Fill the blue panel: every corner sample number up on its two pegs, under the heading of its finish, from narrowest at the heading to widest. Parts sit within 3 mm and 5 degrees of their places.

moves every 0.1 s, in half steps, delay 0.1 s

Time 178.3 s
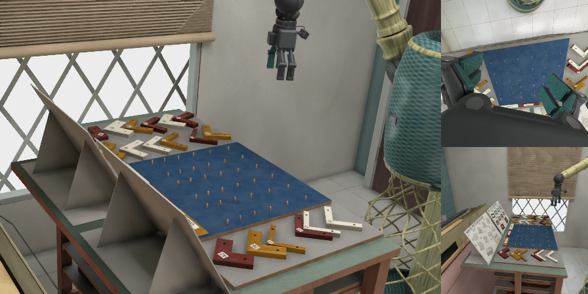C524 R558642722501600501519501402112e616541817

hold
B502500504
B506500515
B511500529
R499502494 B516501543
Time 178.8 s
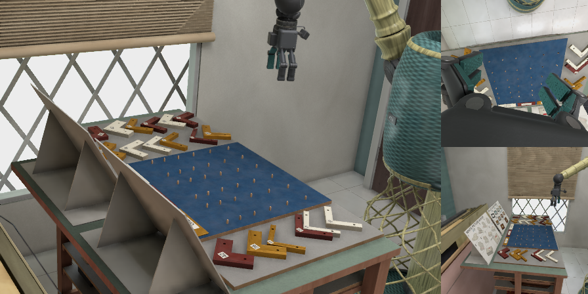C524 R558642717500600500522500402112e614541815

B521501555
B525501563
B527502569
R501500497 B529502573
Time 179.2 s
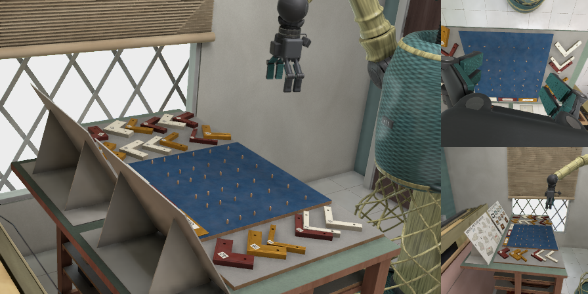C524 R559642684501600501541500409112e593541790

B529502571
B527502568
B525502563
R501498502 B521501553
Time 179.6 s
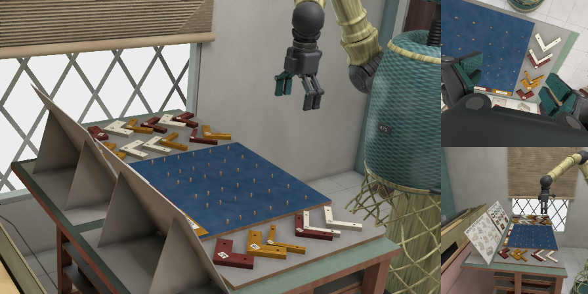C524 R566643654500600501557501418112e582541768

B517501542
B512501529
R500498504 B506500515
R499498506
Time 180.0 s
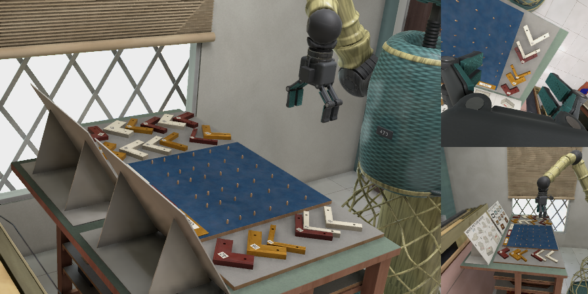C524 R572643636500600501566501425112e575541749

hold
hold
hold
hold
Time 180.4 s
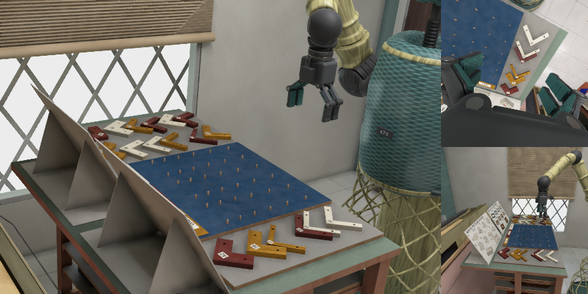C524 R572642637500600501566501425112e574541749

hold
hold
hold
R501502497500496500460
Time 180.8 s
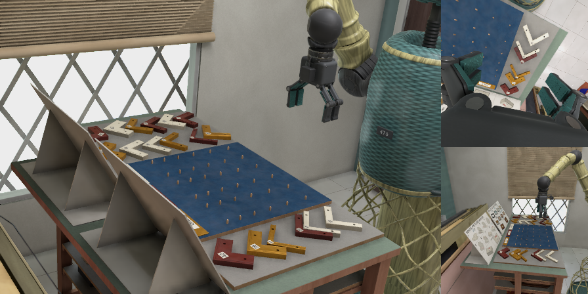C524 R572642637500600501566501425112e574541749

R500506493500490500460
R499516484500476500460
R499530472500460500460
R498550459500440500460
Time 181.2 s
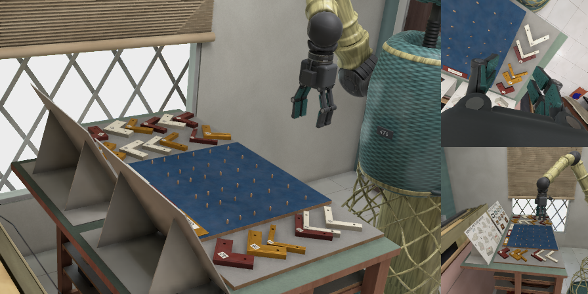C524 R573645634500600501575501434065e572543747

R497568450500426500467e437560448
R497586446500420500500e431572439
R497596446498418501500e436578436
R498602444498418501500e443584434
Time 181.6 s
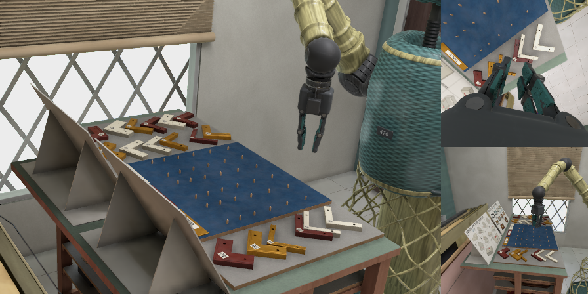C524 R572660624500600501599500483025e560555736

R499604446498418501500e447588434
R497606446498418501500e453590435
R497606446498418501500e460594436
R497604446500416500500e465596437
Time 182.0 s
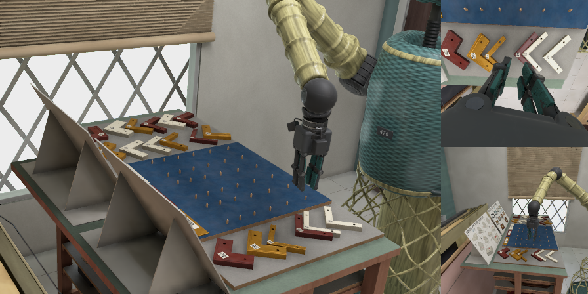C524 R571683612500600501590500544025e549574721

R499600446500416500500e470596441
R498588447498420501500e477590448
R497576450498424501500
R497556457498434501500
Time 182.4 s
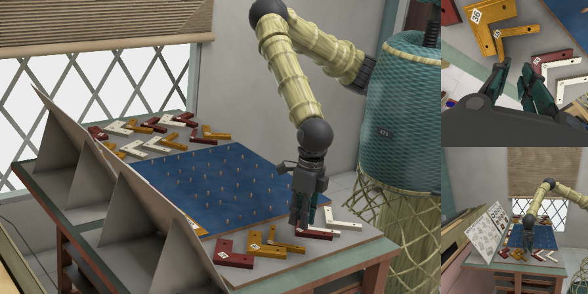C524 R571703600500600501548499588025e542595708

R499538468498448501500
R501520478497468499500
R501508490497484499500
hold
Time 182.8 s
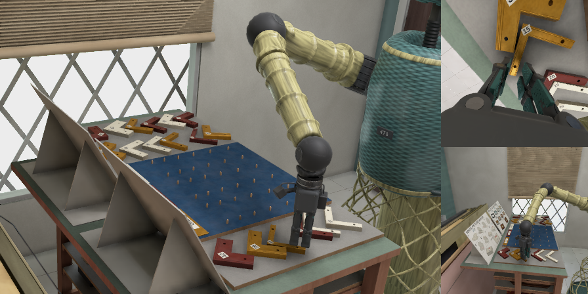C524 R570711594500600500516500599025e541606701

hold
hold
hold
R501510502e496510498
R501522502e495516496
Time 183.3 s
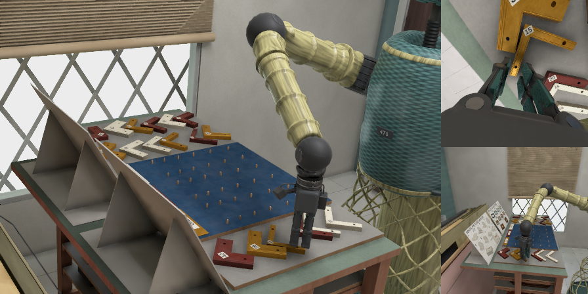C524 R570711594500600500516500599025e541606701

R501528502e499514494
R501524502e500512493
R501516502e500508496
R500508500e500506496
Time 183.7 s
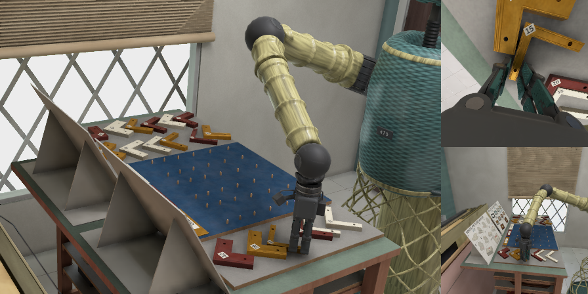C524 R571716594500600500516500599025e541609700

Re501502497
hold
R500500500
R500500500500500500475
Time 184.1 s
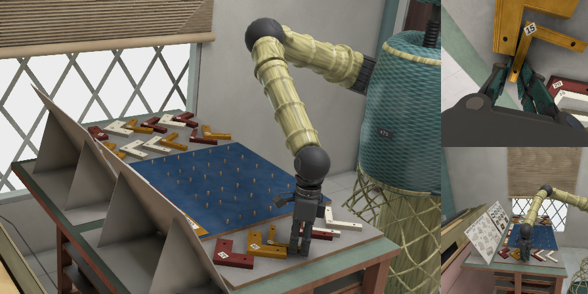C524 R570717594500600500516500599025e541610700

hold
hold
hold
hold
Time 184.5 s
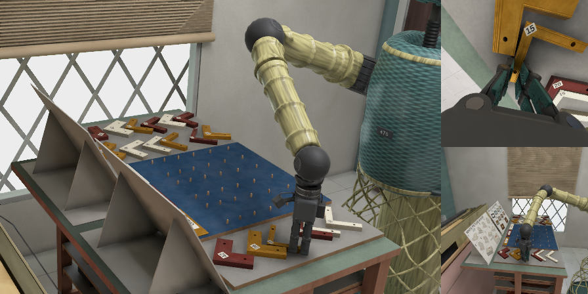C524 R570717594500600500516500599014e541610700

R500496500
R500494500
R502490499
R503486501
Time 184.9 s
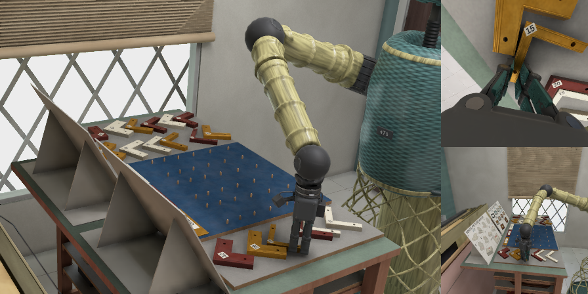C524 R570716594500600500516500599014e541609700

R501472502
R497458502e499484510
R487450506e494480518
R475452513e490480525
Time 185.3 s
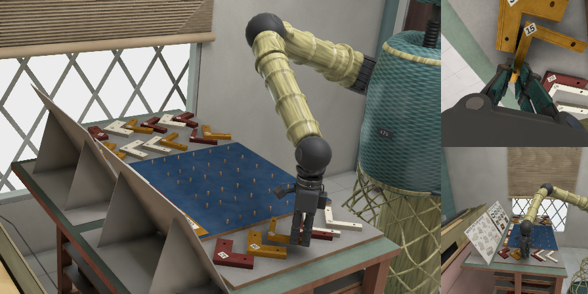C524 R570709594500600500516500599014e541606702

R455466523e481486533
R437482535e471494544
R422492542e465500550
R415500546e464504551
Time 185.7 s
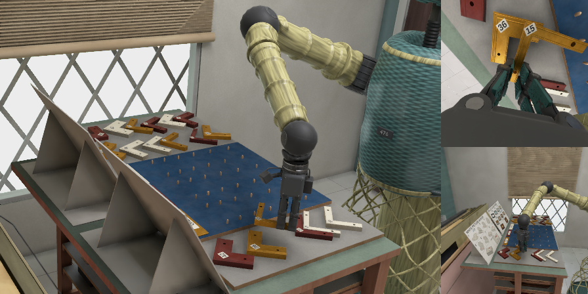C524 R559703600500600500516500599014e537603709

R414504547e465504553
R413506545501500502500e466508552
R414508544e469512548
R419510544e470512547
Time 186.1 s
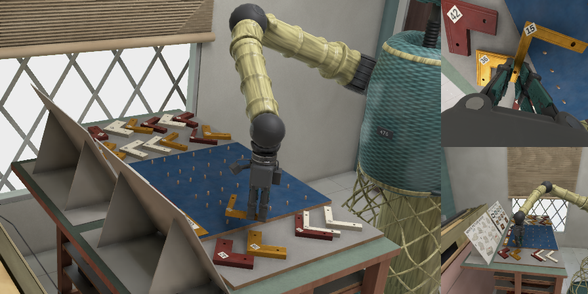C524 R538704611500600500516500599014e527605724

R432510538e477512538
R447510528
R470508516
R485502507
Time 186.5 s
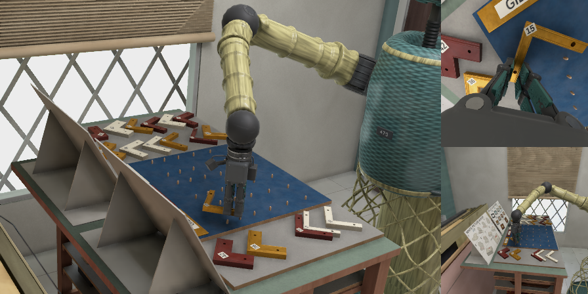C524 R526706617500600500516500599014e523607730

hold
R500500500
hold
R500500500
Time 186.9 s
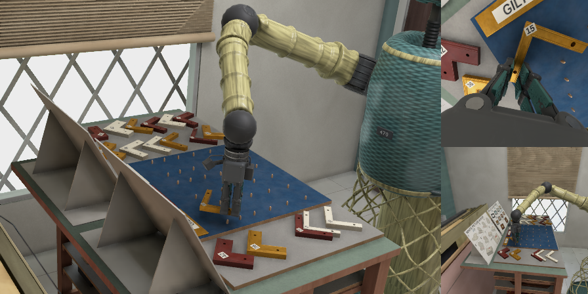C524 R525707618500600500516500599014e523607731

R500500500
R502506499
R502514499
R501518497
R500518500
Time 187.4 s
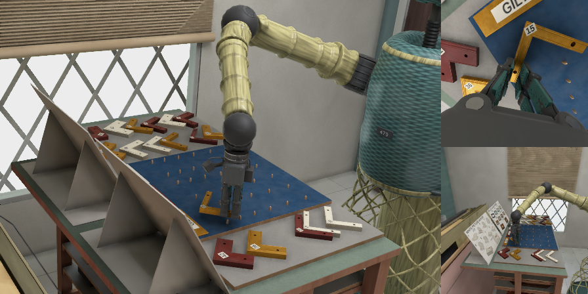C524 R525709618500600500516500599014e523608730

R500514500
R500510500
R502510499
R502512499
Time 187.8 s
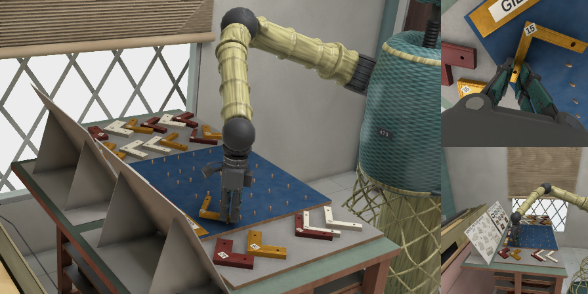C524 R525712618500600500516500599014e523609729

R500512500
R500510500
hold
hold
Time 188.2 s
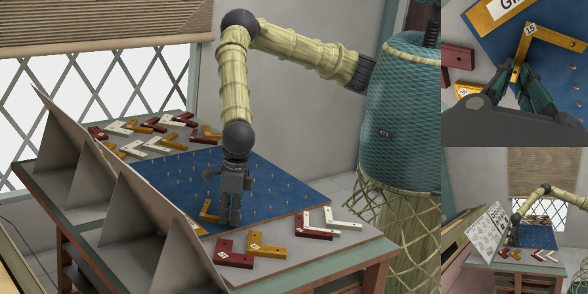C524 R525714618500600500516500599014e522610729

R500502500500500500510
R500502500500500500507e495508503
hold
hold
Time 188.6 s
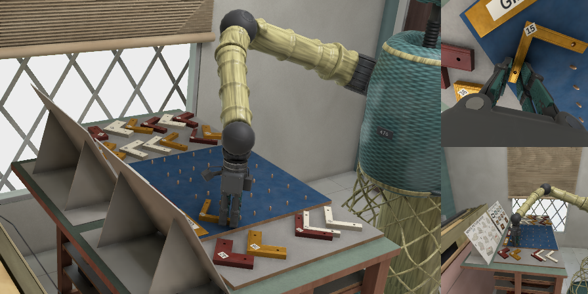C524 R525714617500600500516500599021e522611729

hold
R502496499
R502488499
R503478501
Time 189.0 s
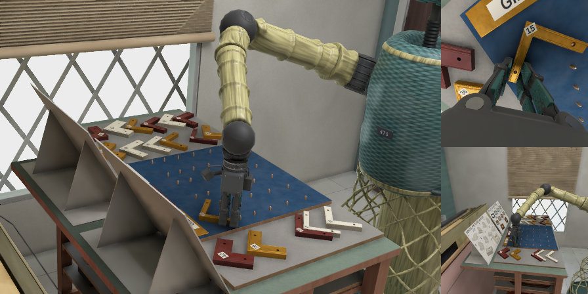C524 R525714617500600500516500599021e522611729

R507472496
R515470486
R529476470500498500525
R545486455500496500500e520500460
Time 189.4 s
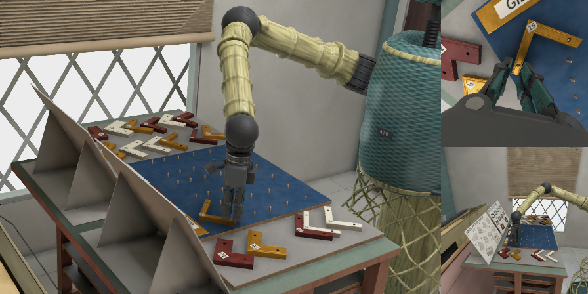C524 R527708615500600500516500599022e523608729

R558496442500494500500e526506444
R569502433500492500500e533508432
R571504429500492500500e536510430
R573508431500494500500e539512431
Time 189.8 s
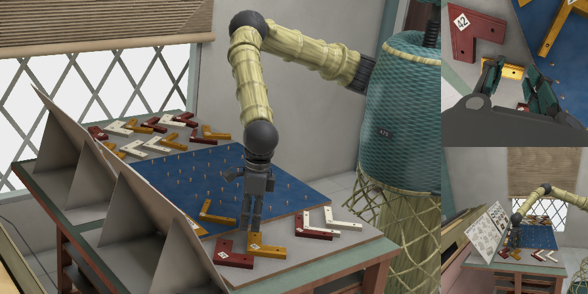C524 R542708601500600500510500599046e531609713

R563510439500496500500e535518438
R552512451500496500500
R535510466
R519506481498498501500
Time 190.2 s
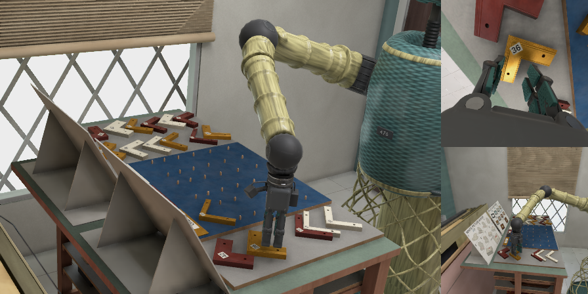C524 R554710590500600501508499600046e538612702

R507502493
hold
hold
R502512499499498498500
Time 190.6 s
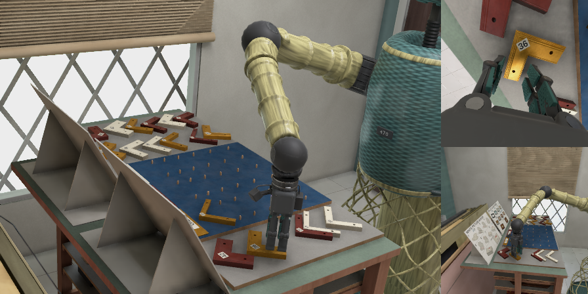C524 R555710589499600500507500600046e539612701

R503524501
R501530502
R500526500
R502518499
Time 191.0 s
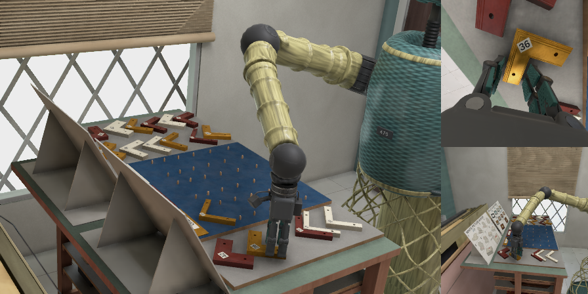C524 R555715589500600500506500600046e538614701

R502510499
hold
hold
R500498500500500500460
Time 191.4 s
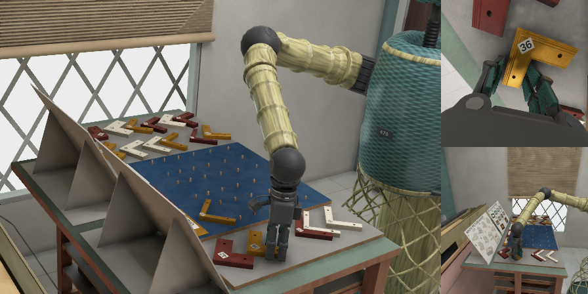C524 R555717589500600500506500600046e538616700

R500500500500500500460
R500500500500500500460
R500500500500500500490
R500500500500500500490
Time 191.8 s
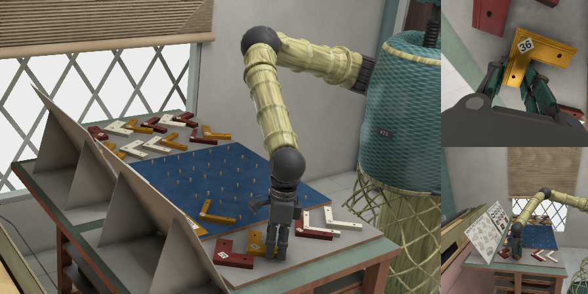C524 R555717589500600500506500600035e538616700

R501494502500500500490
R501486502
R500468500e499490506
R501452502e499480510
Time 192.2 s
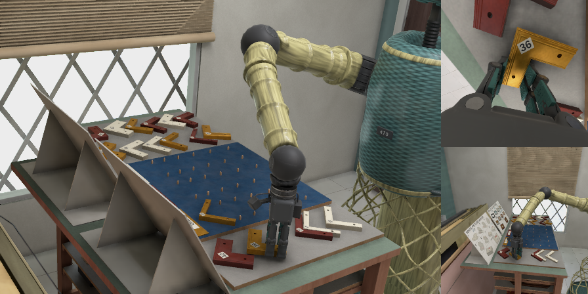C524 R555715589500600500506500600035e538615700

R503444512e498468520
R506446529e493462530
R510460553500502500500e484460546
R512478573502504499500e478460556
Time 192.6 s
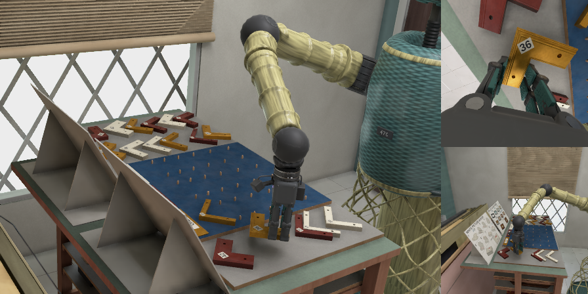C524 R556703595500600499507501600035e536606708

R516492589502504499500e473464566
R518498597502504499500e472466572
R519500602502506499500e475468572
R519502602e477470573
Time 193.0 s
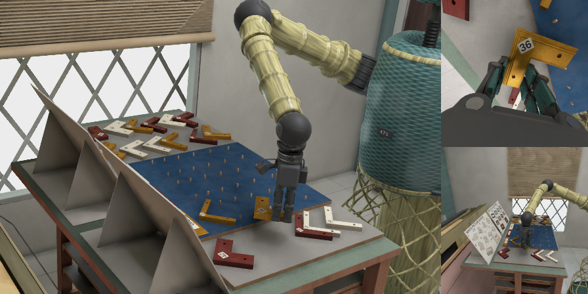C524 R559702615500600499510501599035e531598723

R520504600502504499500e479474572
R519506602502506499500e482476573
R518512600e482480570
R517514595502504499500e485484566
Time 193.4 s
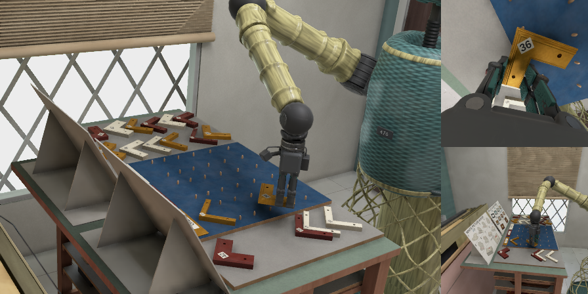C524 R563703634500600499513501599035e527594735

R515516580502504499500e488490552
R512514561e491494539
R507510538503502501500e495498522
R502506518e497500511
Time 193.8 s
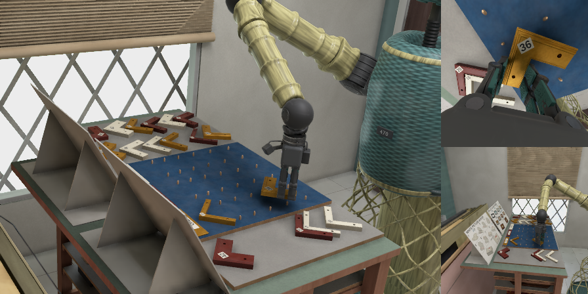C524 R566706650500600499515501599035e525591747

R501502506e499500503
Re500498500
hold
hold
R502506499
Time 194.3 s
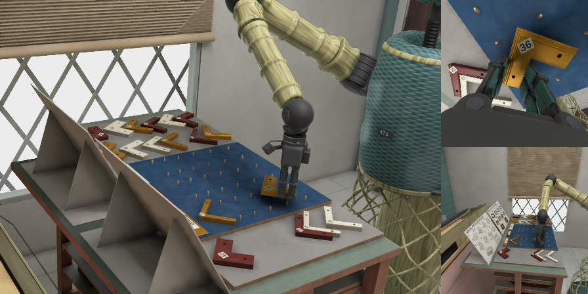C524 R566707652500600500516500599035e524591748

R502514499
R502518499
R500516500
R500514500
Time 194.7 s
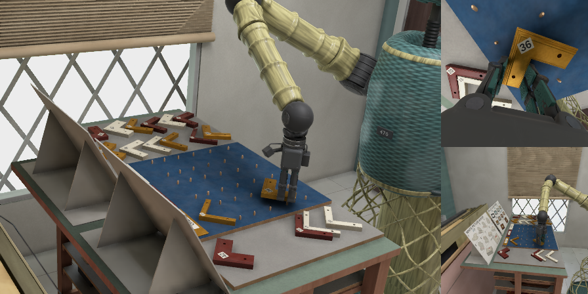C524 R566709652500600500516500599035e524592747

R500512500
R500512500
R500512500
R500512500
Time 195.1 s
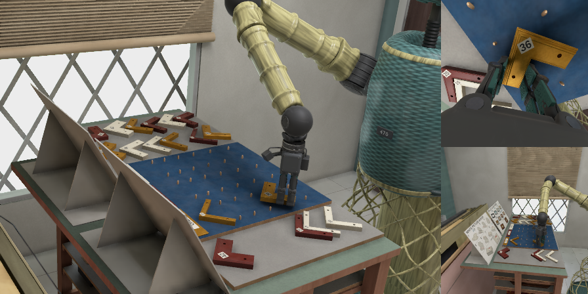C524 R566712652500600500516500599035e524593746

R500510500
hold
R502502499
hold
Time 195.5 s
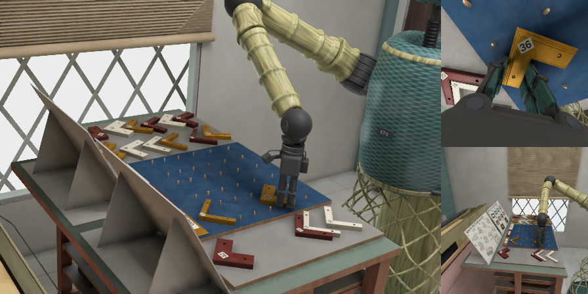C524 R566714652500600500516500599035e524594745

R500502500500500500500
R500502500500500500510
R500502500500500500507
hold
hold
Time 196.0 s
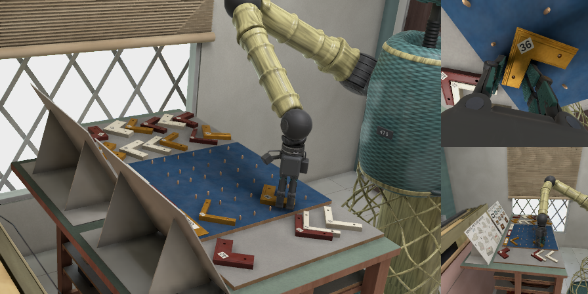C524 R566714652500600500516500599045e524594745

hold
R502496499
R502492499
R502484499
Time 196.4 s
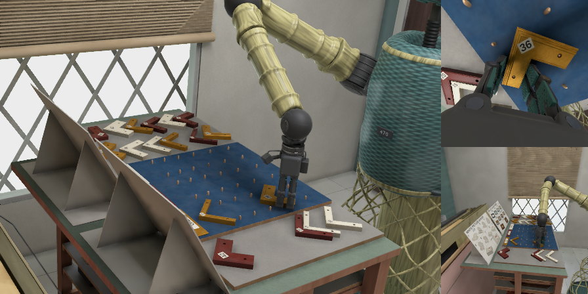C524 R566714651500600500516500599042e524593745

R503476501e499496510
R511472495
R525474487500498500488
R546480476
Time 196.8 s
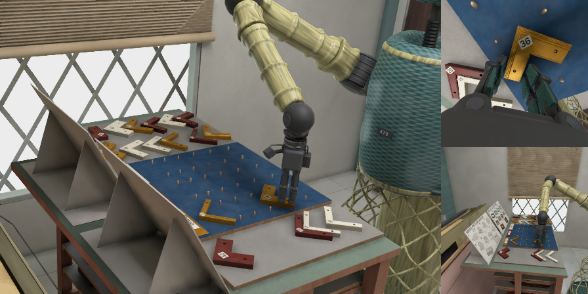C524 R567709651500600500516500599042e524592747

R565488469500496500500
R578496463502496499500e528494435
R584500457500496500500e531500429
R587504455500494500500e535498424
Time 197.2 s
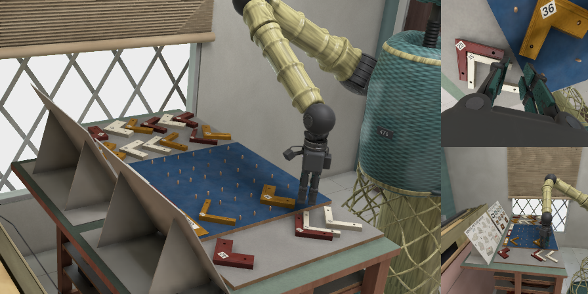C524 R582707644500600500513500599030e530589736

R589506458499494498500e539498423
R588508459499496498500e541502425
R582510461499496498500e541506430
R569512467500496500500e537506439
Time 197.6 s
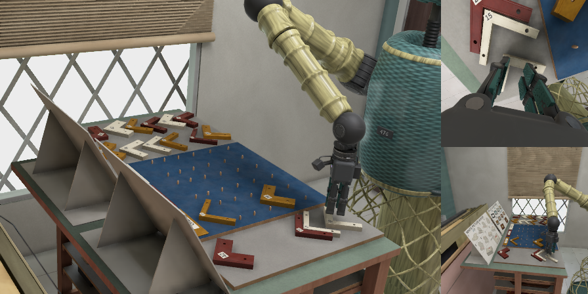C524 R601708635500600500509500600030e538588720

R554510473500496500500e530506453
R533506484
R515504493
R503502498
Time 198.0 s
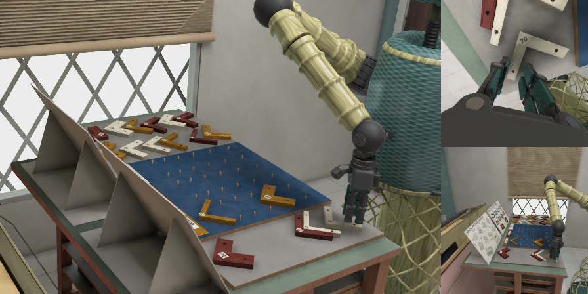C524 R611710630500600500507500600030e545590708

R502500499
hold
hold
R498512501
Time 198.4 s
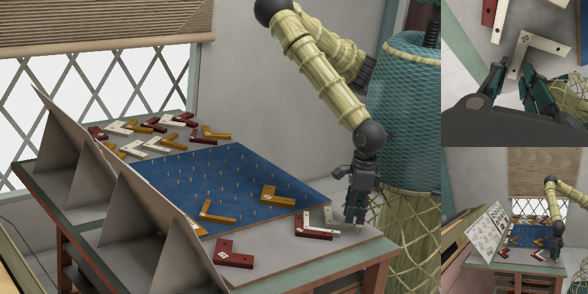C524 R611710630500600500507500600030e545590708

R498524501
R498530501
R500526500
R500518500
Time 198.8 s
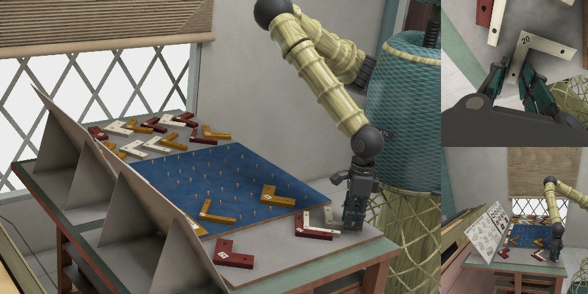C524 R611716630500600500507500600030e546592706

R500508500e496510498
R500502500
hold
hold
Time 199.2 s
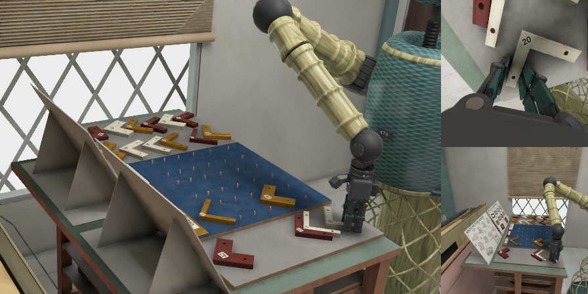C524 R611717630500600500507500600030e545593706

R502500499500500500470
hold
hold
hold
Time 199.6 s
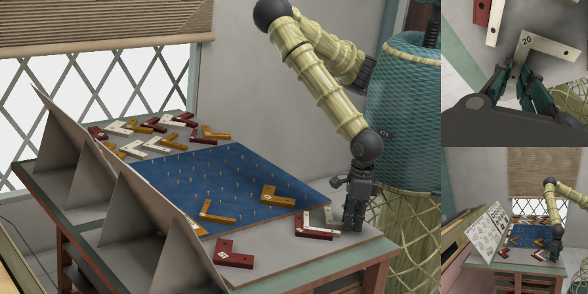C524 R611717630500600500507500600019e545593706

R501498502
R501492502
R500478500
R500458500
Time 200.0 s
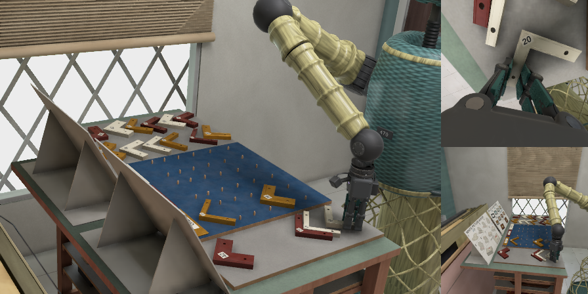C524 R611716630500600500507500600019e545593706

R492444503
R480440510e485476540
R459452518e472484553
R438470529500502500500e464492563
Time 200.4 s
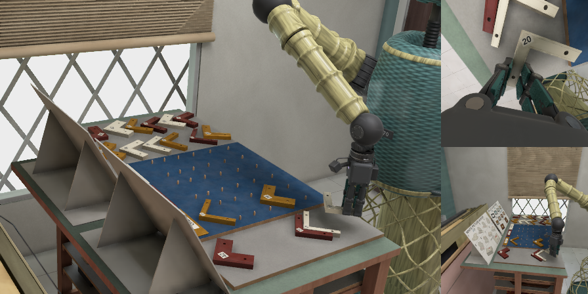C524 R608704631500600500507500600019e544587712

R420486538e457500571
R409496543e453504576
R404500546500502500500e454508581
R402500547e458510583
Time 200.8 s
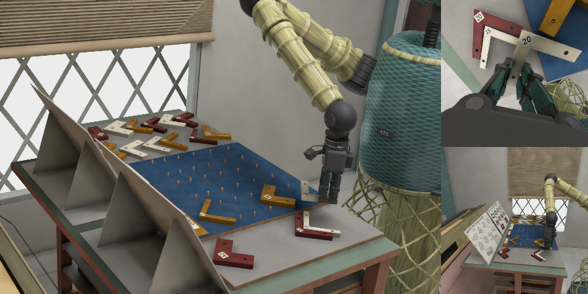C524 R590702639500600500508500600019e535587728

R400500548501502502500e462510583
R401498545501502502500e465512581
R403500544501502502500e467514579
R404500546501502502500e472516579
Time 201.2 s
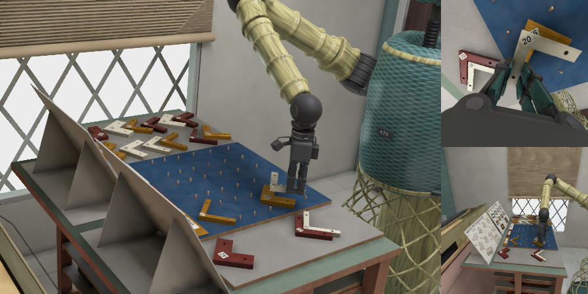C524 R568702649501600499510500600019e526590746

R402500547501502502500e474516580
R402498547501502502500e478518578
R402500547501502502500e481518575
R401500545500502500500e484518573
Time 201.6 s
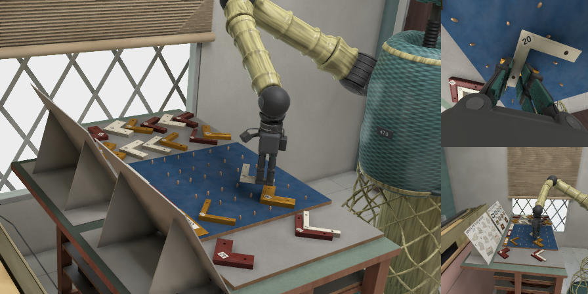C524 R547702660500600500511500599019e520594764

R401500545501504502500e486520568
R404498546e488520564
R404500546501502502500e491520562
R402500547e494522558
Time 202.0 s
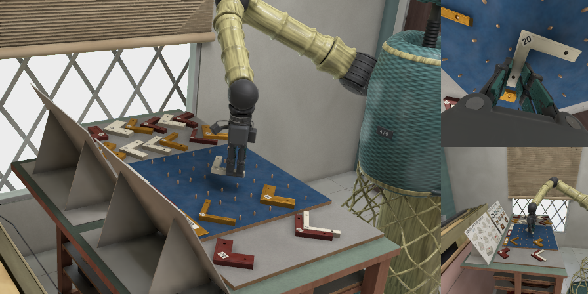C524 R526702670500600500513500599019e516598779

R404502546500502500500e493524554
R403506544e494522546
R403510544501502502500e495524541
R405514545e494526536
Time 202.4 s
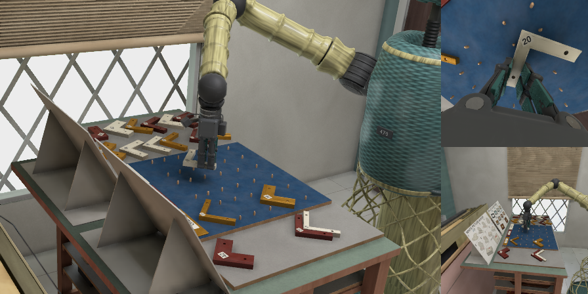C524 R504703680501600500514500599019e515604792

R415516541501502502500e496522531
R430514532e497518521
R453512520
R476506510
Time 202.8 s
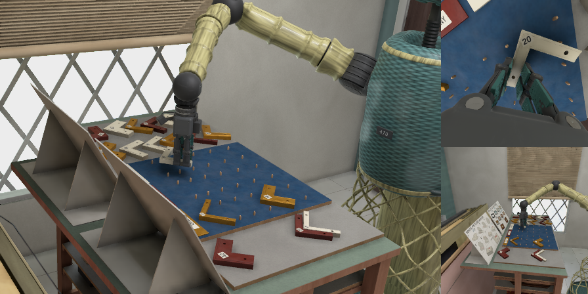C524 R486706688501600500515500599019e513610798

R492502505
hold
hold
hold
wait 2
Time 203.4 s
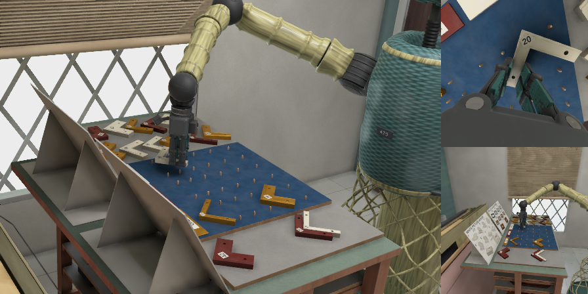C524 R485707689500600500515500599019e513610799

R501498497
R502498496
hold
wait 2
R501506502500502500500
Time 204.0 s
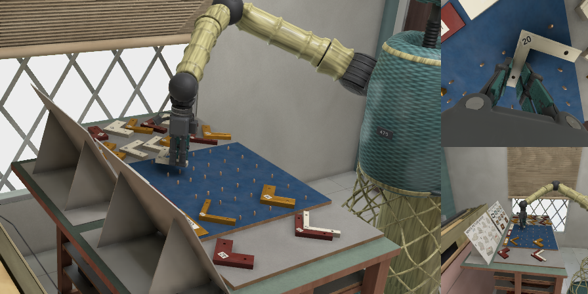C524 R485707688500600500515500599019e513610798

R500512504
R501516502
R500516500
R502514499
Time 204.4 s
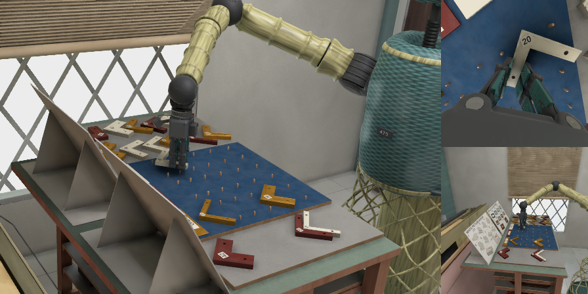C524 R485709689501600500516500599019e513610798

R502510499
R503510501
R500512500
R500512500
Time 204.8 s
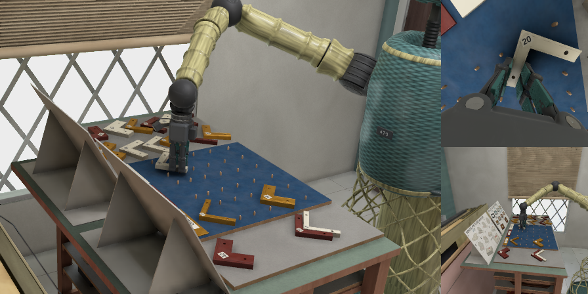C524 R485712689500600500516500599019e513611798

R500510500
hold
hold
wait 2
R502500499500500500510
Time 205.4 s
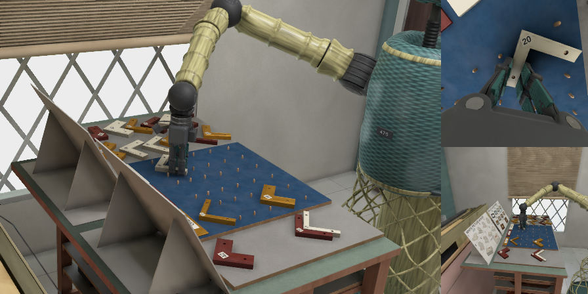C524 R485714689501600500516500599019e512612797

R502500499500500500507
hold
hold
hold
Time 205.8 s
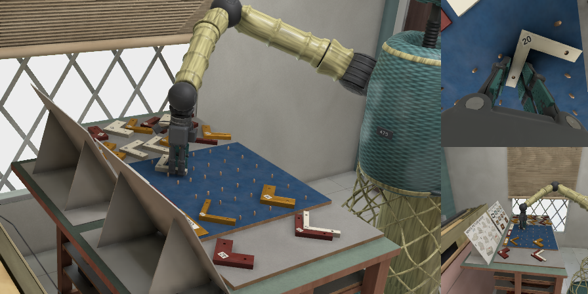C524 R485714689501600500516500599026e512612797

R502496499
R500488500
R501478502e502498511
R498470508501502502500
R494470520501504502500
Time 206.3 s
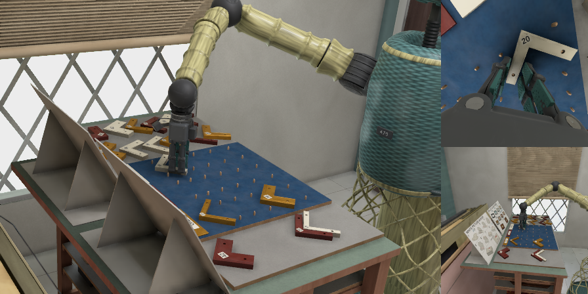C524 R485711689500600500516500599026e513611798

R487476539500506500509
R479486565500510500500
R472494584500512500500e513518577
R468500596500514500500e516524587
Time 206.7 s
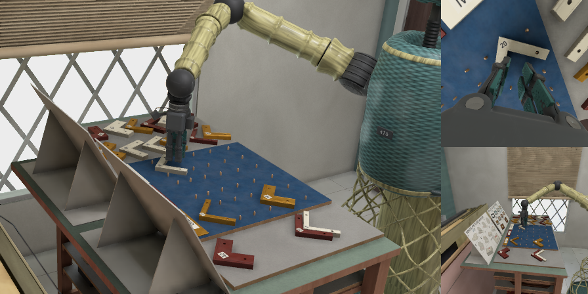C524 R481707700500600500522500598026e515610807

R465504599500516500500e519528587
R467508598500516500500e521530583
R471510589502512499500e519532573
R477512573502510499500
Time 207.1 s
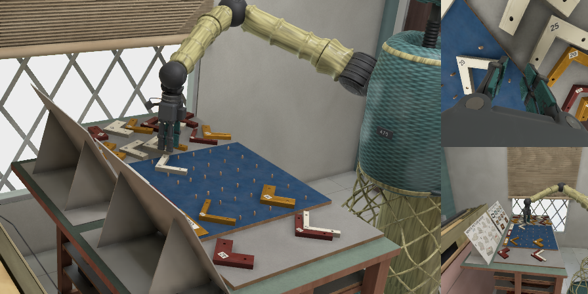C524 R474708721500600499533501594035e519617826

R483508548501508502500
R491506527
R497502511
hold
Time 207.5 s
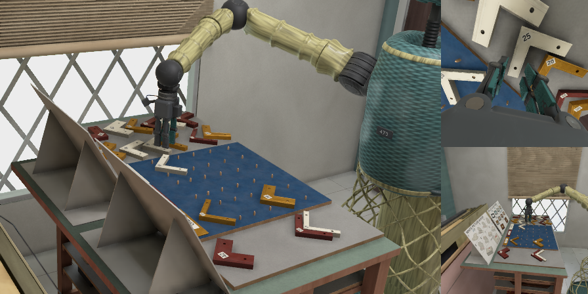C524 R470710731500600499537501593035e522621836

hold
hold
R502510499
R502524499500502500500
R502530499
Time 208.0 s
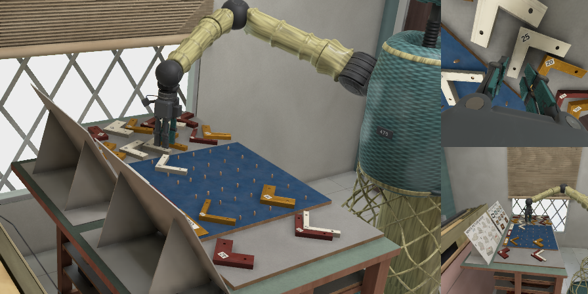C524 R470712731500600500537500593035e521622835

R500526500
R500516500
R502508499
hold
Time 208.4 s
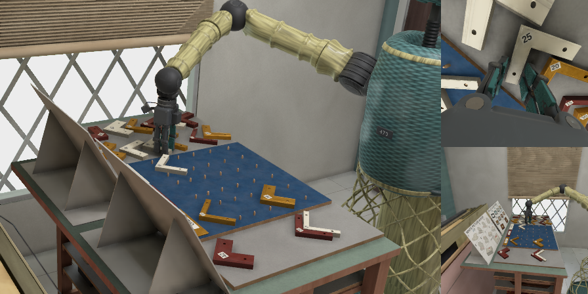C524 R470717731500600500538500593035e521622834

hold
R502500499500500500465
hold
hold
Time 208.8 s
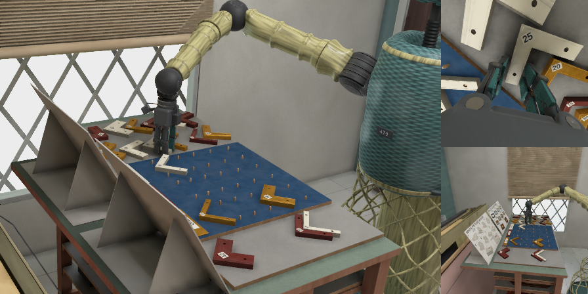C524 R470717731500600500538500593029e521622834

hold
R500498500
R500494500
R502486499
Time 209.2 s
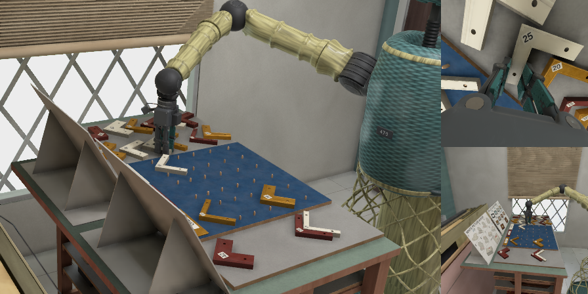C524 R470717731500600500538500593024e521622834

R502470499
R503454498
R511448488502498499500e504490502
R519450474502494499500e499486491
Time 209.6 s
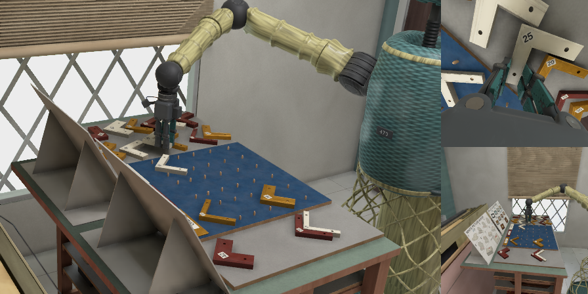C524 R471710731500600500538500593024e522621835

R534464453500492500500
R548480437500488500500
R558492423500486500500
R563500416500484500500e483474440
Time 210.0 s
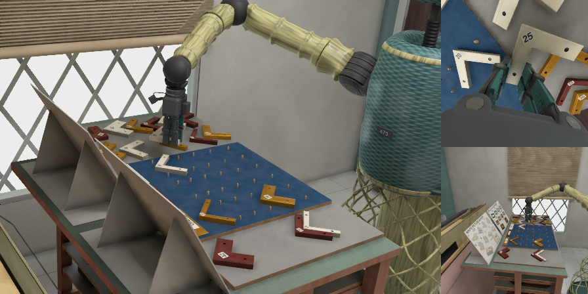C524 R480703718500600500529500596024e520614827

R566506417500484500500e483480435
R562510421499486498500e485482434
R554508431499488498500e487484442
R540510447500490500500e489490453
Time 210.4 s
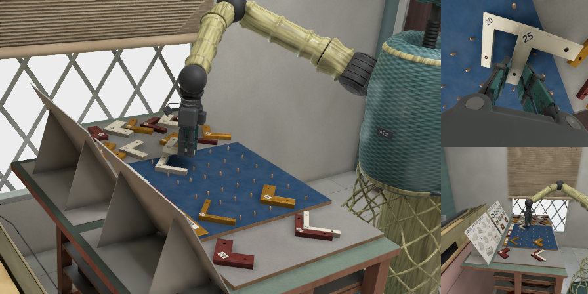C524 R493705701500600501519499598024e516610813

R525508468498494501500
R512504485
R505500497
hold
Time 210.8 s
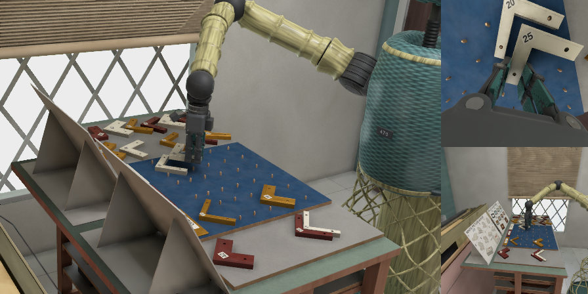C524 R497706697500600500516500599024e516609809

hold
R502508499500498500500
R502516499
R501518497
R501516497
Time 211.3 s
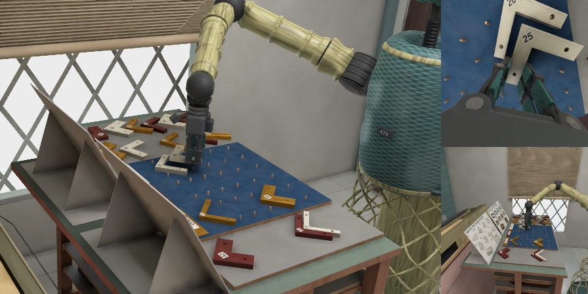C524 R497708696500600500515500599024e515610808

R500514500
R501512502
R503510501
R502510499
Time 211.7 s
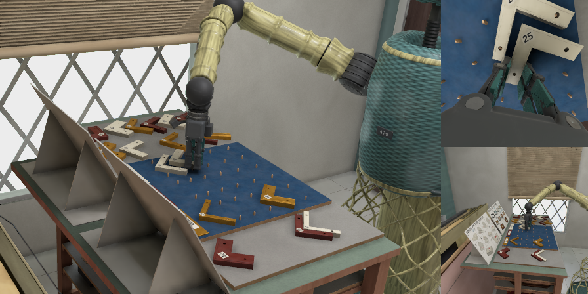C524 R497712696500600500515500599024e515611807

R502512499
R502510499
R500506500
hold
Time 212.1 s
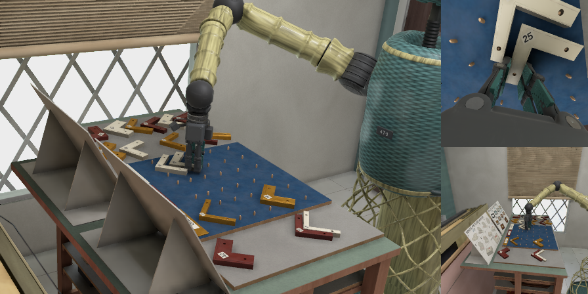C524 R497714696500600500515500599024e514611807

hold
R502502499500500500510
R502502499500500500505
hold
hold
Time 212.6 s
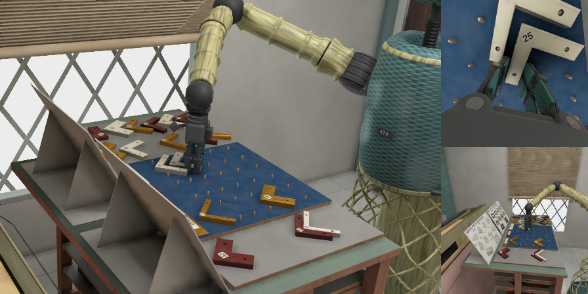C524 R497714696500600500516500599033e514611807

R500498500
R500494500
R500492500
R502492499
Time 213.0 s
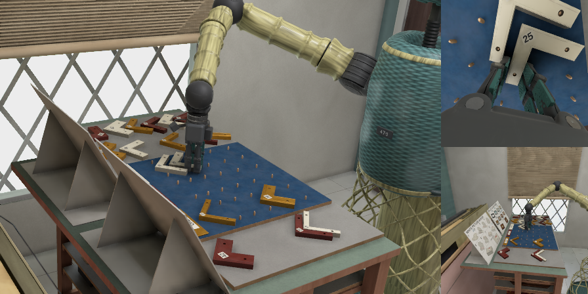C524 R497714696500600500515500599029e514611807

R503488501
R501480502e501500506
R495472503500502500500e504498510
R484470508500504500500e505496511
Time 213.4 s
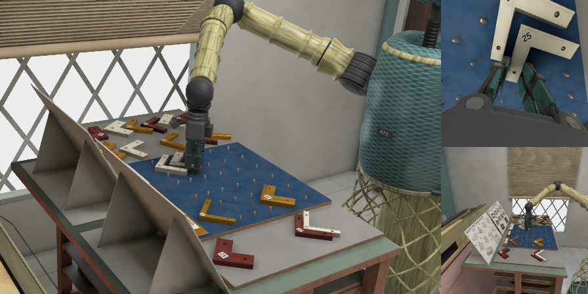C524 R497711697500600500516500599029e515610808

R466476514500508500511e505498516
R447484524500512500500e503506520
R430494535500516500500e502510518
R418498539500520500500e501514521
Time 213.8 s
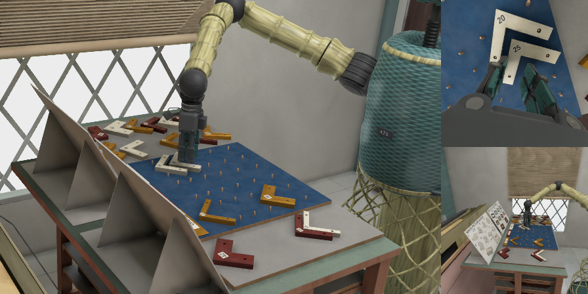C524 R490706700500600500521500598041e516611811

R415502541500522500500
R415504541501520502500
R415508541501520502500
R417510540501520502500e495518503
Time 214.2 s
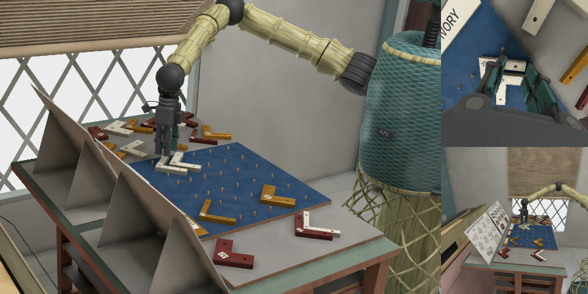C524 R471707709501600500536500593040e516613815

R426510537501518502500
R441510530501514502500
R459508518501510502500
R478504509501506502500
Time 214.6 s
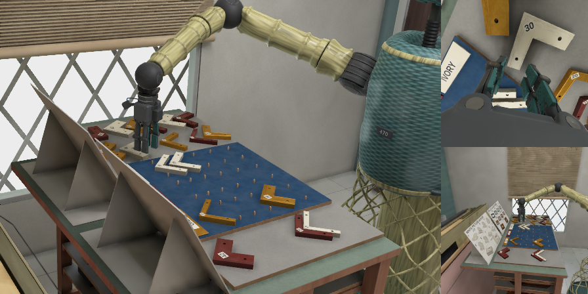C524 R455709716501600500548500588040e515616815

R490500504
R498500501
hold
hold
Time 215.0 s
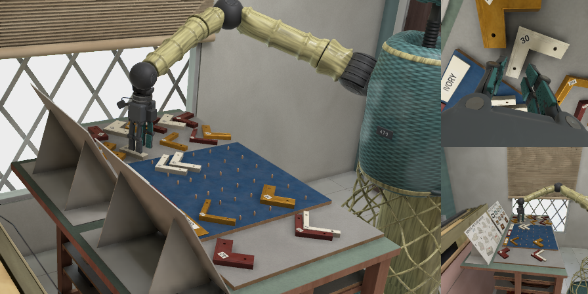C524 R452710718500600500550500587040e515617814

hold
R502510499
R502522499500502500500
R500528500
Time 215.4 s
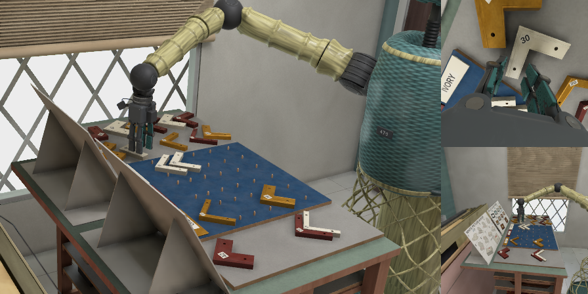C524 R452712718500600500550500586040e514617814

R500526500
R502518499
R502508499
hold
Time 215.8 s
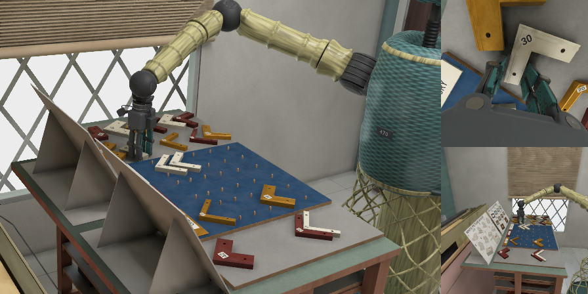C524 R452717718500600500551500586040e514619813

hold
R502498499500500500460
hold
hold
hold
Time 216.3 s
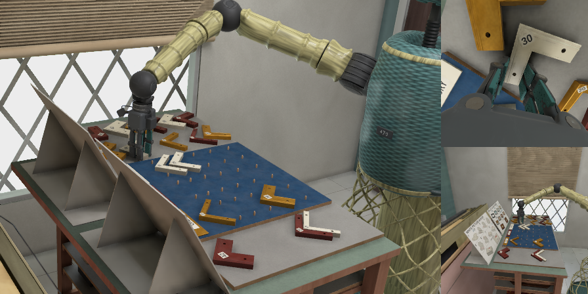C524 R452717718500600500551500586029e514619813

R502496499e500504504
R502492499e500508507
R502478499e503500508
R503460501e507484507
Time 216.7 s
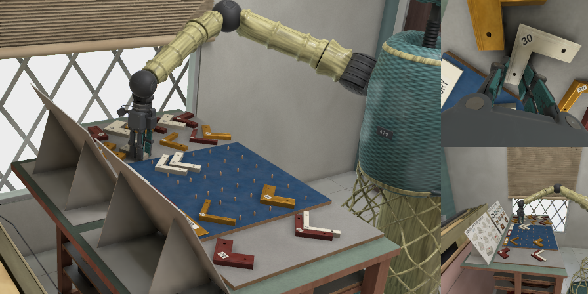C524 R452716718500600500551500586029e514619813

R510446496500498500500e510480513
R522442493500496500500
R546454490500492500500
R569470483500486500500
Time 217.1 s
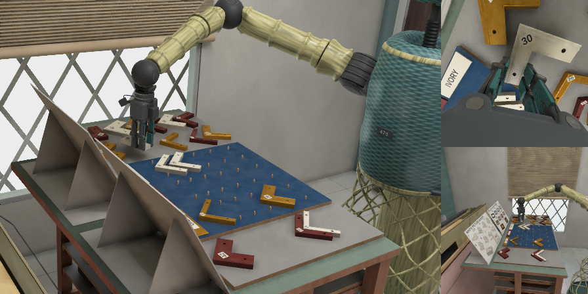C524 R454706717500600500550500587029e515616816

R591486479502482499500
R603496476502480499500e509492518
R609500474499480498500e507496515
R612506475499480498500e506496513
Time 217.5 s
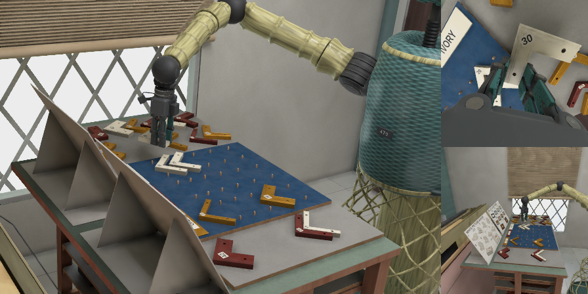C524 R472702713499600500538500592029e518613820

R612508475501480497500e503494505
R609512474501480497500e501494497
R596512476499482498500e499494491
R580512481500486500500e498494489
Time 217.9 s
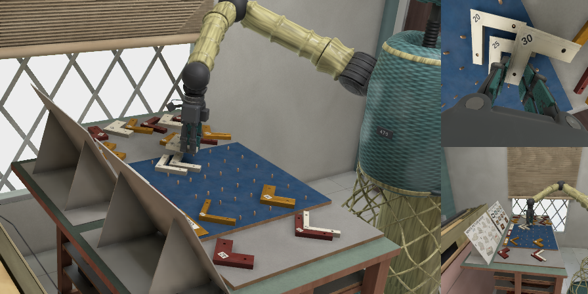C524 R495704708500600500524500597029e519611821

R555510487500490500500
R531506493501494497500
R512502497
hold
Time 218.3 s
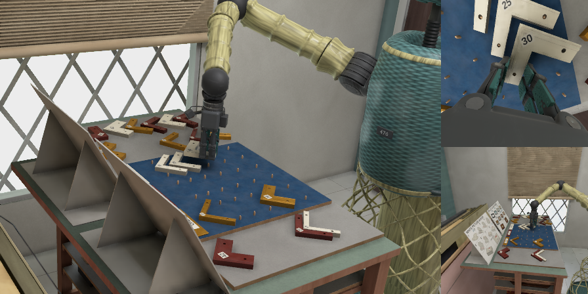C524 R508706705500600500516500599029e518610819

R502500499
hold
hold
R500508500
R499516498
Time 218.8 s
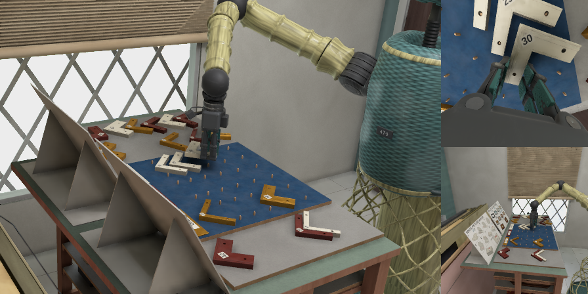C524 R508706705500600500516500599029e518610819

R499518498
R502516499
R502514499
R502512499
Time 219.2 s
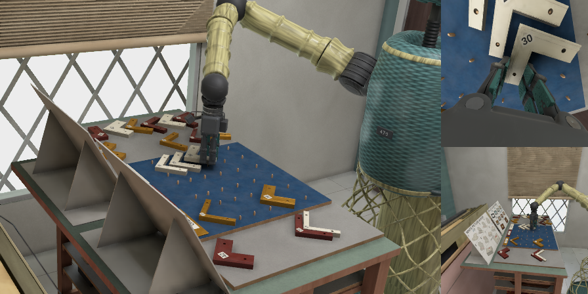C524 R508710705501600500516500599029e517611818

R500510500
R500510500
R500512500
R502512499
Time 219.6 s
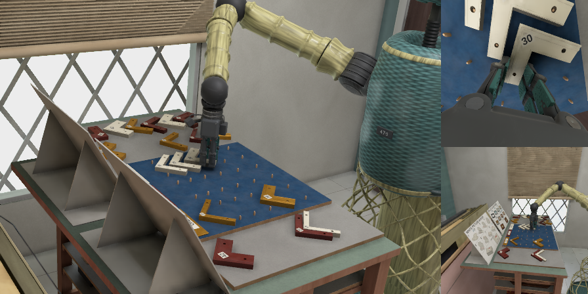C524 R508713705500600500516500599029e517612817

hold
hold
hold
hold
R502502499500500500510
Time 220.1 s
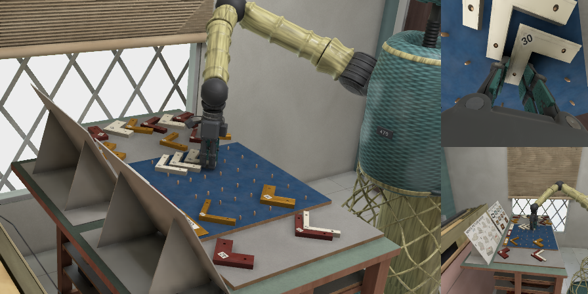C524 R508714705500600500516500599029e517612816

R502502499500500500505
hold
hold
hold
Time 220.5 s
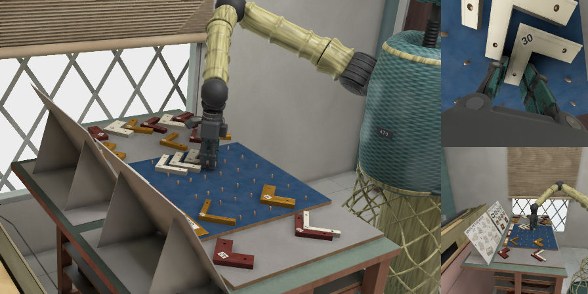C524 R508714705500600500516500599034e517612816

R500496500
R500494500
R500494500
R502492499
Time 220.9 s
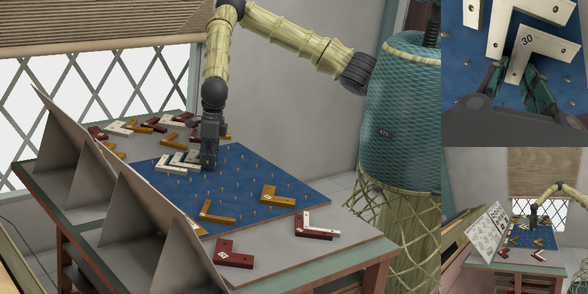C524 R508713705500600500516500599034e517612817

R500484500e501502506
R499474503
R494472513500502500500
R484472524498504501496
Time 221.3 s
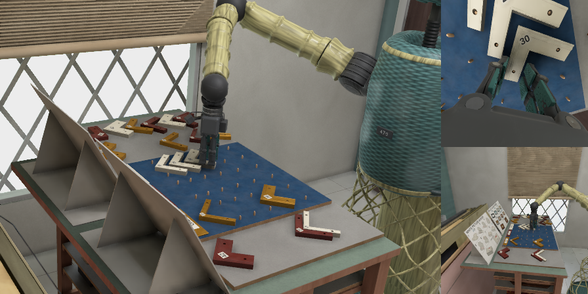C524 R507709706500600500517500599034e518611819

R469480545500510500500
R457490567500514500500e518528567
R447498581500516500500e522542581
R442502588500518500500e525544578
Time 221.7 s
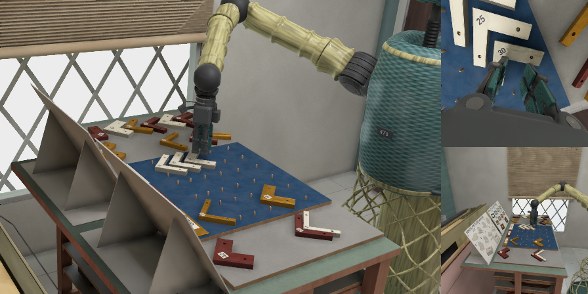C524 R500706717500600499524501597034e521614829

R442506588503518501500e526542571
R444512584503518501500e525546567
R453514572501516502500
R464514556501512502500
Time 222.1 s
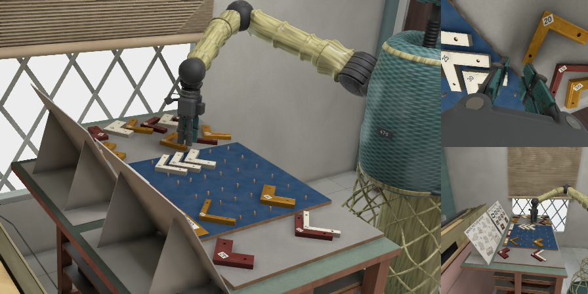C524 R488708735501600499537501593030e526625845

R478508533503508501500
R490502514
R498500504
hold
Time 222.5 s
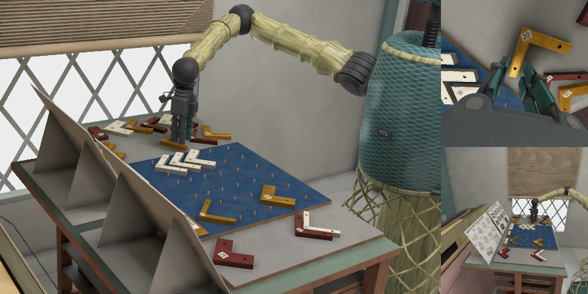C524 R483710742500600500541500591030e529629851

hold
hold
hold
hold
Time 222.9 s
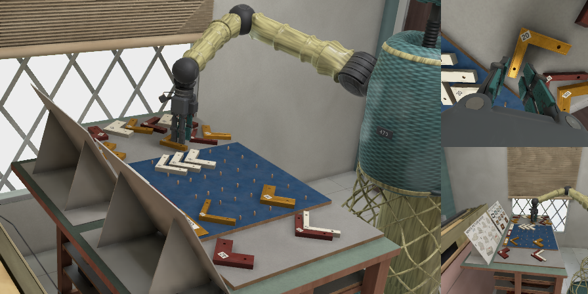C524 R483710742500600500541500591030e529629851

R503510498
R503524498
R502530499
R500526500
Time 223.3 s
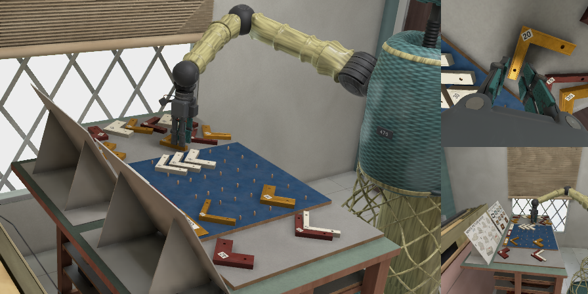C524 R483713742500600500541500591030e528629851

R502516499
R502508499
hold
hold
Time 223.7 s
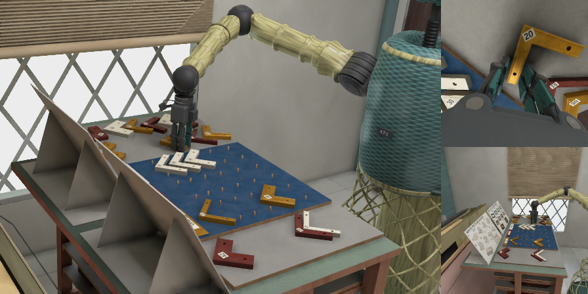C524 R483717742500600500541500591030e528630850

R502498499500500500470
hold
hold
hold
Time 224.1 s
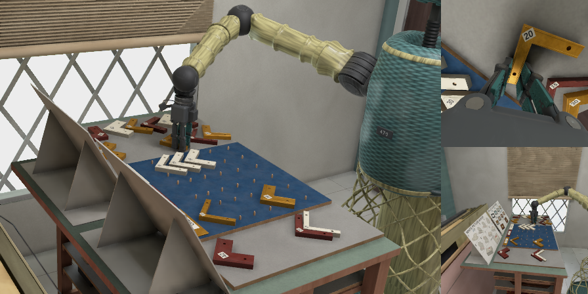C524 R484717742500600500541500591019e528630850

hold
R500494500
R500486500
R502466499
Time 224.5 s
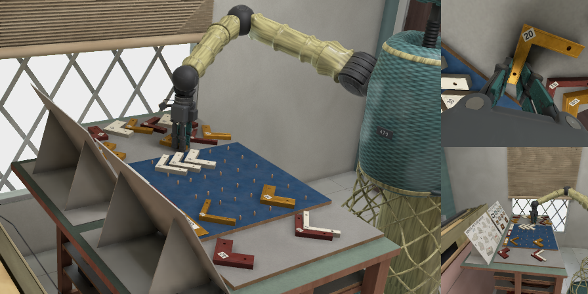C524 R483716742500600500541500591019e528629850

R504450495
R507440484
R513444471500498500500
R523460446500496500500e485468465
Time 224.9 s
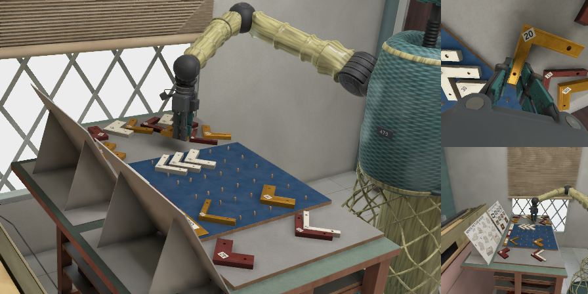C524 R484706740500600500541500591019e529627850

R532478426500494500500
R538492410500494500500
R542496401500494500500
R544498397500494500500e471456408
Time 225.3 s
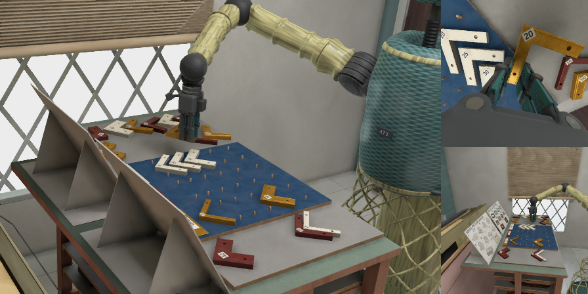C524 R491702724500600500537500593019e524618839

R544498397498494501500e473464408
R542500398497494499500e477466406
R542498398497494499500e480468404
R542498398498492501500e484472402
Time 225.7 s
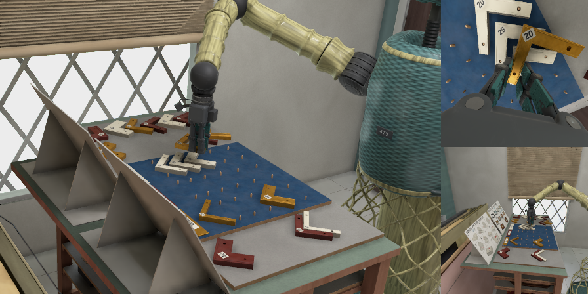C524 R500702702500600500533500594019e518608818

R542498398500492500500e487476400
R542498398499494498500e490480398
R542500398497494499500e494482400
R541500399498494501500e497486401
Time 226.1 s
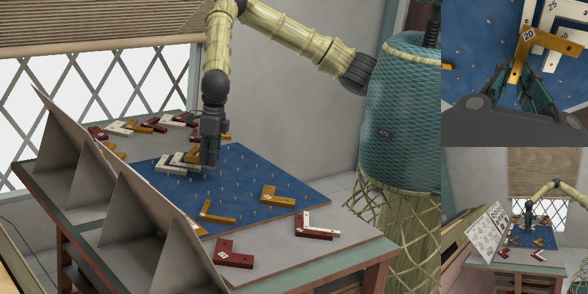C524 R510701680501600501528499596019e516603795

R542498398498494501500e500490398
R542500398498494501500e505492398
R541500399498494501500e509494400
R542504401500494500500e510502399
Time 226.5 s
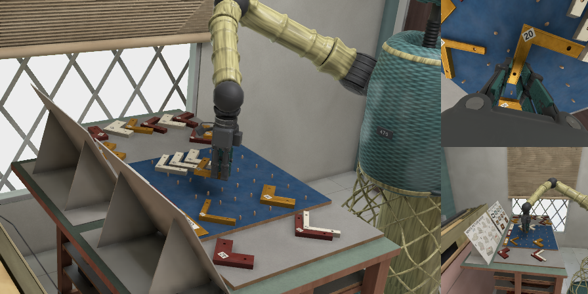C524 R519702658500600500523500597019e516600773

R542506398497492499500e511508401
R542512401498492501500e515510403
R538514406498494501500e517512407
R533516421498496501500e517514421
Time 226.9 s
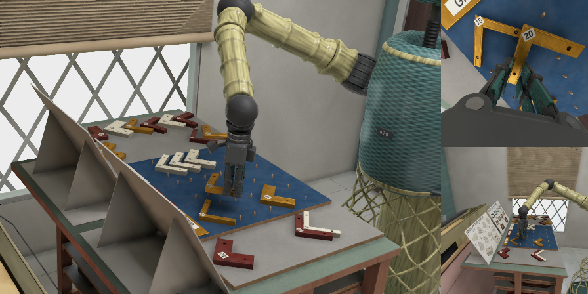C524 R528704636500600501518499598019e519601750

R525514437498496501500
R515510464
R508502483
R501500494
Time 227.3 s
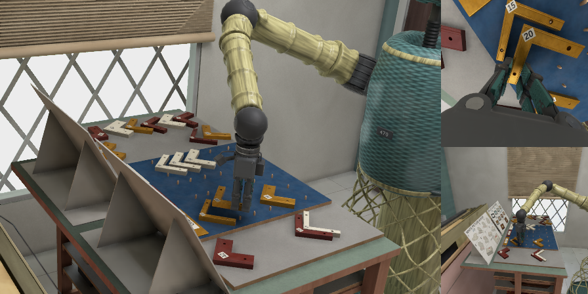C524 R533706625500600500516500599019e522604736

hold
hold
hold
hold
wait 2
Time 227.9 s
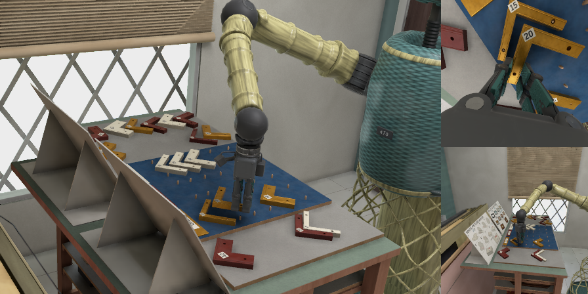C524 R533706624500600500516500599019e522604736

R499500503
hold
hold
hold
R502506496
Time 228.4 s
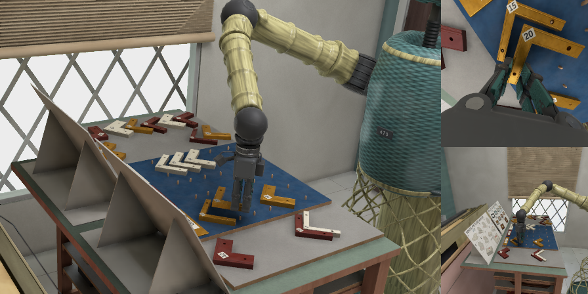C524 R532707625500600500516500599019e522604736

R503514498
R503520498
R502518499
R502514499
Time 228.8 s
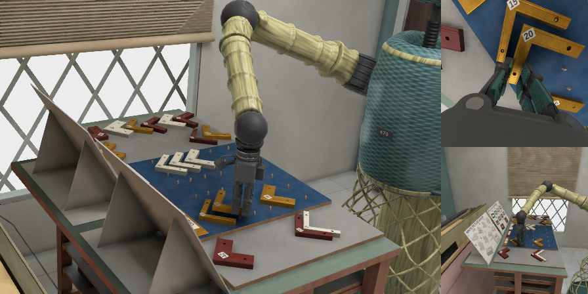C524 R533710624500600500516500599019e522605735

R500512500
R500512500
R500510500
R500510500e494512501
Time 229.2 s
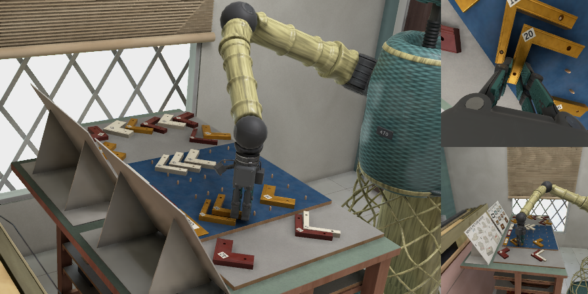C524 R533713624500600500516500599019e522606734

R500510500e494512501
Re497506499
R502502499
hold
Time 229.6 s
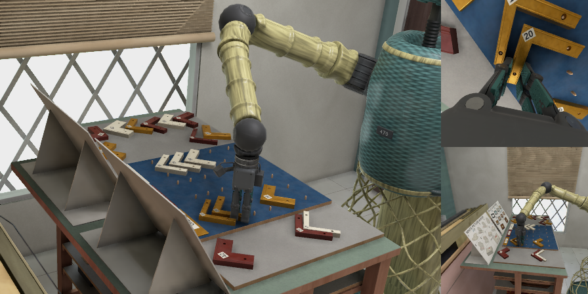C524 R533714624500600500516500599019e521608734

hold
R500502500500500500510
R500502500500500500505
hold
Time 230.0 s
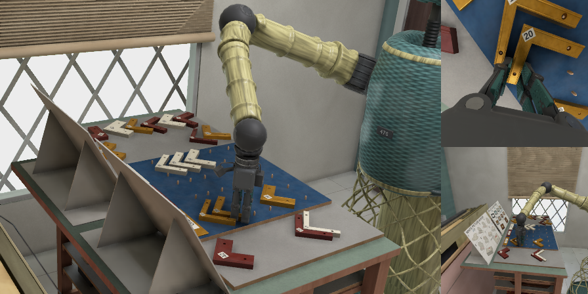C524 R533714624500600500516500599028e521608734

hold
hold
R500496500
R501494502
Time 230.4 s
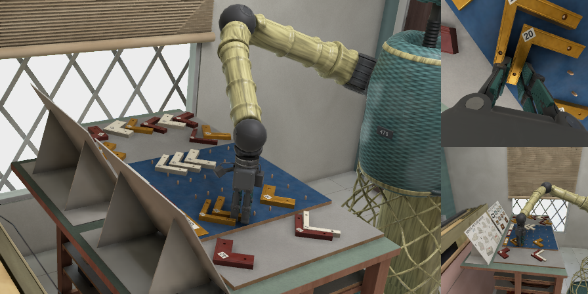C524 R533714624500600500516500599024e521608734

R501494502
R502492499
R502484499
R501474497
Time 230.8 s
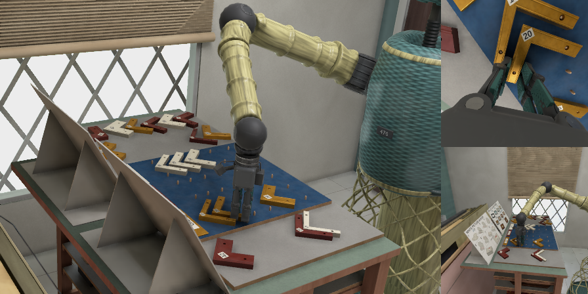C524 R533713624500600500516500599024e521607734

R501470487500498500500
R502472473500498500528
R500482451500498500500
R500490432500498500500
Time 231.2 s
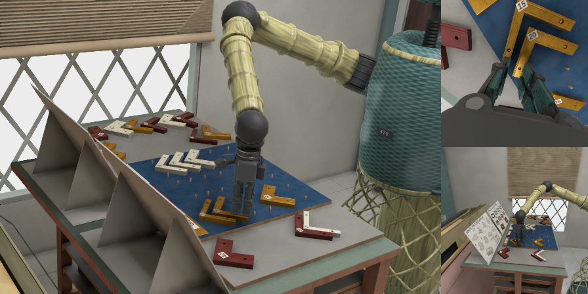C524 R533707620500600500515500599034e523605733

R502496416500496500500e522528430
R502500409
R501506407500496500500
R500506406
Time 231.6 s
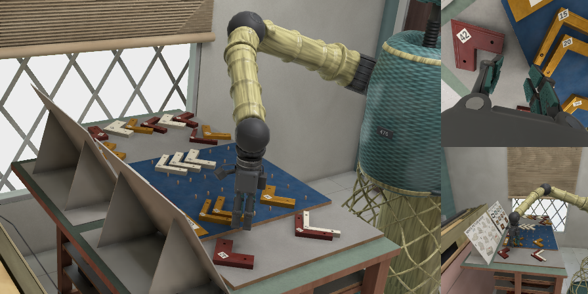C524 R533706602500600500513500599052e528610718

R501510407498496501500e539542419
R503512411e539546423
R501514426498498501500e537542435
R501512441498498501500e534532448
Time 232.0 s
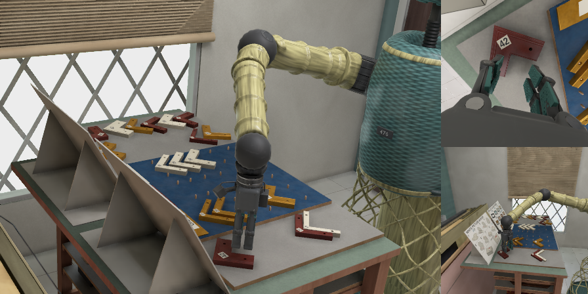C524 R533709581501600501510499599052e538621697

R501508464e521520470
R501502483e509510487
hold
R500502500
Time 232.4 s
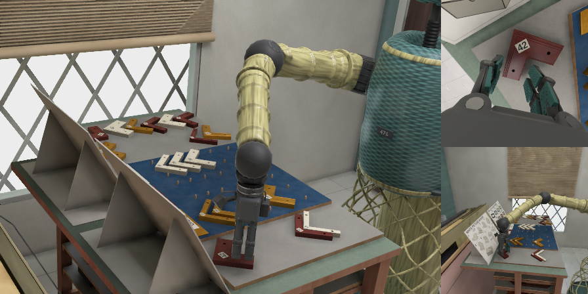C524 R534710576501600500509500600052e541624693

hold
R500500500
R500500500
R500512500500498500500
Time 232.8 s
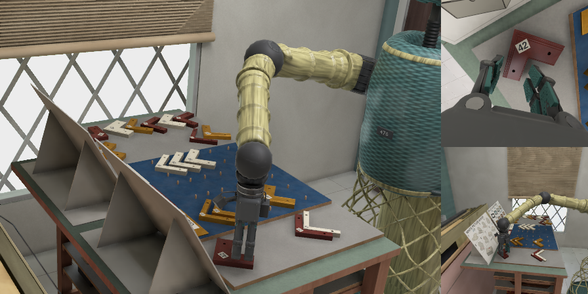C524 R533710576500600500509500600052e541624693

R502524499
R502530499
R500528500
R500518500
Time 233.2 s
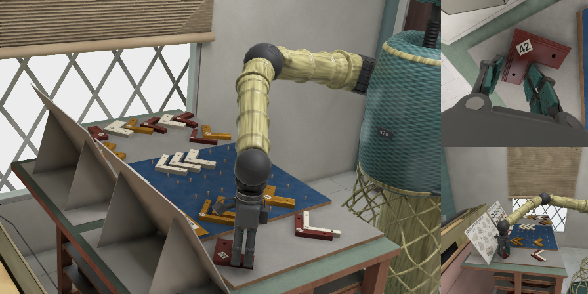C524 R534715576501600500508500600052e541626692

R500510500
hold
hold
R500500500500500500460
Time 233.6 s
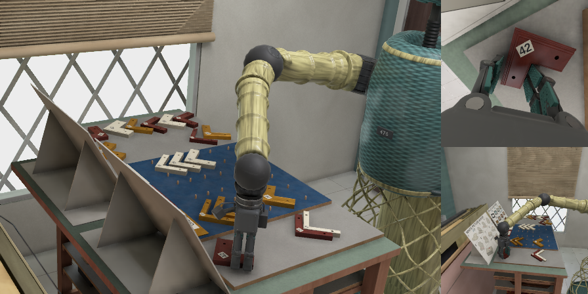C524 R533717576501600500508500600052e541628692

R500500500500500500460
R500500500501500502460
R500500500501500502490
R502498499500500500490
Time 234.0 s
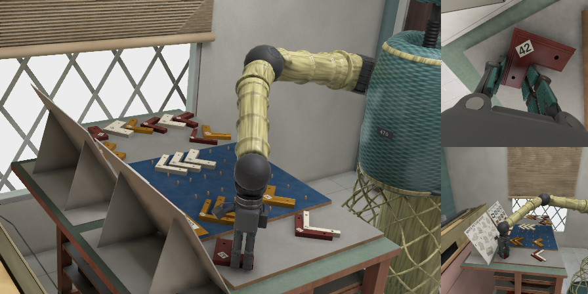C524 R533717576500600500508500600041e542628691

R500494500500500500490
R500486500
R501466502
R502448503
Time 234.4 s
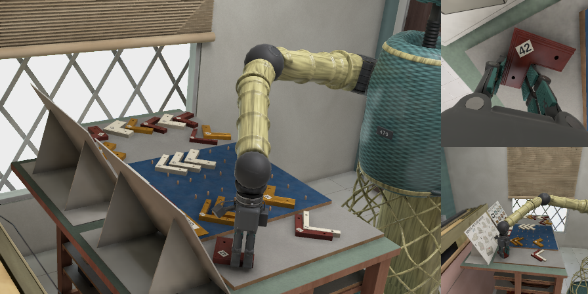C524 R533715576500600500508500600041e542627691

R504438514e492466521
R506442529
R510458553
R516478575499502498500
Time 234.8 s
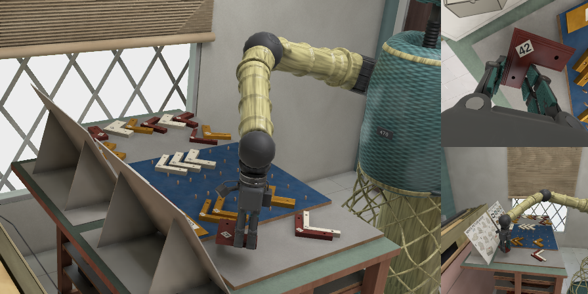C524 R534703580499600500508500600041e540619696

R518492590e456456581
R519496599e457460586
R520500603502502499500e461464585
R522500604e466466585
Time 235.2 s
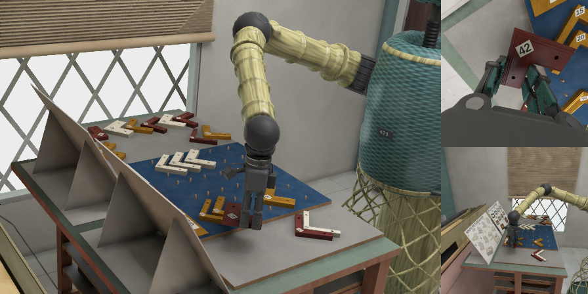C524 R538701600499600499510501600041e532609713

R522500604503502498500e471468582
R521500602e475470581
R521502602502502499500e478472582
R522502604502502499500e481474583
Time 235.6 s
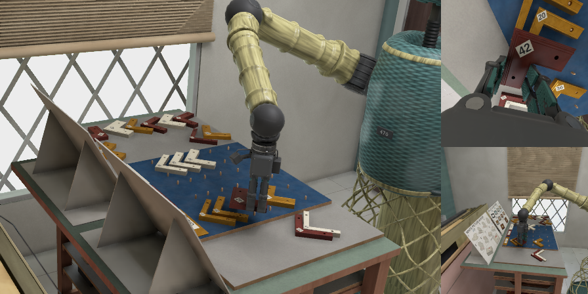C524 R543701622500600499511501599041e525601731

R521500605502502499500e482478584
R521500602502502499500e485480585
R521500602502502499500e487482586
R521500602502502499500e489486585
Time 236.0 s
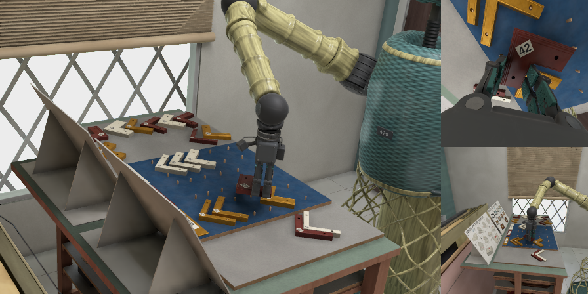C524 R548702647499600499513501599041e521595754

R520500603502502499500e492488585
R521502605502502499500e495492586
R522504604e496496588
R521510602502502499500e497500586
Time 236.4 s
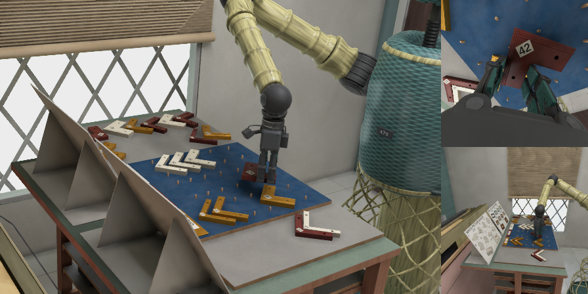C524 R552702667500600499514501599041e520593769

R520514600e498506584
R520516596503502501500e499510581
R518516581
R513516563502502499500
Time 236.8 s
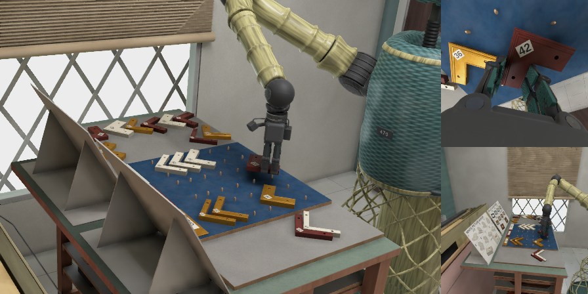C524 R556704688499600499515501599041e519594788

R507510538
R503506520
R501502506
hold
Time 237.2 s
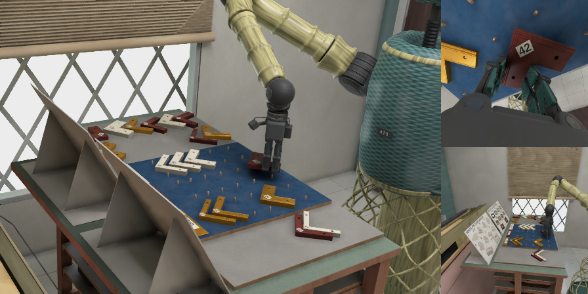C524 R557707695500600499516501599041e519595796

hold
R502508499
R502514499
R499518498
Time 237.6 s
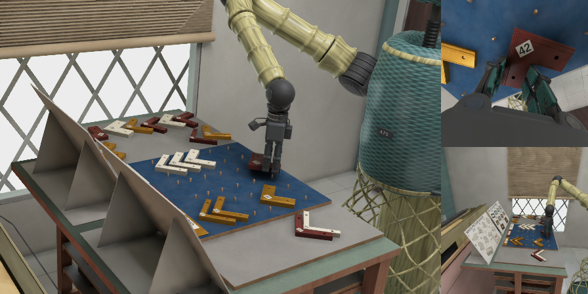C524 R557708695500600500516500599041e519595796

R499516498
R502514499
R503512501e494510494
R500512500e496510493
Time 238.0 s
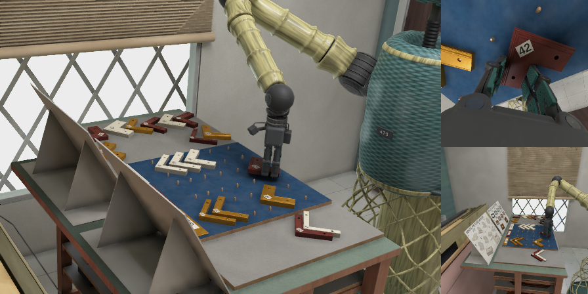C524 R557711695500600500516500599041e518596794

R500512500e497508495
R500512500
R502510499
hold
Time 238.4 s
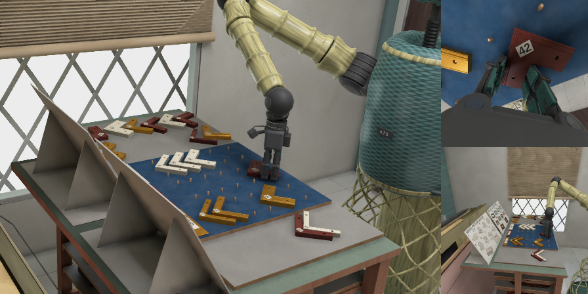C524 R557714695500600500516500599041e517598793

hold
hold
R500500500500500500510
R500500500500500500507
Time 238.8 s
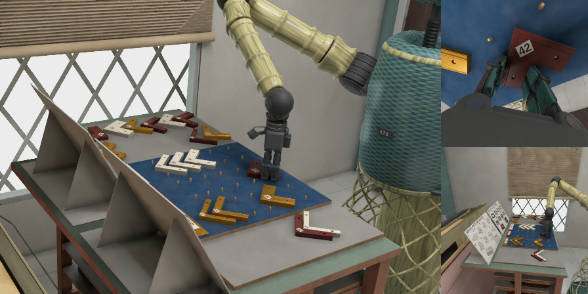C524 R557714695500600500516500599041e517598792

hold
hold
hold
R502496499
R502492499
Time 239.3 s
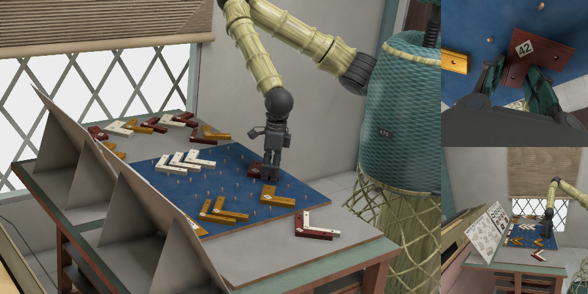C524 R557714695500600500516500599048e517598793

R502482499
R502470496
R507464489
R515466474500500500477e506482480
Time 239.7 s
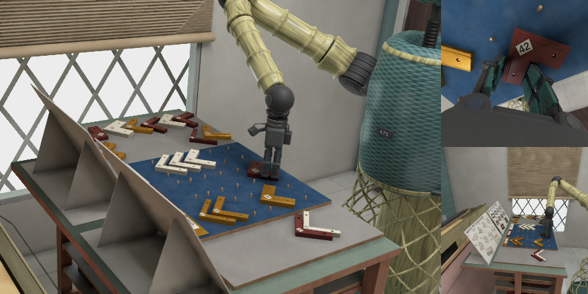C524 R557710695500600500516500599048e518597794

R529478451e504482443
R540488432500498500500e505480414
R550496417e509480390
R554498410500498500500e512484384
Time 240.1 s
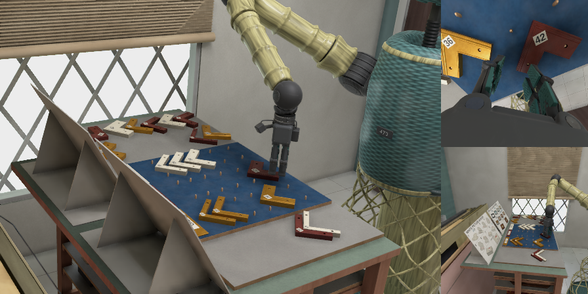C524 R563705685500600500515500599048e520592783

R556500408e515488384
R553500408499498498500e519492391
R553500408e523496394
R555500407497498499500e527500396
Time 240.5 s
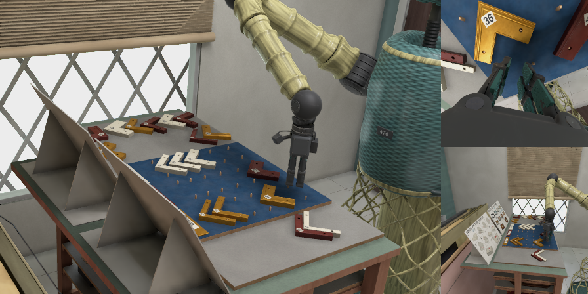C524 R575705666500600501514499599025e523589757

R555500407e531502398
R553500408498498501500e533506402
R553504408e535510405
R553508408499498498500e538516406
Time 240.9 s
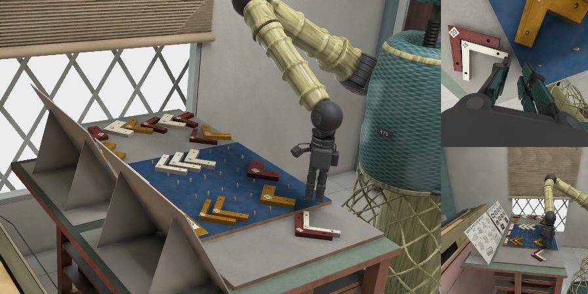C524 R588705643499600501513500599025e532590729

R553512411e538518410
R550514414e539522415
R542516427498498501500e535522428
R531516443e528518447
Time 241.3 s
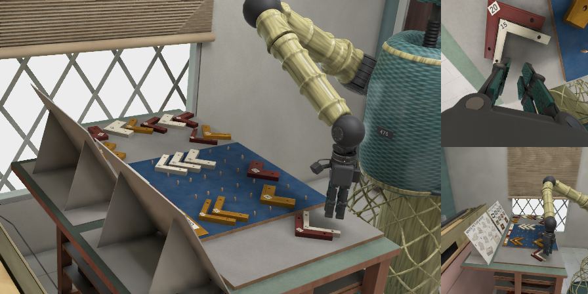C524 R598708626500600501512499599025e539593714

R519510467e516512469
R509504485
hold
hold
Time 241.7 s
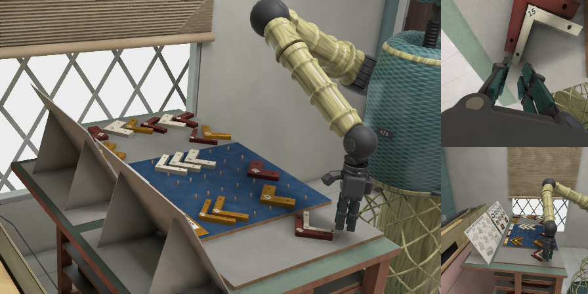C524 R603710618500600501511499599025e543596706

R500500500
hold
R500502500
R499512498
R498524497
R499530498
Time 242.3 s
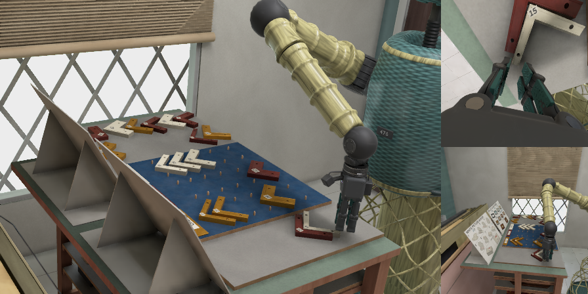C524 R603712618500600500511500599025e543597705

R500528500
R500520500
R500510500
hold
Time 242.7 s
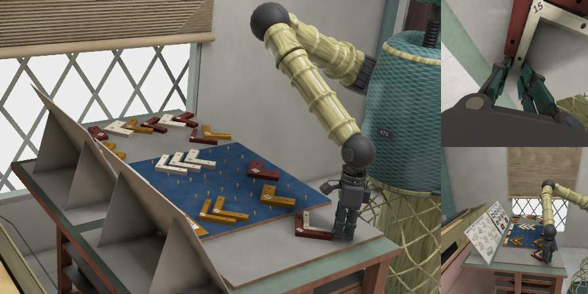C524 R603717617500600500511500599025e544599703

hold
R500498500500500500475
hold
R500500500
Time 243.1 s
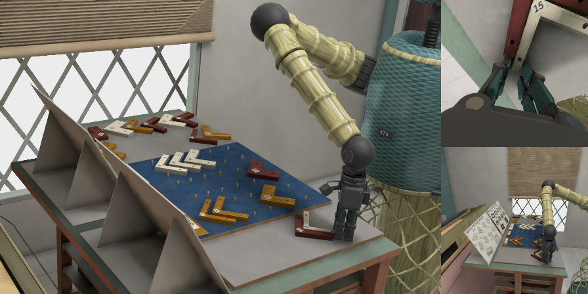C524 R603717618500600500511500599016e544599703

hold
hold
R500498500
R500494500
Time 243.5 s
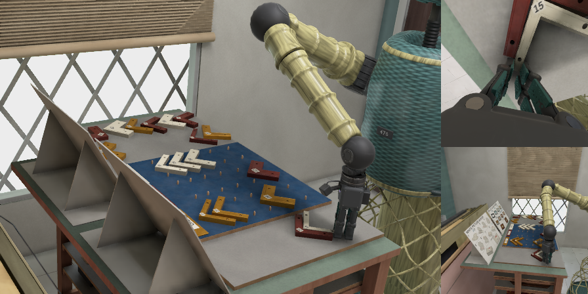C524 R603717618500600500511500599014e544599703

R500490500
R500484500e497496507
R500468500e496490512
R498452501e497480518
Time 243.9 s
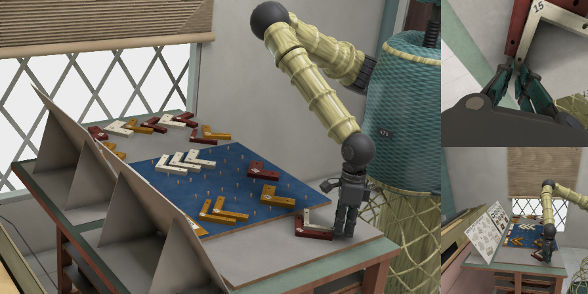C524 R603714617500600500511500599014e543598704

R490444506e495474526
R476446515e487474539
R453462527500502500500e473482552
R433480537e463494561
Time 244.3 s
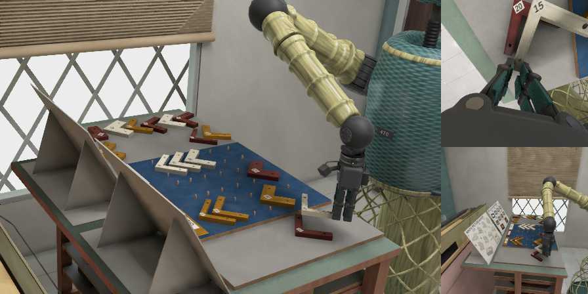C524 R599703620500600500511500599014e542593710

R416492543e456500570
R409498547e457502574
R409500550e458504576
R409500550501502502500e461506577
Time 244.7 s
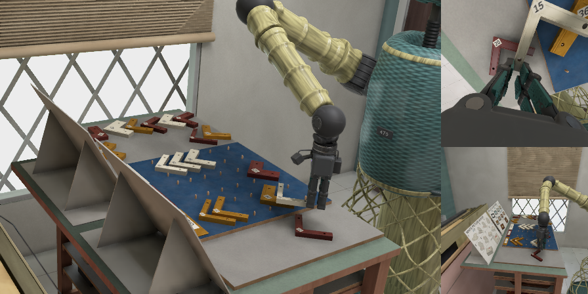C524 R581702629500600500512500599014e533593725

R409498550e462508575
R409500550e467510575
R409500550e469510576
R410500549500502500500e473512574
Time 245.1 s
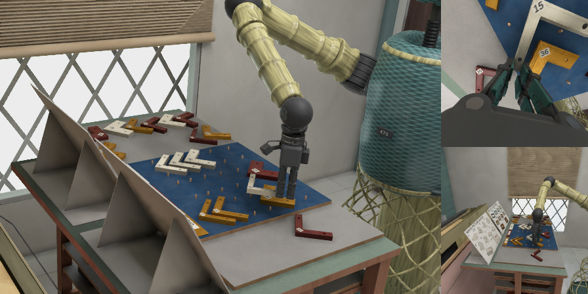C524 R561701640500600500512500599014e524595742

R409500550e476512574
R409500550e480514569
R409500550501502502500e481516568
R410498549e483516567
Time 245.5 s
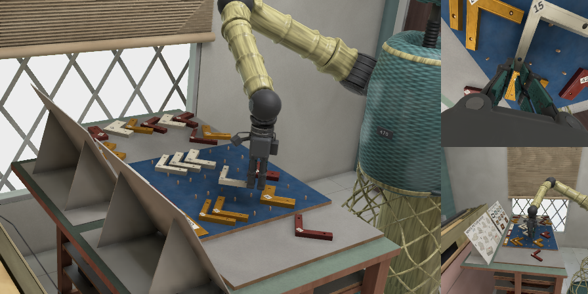C524 R541702651501600500513500599014e518598758

R409498547e485516563
R409500550e489516561
R409502550e489518559
R409500550501502502500e492518555
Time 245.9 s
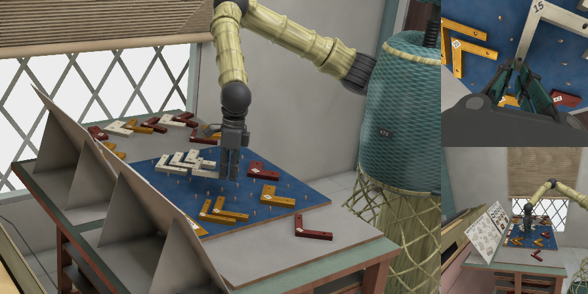C524 R521702662500600500514500599014e515602773

R410502549e492520552
R410508549e493522549
R410512549e493522542
R414516547501502502500e494522536
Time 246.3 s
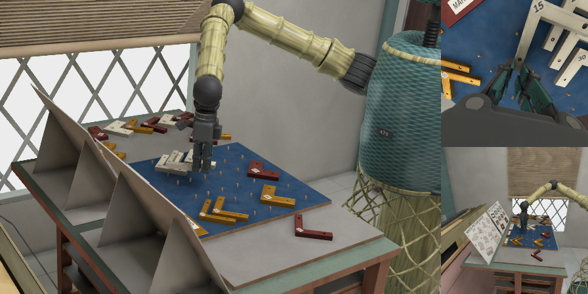C524 R501703672500600500515500599014e513606785

R427516538e495520526
R445514529
R468508517
R485502507
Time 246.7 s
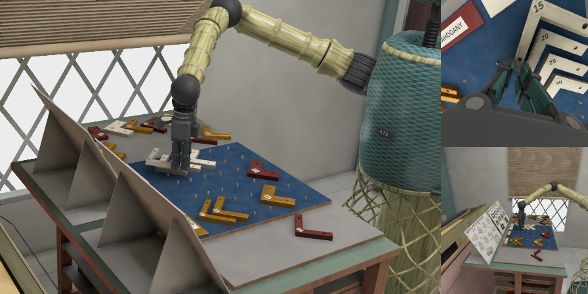C524 R486706680500600500516500599014e512611792

R496500500
hold
hold
hold
hold
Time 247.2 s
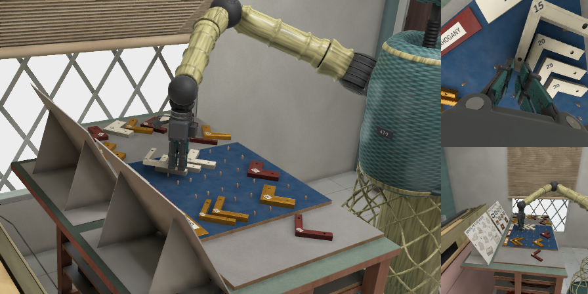C524 R485707681500600500516500599014e512611792

hold
R503498498
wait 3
R502508499
R502516499
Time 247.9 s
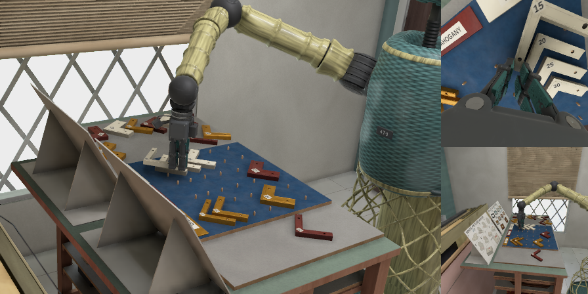C524 R485707680500600500516500599014e512611791

R502520499
R500516500
R500514500
R502512499
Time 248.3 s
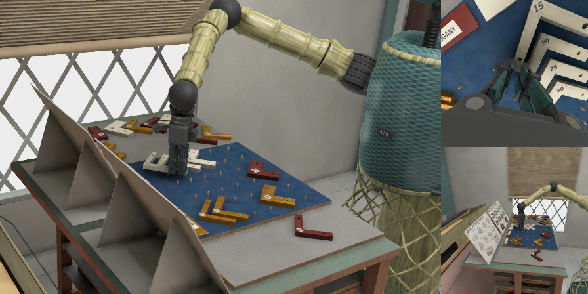C524 R485711680500600500516500599014e511612790

R502512499
R502512499
R502512499
R500510500
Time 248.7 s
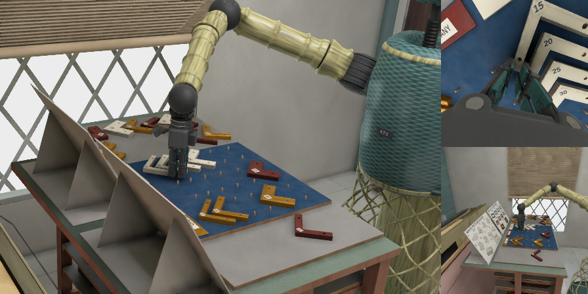C524 R485714680500600500516500599014e511613790

hold
hold
R502500499500500500510
R502500499500500500506
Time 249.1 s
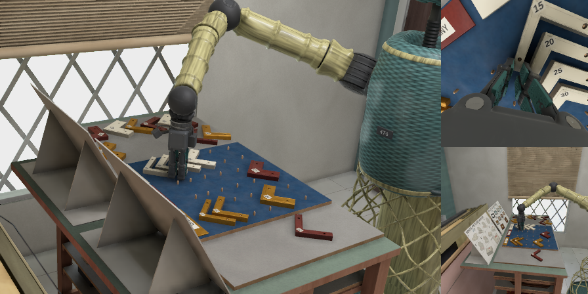C524 R485714680500600500516500599014e511613790

hold
hold
hold
R500496500e499506506
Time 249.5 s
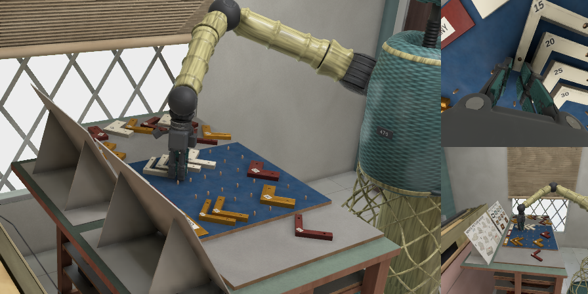C524 R485714680500600500516500599020e511613789

R500494500
R500494500
R502490499
R502480499
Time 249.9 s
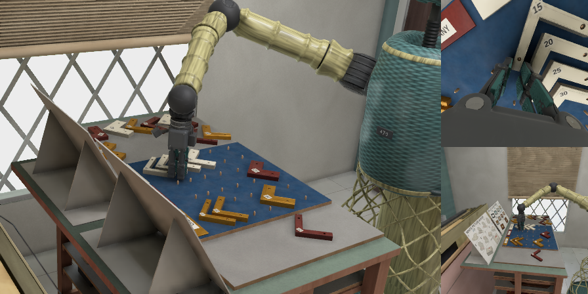C524 R485713680500600500516500599020e511614790

R504470502
R506466513
R509468530500498500505
R516476556e510500565
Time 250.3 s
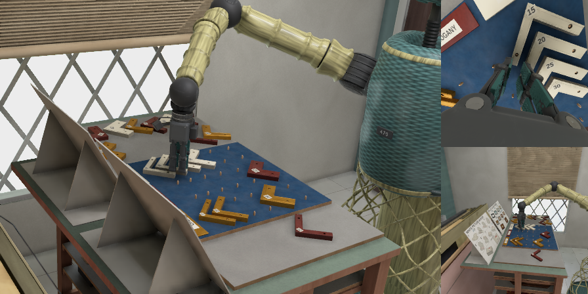C524 R486707682500600500516500599020e512611792

R524488580
R529496595499498498500
R531498603e522522611
R532498607502498499500e526530613
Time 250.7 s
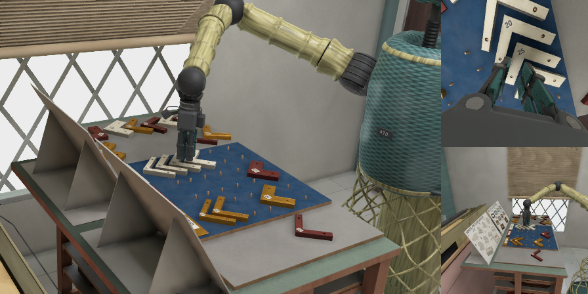C524 R492705703500600499514501599025e516614816

R532500607502496499500e533536616
R532500607e538544613
R532502607502498499500e543556615
R532504607502498499500
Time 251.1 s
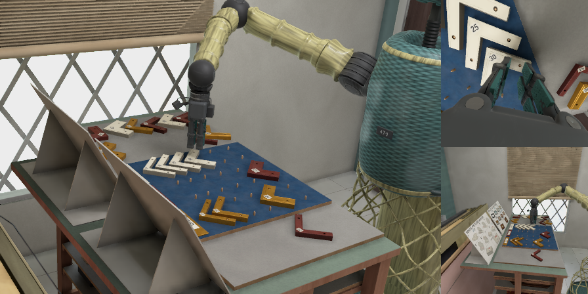C524 R497705723500600499512501599025e522620835

R532510607
R531512606503498501500
R530516601503496501500
R525516586
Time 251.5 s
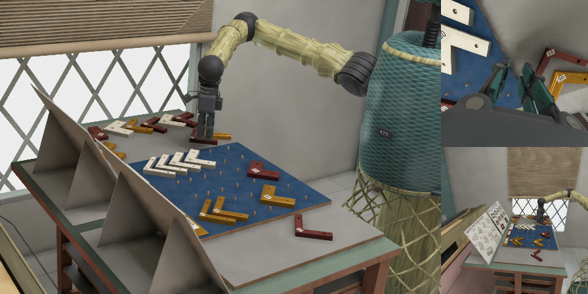C524 R504707746499600499510501599025e534638860

R520516566
R513512539
R507506519
hold
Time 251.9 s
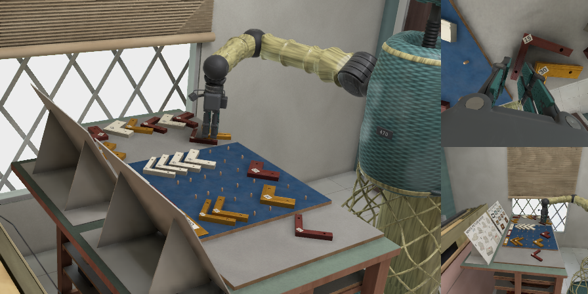C524 R508710758500600499509501600025e544656873

hold
hold
R500500500
hold
R500498500
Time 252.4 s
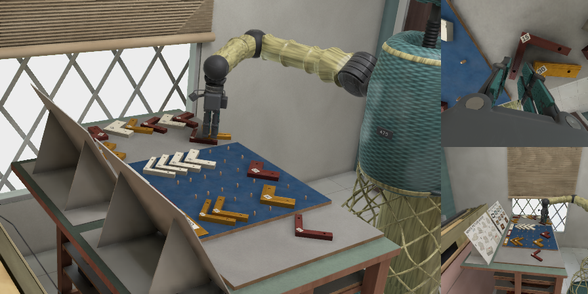C524 R508710759500600500510500600025e545657873

R500500500
R500500500
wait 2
R502510499500498500500
R503522501
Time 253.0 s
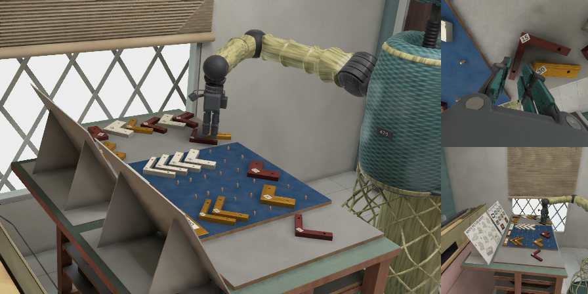C524 R507710759500600500510500600025e545657873

R503528501
R503528501
R502518499
R500508500
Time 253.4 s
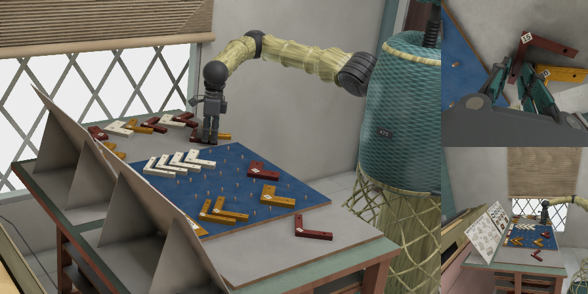C524 R508716759500600500509500600025e545658874

R500502500
hold
R502500499500500500475
hold
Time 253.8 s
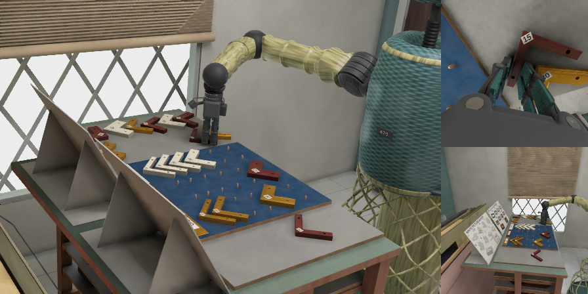C524 R508717759500600500509500600025e545658874

hold
hold
hold
R502492499
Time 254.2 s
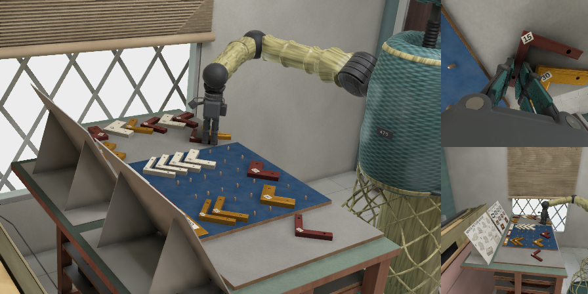C524 R508717759500600500509500600014e545658874

R502484499
R501466497
R500450496
R500442486
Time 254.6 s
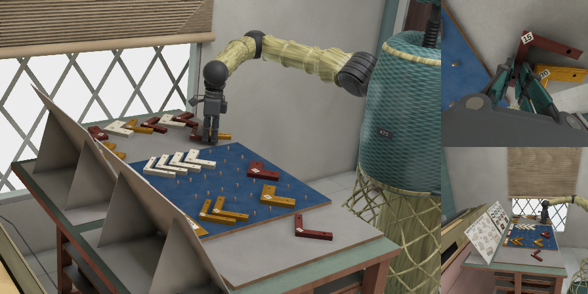C524 R508713759500600500509500600014e545658874

R498444471
R497460446
R496480422500502500500
R494492407
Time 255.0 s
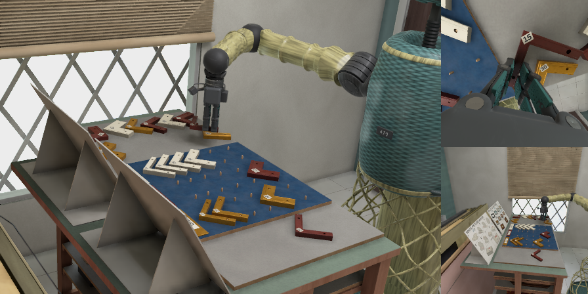C524 R507702753500600500509500600014e540648868

R491496399500502500500e443402408
R492498397e446416402
R493500394497502499500
R493498394
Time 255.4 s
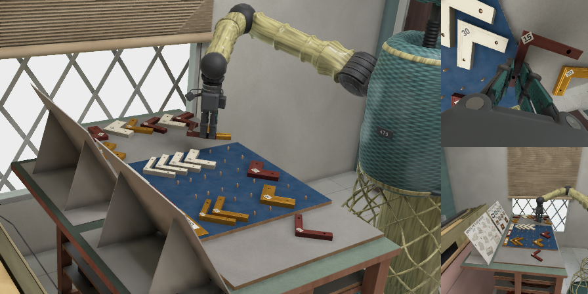C524 R506701732500600501510499599014e528626848

R494498395498502501500
R494500395498504501500
R491500395e471466393
R491498395498502501500e475474395
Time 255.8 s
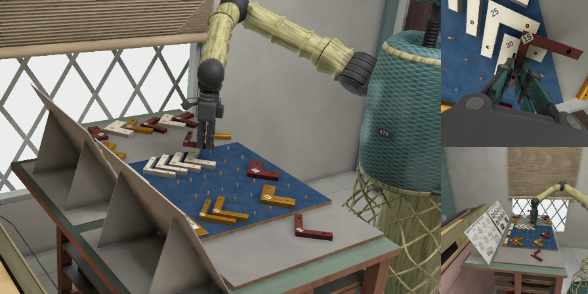C524 R504702710500600501512499599014e519613824

R492500397498502501500e479476395
R492500397498502501500e483480397
R493500394498502501500e485490396
R491504395498502501500
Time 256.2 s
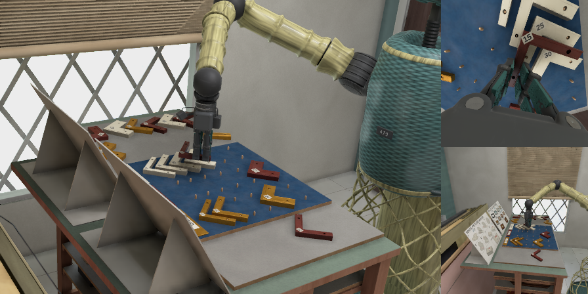C524 R502701684500600501514499599014e514607795

R492508397
R490512398498502501500
R491514402e498510402
R493516417498502501500e498516421
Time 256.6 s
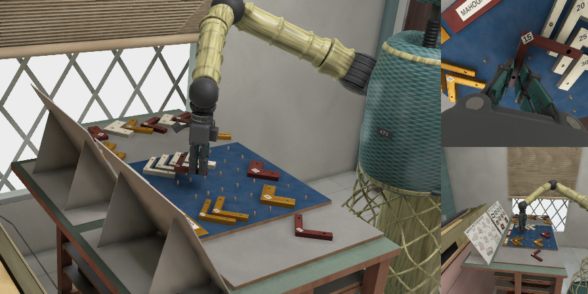C524 R501703665501600501515499599014e513606777

R494516438
R496510463
R498504482
R500500493
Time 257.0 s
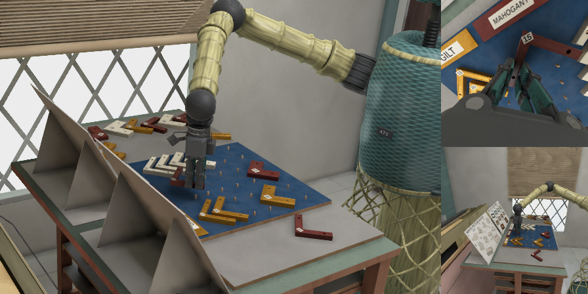C524 R499706651501600500516499599014e513609763

hold
R500500500
hold
R500500500
R500508500
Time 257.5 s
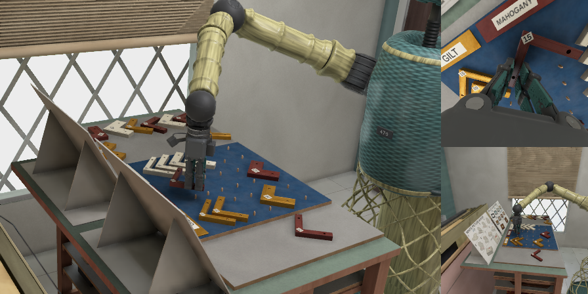C524 R499707650500600500516500599014e513609763

R500516500
R500518500
R501516502
R503514501
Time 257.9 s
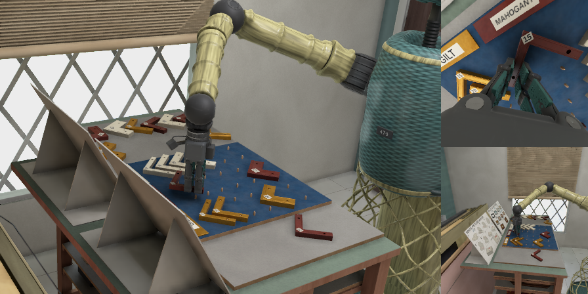C524 R499709650500600500516500599014e513610762

R502512499
R500512500
R500512500
R500512500
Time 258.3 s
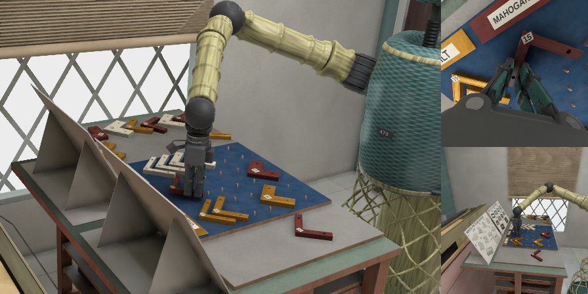C524 R499713650500600500516500599014e512611761

R502510499e497510499
hold
hold
hold
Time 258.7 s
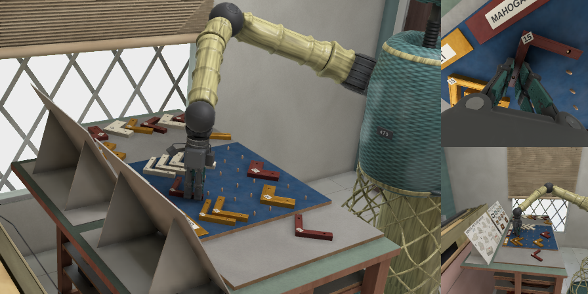C524 R499714650500600500516500599014e512612761

R500502500500502500510
R500500500500502500507
R500500500500500500500
hold
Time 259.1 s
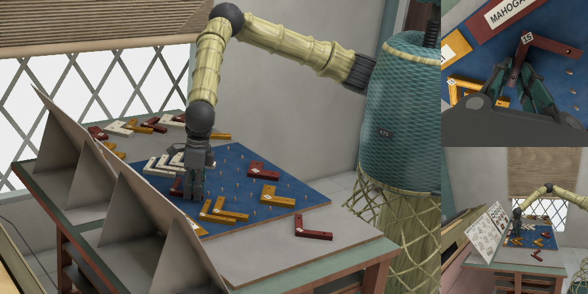C524 R499714650500600500516500599021e512612761

hold
R502494499
R500486500
R500474500
R494466506
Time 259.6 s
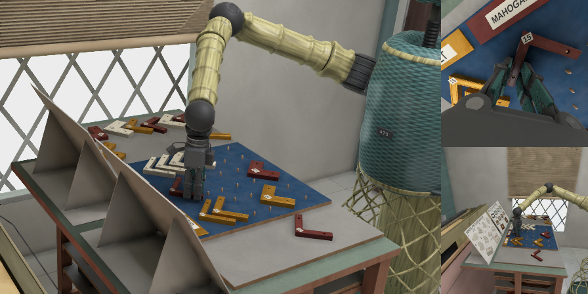C524 R499713650500600500516500599021e512612761

R488462515
R471470530500502500531e498494534
R451482547e494504546
R437492561500502500500e492510555
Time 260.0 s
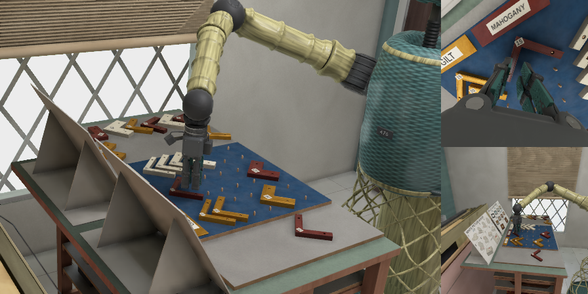C524 R496706653500600500517500599021e513609766

R429498571500504500500e492512559
R423500574e494514558
R423500574500502500500e496516557
R423500574500504500500e496516554
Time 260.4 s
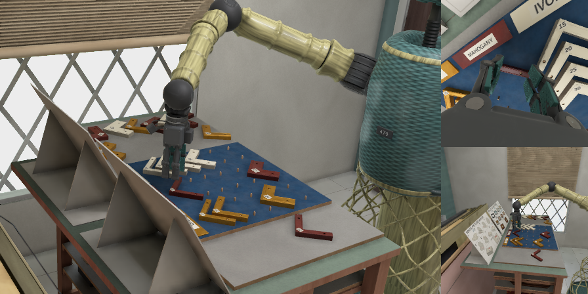C524 R479705670500600500519500598052e511612782

R423498574e497514549
R424500575501504502500e498514546
R426500574e499516543
R423502574501504502500e500514538
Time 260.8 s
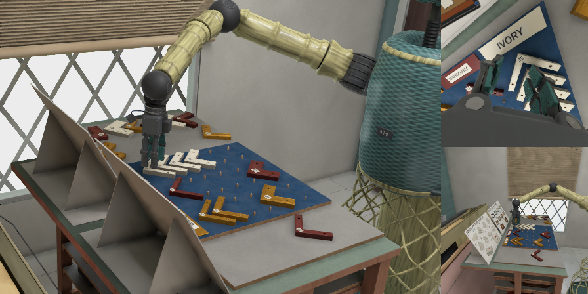C524 R462705686500600499522500598052e511616793

R423506574e500518533
R425508573501502502500e497522530
R427514572501504502500e497522525
R433514563e497520518
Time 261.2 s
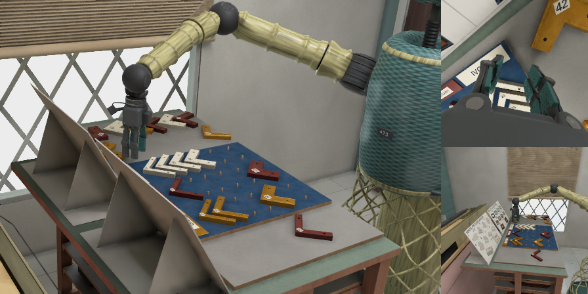C524 R447707700500600500523500597052e510619798

R447514552
R464510537501502502500
R481506519
R494502506
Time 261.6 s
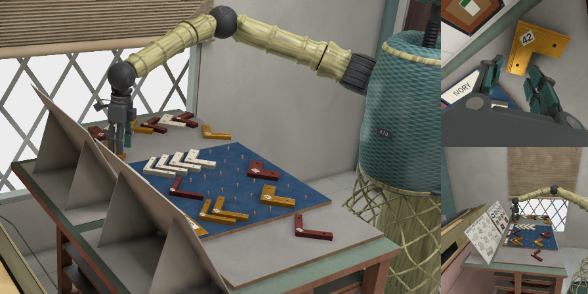C524 R435710711500600500525500597052e510623801

hold
R500498500500500500500
hold
hold
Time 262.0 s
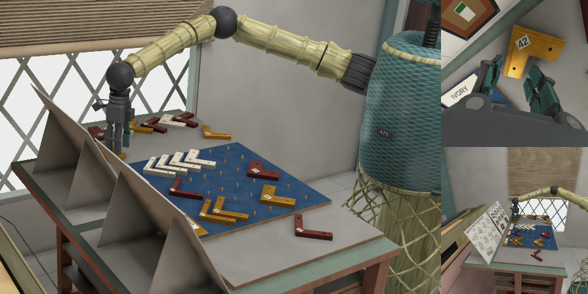C524 R434710712500600500525500597052e510623801

R502510496500498500500
R502522496500494500500
R501528497
R500526500
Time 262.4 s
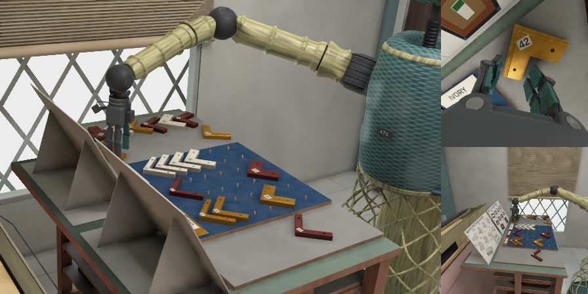C524 R434714712500600500523500597052e509624800

R502518499
R502508499
hold
hold
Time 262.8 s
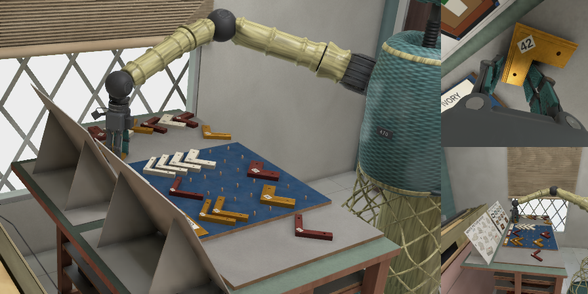C524 R434717712500600500523500597052e509625800

R502498499500500500460
R502498499500500500460
R502498499500500500460
R502498499500500500490
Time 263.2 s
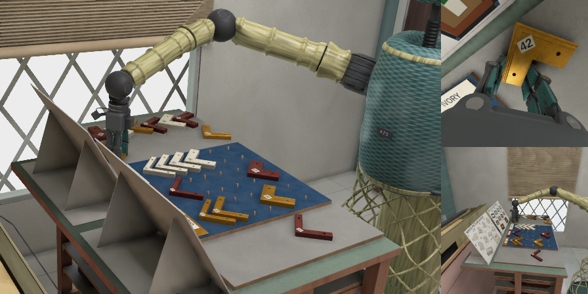C524 R434717712500600500523500597041e509625800

R502496499500500500490
R502490499501500502490
R502476499
R502456499500500500500e504488507
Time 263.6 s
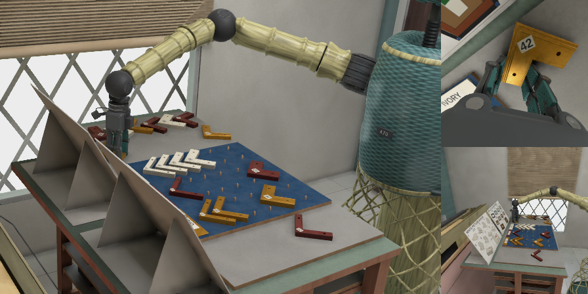C524 R434716712500600500523500597041e509625800

R510442496e505486511
R522440493
R544450484
R570468475
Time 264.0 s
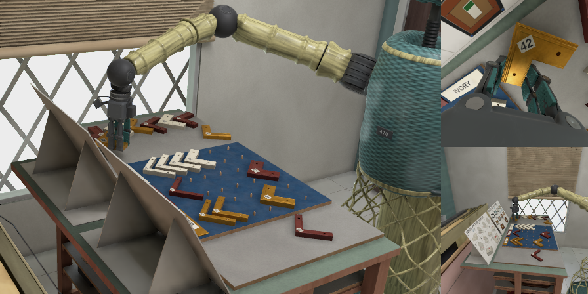C524 R436706711500600500523500597041e510621802

R588484471502498499500
R600496468e508488521
R607500464
R609500463499498498500
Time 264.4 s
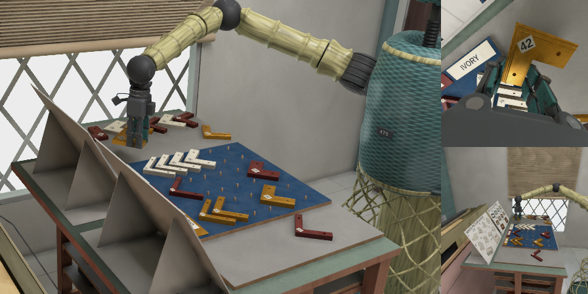C524 R453702706499600500522500598041e513616807

R610498462
R609498460e503488498
R608500461501498497500e502490492
R608500461e501486487
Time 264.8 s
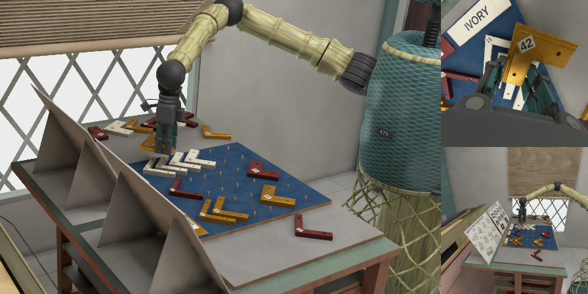C524 R477701698499600500521500598041e514613808

R609498463e502482480
R610498462499498498500e502480477
R610500462e501480471
R609500463e501480464
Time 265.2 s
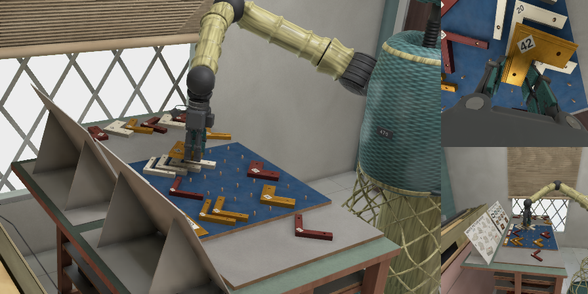C524 R500701690499600500520500598041e515609804

R608500461e501478460
R608500461499498498500e503476451
R609498463e503476448
R609500463502498499500e503476441
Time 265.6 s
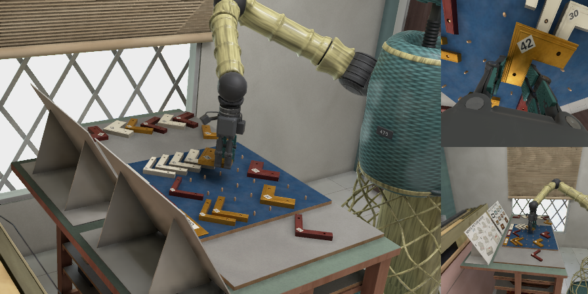C524 R523702682499600500519500598041e515603796

R609500463e504476434
R608500461499498498500e507476432
R608502461499498498500e509476428
R609506463e513478419
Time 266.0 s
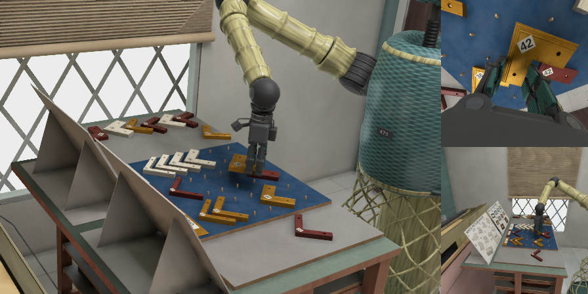C524 R549702674499600500518500598041e517597778

R609510463499498498500e516480412
R606514462e517484409
R595516467499498498500e516490417
R577516473e517494428
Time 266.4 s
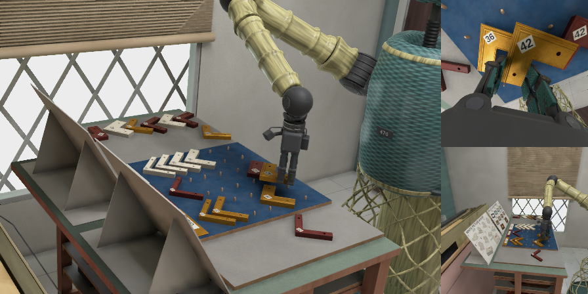C524 R569703667499600500517500599041e520593763

R554514481e511498450
R529508489
R511504495
hold
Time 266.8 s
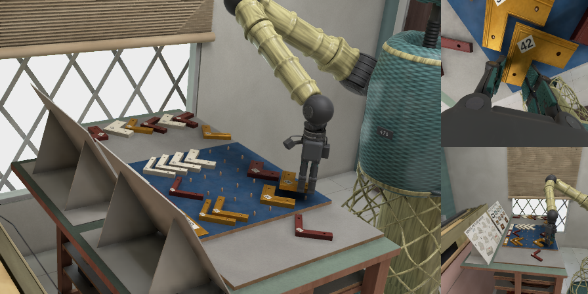C524 R581706663500600500516500599041e523592752

hold
hold
R502506499
R502514499500498500500
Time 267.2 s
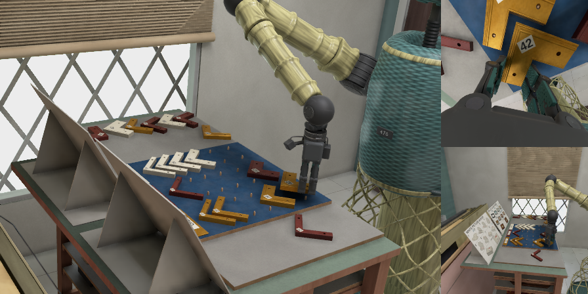C524 R582707663500600500516500599041e523592751

R502518499
R500518500
R500514500
R500512500
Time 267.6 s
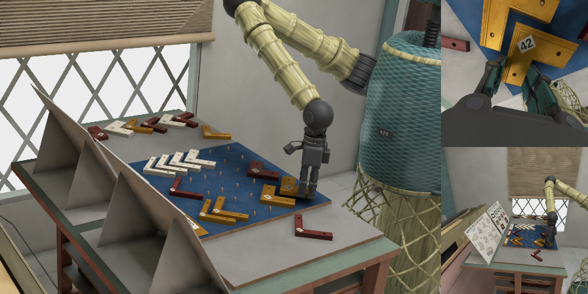C524 R582711663500600500515500599041e523594749

R500510500
R500510500
R500512500
R500512500
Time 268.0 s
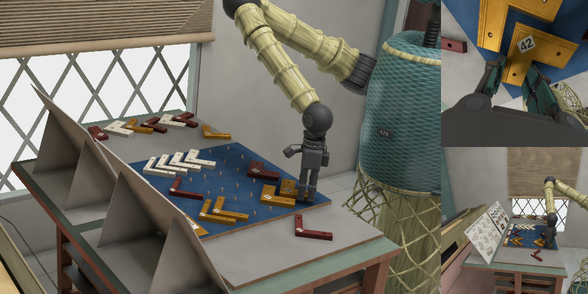C524 R582713663500600500515500599041e522595748

Re496508498
hold
hold
hold
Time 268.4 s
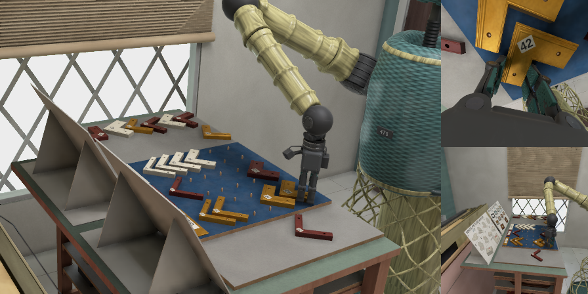C524 R582714663500600500515500599041e522595747

R502502499500500500510
R502502499500500500507
hold
hold
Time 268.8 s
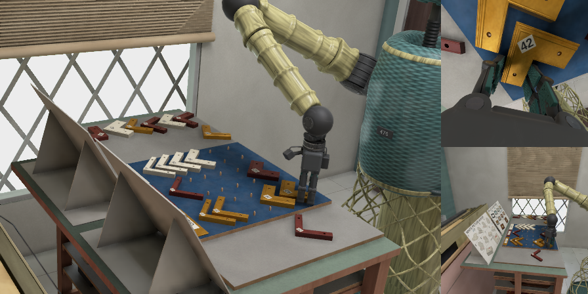C524 R582714662500600500515500599048e522595747

R500498500
R500496500
R500488500
R502478499
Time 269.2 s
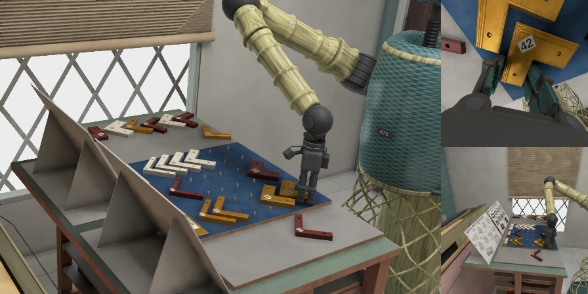C524 R582713662500600500515500599048e522595748

R503472493
R503470482
R504476462500498500482e507496481
R508486441e509508457
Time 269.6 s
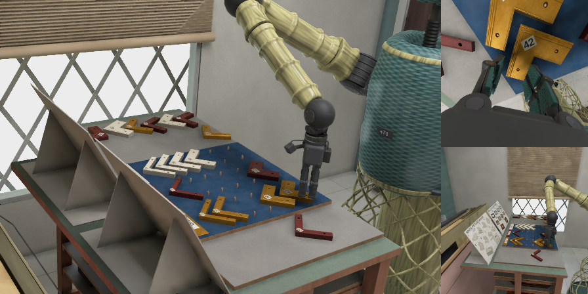C524 R582708660500600500515500599048e524592748

R509496424502496499500e515512437
R511498413500496500500e521512428
R513502407500496500500e522516425
R513504407500496500500e523518424
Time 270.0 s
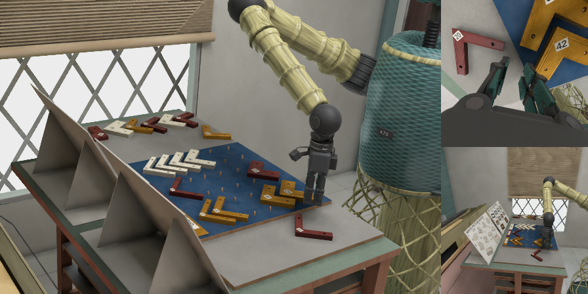C524 R584707643500600501512499599030e527594736

R511508408498496501500e524520426
R512510410498496501500e525524430
R510510418498496501500
R508510434498496501500
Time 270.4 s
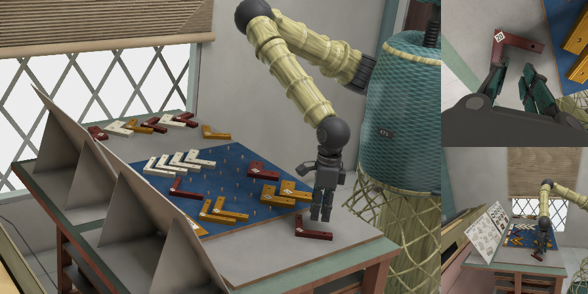C524 R587709623500600501509499600030e532599719

R505508455
R504506476
R501502490
hold
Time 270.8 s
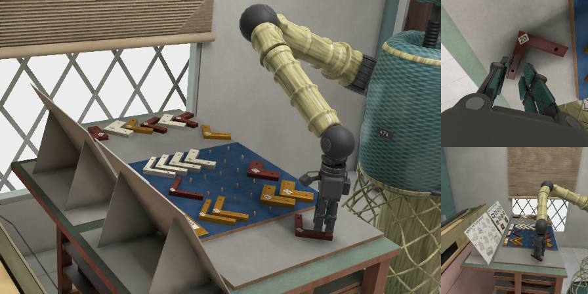C524 R588710615500600501508499600030e536602711

hold
hold
R500512500
R502524499500498500500e494518494
R502530499
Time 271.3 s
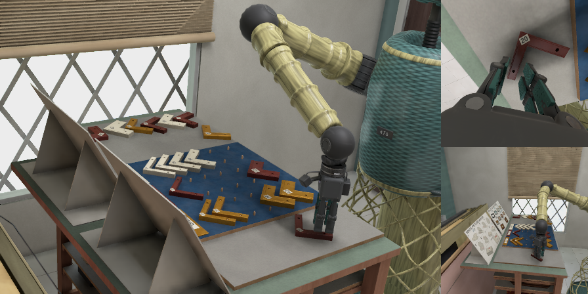C524 R588712615500600500508500600030e536604710

R500528500
R501520502
R501510502
R500504500
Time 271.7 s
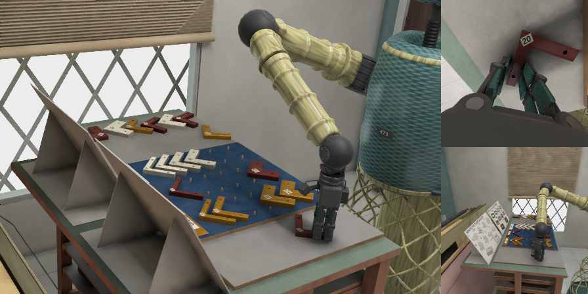C524 R588717614500600500507500600030e536606709

hold
R500500500500500500470
hold
hold
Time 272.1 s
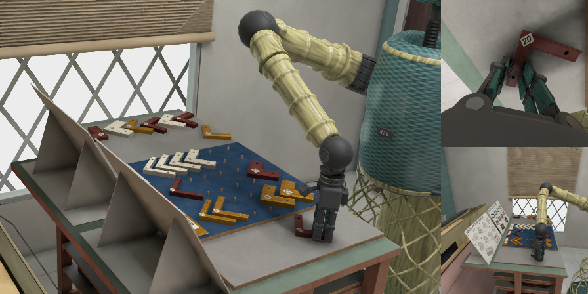C524 R588717614500600500507500600027e536606709

hold
R500498500
R500494500
R500486500
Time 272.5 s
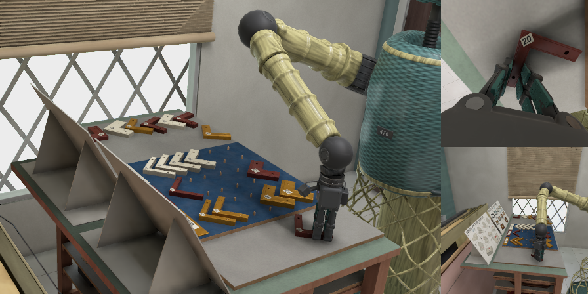C524 R588717614500600500507500600019e536606709

R500466500
R498448501e498476520
R490440506e492478529
R473444514
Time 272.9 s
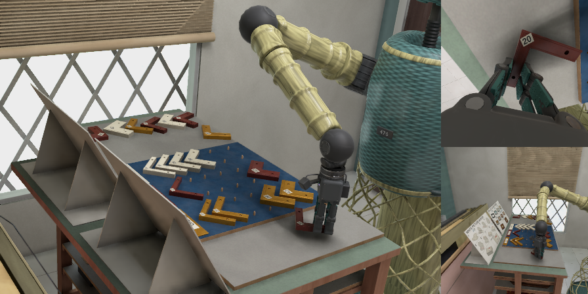C524 R588711615500600500507500600019e536603711

R450460526500502500500
R433478537
R417490545500504500500e461504569
R408498548e457512574
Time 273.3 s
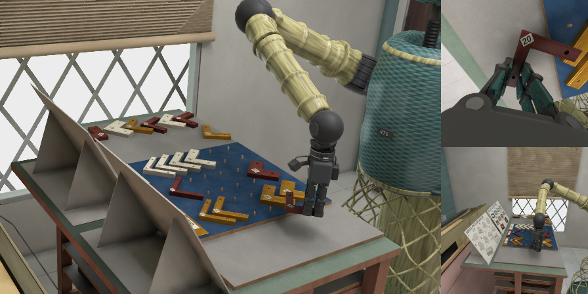C524 R578702620500600500508500600019e532598721

R404502550502502499500e461510574
R405500552500502500500e467506575
R407500551501504502500e470508573
R407500551501504502500e474510568
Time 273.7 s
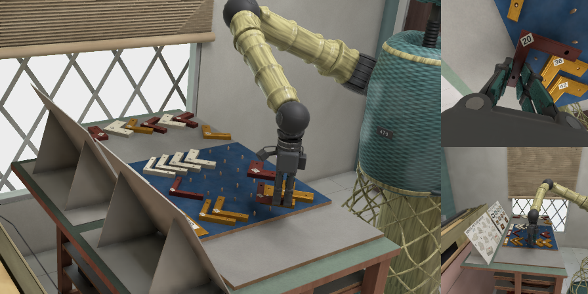C524 R557701630501600500510500599019e523601738

R406500549e475512570
R406500549501502502500e477512569
R407504551501504502500e479514565
R406508549500504500500e483516563
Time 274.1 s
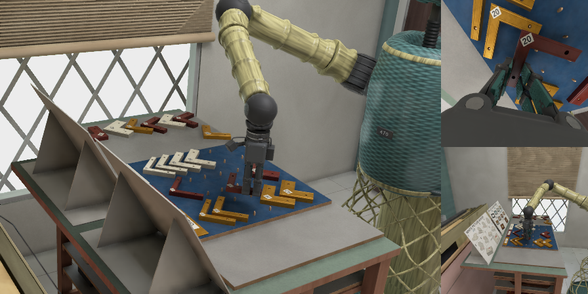C524 R534702643500600500513500599019e516604757

R408512548e485518559
R412514548501502502500e485522552
R426514539501502502500
R444514530501502502500
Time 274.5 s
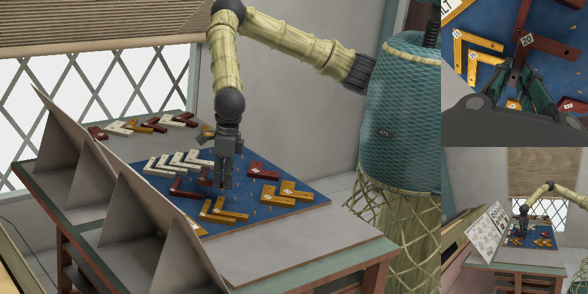C524 R517704652500600500515500599019e513608766

R467510518
R485504510
hold
hold
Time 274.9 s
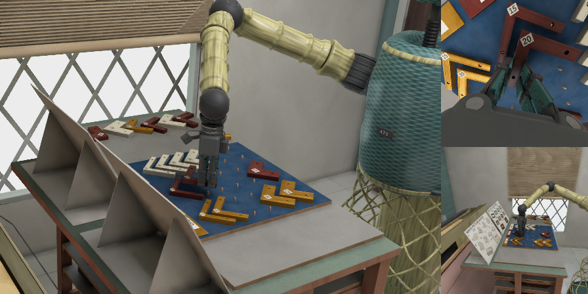C524 R508707657500600500516500599019e512610770

hold
hold
R502508499
R501518497500502500500
R501520497
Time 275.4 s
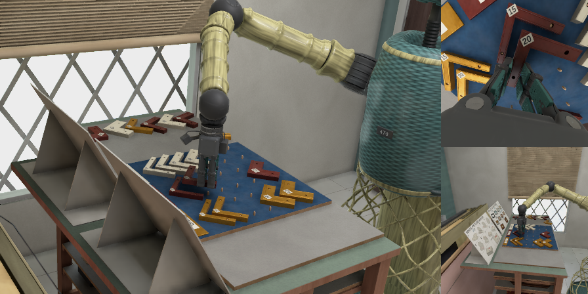C524 R508708657500600500516500599019e512610770

R502518499
R503514501
R502512499
R500512500e496512500
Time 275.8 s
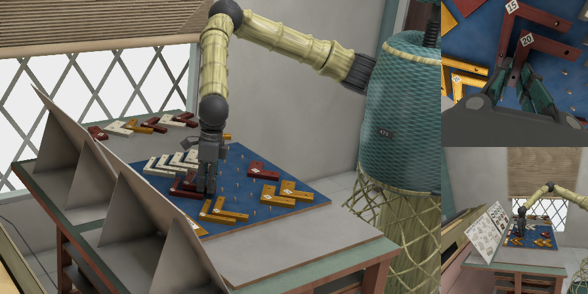C524 R508711657500600500516500599019e512611769

R500512500
R500512500
R502510499
hold
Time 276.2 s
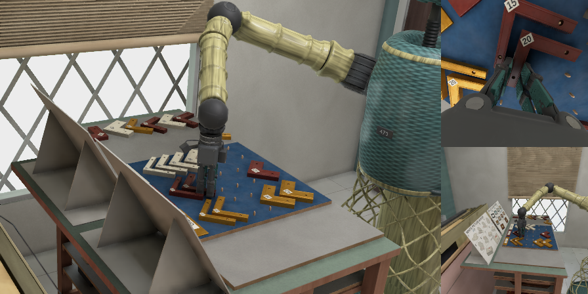C524 R508714657500600500516500599019e511613769

hold
R500502500500500500510
R500502500500500500506
hold
hold
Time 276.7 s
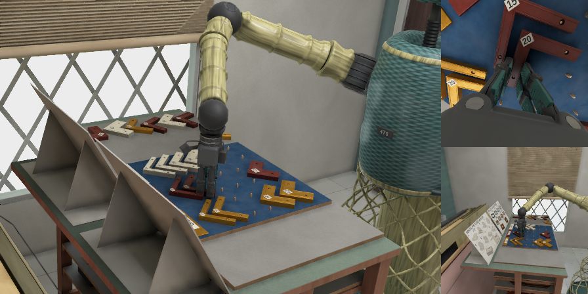C524 R508714657500600500516500599019e511613769

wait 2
R502498499
R502496499
R500494500
R501486502
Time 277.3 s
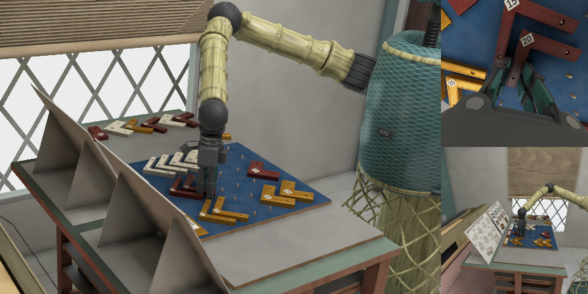C524 R508714656500600500516500599025e511613769

R501476502
R502460499
R502452499e505486511
R502458499e504488510
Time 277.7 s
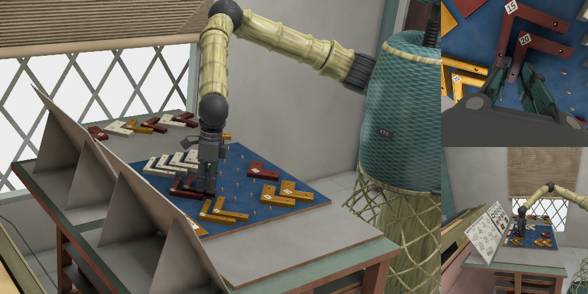C524 R508709657500600500516500599025e512610770

R500472500
R500484500
hold
hold
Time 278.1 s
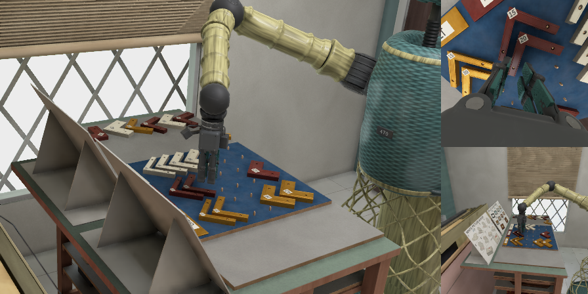C524 R508703657500600500516500599025e512608771

hold
B501500496
B503500484
B507500467
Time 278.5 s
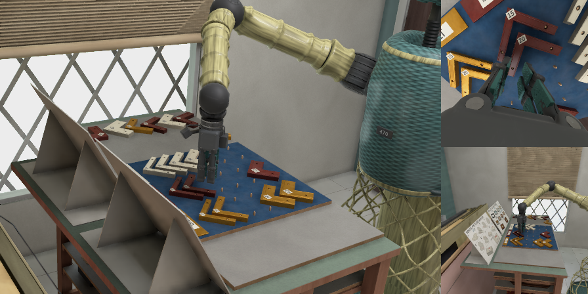C524 R507703658500600500517500599025e512608772

R498500504 B510500451
B512499440
R499500503 B513499435
R501498502 B513499435
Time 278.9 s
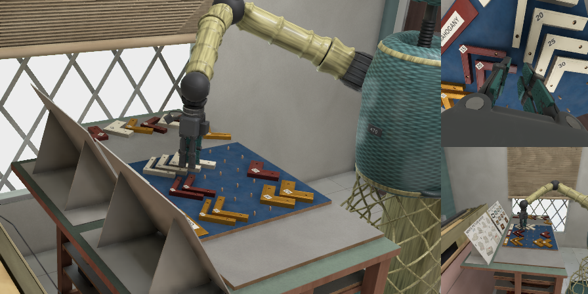C524 R489703689500600500535500594025e515608800

B512499441
B510499451
B507500465
R502498496 B503500482
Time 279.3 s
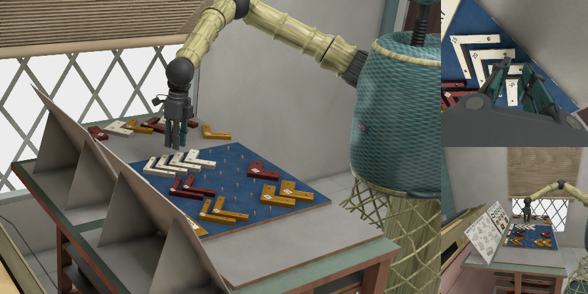C524 R479703714500600500547500588025e520608819

R503498493
hold
R501500497
hold
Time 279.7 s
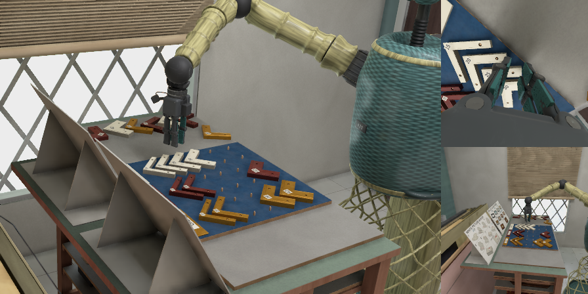C524 R479703717500600500549500587025e522608823

hold
hold
R499500503500500500510
R497500511
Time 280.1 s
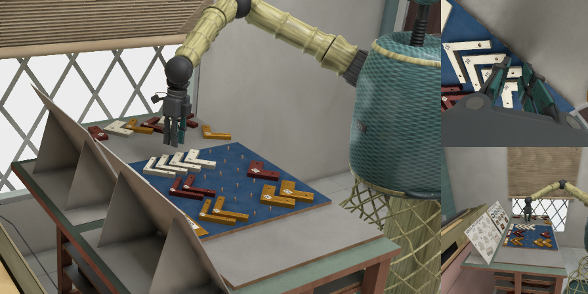C524 R479703717500600500549500587025e522608823

R494500532
R491498553500498500500
R486498575500496500500e518512562
R481498590e523516575
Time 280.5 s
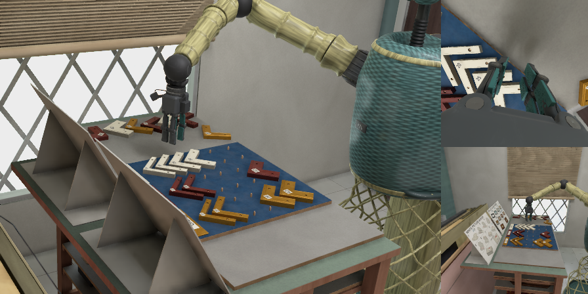C524 R477703726500600500548500588035e524608829

R479500598500498500500e528516579
R479500603500496500500e532514577
R481506602e532518574
R480510600503496501500e532522570
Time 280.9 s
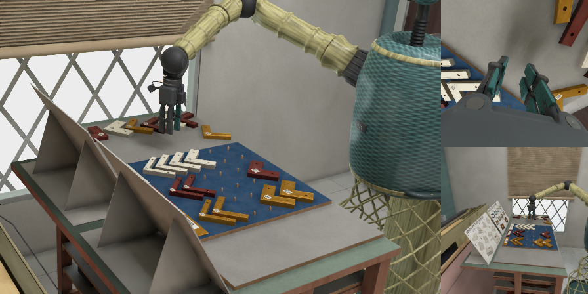C524 R472703747500600499546501589035e529612846

R480518600e531524565
R479522595500498500500e531526561
R484522581500498500500e526524550
R489520561e519518535
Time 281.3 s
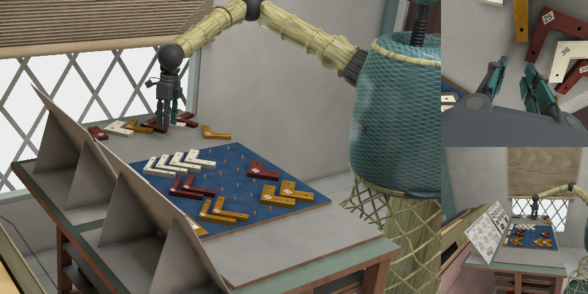C524 R468707768500600499544501590035e536617860

R492514536503498501500e510512520
R496506517
R500502504
R502500499500500500500
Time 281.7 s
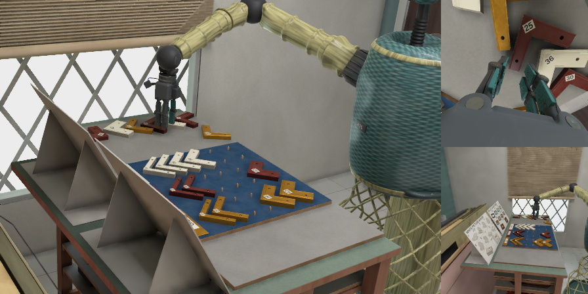C524 R466710776500600500543500590035e539620866

hold
hold
R501510497
R502524496
R501530497
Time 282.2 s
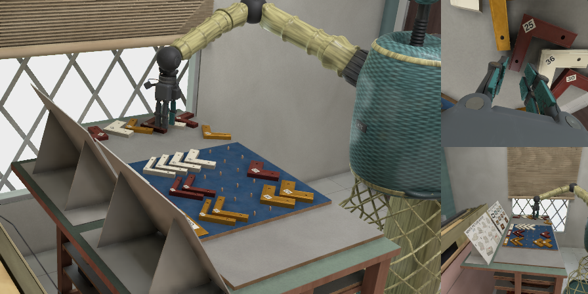C524 R466711775500600500543500590035e539621866

R502526499
R502518499
R502510499
hold
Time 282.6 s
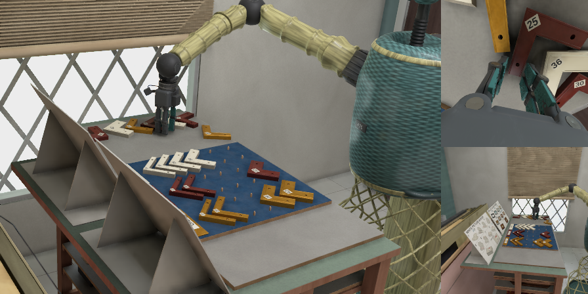C524 R467717775500600500543500590035e538622865

R500500500
R500498500500500500465
hold
hold
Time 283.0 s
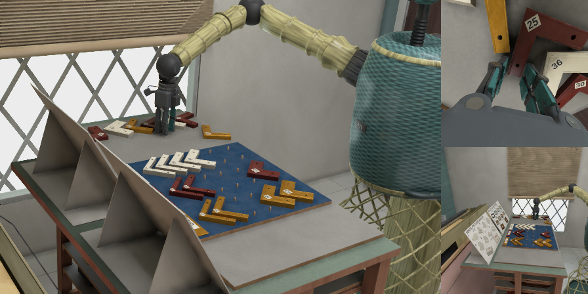C524 R466717775500600500543500590032e538622865

hold
hold
R502494499
R502486499
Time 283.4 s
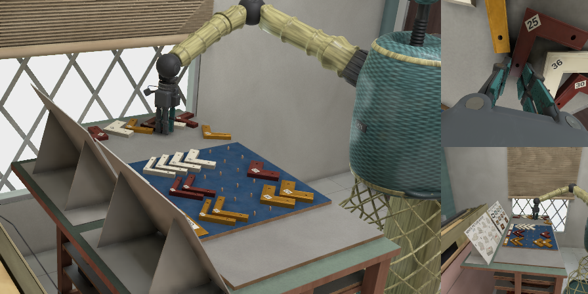C524 R466717775500600500543500590024e538622865

R502466499
R502450496e509490506
R508440486e506486501
R515444472500498500500
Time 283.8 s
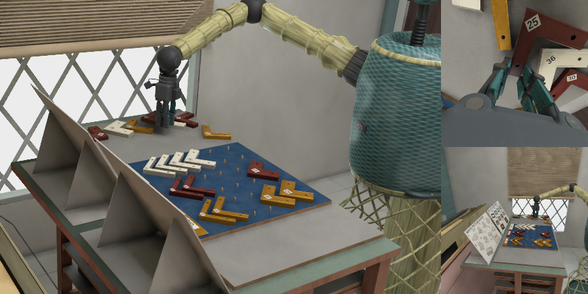C524 R467709775500600500543500590024e539620865

R527458448500496500500
R537478427502494499500
R545492413502494499500e474484455
R548498407500494500500
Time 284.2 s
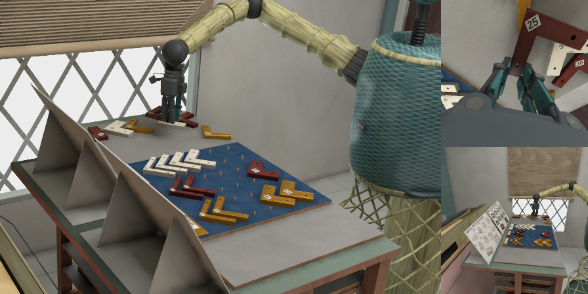C524 R473701762500600501540500592024e538615861

R549500405498492501500
R550498403497492499500e472480440
R552498402499492498500e471484435
R550500403500494500500e471484431
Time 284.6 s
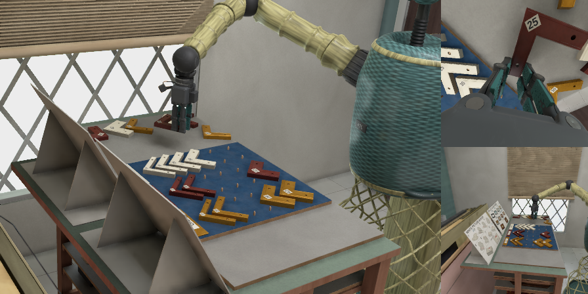C524 R484701742500600500535500594024e532611849

R548500404500494500500e473482427
R550500403499492498500e475482426
R550500403499492498500e477484425
R550498403498494501500e478486419
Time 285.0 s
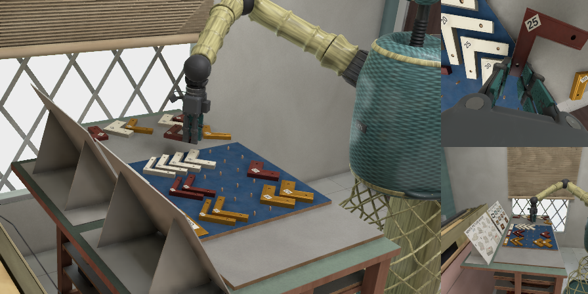C524 R495702721500600501530499595024e526607833

R551498404498494501500e481488420
R551500404500492500500e482490415
R548500404499492498500e485490412
R548500404499494498500e488492413
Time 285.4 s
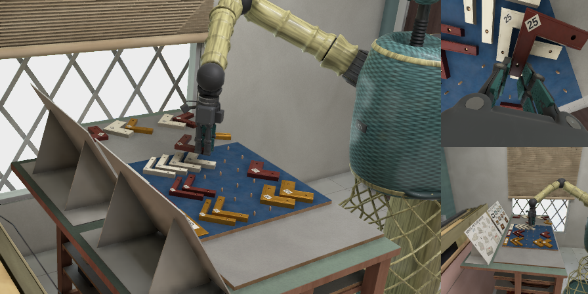C524 R505702700500600501525499597024e521604815

R549502405498494501500e490496412
R549508405498492501500e492500408
R549514405500492500500e494504407
R547516409500494500500e498506409
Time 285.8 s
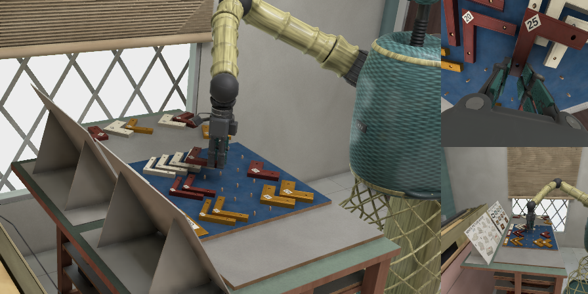C524 R516703680500600501519499598024e519603795

R539514423498494501500e500506425
R532514442e500508443
R518508465497498499500
R508506483
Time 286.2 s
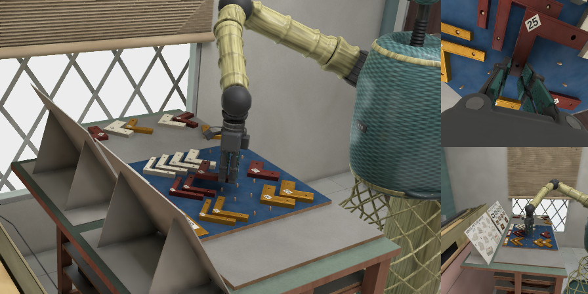C524 R524706664500600500516500599024e519604776

hold
hold
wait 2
R500506500
R500512500
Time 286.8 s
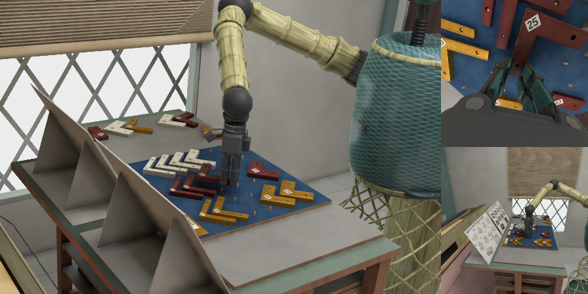C524 R524707664500600500516500599024e519605776

R500516500
R500516500
R500514500
R500512500
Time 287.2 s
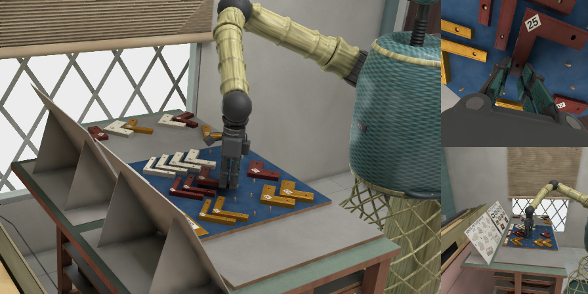C524 R524710664500600500516500599024e519606775

R500512500
R500512500
R500512500
R500510500
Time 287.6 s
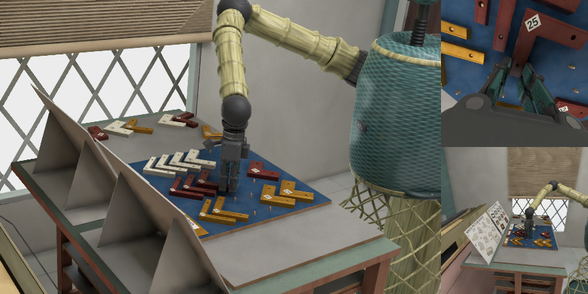C524 R524713664500600500516500599024e518607774

hold
hold
hold
R500500500500500500510
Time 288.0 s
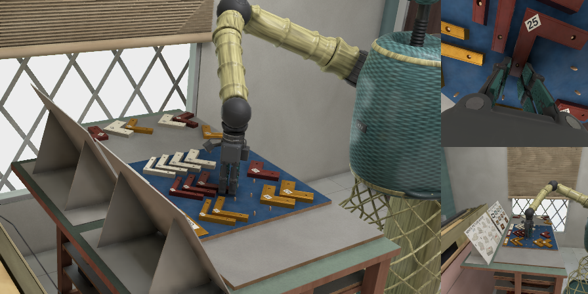C524 R524714664500600500516500599024e518607774

R502500499500500500507
hold
R500500500
hold
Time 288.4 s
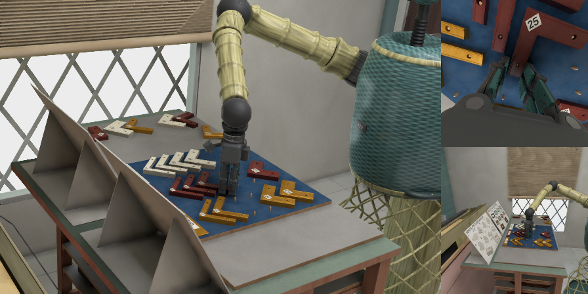C524 R524714664500600500516500599031e518607773

R500496500
R502492499
R500480500e500498504
R499470503
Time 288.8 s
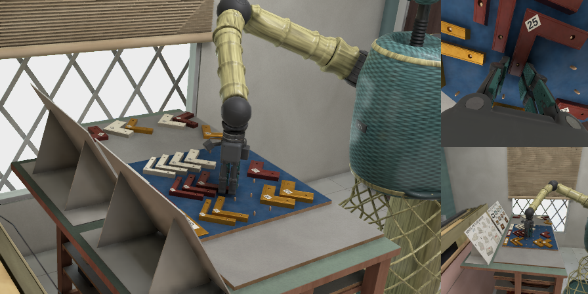C524 R524713664500600500516500599031e518607774

R491466513
R483466525500498500504
R469476548e498496553
R455488568e495504571
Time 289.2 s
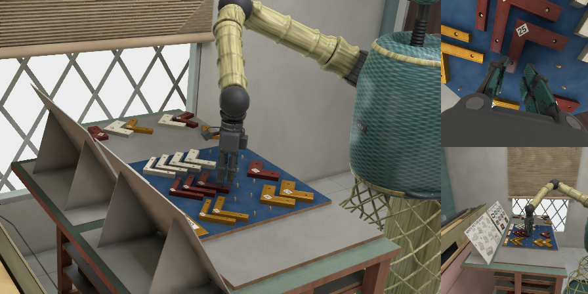C524 R522706668500600500515500599035e519604778

R443496583e497506582
R438498590500498500500e500506587
R438500593e502508591
R438500593e505510587
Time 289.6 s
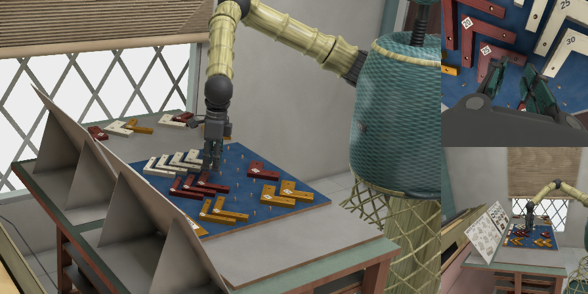C524 R509705686500600500514500599035e518605796

R438500593502498499500e508512585
R438500593e510514581
R437498591501498502500e513514581
R437498591e515514578
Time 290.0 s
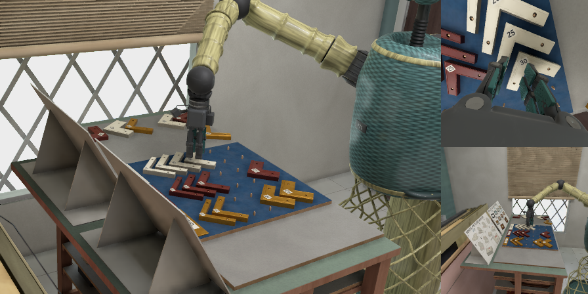C524 R495705706501600500513500599035e520608815

R438500593501498502500e517514572
R438500593e517516569
R438498593500498500500e519514564
R438500593e519516561
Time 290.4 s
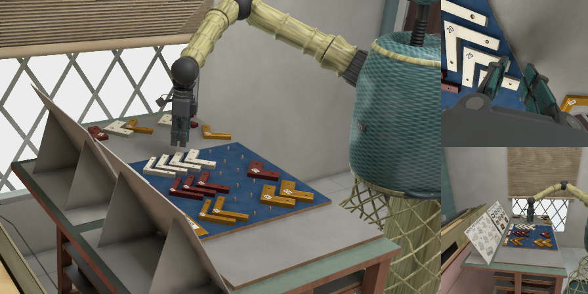C524 R480705729500600499511501599035e525612835

R440500592503498501500e519518557
R438500590503498501500e517520550
R437504591501498502500e518520548
R438508593501498502500e516522544
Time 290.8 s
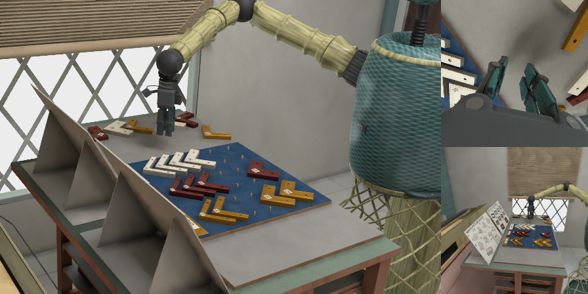C524 R468705746500600500510500599035e528615844

R440512592
R443514585501498502500
R450514571
R463512554e506516517
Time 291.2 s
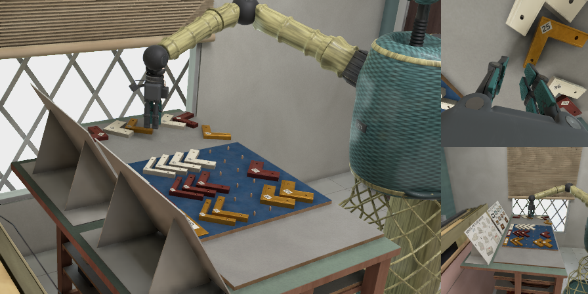C524 R455708766500600500509500600035e531620853

R478508533e502514511
R489504516
hold
R502500499
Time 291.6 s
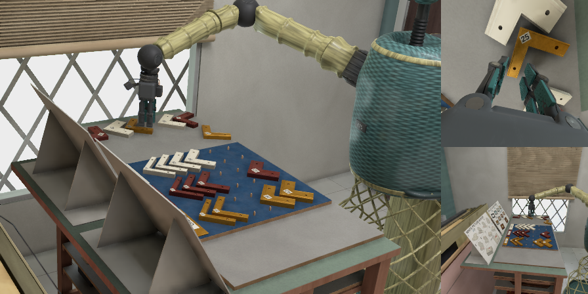C524 R450710772500600500509500600035e532622856

hold
hold
R501512497500498500500
R501524497
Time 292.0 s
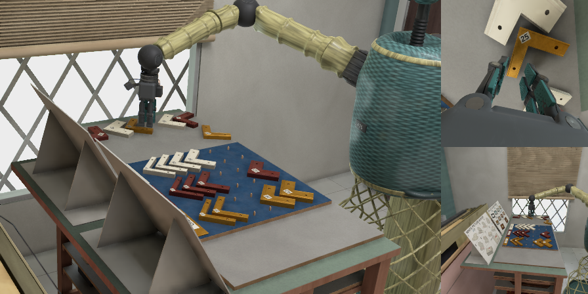C524 R450711772500600500508500600035e532623856

R500530500
R500526500
R502518499
R502510499
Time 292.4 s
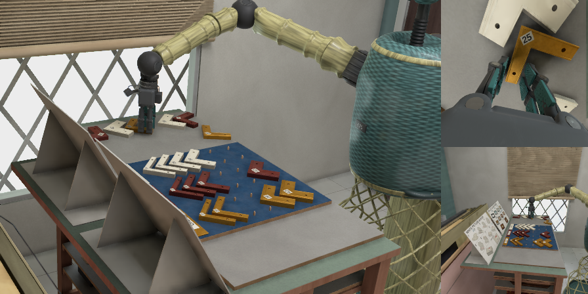C524 R450716772500600500508500600035e531624855

R502504499
hold
R502498499500500500465
hold
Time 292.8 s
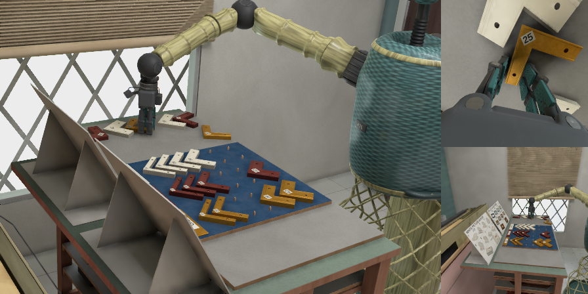C524 R450717772500600500508500600033e531624855

hold
hold
hold
R500494500
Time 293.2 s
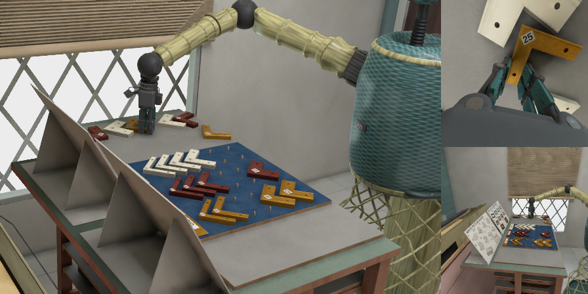C524 R450717772500600500508500600024e531624855

R502486499
R501466497e504492502
R502448496e507484503
R510438486e506482501
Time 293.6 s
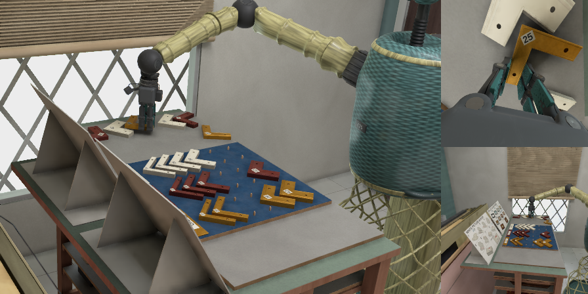C524 R450712772500600500508500600024e531623855

R520442471
R532460449502502499500
R544478430
R555492414e487484468
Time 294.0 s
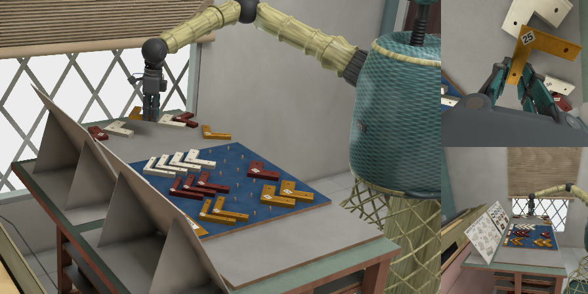C524 R457702762500600501509499600024e531617852

R560496408e485486465
R562500407499502498500e483484458
R563498404e482482452
R563498404e482480448
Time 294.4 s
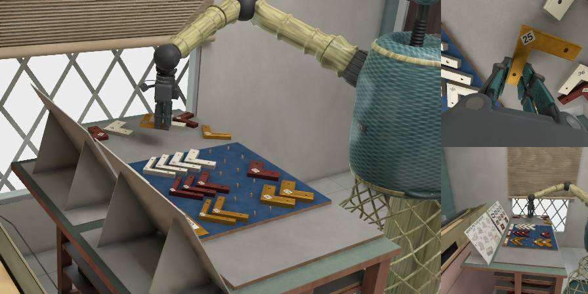C524 R470702742500600501509499600024e528614843

R563498404498502501500e481484446
R563500404e480486442
R562500407e481484436
R561500405499502498500e483482431
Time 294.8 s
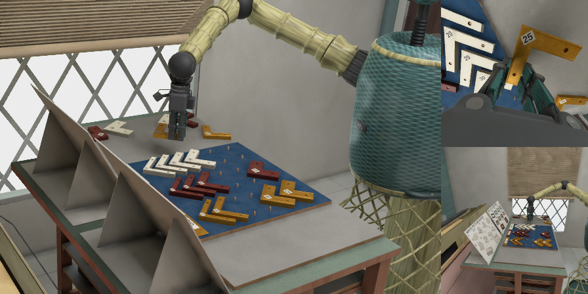C524 R484702722500600500510500599024e524610830

R563500404e483484428
R561500405e485484422
R562498407500502500500e486486421
R562498407e489488418
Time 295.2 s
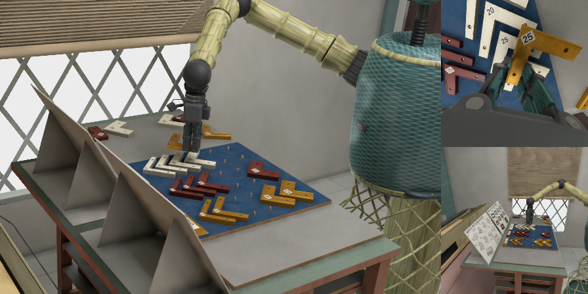C524 R495702704500600501512499599024e521607817

R563500404e492488415
R561500405e494490414
R561498405499502498500e497490412
R562498407e500492413
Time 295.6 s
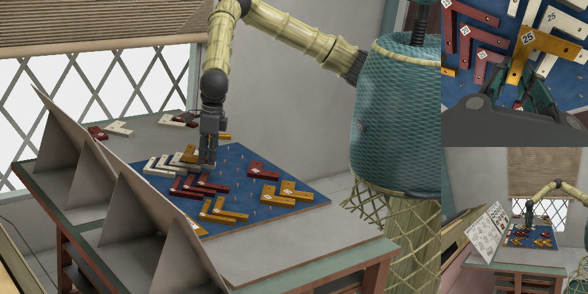C524 R509702684500600501512499599024e519604799

R562500407e503494411
R563500404498502501500e507494409
R563500404e509498405
R562504407e512502405
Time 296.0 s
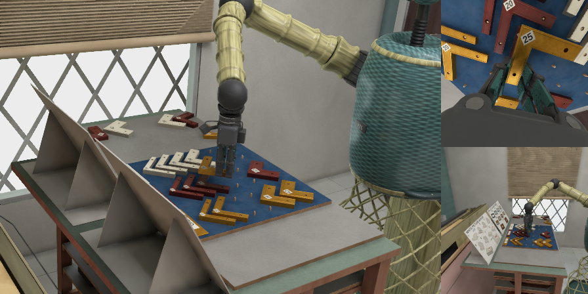C524 R524702661500600501514499599024e520602773

R562508407e514504406
R560512408500502500500e519508406
R558516412e519512410
R549518427e519512425
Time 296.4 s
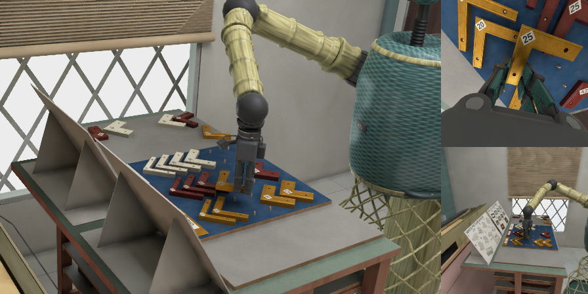C524 R536704643500600501515499599024e523603757

R538514443497502499500e514510444
R524508466e509508469
R511504484e505504485
Re501502494
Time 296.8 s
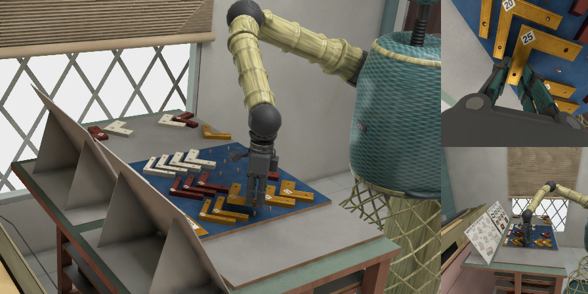C524 R543706633500600500516499599024e527606744

hold
hold
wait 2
R500506500
R500512500
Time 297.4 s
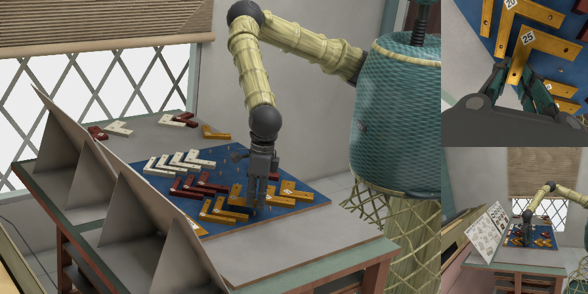C524 R543707632501600500516500599024e527606743

R500518500
R500518500
R500514500
R498512501
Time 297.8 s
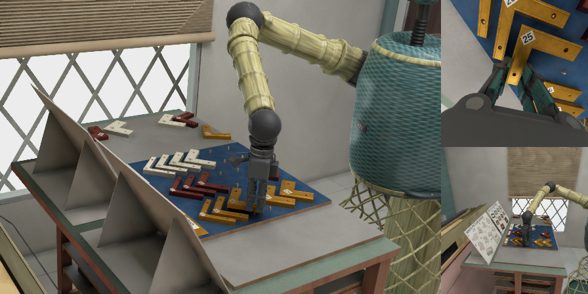C524 R543710632501600500516500599024e526607743

R498512501
R500512500
R502512499e498510497
R502510499e497510499
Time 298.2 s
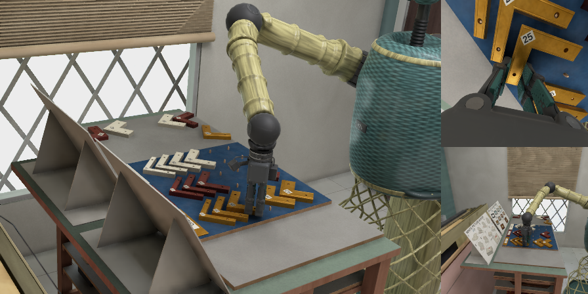C524 R543713632501600500516500599024e526608742

R500506500e497508499
hold
hold
hold
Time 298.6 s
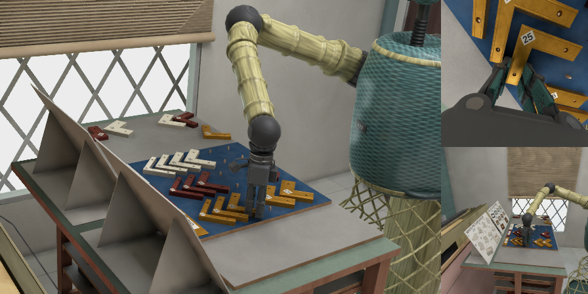C524 R543714632500600500516500599024e526610742

R500502500500500500510
R500502500500498500505
hold
R500500500499500498500
R500498500
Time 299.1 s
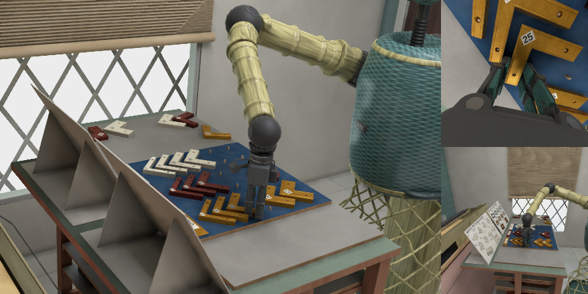C524 R543714632500600500515500599029e526610742

R500494500
R500492500
R501492502
R501488502
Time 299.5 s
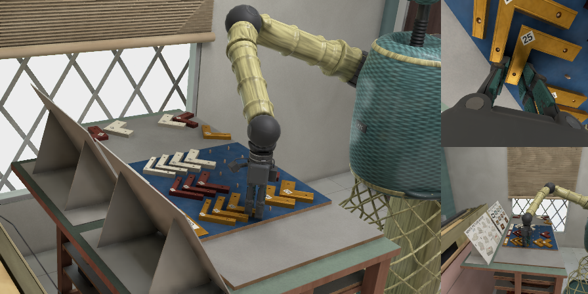C524 R543713632500600500515500599029e526609742

R500478500
R496470505
R488466515
R473472533500502500523e489488540
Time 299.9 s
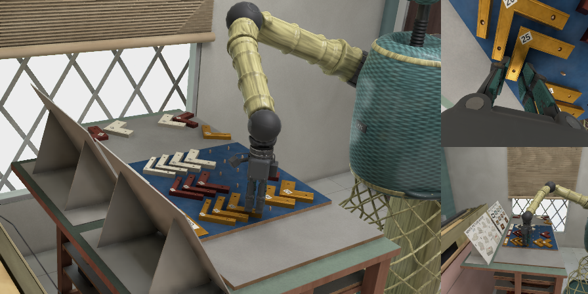C524 R542709633500600500515500599029e526607744

R457484553e482494558
R443494567500502500500e480496569
R436496575500502500500e479498577
R434498579500504500500e480500581
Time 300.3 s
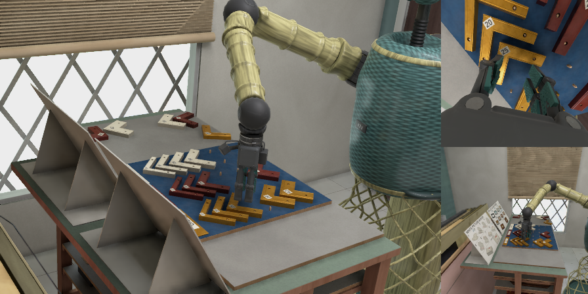C524 R534705643500600500517500599052e523604755

R433500582e483502582
R433500582502502499500e486504579
R430500581503502501500e489504577
R430500581501504502500e492504578
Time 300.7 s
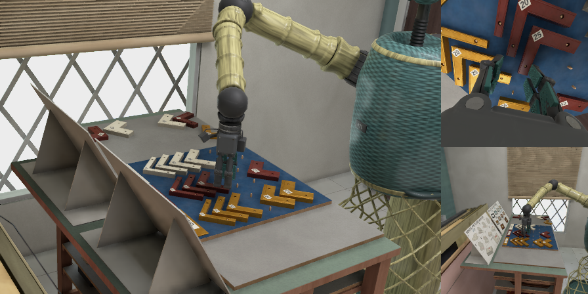C524 R519705660500600500519500598052e519605773

R432500580e494506577
R433500582500502500500e496508573
R433500582502504499500e498508572
R432498580e501508570
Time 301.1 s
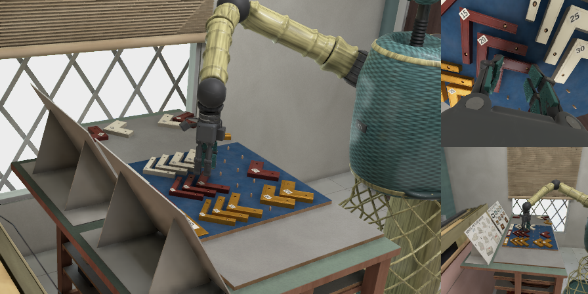C524 R502705680500600500521500598052e518607795

R432498580501502502500e502510567
R432500580501502502500e504510566
R432500580500504500500e505510561
R432500580e507512560
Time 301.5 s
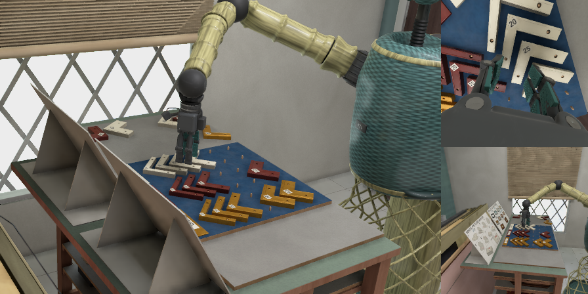C524 R487705698500600500523500597052e518609809

R433498582501504502500e507516560
R433498582
R432500580
R432500580500502500500e508514547
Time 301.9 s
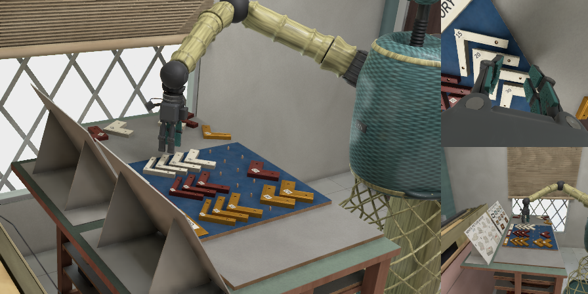C524 R474705713500600500525500597052e520612819

R432498580500504500500e507518545
R433500582501504502500e508514540
R432500580e507514533
R432502580501502502500e506518532
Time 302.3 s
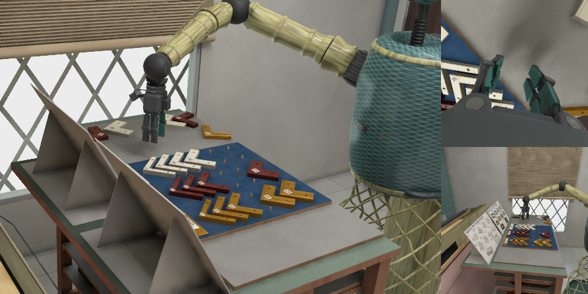C524 R457705733500600500527500596052e522616831

R434504579501504502500e504516526
R434510579e502520522
R436514578500504500500e500524519
R442516569e499522513
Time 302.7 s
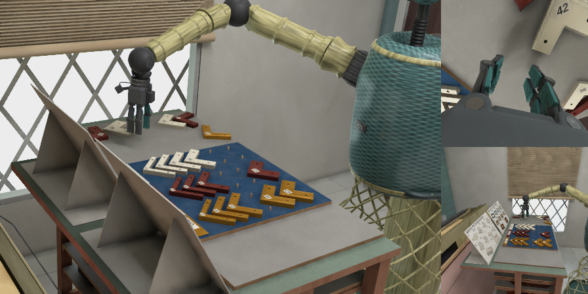C524 R444706748500600500529500596052e522619835

R452514556501502502500e500514507
R467510537e498514504
R484506519e498506501
R495502508e498504501
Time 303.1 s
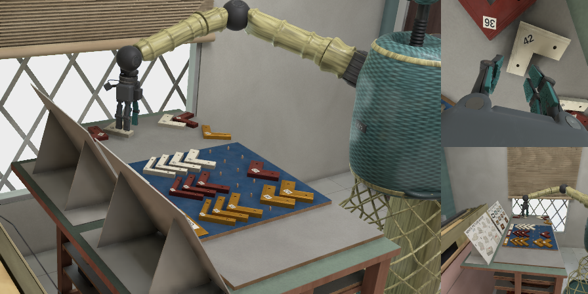C524 R434710761500600500531500595052e522623837

hold
hold
hold
hold
R500512500
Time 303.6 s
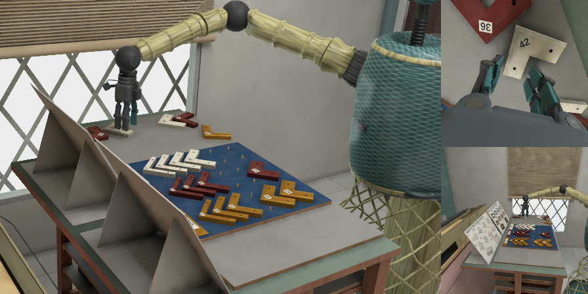C524 R433710762500600500531500595052e522623838

R500524500500502500500
R500530500
R502526499
R502518499
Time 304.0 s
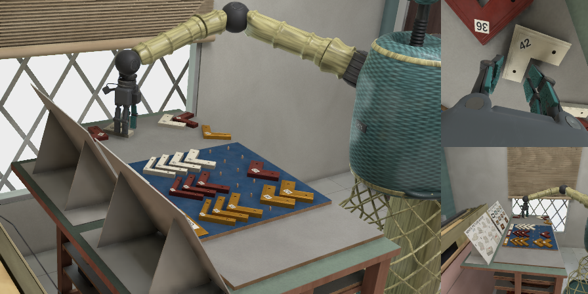C524 R433714762500600500532500595052e522625837

R502508499
hold
R500500500
R499500498500500500460
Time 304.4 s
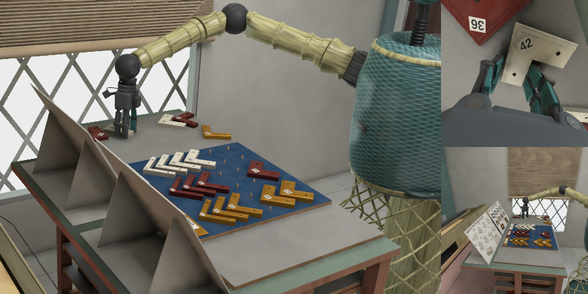C524 R433717762500600500531500595052e521626837

R501498497500500500460
R502498499500500500460
R502498499500500500460
R502498499500500500490
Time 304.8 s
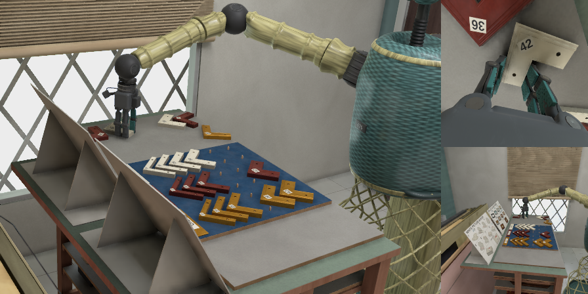C524 R433717762500600500531500595041e521626837

R502494499501500502490
R500484500501500502490
R502464499
R503448498
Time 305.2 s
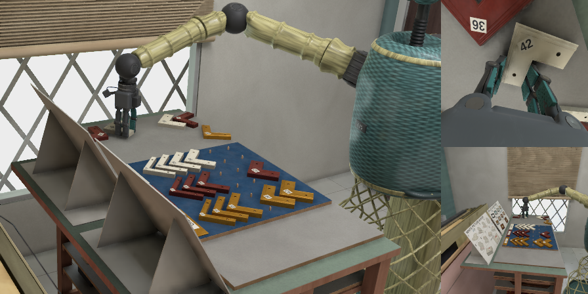C524 R433716762500600500532500595041e522625837

R515440493e509480511
R529442489502498499500
R550460483
R571478474499496498500
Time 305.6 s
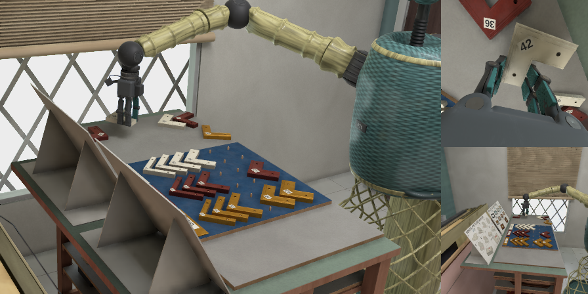C524 R436704761500600500531500595041e524620839

R587490469
R595496467499496498500e519488531
R598500465501496497500e517492527
R600500464501496497500e515490521
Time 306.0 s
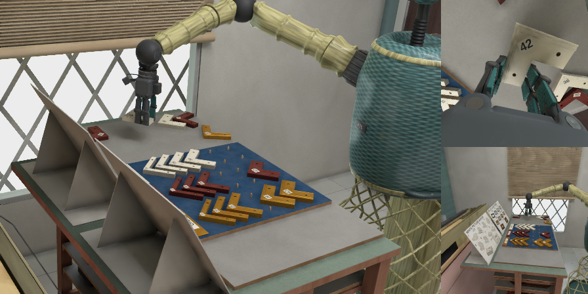C524 R456701754499600500528500596041e529615847

R600500464499496498500e513488518
R600500464499494498500e511488514
R598500465e509490511
R598500465502496499500e508488505
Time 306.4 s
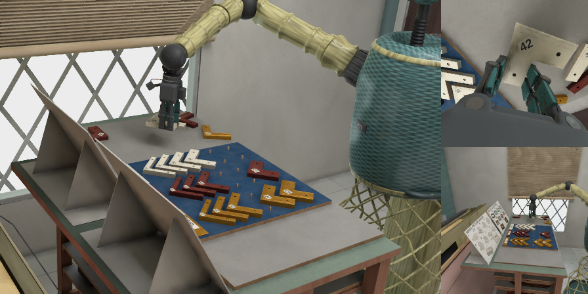C524 R474701748499600500525500597041e531613850

R598500465501496497500e504488500
R600500464499494498500e502488496
R600500464e502486492
R598500465499496498500e500486488
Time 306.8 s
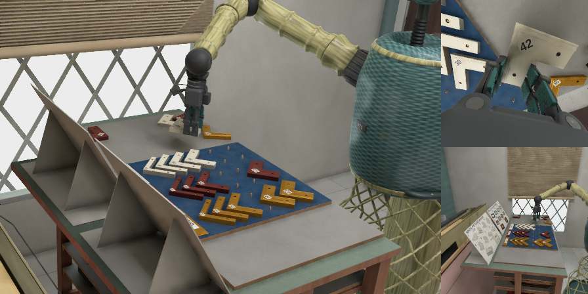C524 R496701741500600500522500598041e532610850

R597504463501496497500e495488484
R597508463501496497500e491488475
R596514466500496500500e490488473
R592516466500494500500
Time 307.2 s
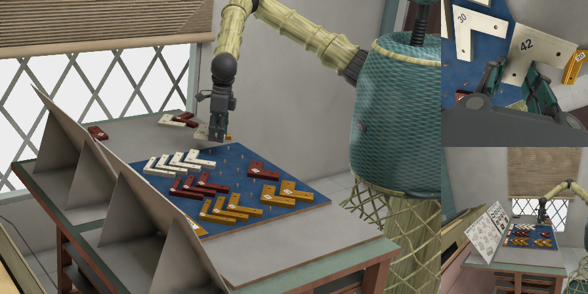C524 R517702733500600500519500598041e532607846

R579516472
R561514476
R538510486499498498500
R519506493
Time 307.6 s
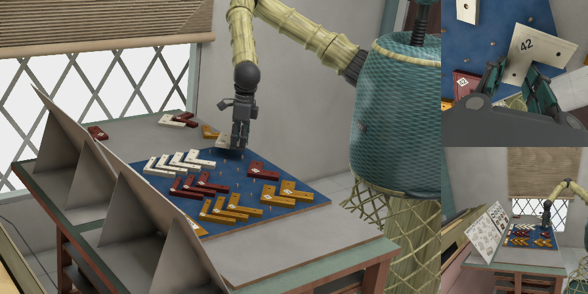C524 R534706727499600501516500599041e529604838

hold
hold
R500498500
hold
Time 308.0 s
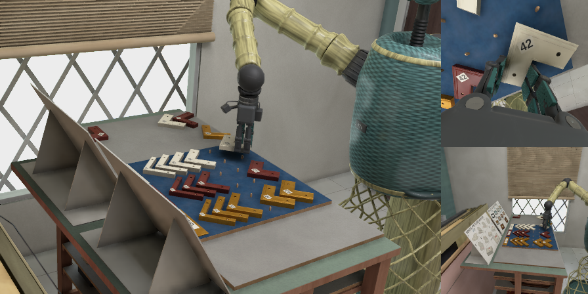C524 R536706726500600500516500599041e529604838

R500500500
R500508500
R500516500e494514499
R500518500
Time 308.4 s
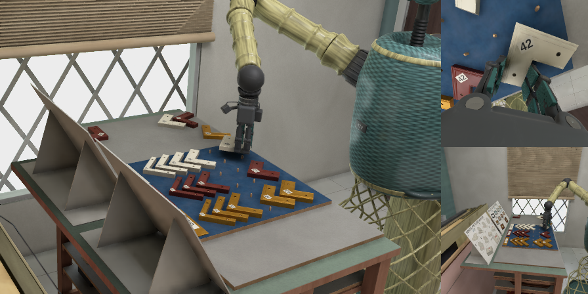C524 R536708727500600500516500599041e529604838

R500518500
R502514499
R502512499
R500510500
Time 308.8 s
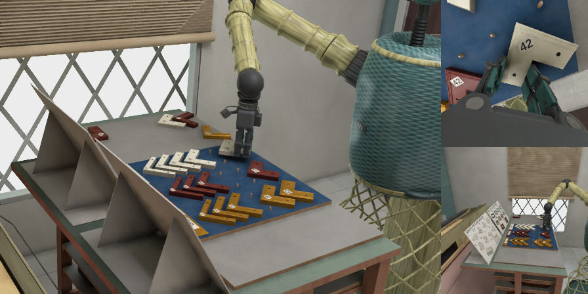C524 R536711727500600500516500599041e528607837

R500512500
R500512500
R500510500
R502506499
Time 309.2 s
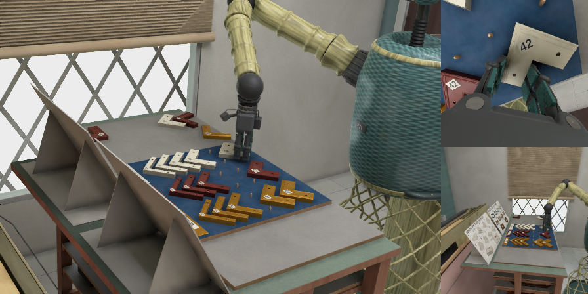C524 R536714727500600500516500599041e527608836

R502502499
hold
hold
R500502500500500500510
R500502500500500500507
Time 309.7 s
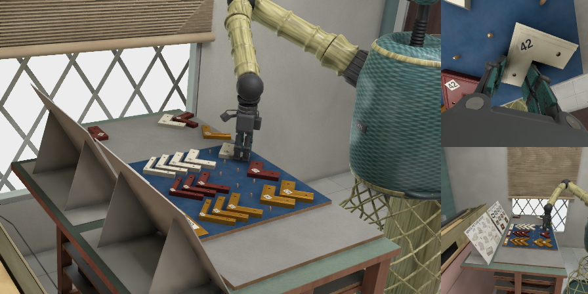C524 R536714727500600500516500599041e527608836

hold
hold
R501496497
R501494497
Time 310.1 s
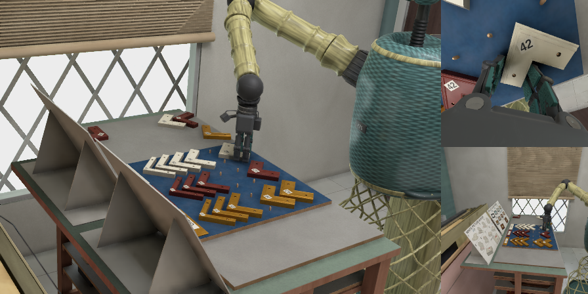C524 R536714727500600500516500599048e527608836

R500486500
R501474502e506494510
R497466507500506500500e510492520
R490464518500512500500e517492532
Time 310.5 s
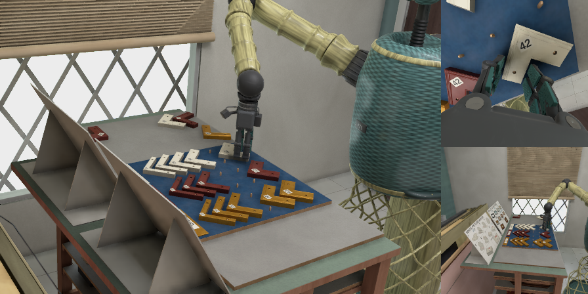C524 R536710727500600500516500599048e528607837

R478470537500524500492
R467482561500538500500
R455492580500548500500e540518583
R448498591502556499500e545528595
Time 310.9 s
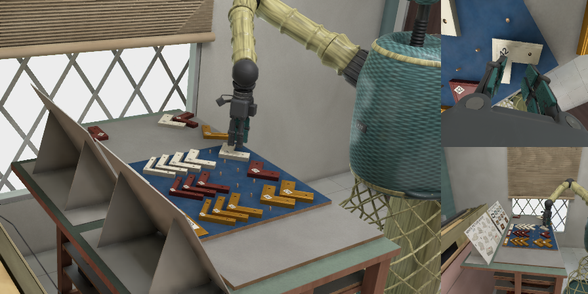C524 R529705739500600500542500591040e535607853

R446500595502558499500e548534592
R446500595500560500500
R447500597500560500500
R447498597503560501500
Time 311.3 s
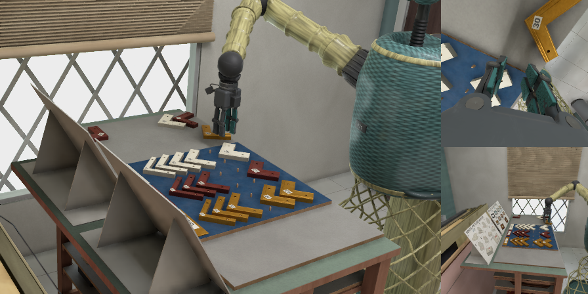C524 R518705757500600499573500568040e544613868

R445500598503560501500e551540567
R444500596503560501500e549546564
R445500598503560501500e548546557
R445500598503562501500
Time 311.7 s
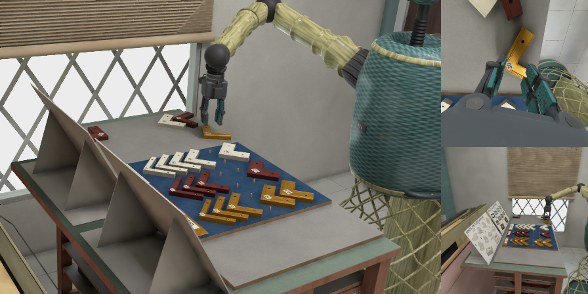C524 R506705778500600499596500529040e555622884

R444502596501562502500
R446504595501560502500
R446510595502560499500
R445514593502558499500
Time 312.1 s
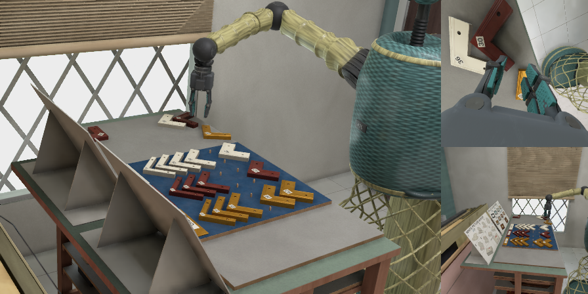C524 R495706799500600499599500484040e566631894

R451516585503552501500
R461514569503544501500
R473510547503530501500
R484506524501516502500
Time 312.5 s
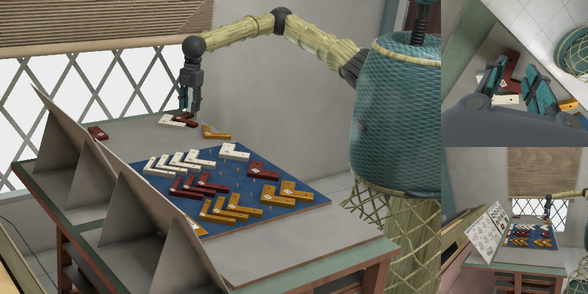C524 R485709816501600499587499450040e571637899

R494502509501506502500
hold
hold
hold
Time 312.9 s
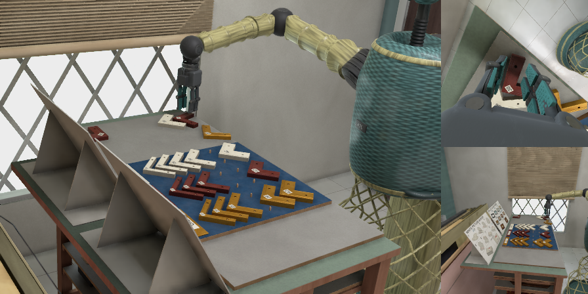C524 R484710818500600500584499446040e572638899

hold
R502510499
R502522496501502502500
R501528497e497510499
R502526499500500500500
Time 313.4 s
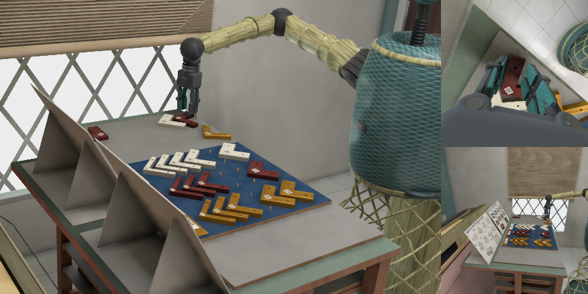C524 R484712818500600500584500446040e571638899

R502520499
R502508499
R501502497
R501500497500500500460
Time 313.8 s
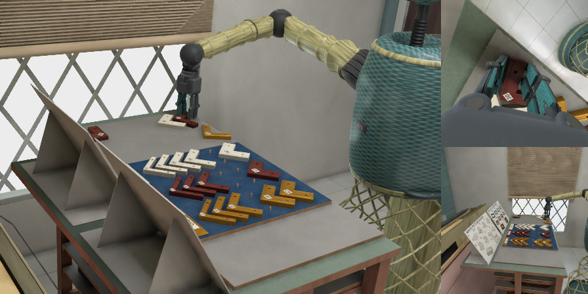C524 R484717818500600500584500446040e571639899

hold
hold
hold
R502498499
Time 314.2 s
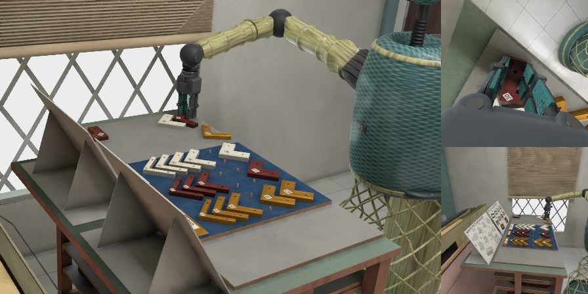C524 R484717818500600500584500446029e571639899

R502496499
R500492500
R500488500
R502484499
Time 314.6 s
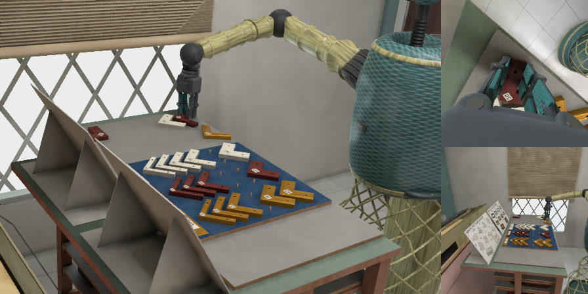C524 R484716818500600500584500446029e571639899

R501468497
R501452494
R505444485
R510446470500498500500
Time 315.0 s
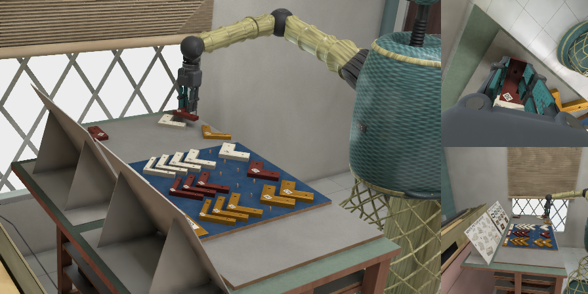C524 R484709818500600500584500446029e572638899

R514462447500494500500
R519480425502492499500
R524490410502492499500e459456464
R527496400500492500500e457458461
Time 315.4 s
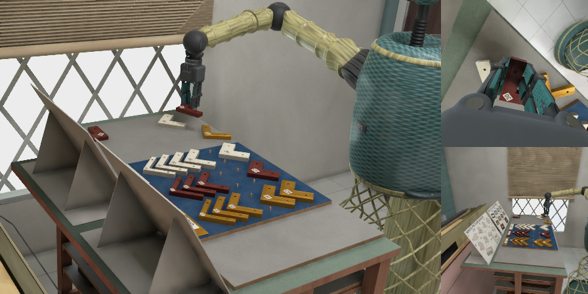C524 R487702805500600501586500449029e567632895

R528500398497490499500e453458454
R526500399497490499500e451456448
R526500399497490499500e450456442
R528500398498490501500e449458437
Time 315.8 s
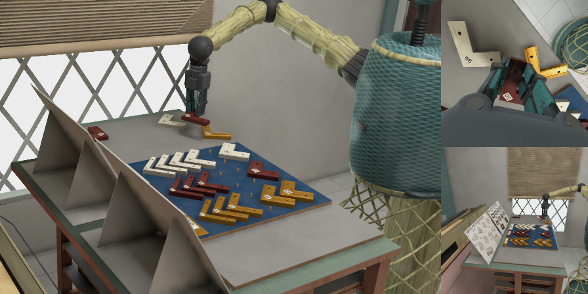C524 R493702783500600501590500455029e557622885

R528498398498492501500e450462435
R528498398500492500500e449460426
R525498397499490498500e450462423
R527500396497490499500e453466421
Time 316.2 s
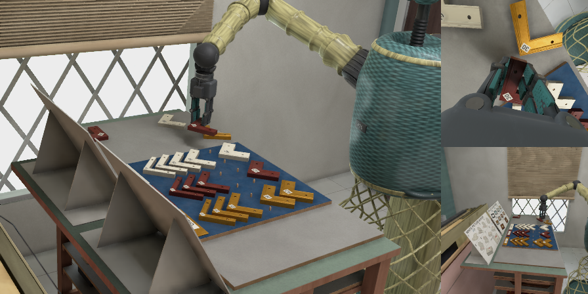C524 R500702759500600501593500463029e543610865

R528500398497490499500e455472420
R526498399498490501500e457474416
R526498399498490501500e460476414
R525500397497492499500e463476410
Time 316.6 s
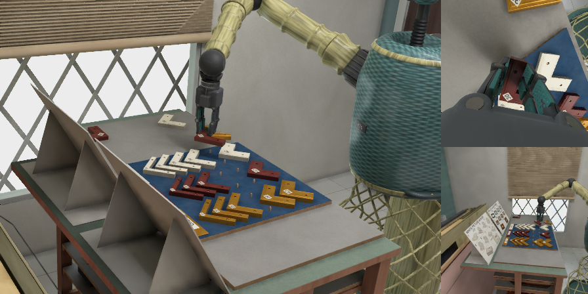C524 R505702740500600501595500469029e536605852

R526500399499492498500e463482407
R526498399498490501500e466486408
R526504399498490501500e470490406
R526506399498490501500e473492404
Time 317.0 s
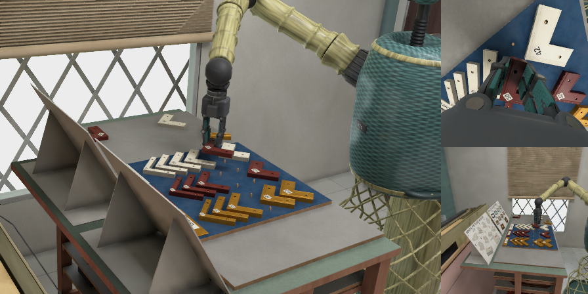C524 R511702718500600501597500475029e528601831

R527514400500490500500e475498403
R525514404498492501500e479502407
R520516419497494499500e484506421
R516514438497494499500e489506441
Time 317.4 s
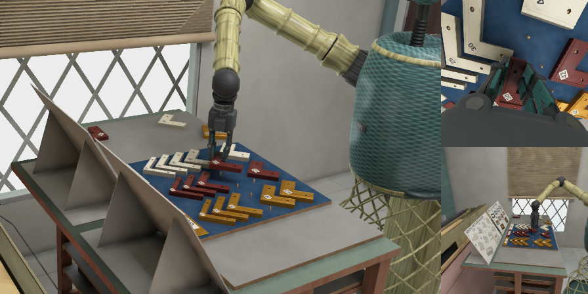C524 R517705697500600501598500482029e522600810

R510508463e492506465
R504506483
R500500496
R500500500
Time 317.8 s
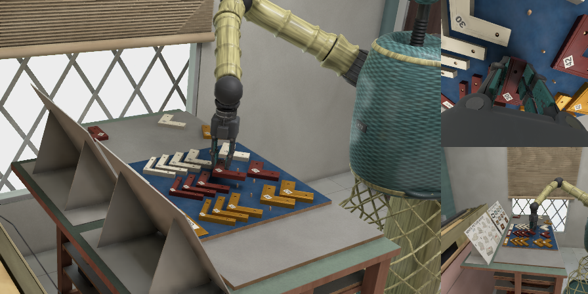C524 R518707690500600500599500484029e520601800

hold
hold
R502502499506498499500
R501506497512498497500
R500510496
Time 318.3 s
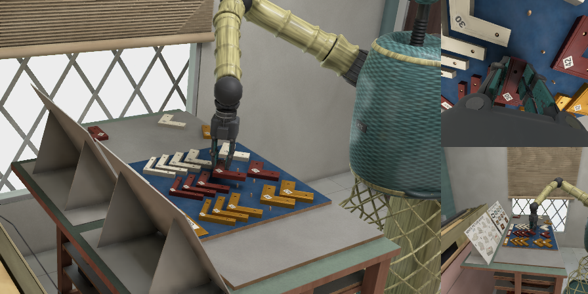C524 R518707690501600504599499485029e520601797

R501512497504500500500
R501512502
R501514502
R502514499
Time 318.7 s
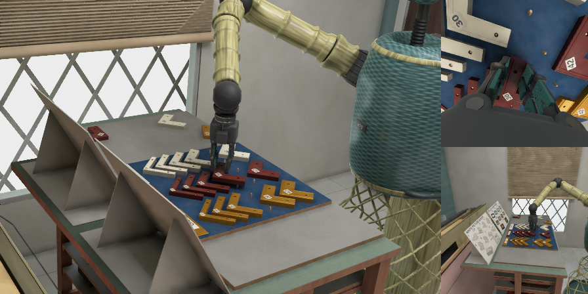C524 R518710690501600506599499485029e520601795

R502512499
R500512500
R500514500
R500512500e496512500
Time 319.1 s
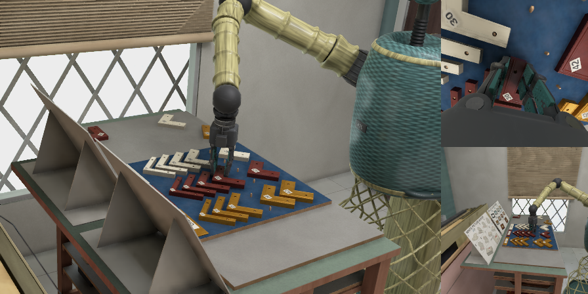C524 R518713690501600506599500484029e519602795

R502510499
hold
R501508502
hold
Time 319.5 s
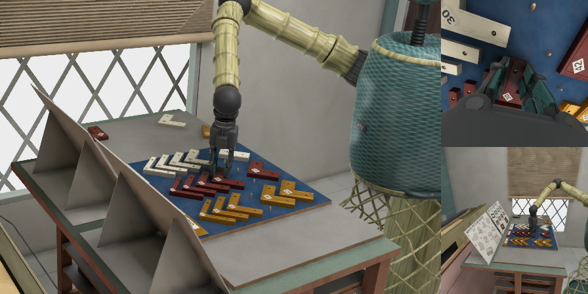C524 R518714689501600504599500484029e519604795

hold
R501498502
R501486502
R502474499
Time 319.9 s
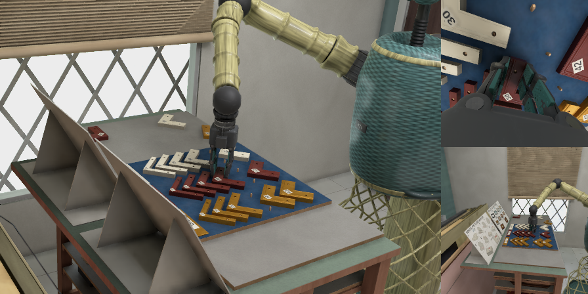C524 R518713690501600505599500484029e519603795

R502466499
R500470500e505490508
R500478500e503496508
R500488500
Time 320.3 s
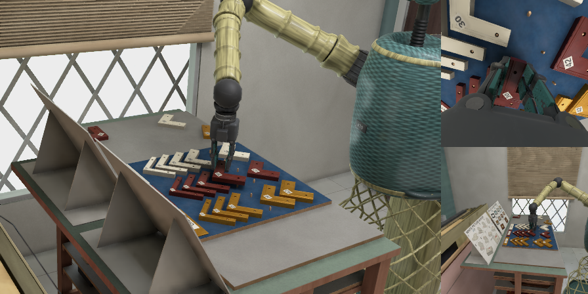C524 R518707690501600506599500485029e520600796

hold
hold
hold
R500514500501500502500
R501526497503502501500
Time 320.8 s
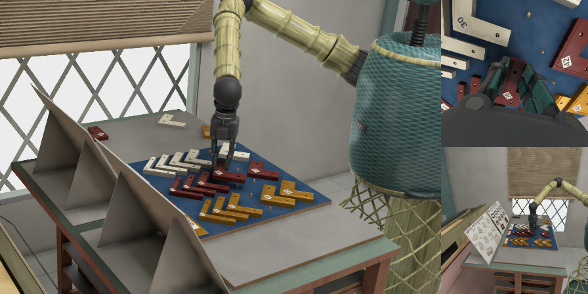C524 R518706690501600506599499485029e521600796

R501526497
R501520497
R502514499
R502510499
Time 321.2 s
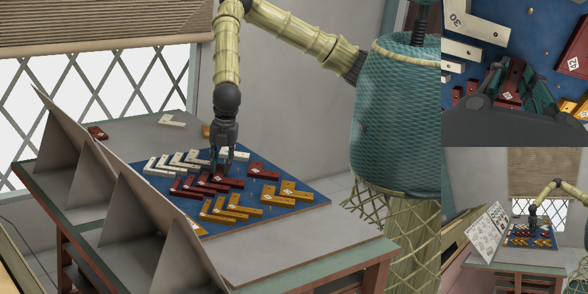C524 R518711690501600507599500484029e520602794

R502514499503500501500e495510496
R502516499
R502520499
R501520497
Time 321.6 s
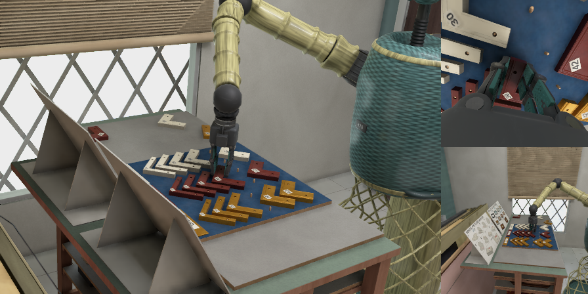C524 R518712690501600505599500484029e519603795

hold
hold
hold
hold
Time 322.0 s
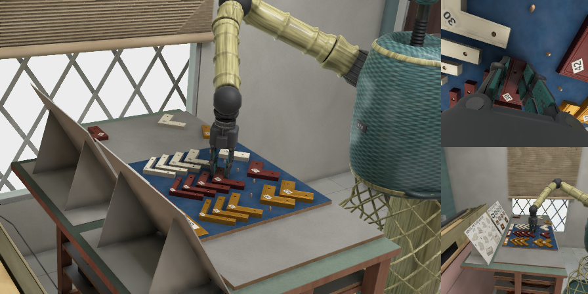C524 R518713690500600505599500484029e519603795

R501502497
R501492497
R501480497
R502472499
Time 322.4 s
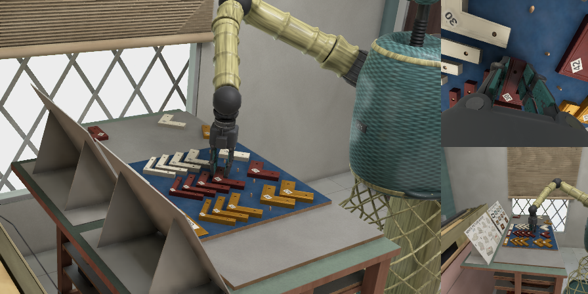C524 R518712690501600508599500484029e519603794

R502472499
R500480500
R499488498e500502507
Re498506504
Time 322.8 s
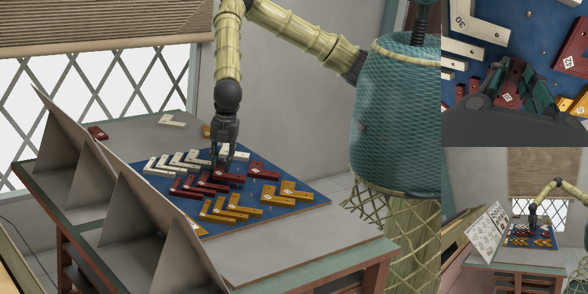C524 R518707689501600508599500484029e521599794

hold
hold
R502506499509500499500
R503510498517500497500
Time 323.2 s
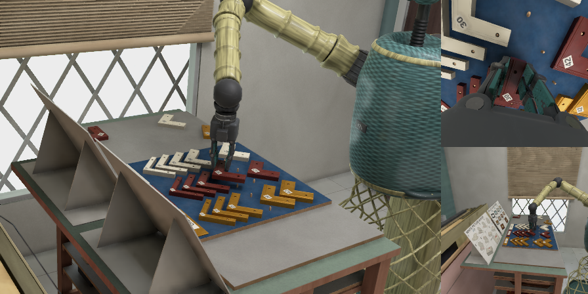C524 R518707690501600510599500484029e520600793

R502512496512498497500
R501510497
R499512503500500500500
R501516502
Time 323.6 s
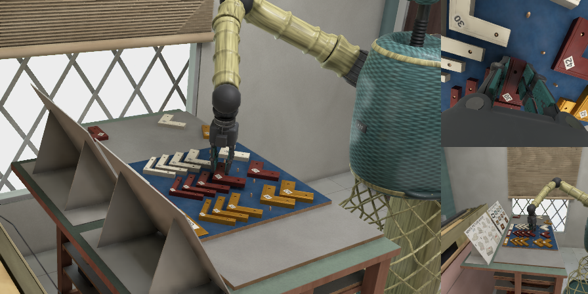C524 R518710689502599515599500484029e520601789

R503516501
R502512499
R503510501
R502514499
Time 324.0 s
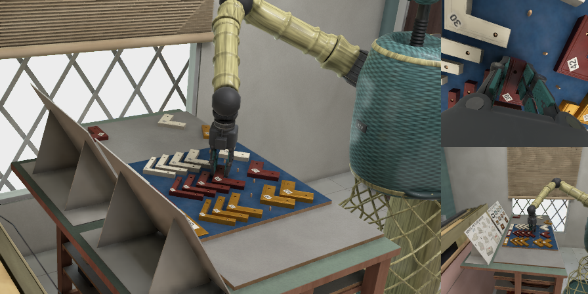C524 R518712689502599514599500484029e520601789

R502516499
R502516499
R502516499
hold
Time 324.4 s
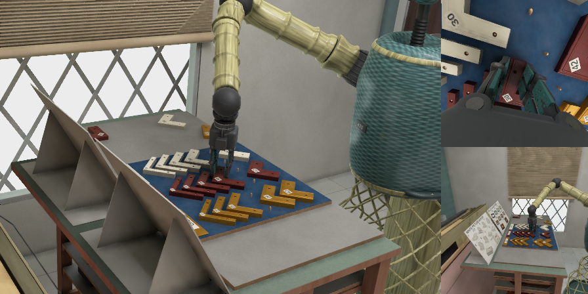C524 R518713689502599513599500484029e520602789

hold
hold
R502502499e498506489
R501494497e499502491
R501484497e502494496
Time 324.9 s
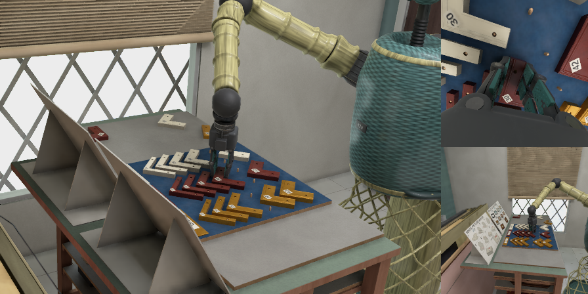C524 R518713689502599514599500484029e519602789

R502474499e504490502
R502474499500500500500e503492505
R502482499e503492505
R500492500
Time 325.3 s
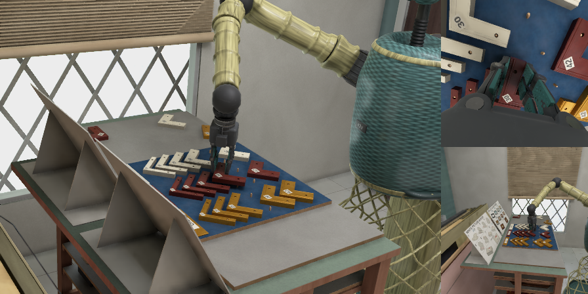C524 R518709689502599516599500485029e520600789

hold
hold
hold
R500498500496500500500
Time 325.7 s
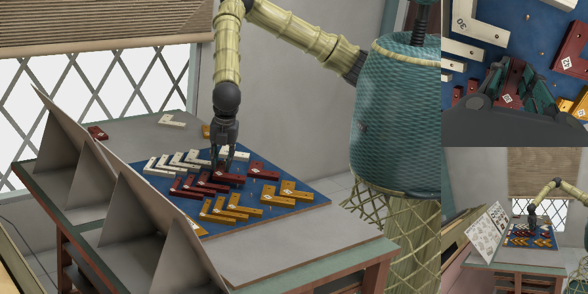C524 R518708689502599516599500485029e520600789

R500496500491500501500
R501496502488502500500
R501498502488502500500
R498502501
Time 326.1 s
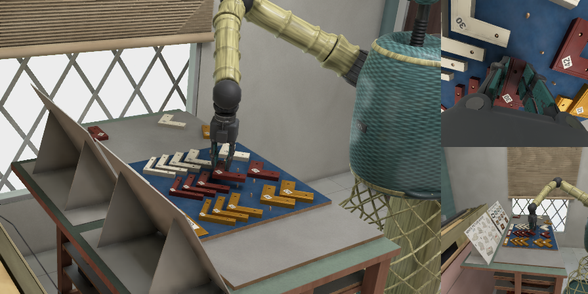C524 R518707690502600509599499484029e520600793

R500508500
R500514500498500501500
R502516499
R500514500
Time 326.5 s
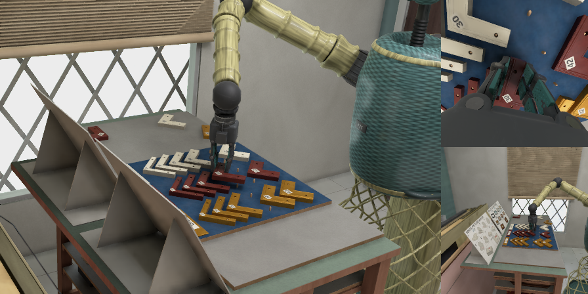C524 R518710690502600507599499484029e520601795

R500514500
R502512499e494514499
R502512499
R500512500500500500500
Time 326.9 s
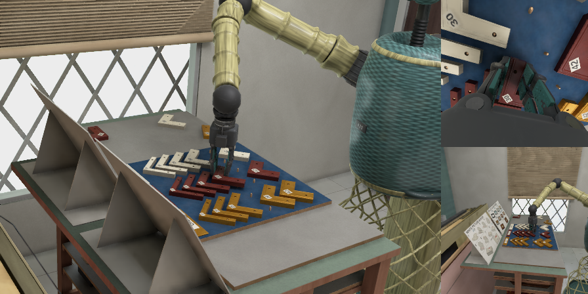C524 R518712690502600507599500484029e519602794

R500510500
hold
R500502500
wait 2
R500502500500500500510
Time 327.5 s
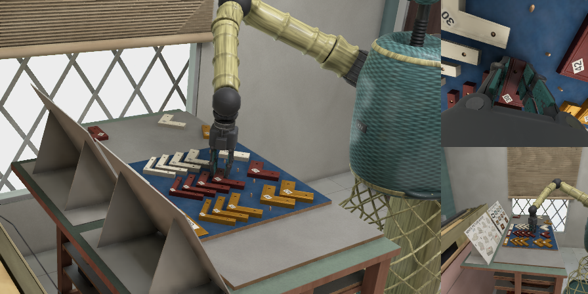C524 R518714690502600507599500484029e519604794

R500502500500500500505
hold
hold
R502498499
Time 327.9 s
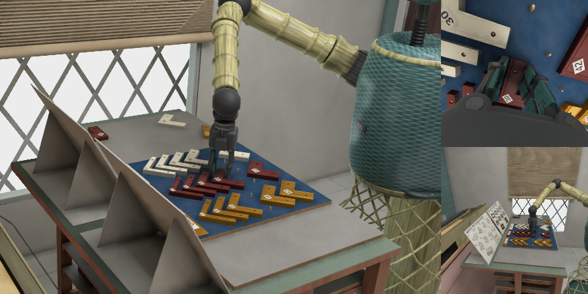C524 R518714690502600507599500484034e519604794

R502496499
R502494499
R500492500
R500486500
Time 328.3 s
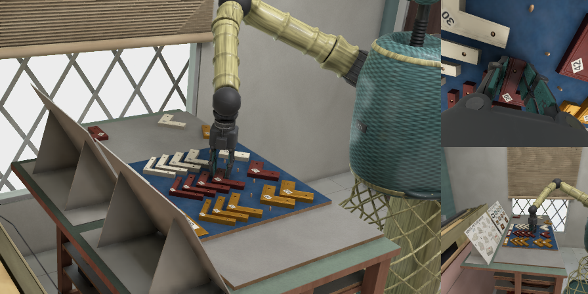C524 R518713690502600507599500484034e519603794

R500476500
R493470504500504500500
R481468512500512500500
R461474524500524500512e504496533
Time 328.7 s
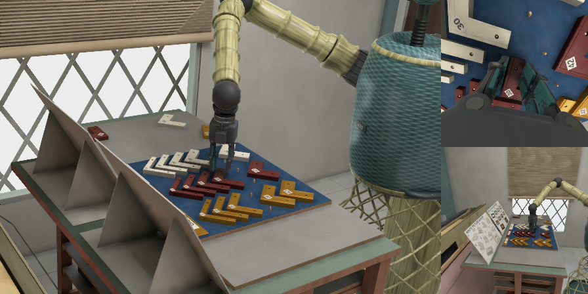C524 R517708690502600507598500481034e520601795

R440484540498536501500e503502546
R422494553498548501500e504504552
R409496559498554501500e504506552
R406498561498558501500e505508549
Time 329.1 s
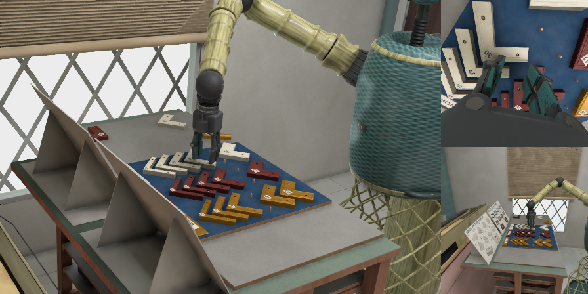C524 R503705700503600505588500453046e521600804

R404500565498558501500e505506542
R404500565498558501500e505506539
R403498563499558503500e504508533
R404498562499558503500e503508527
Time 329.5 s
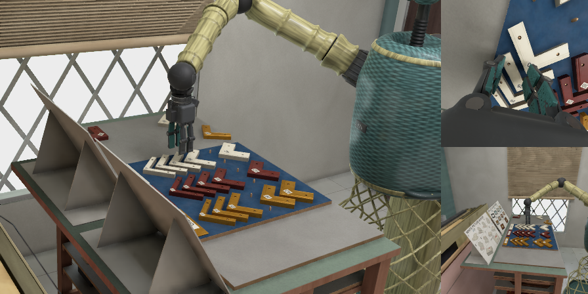C524 R479705715504600502556499417046e522603816

R404500562501558502500e502508522
R403500563501560502500e500512519
R404500562499560503500e499512513
R404500562500558504500e498510508
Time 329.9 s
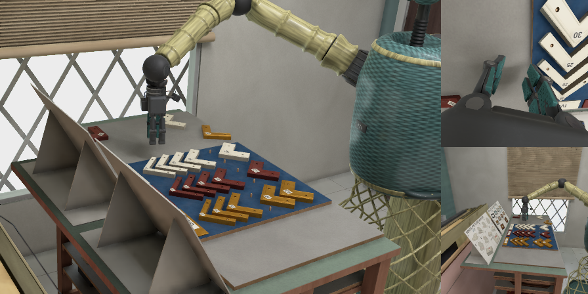C524 R461705727505600500519499402046e522605819

R405500564502558503500e496512500
R404498562502558503500e492516495
R403500563500558504500
R404502562500558504500
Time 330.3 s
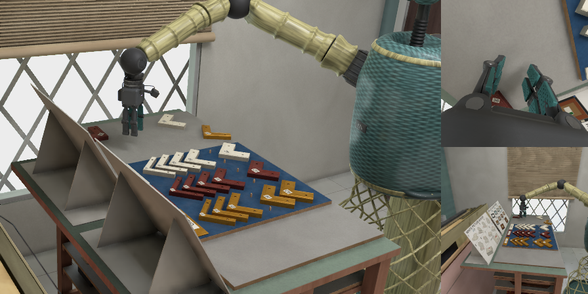C524 R440705741503600499475500403046e521608820

R404506562502558503500
R405508559502558503500e482534471
R407512558502556503500e481544469
R416516555501550502500
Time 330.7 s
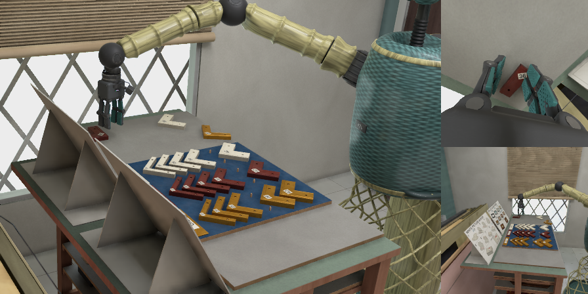C524 R419707754501600499436500423046e518613815

R433516544501542502500
R454512529502528503500
R475506513502514503500
R490502504501506502500
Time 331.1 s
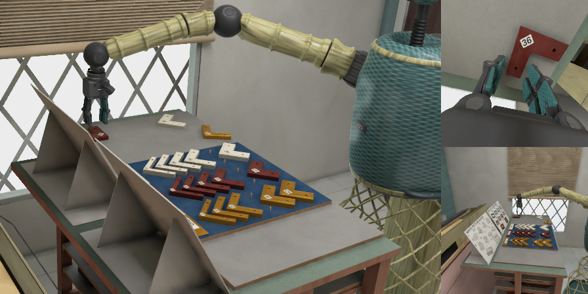C524 R405710763500600500418500443046e514623807

hold
hold
hold
hold
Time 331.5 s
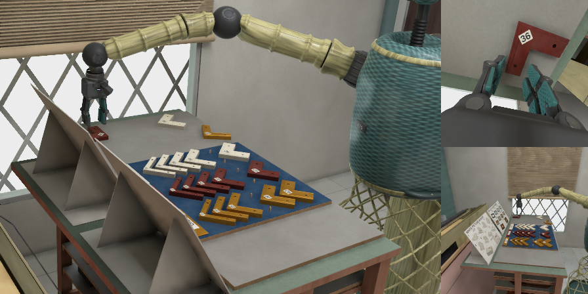C524 R405710763500600500417500444046e514624807

hold
R500512500
R500524500
R501530497
R501526497
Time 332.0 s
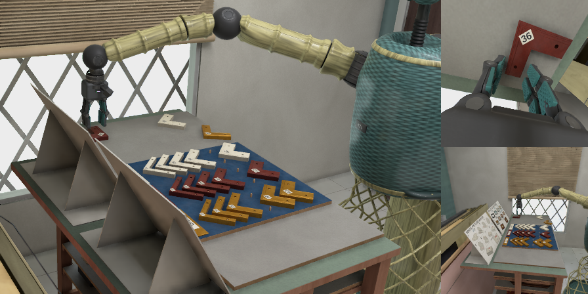C524 R405713764500600500417500444046e513625806

R502518499
R502510499
hold
hold
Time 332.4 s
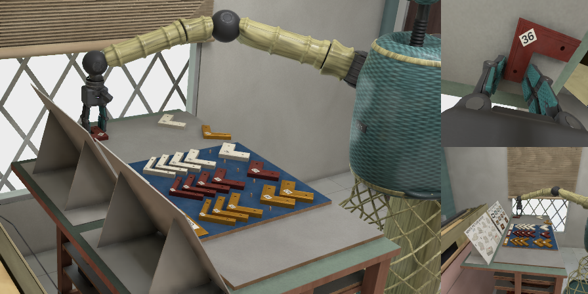C524 R405717763500600500417500444046e513627806

R500498500500500500460
R500498500500500500460
R502498499500500500460
R502500499500500500490
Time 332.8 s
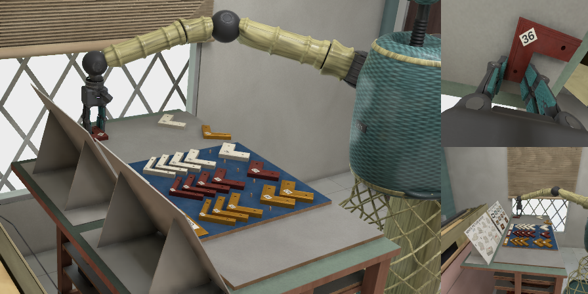C524 R405717763500600500417500444035e513627806

R502500499500500500490
R502500499500500500490
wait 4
R500494500
R500484500
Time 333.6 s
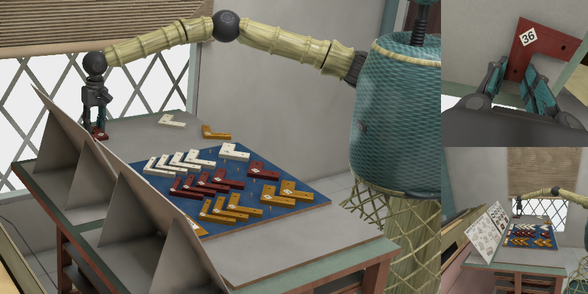C524 R405717763500600500417500444035e513627806

R502464499e504486507
R505446497500498500500e506478510
R514436492500490500500
R527438483500478500500
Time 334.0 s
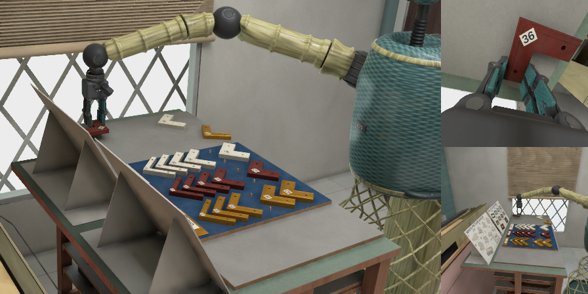C524 R405709763500600500418500443035e514624807

R550458471500462500500
R570478461500446500500e518456541
R585492451502434499500e521464546
R591496446502426499500e519472542
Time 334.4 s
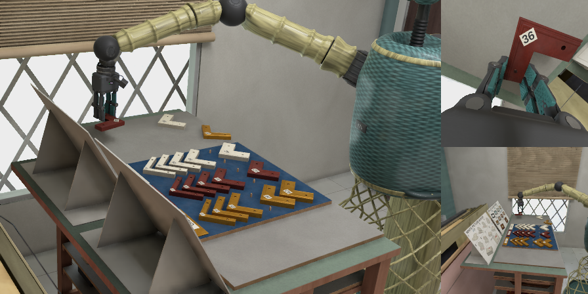C524 R417702756499600500441500419035e518614813

R594498443499424498500
R594498443499424498500
R597500444501422497500e513484525
R597500444501422497500e509492522
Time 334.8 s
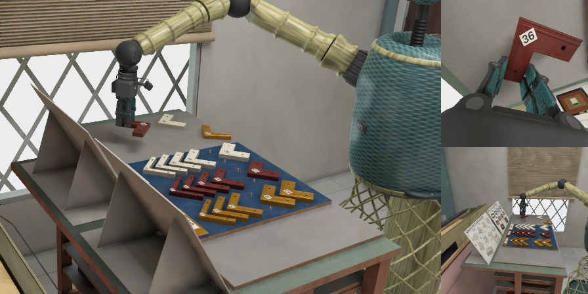C524 R438701745499600500494500400035e522607822

R594500443501424497500e508496521
R594500443499424498500
R594500443499424498500
R595500445499424498500e503496505
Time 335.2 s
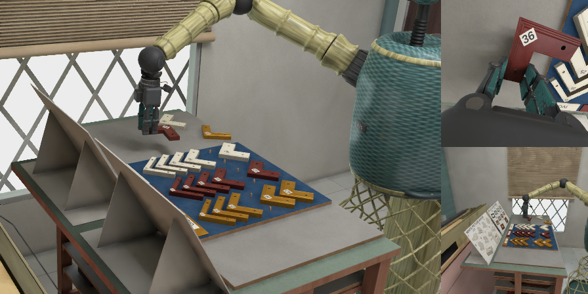C524 R458701733499600500549500413035e524605826

R594500443502422499500e499500498
R595502445502422499500e497500492
R594500443499424498500e497498488
R594500443499424498500e496500486
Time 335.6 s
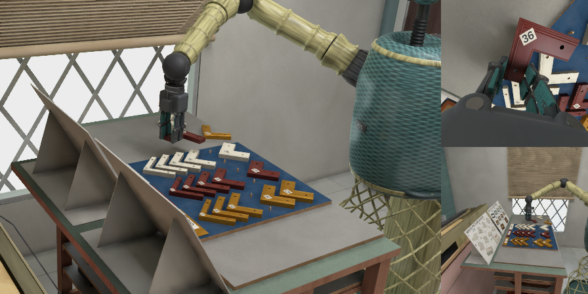C524 R479702721499600501589501454035e524604825

R595500445500424500500e494500480
R595500445502424499500e493500474
R594498443501424497500e492500468
R594500443499424498500e490500466
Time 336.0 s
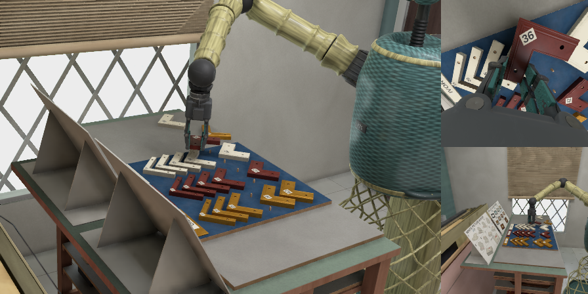C524 R502701708500600501598500517035e523603819

R595500445499424498500e490502461
R595502445500426500500e489502455
R594506443500426500500e487504449
R593508445499424498500e488506444
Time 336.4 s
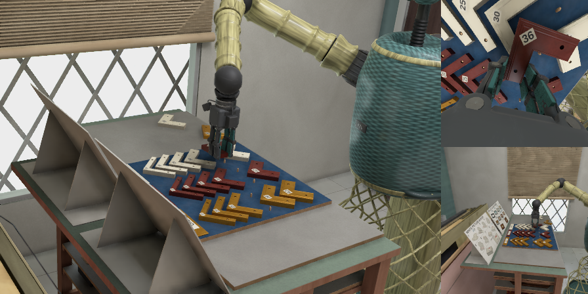C524 R520702698499600500578501563035e521603812

R592512447501426497500e487512442
R589516449500430500500e489512436
R574516456500440500500e490510443
R559514466499452498500e493510455
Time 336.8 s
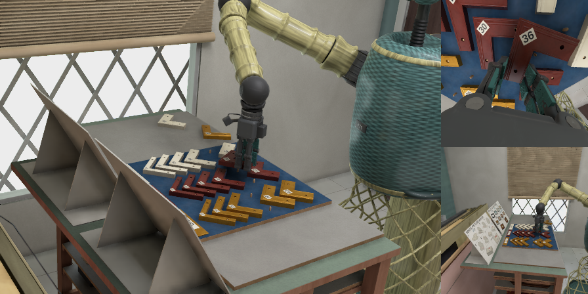C524 R539705687499600500534500594035e519605799

R537510479499472498500e495510473
R516504492500486500500
R506500499
R502500499
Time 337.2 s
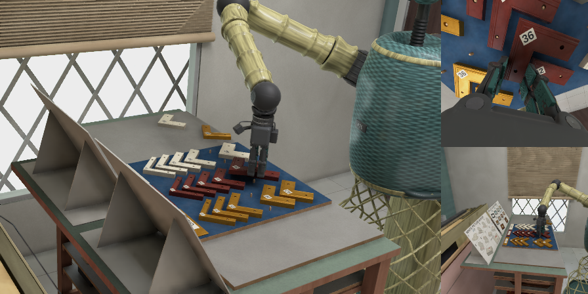C524 R546706683500600500515500599035e518606792

hold
hold
R500504500501500506500
R502506499503502512500
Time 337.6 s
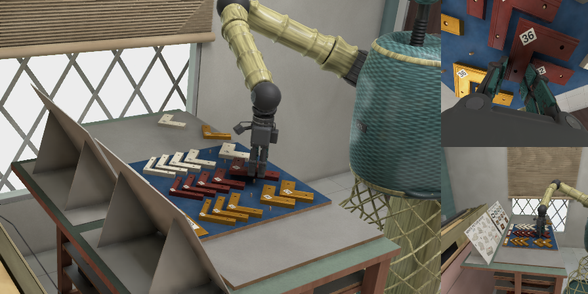C524 R546707683500600500516500599035e518606792

R503508498504502510500
R502510499
R501516502
R501516502
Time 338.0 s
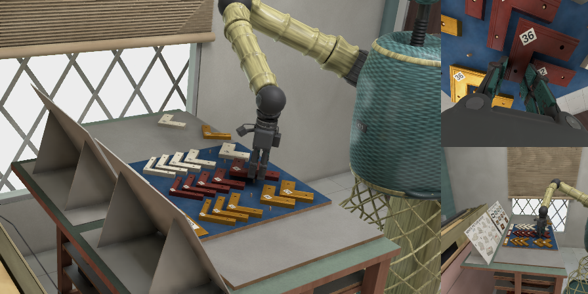C524 R546709683494600502516499599035e519604788

R500514500
R499510498
R500510500e496512498
R500512500
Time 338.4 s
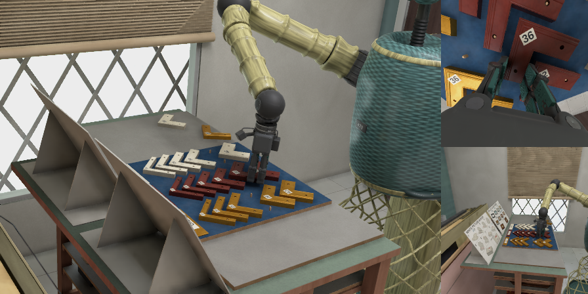C524 R546712683494600502516499599035e518606787

R500512500
R502510499
R502506499
hold
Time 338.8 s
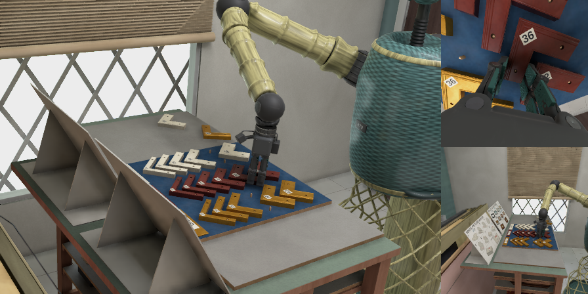C524 R546714683493600502517499599035e518607786

R500502500
hold
R500502500499500498510
R500502500499500498505
hold
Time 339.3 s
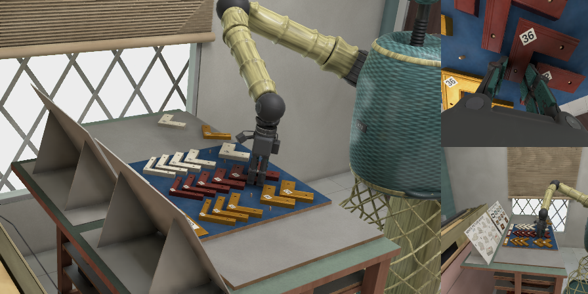C524 R546714683494600502517500599045e517607787

R501500502502500499500
hold
R501498497
R499496498
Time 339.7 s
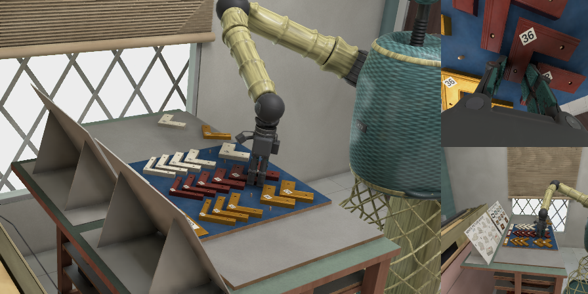C524 R546714683494600502516499599040e517607787

R500492500
R500490500
R502482499
R499472503e505490511
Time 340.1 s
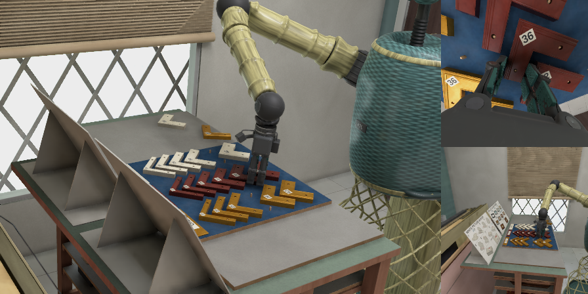C524 R546713683494600502516499599040e518606787

R493466511e505488527
R484468527500500500506e507488541
R471478549e504494563
R460488568e504502585
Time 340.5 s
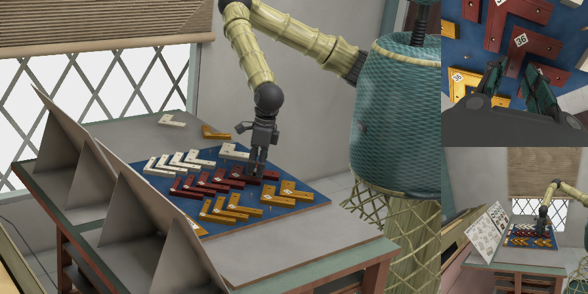C524 R544707686494600502516499599043e519604792

R450494583499500498500e509510601
R446498590e513514607
R444500592e516516608
R444500592502500499500e520518603
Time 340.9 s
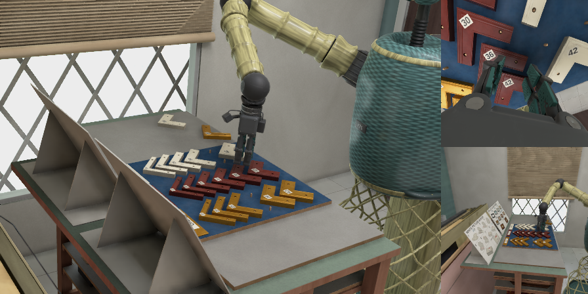C524 R534705702495600501517500599046e521605813

R444500592e524520603
R444500592499500498500e530522601
R444498592e534520596
R445498593e536524591
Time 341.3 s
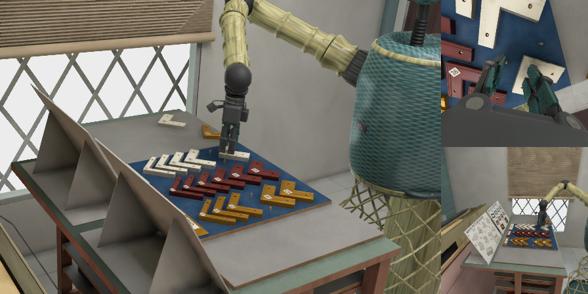C524 R522705722497600501516500599046e526610836

R444500592502500499500e536528588
R444500592e538528580
R444500592e540526576
R444500592e541528573
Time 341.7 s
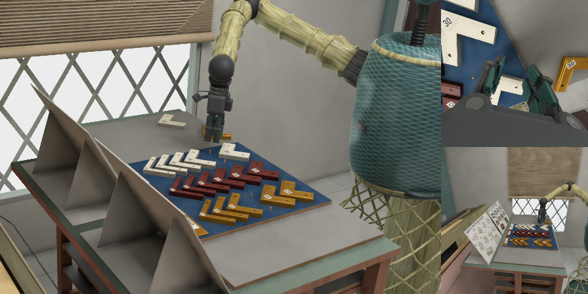C524 R509705743498600500516500599046e534616856

R444498592502500499500e540530567
R444500592
R444504592
R446508590500500500500
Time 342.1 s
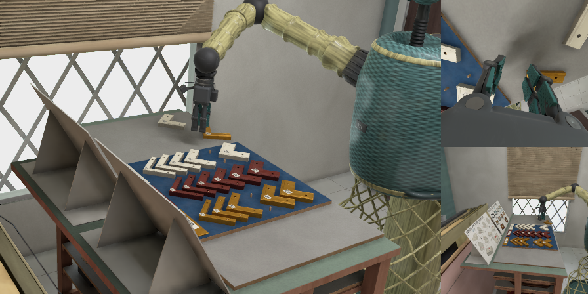C524 R497705763499600500516500599046e543622871

R447512589e535530544
R447514585e531528538
R453516572502500499500e522522528
R466512554e514518519
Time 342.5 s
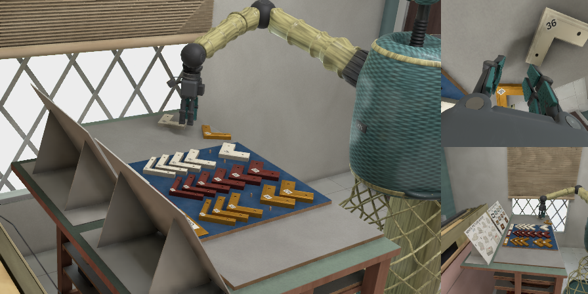C524 R485708782499600500516501599046e551628881

R481508533e510508513
R491504515e506502506
hold
hold
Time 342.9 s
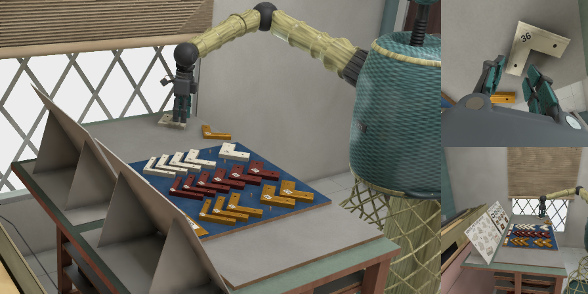C524 R480710791500600500516500599046e553631884

hold
hold
R502512499500498500500
R502524499
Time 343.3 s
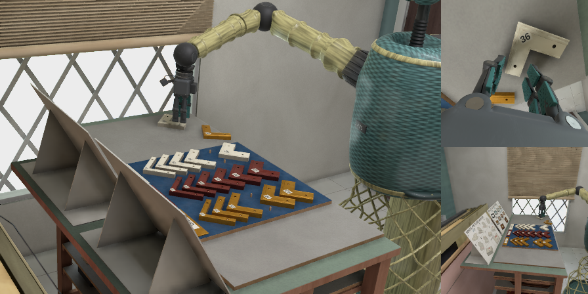C524 R480710791500600500516500599046e553631884

R502530499
R501526497
R502518499
R500510500
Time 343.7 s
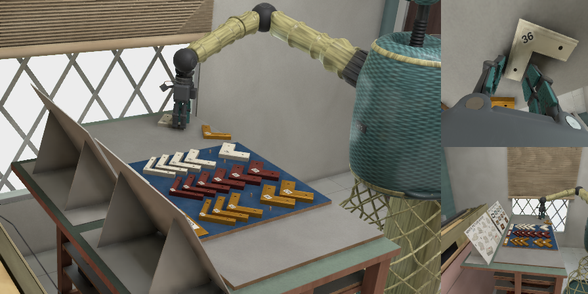C524 R480716791500600500515500599046e552632883

hold
hold
R502498499500500500460
R502498499500500500460
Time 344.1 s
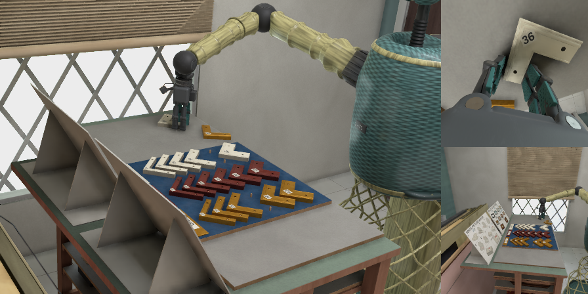C524 R480717791500600500515500599046e552632883

R502498499500500500460
R502500499500500500490
R502498499500500500490
R500494500500500500490
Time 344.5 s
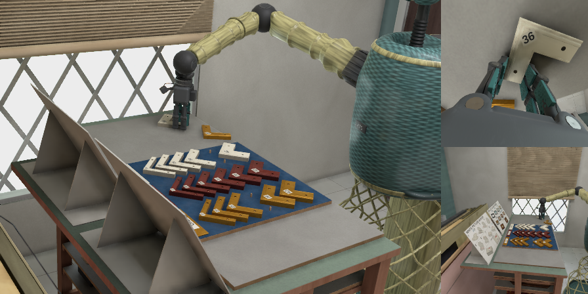C524 R480717791500600500515500599035e552632883

R499486498
R501466497
R504448495
R509440487e504490502
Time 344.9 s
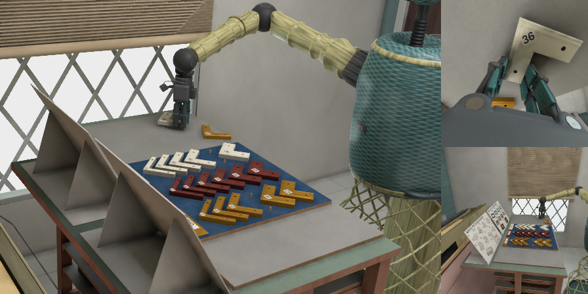C524 R480714791500600500515500599035e553631883

R515442472
R526462451
R538478432
R546490419
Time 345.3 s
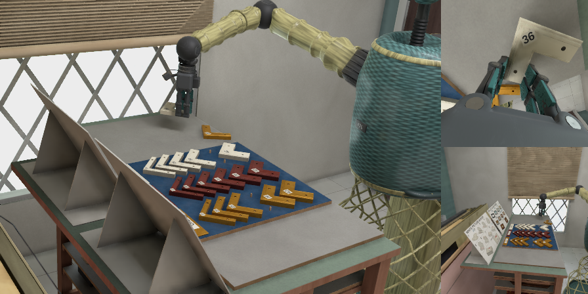C524 R483702785500600500515500599035e552627882

R549496413e467478459
R550500410e464480454
R551500407e461480449
R551498407
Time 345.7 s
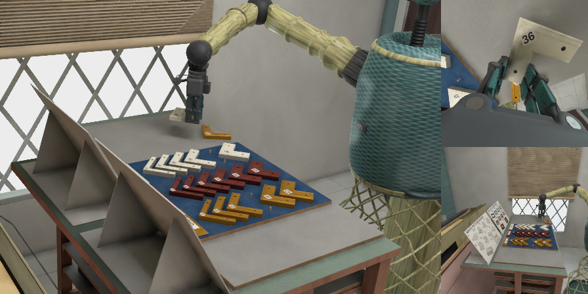C524 R495701765500600501515499599035e543621870

R552498409
R552500409
R552500409e462476432
R552504409e462482427
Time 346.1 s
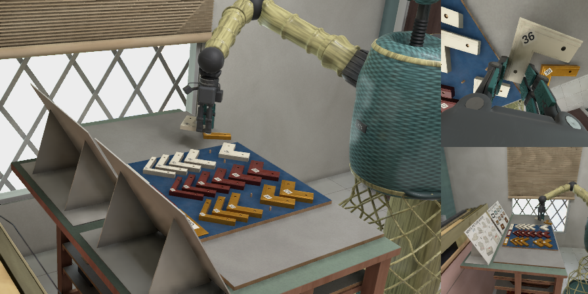C524 R504701747500600501515499599035e536615859

R552508409e461482423
R550512410e464482419
R548514414e466486420
R540516428e473492430
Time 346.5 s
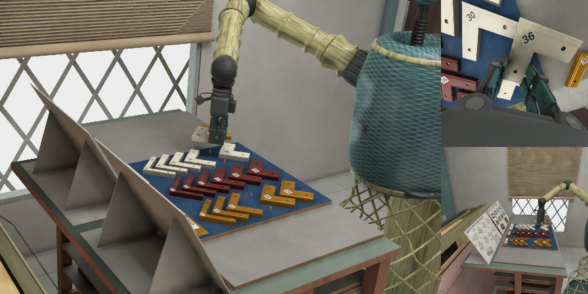C524 R515703728500600501515499599035e528611842

R532514445e479496444
R519510467
R508504483
hold
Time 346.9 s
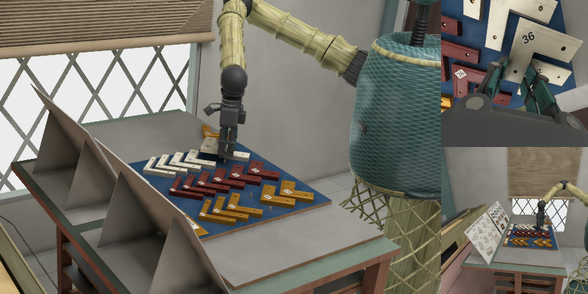C524 R522706716500600501515499599035e523610829

hold
R500500500
hold
R502502499
R503508501500502500500
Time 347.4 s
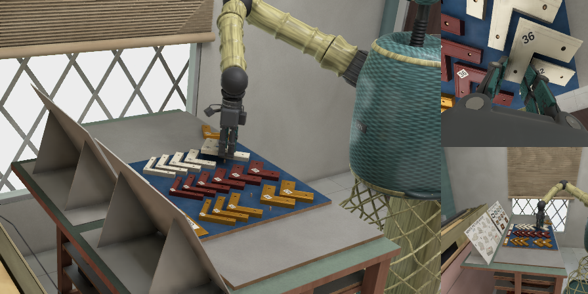C524 R523706715500600500515500599035e523610829

R503516501
R500518500
R500516500
R500514500
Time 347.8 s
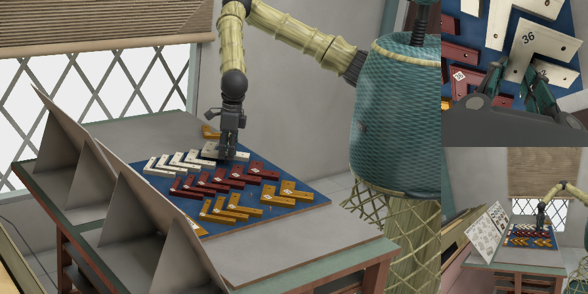C524 R523710715500600500516500599035e523611828

R500512500
R500512500
R502512499
R502510499
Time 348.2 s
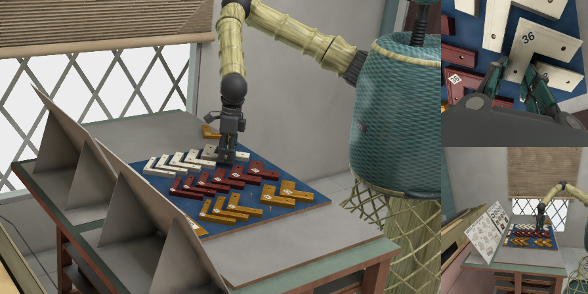C524 R523713715500600500516500599035e522612827

R500510500
hold
hold
R502502499500500500510
R502502499500500500505
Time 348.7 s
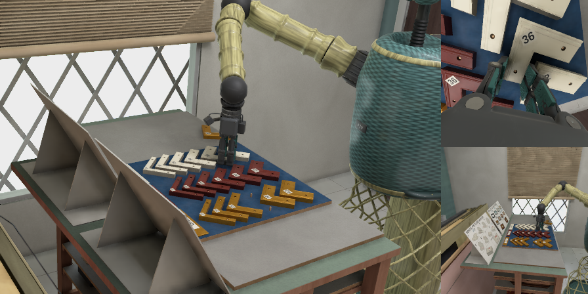C524 R523714715500600500516500599035e522612827

hold
R500500500
hold
R500498500e499506506
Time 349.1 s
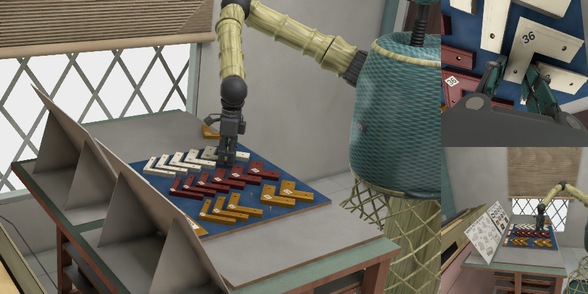C524 R523714715500600500516500599040e522612827

R501494497
R502494499
R500490500
R500482500
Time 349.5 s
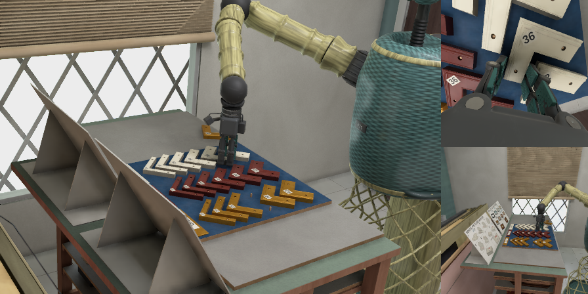C524 R523713715500600500516500599040e522612827

R499474503
R501470513500498500500
R503470527500496500500
R502478548500494500500e521504556
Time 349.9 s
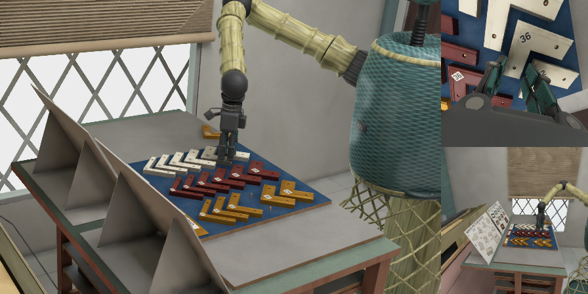C524 R523709716500600500516500599040e523610829

R501490570500490500500e527514577
R502496586500488500500e536518591
R503498592502488499500e540522595
R503500595502488499500e547526598
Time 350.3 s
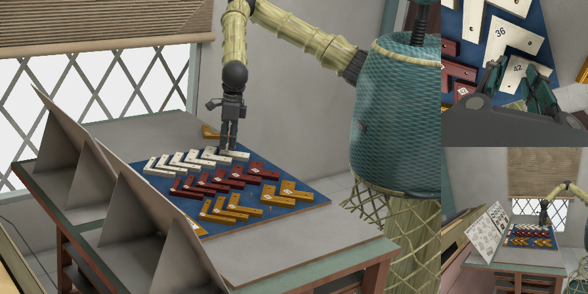C524 R523706730500600499509501600040e529612845

R501500596500486500500e554530598
R502504598500486500500e559536598
R504508597503488501500e559540591
R503510592503488501500e562542588
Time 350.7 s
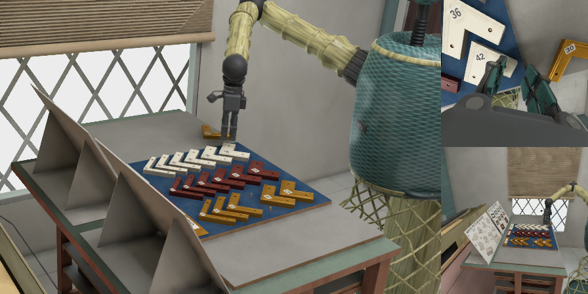C524 R523706751500600499499501600040e541619867

R501512589502488499500e564546580
R503514576502490499500e557544568
R501512558503492501500
R500508533503494501500
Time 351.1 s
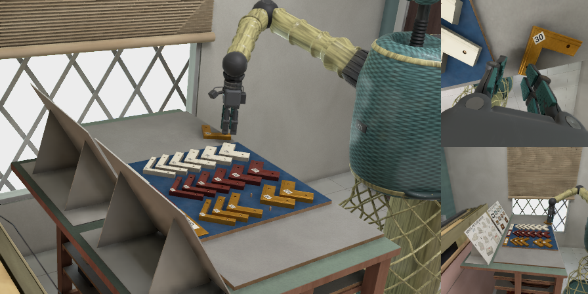C524 R524709770500600499491501600040e554629885

R500504514
R500500504
R501500502
hold
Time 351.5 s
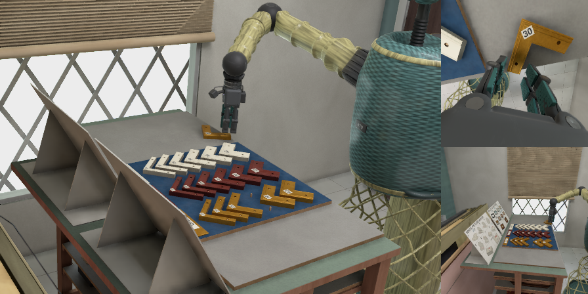C524 R524710775500600500488500599040e558632889

hold
R501512497
R502524499
R502530499
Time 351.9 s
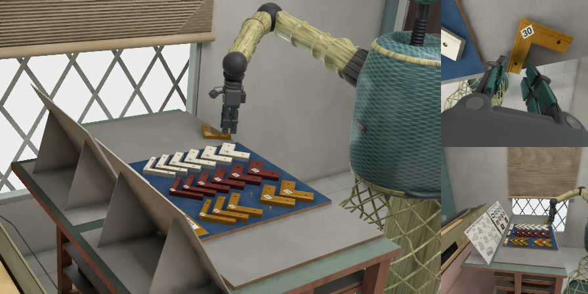C524 R524712775500600500488500599040e558632888

R500526500
R499518498
R501510497
hold
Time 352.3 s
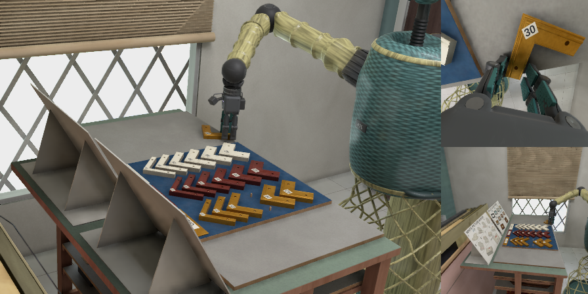C524 R524717775500600500488500599040e557633888

hold
R500498500500500500460
hold
hold
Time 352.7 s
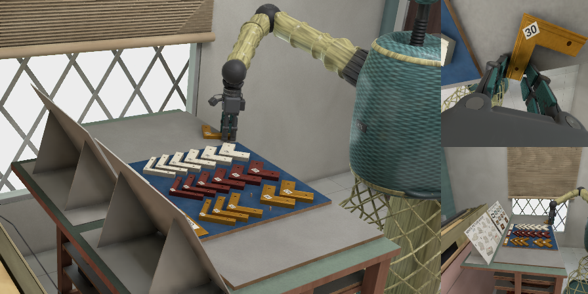C524 R524717775500600500488500599034e557633888

hold
hold
R502494499
R502486499
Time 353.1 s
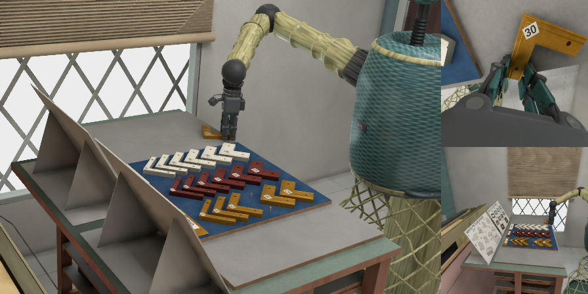C524 R524717775500600500488500599029e557633888

R502468499
R502450496
R504440483
R508442467500502500500e485472479
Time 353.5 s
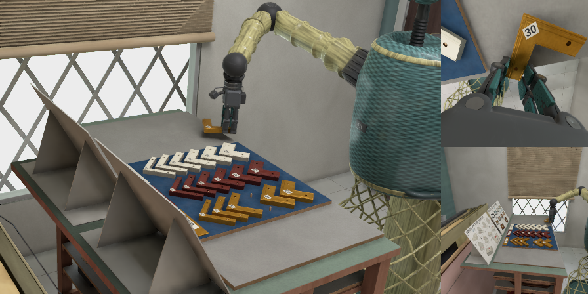C524 R524707774500600500488500599029e558630888

R513460445500504500500e465464458
R520480422500504500500e445454435
R523492405500504500500e434448416
R525498397500506500500e431450404
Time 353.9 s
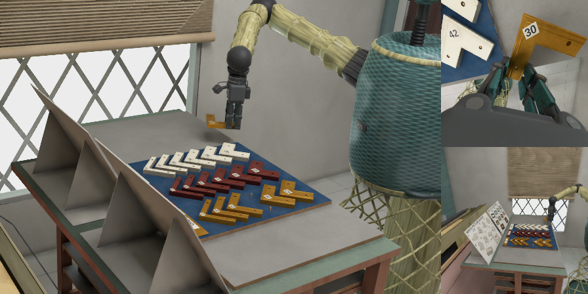C524 R528702759500600501491499600029e547620875

R528498393499506498500e433450396
R528500393497506499500e438458393
R525500393498506501500e443462390
R525500393498506501500e447470389
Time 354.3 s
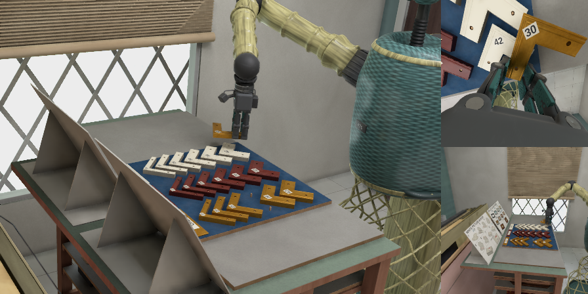C524 R533702739500600501495499600029e536612857

R527498391497506499500e455472387
R528498393497508499500e461474385
R526500394498508501500e466478385
R525500393498506501500e470484384
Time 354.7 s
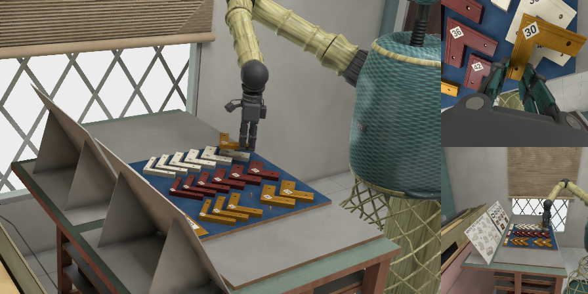C524 R539702716500600501500499600029e526605832

R525500393499506498500e476488386
R525500393499506498500e483488386
R525498393498506501500e488490387
R526498394498506501500e494492388
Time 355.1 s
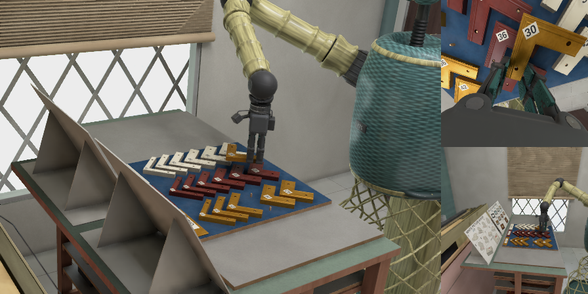C524 R544702693501600501505499600029e521602806

R526500394498506501500e497496389
R525502393498506501500e502500390
R525504393498506501500e506504393
R526508394498506501500e510508395
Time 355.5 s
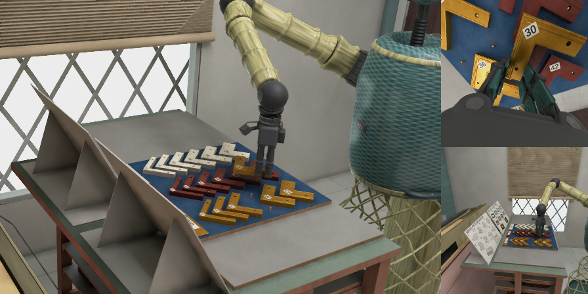C524 R551702667500600501510499600029e521602775

R524512395498506501500e512510398
R523516401498508501500e514516402
R518514416
R514514435497504499500
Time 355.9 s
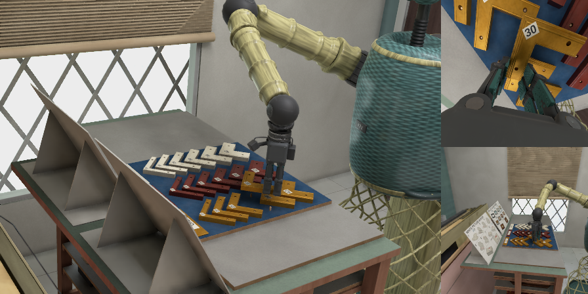C524 R556705648500600501514499599029e523604758

R506510461
R503506482
hold
hold
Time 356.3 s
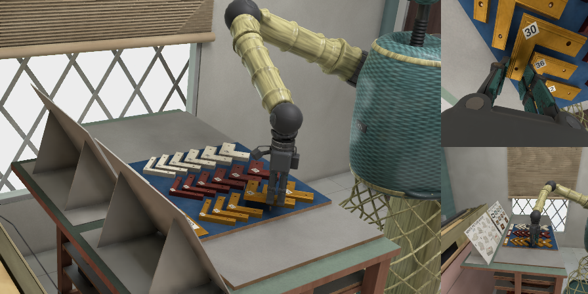C524 R557707641500600500515500599029e525606748

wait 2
R499506498
R497514499
R498518501e497512495
R500516500e496512498
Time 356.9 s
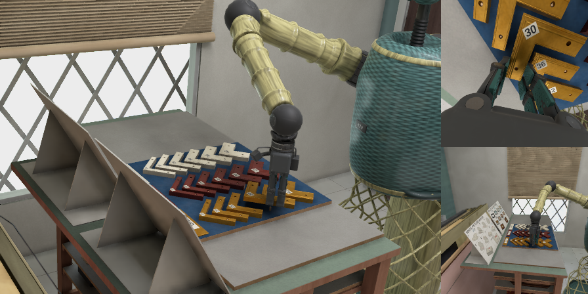C524 R557708641500600500515500599029e525606748

R500514500e498510497
R501512502e500508496
R501512502e500506496
R500512500e500506496
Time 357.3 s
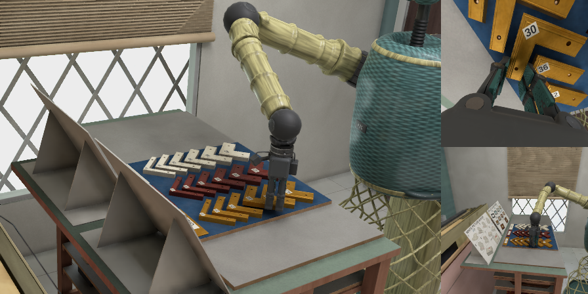C524 R557712641500600500515500599029e524609747

R500510500e500506496
R500510500e500506496
Re499504498
hold
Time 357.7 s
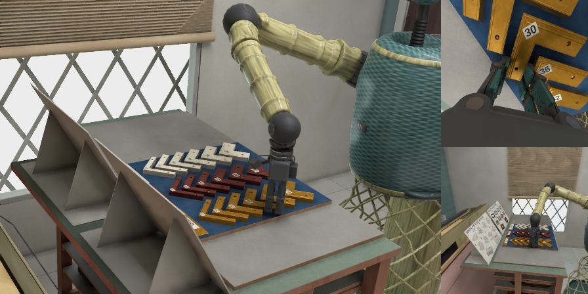C524 R557714641500600500515500599029e524610747

hold
hold
R500500500500500500510
R500500500500500500505
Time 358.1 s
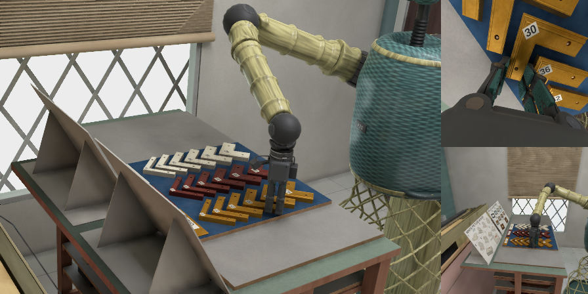C524 R557714641500600500515500599029e524610747

hold
hold
hold
R502496499
R501494497
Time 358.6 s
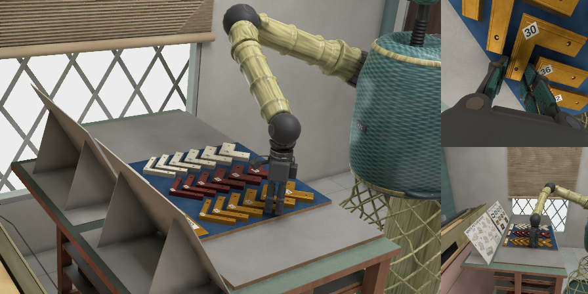C524 R557714641500600500515500599034e524610747

R499492498
R500484500
R501470502
R500454500e503480512
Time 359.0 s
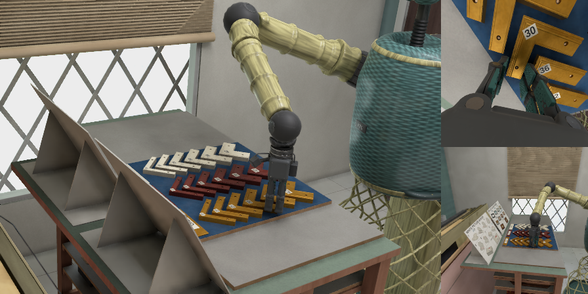C524 R557711641500600500515500599034e524609747

R496442500e503476517
R485436502500500500540e504474521
R470434505500500500540e503474527
R451434509500500500540e500478533
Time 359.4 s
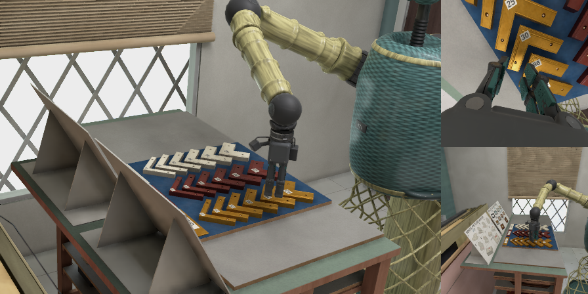C524 R555699641500600500515500599042e525603751

R434434511500500500540e497482537
R427436512500500500536e496486538
R426438513e496488535
R432448512e498492527
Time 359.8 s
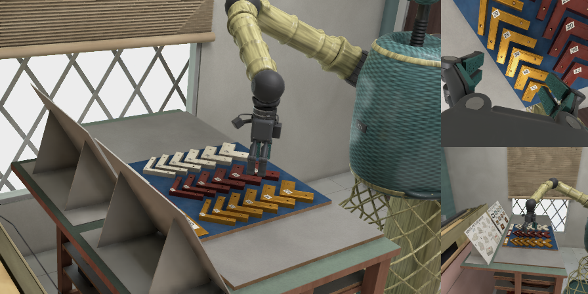C524 R539683644500600500515500599112e524598760

R443462510e498496520
R461478505e497498511
R480490503
R493498500
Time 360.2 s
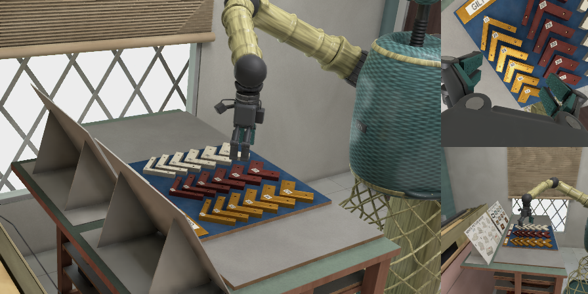C524 R530677645500600500515500599112e524598763

R497500499
hold
hold
hold
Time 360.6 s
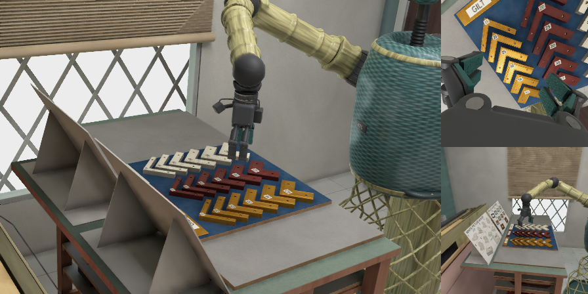C524 R529677645500600500515500599112e524598764

hold
hold
hold
hold
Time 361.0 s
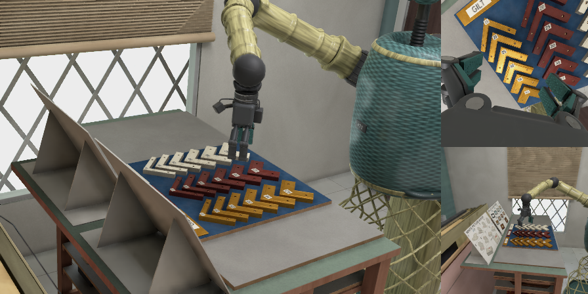C524 R529677645500600500515500599112e524598764

hold
hold
hold
hold
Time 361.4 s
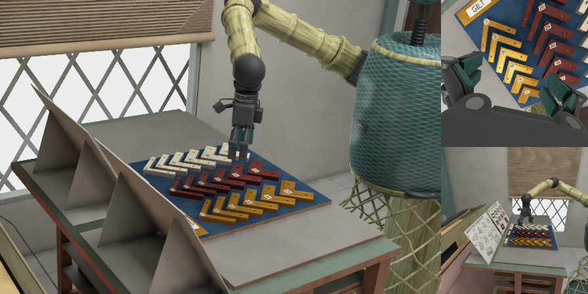C524 R529677645500600500515500599112e524598764

done
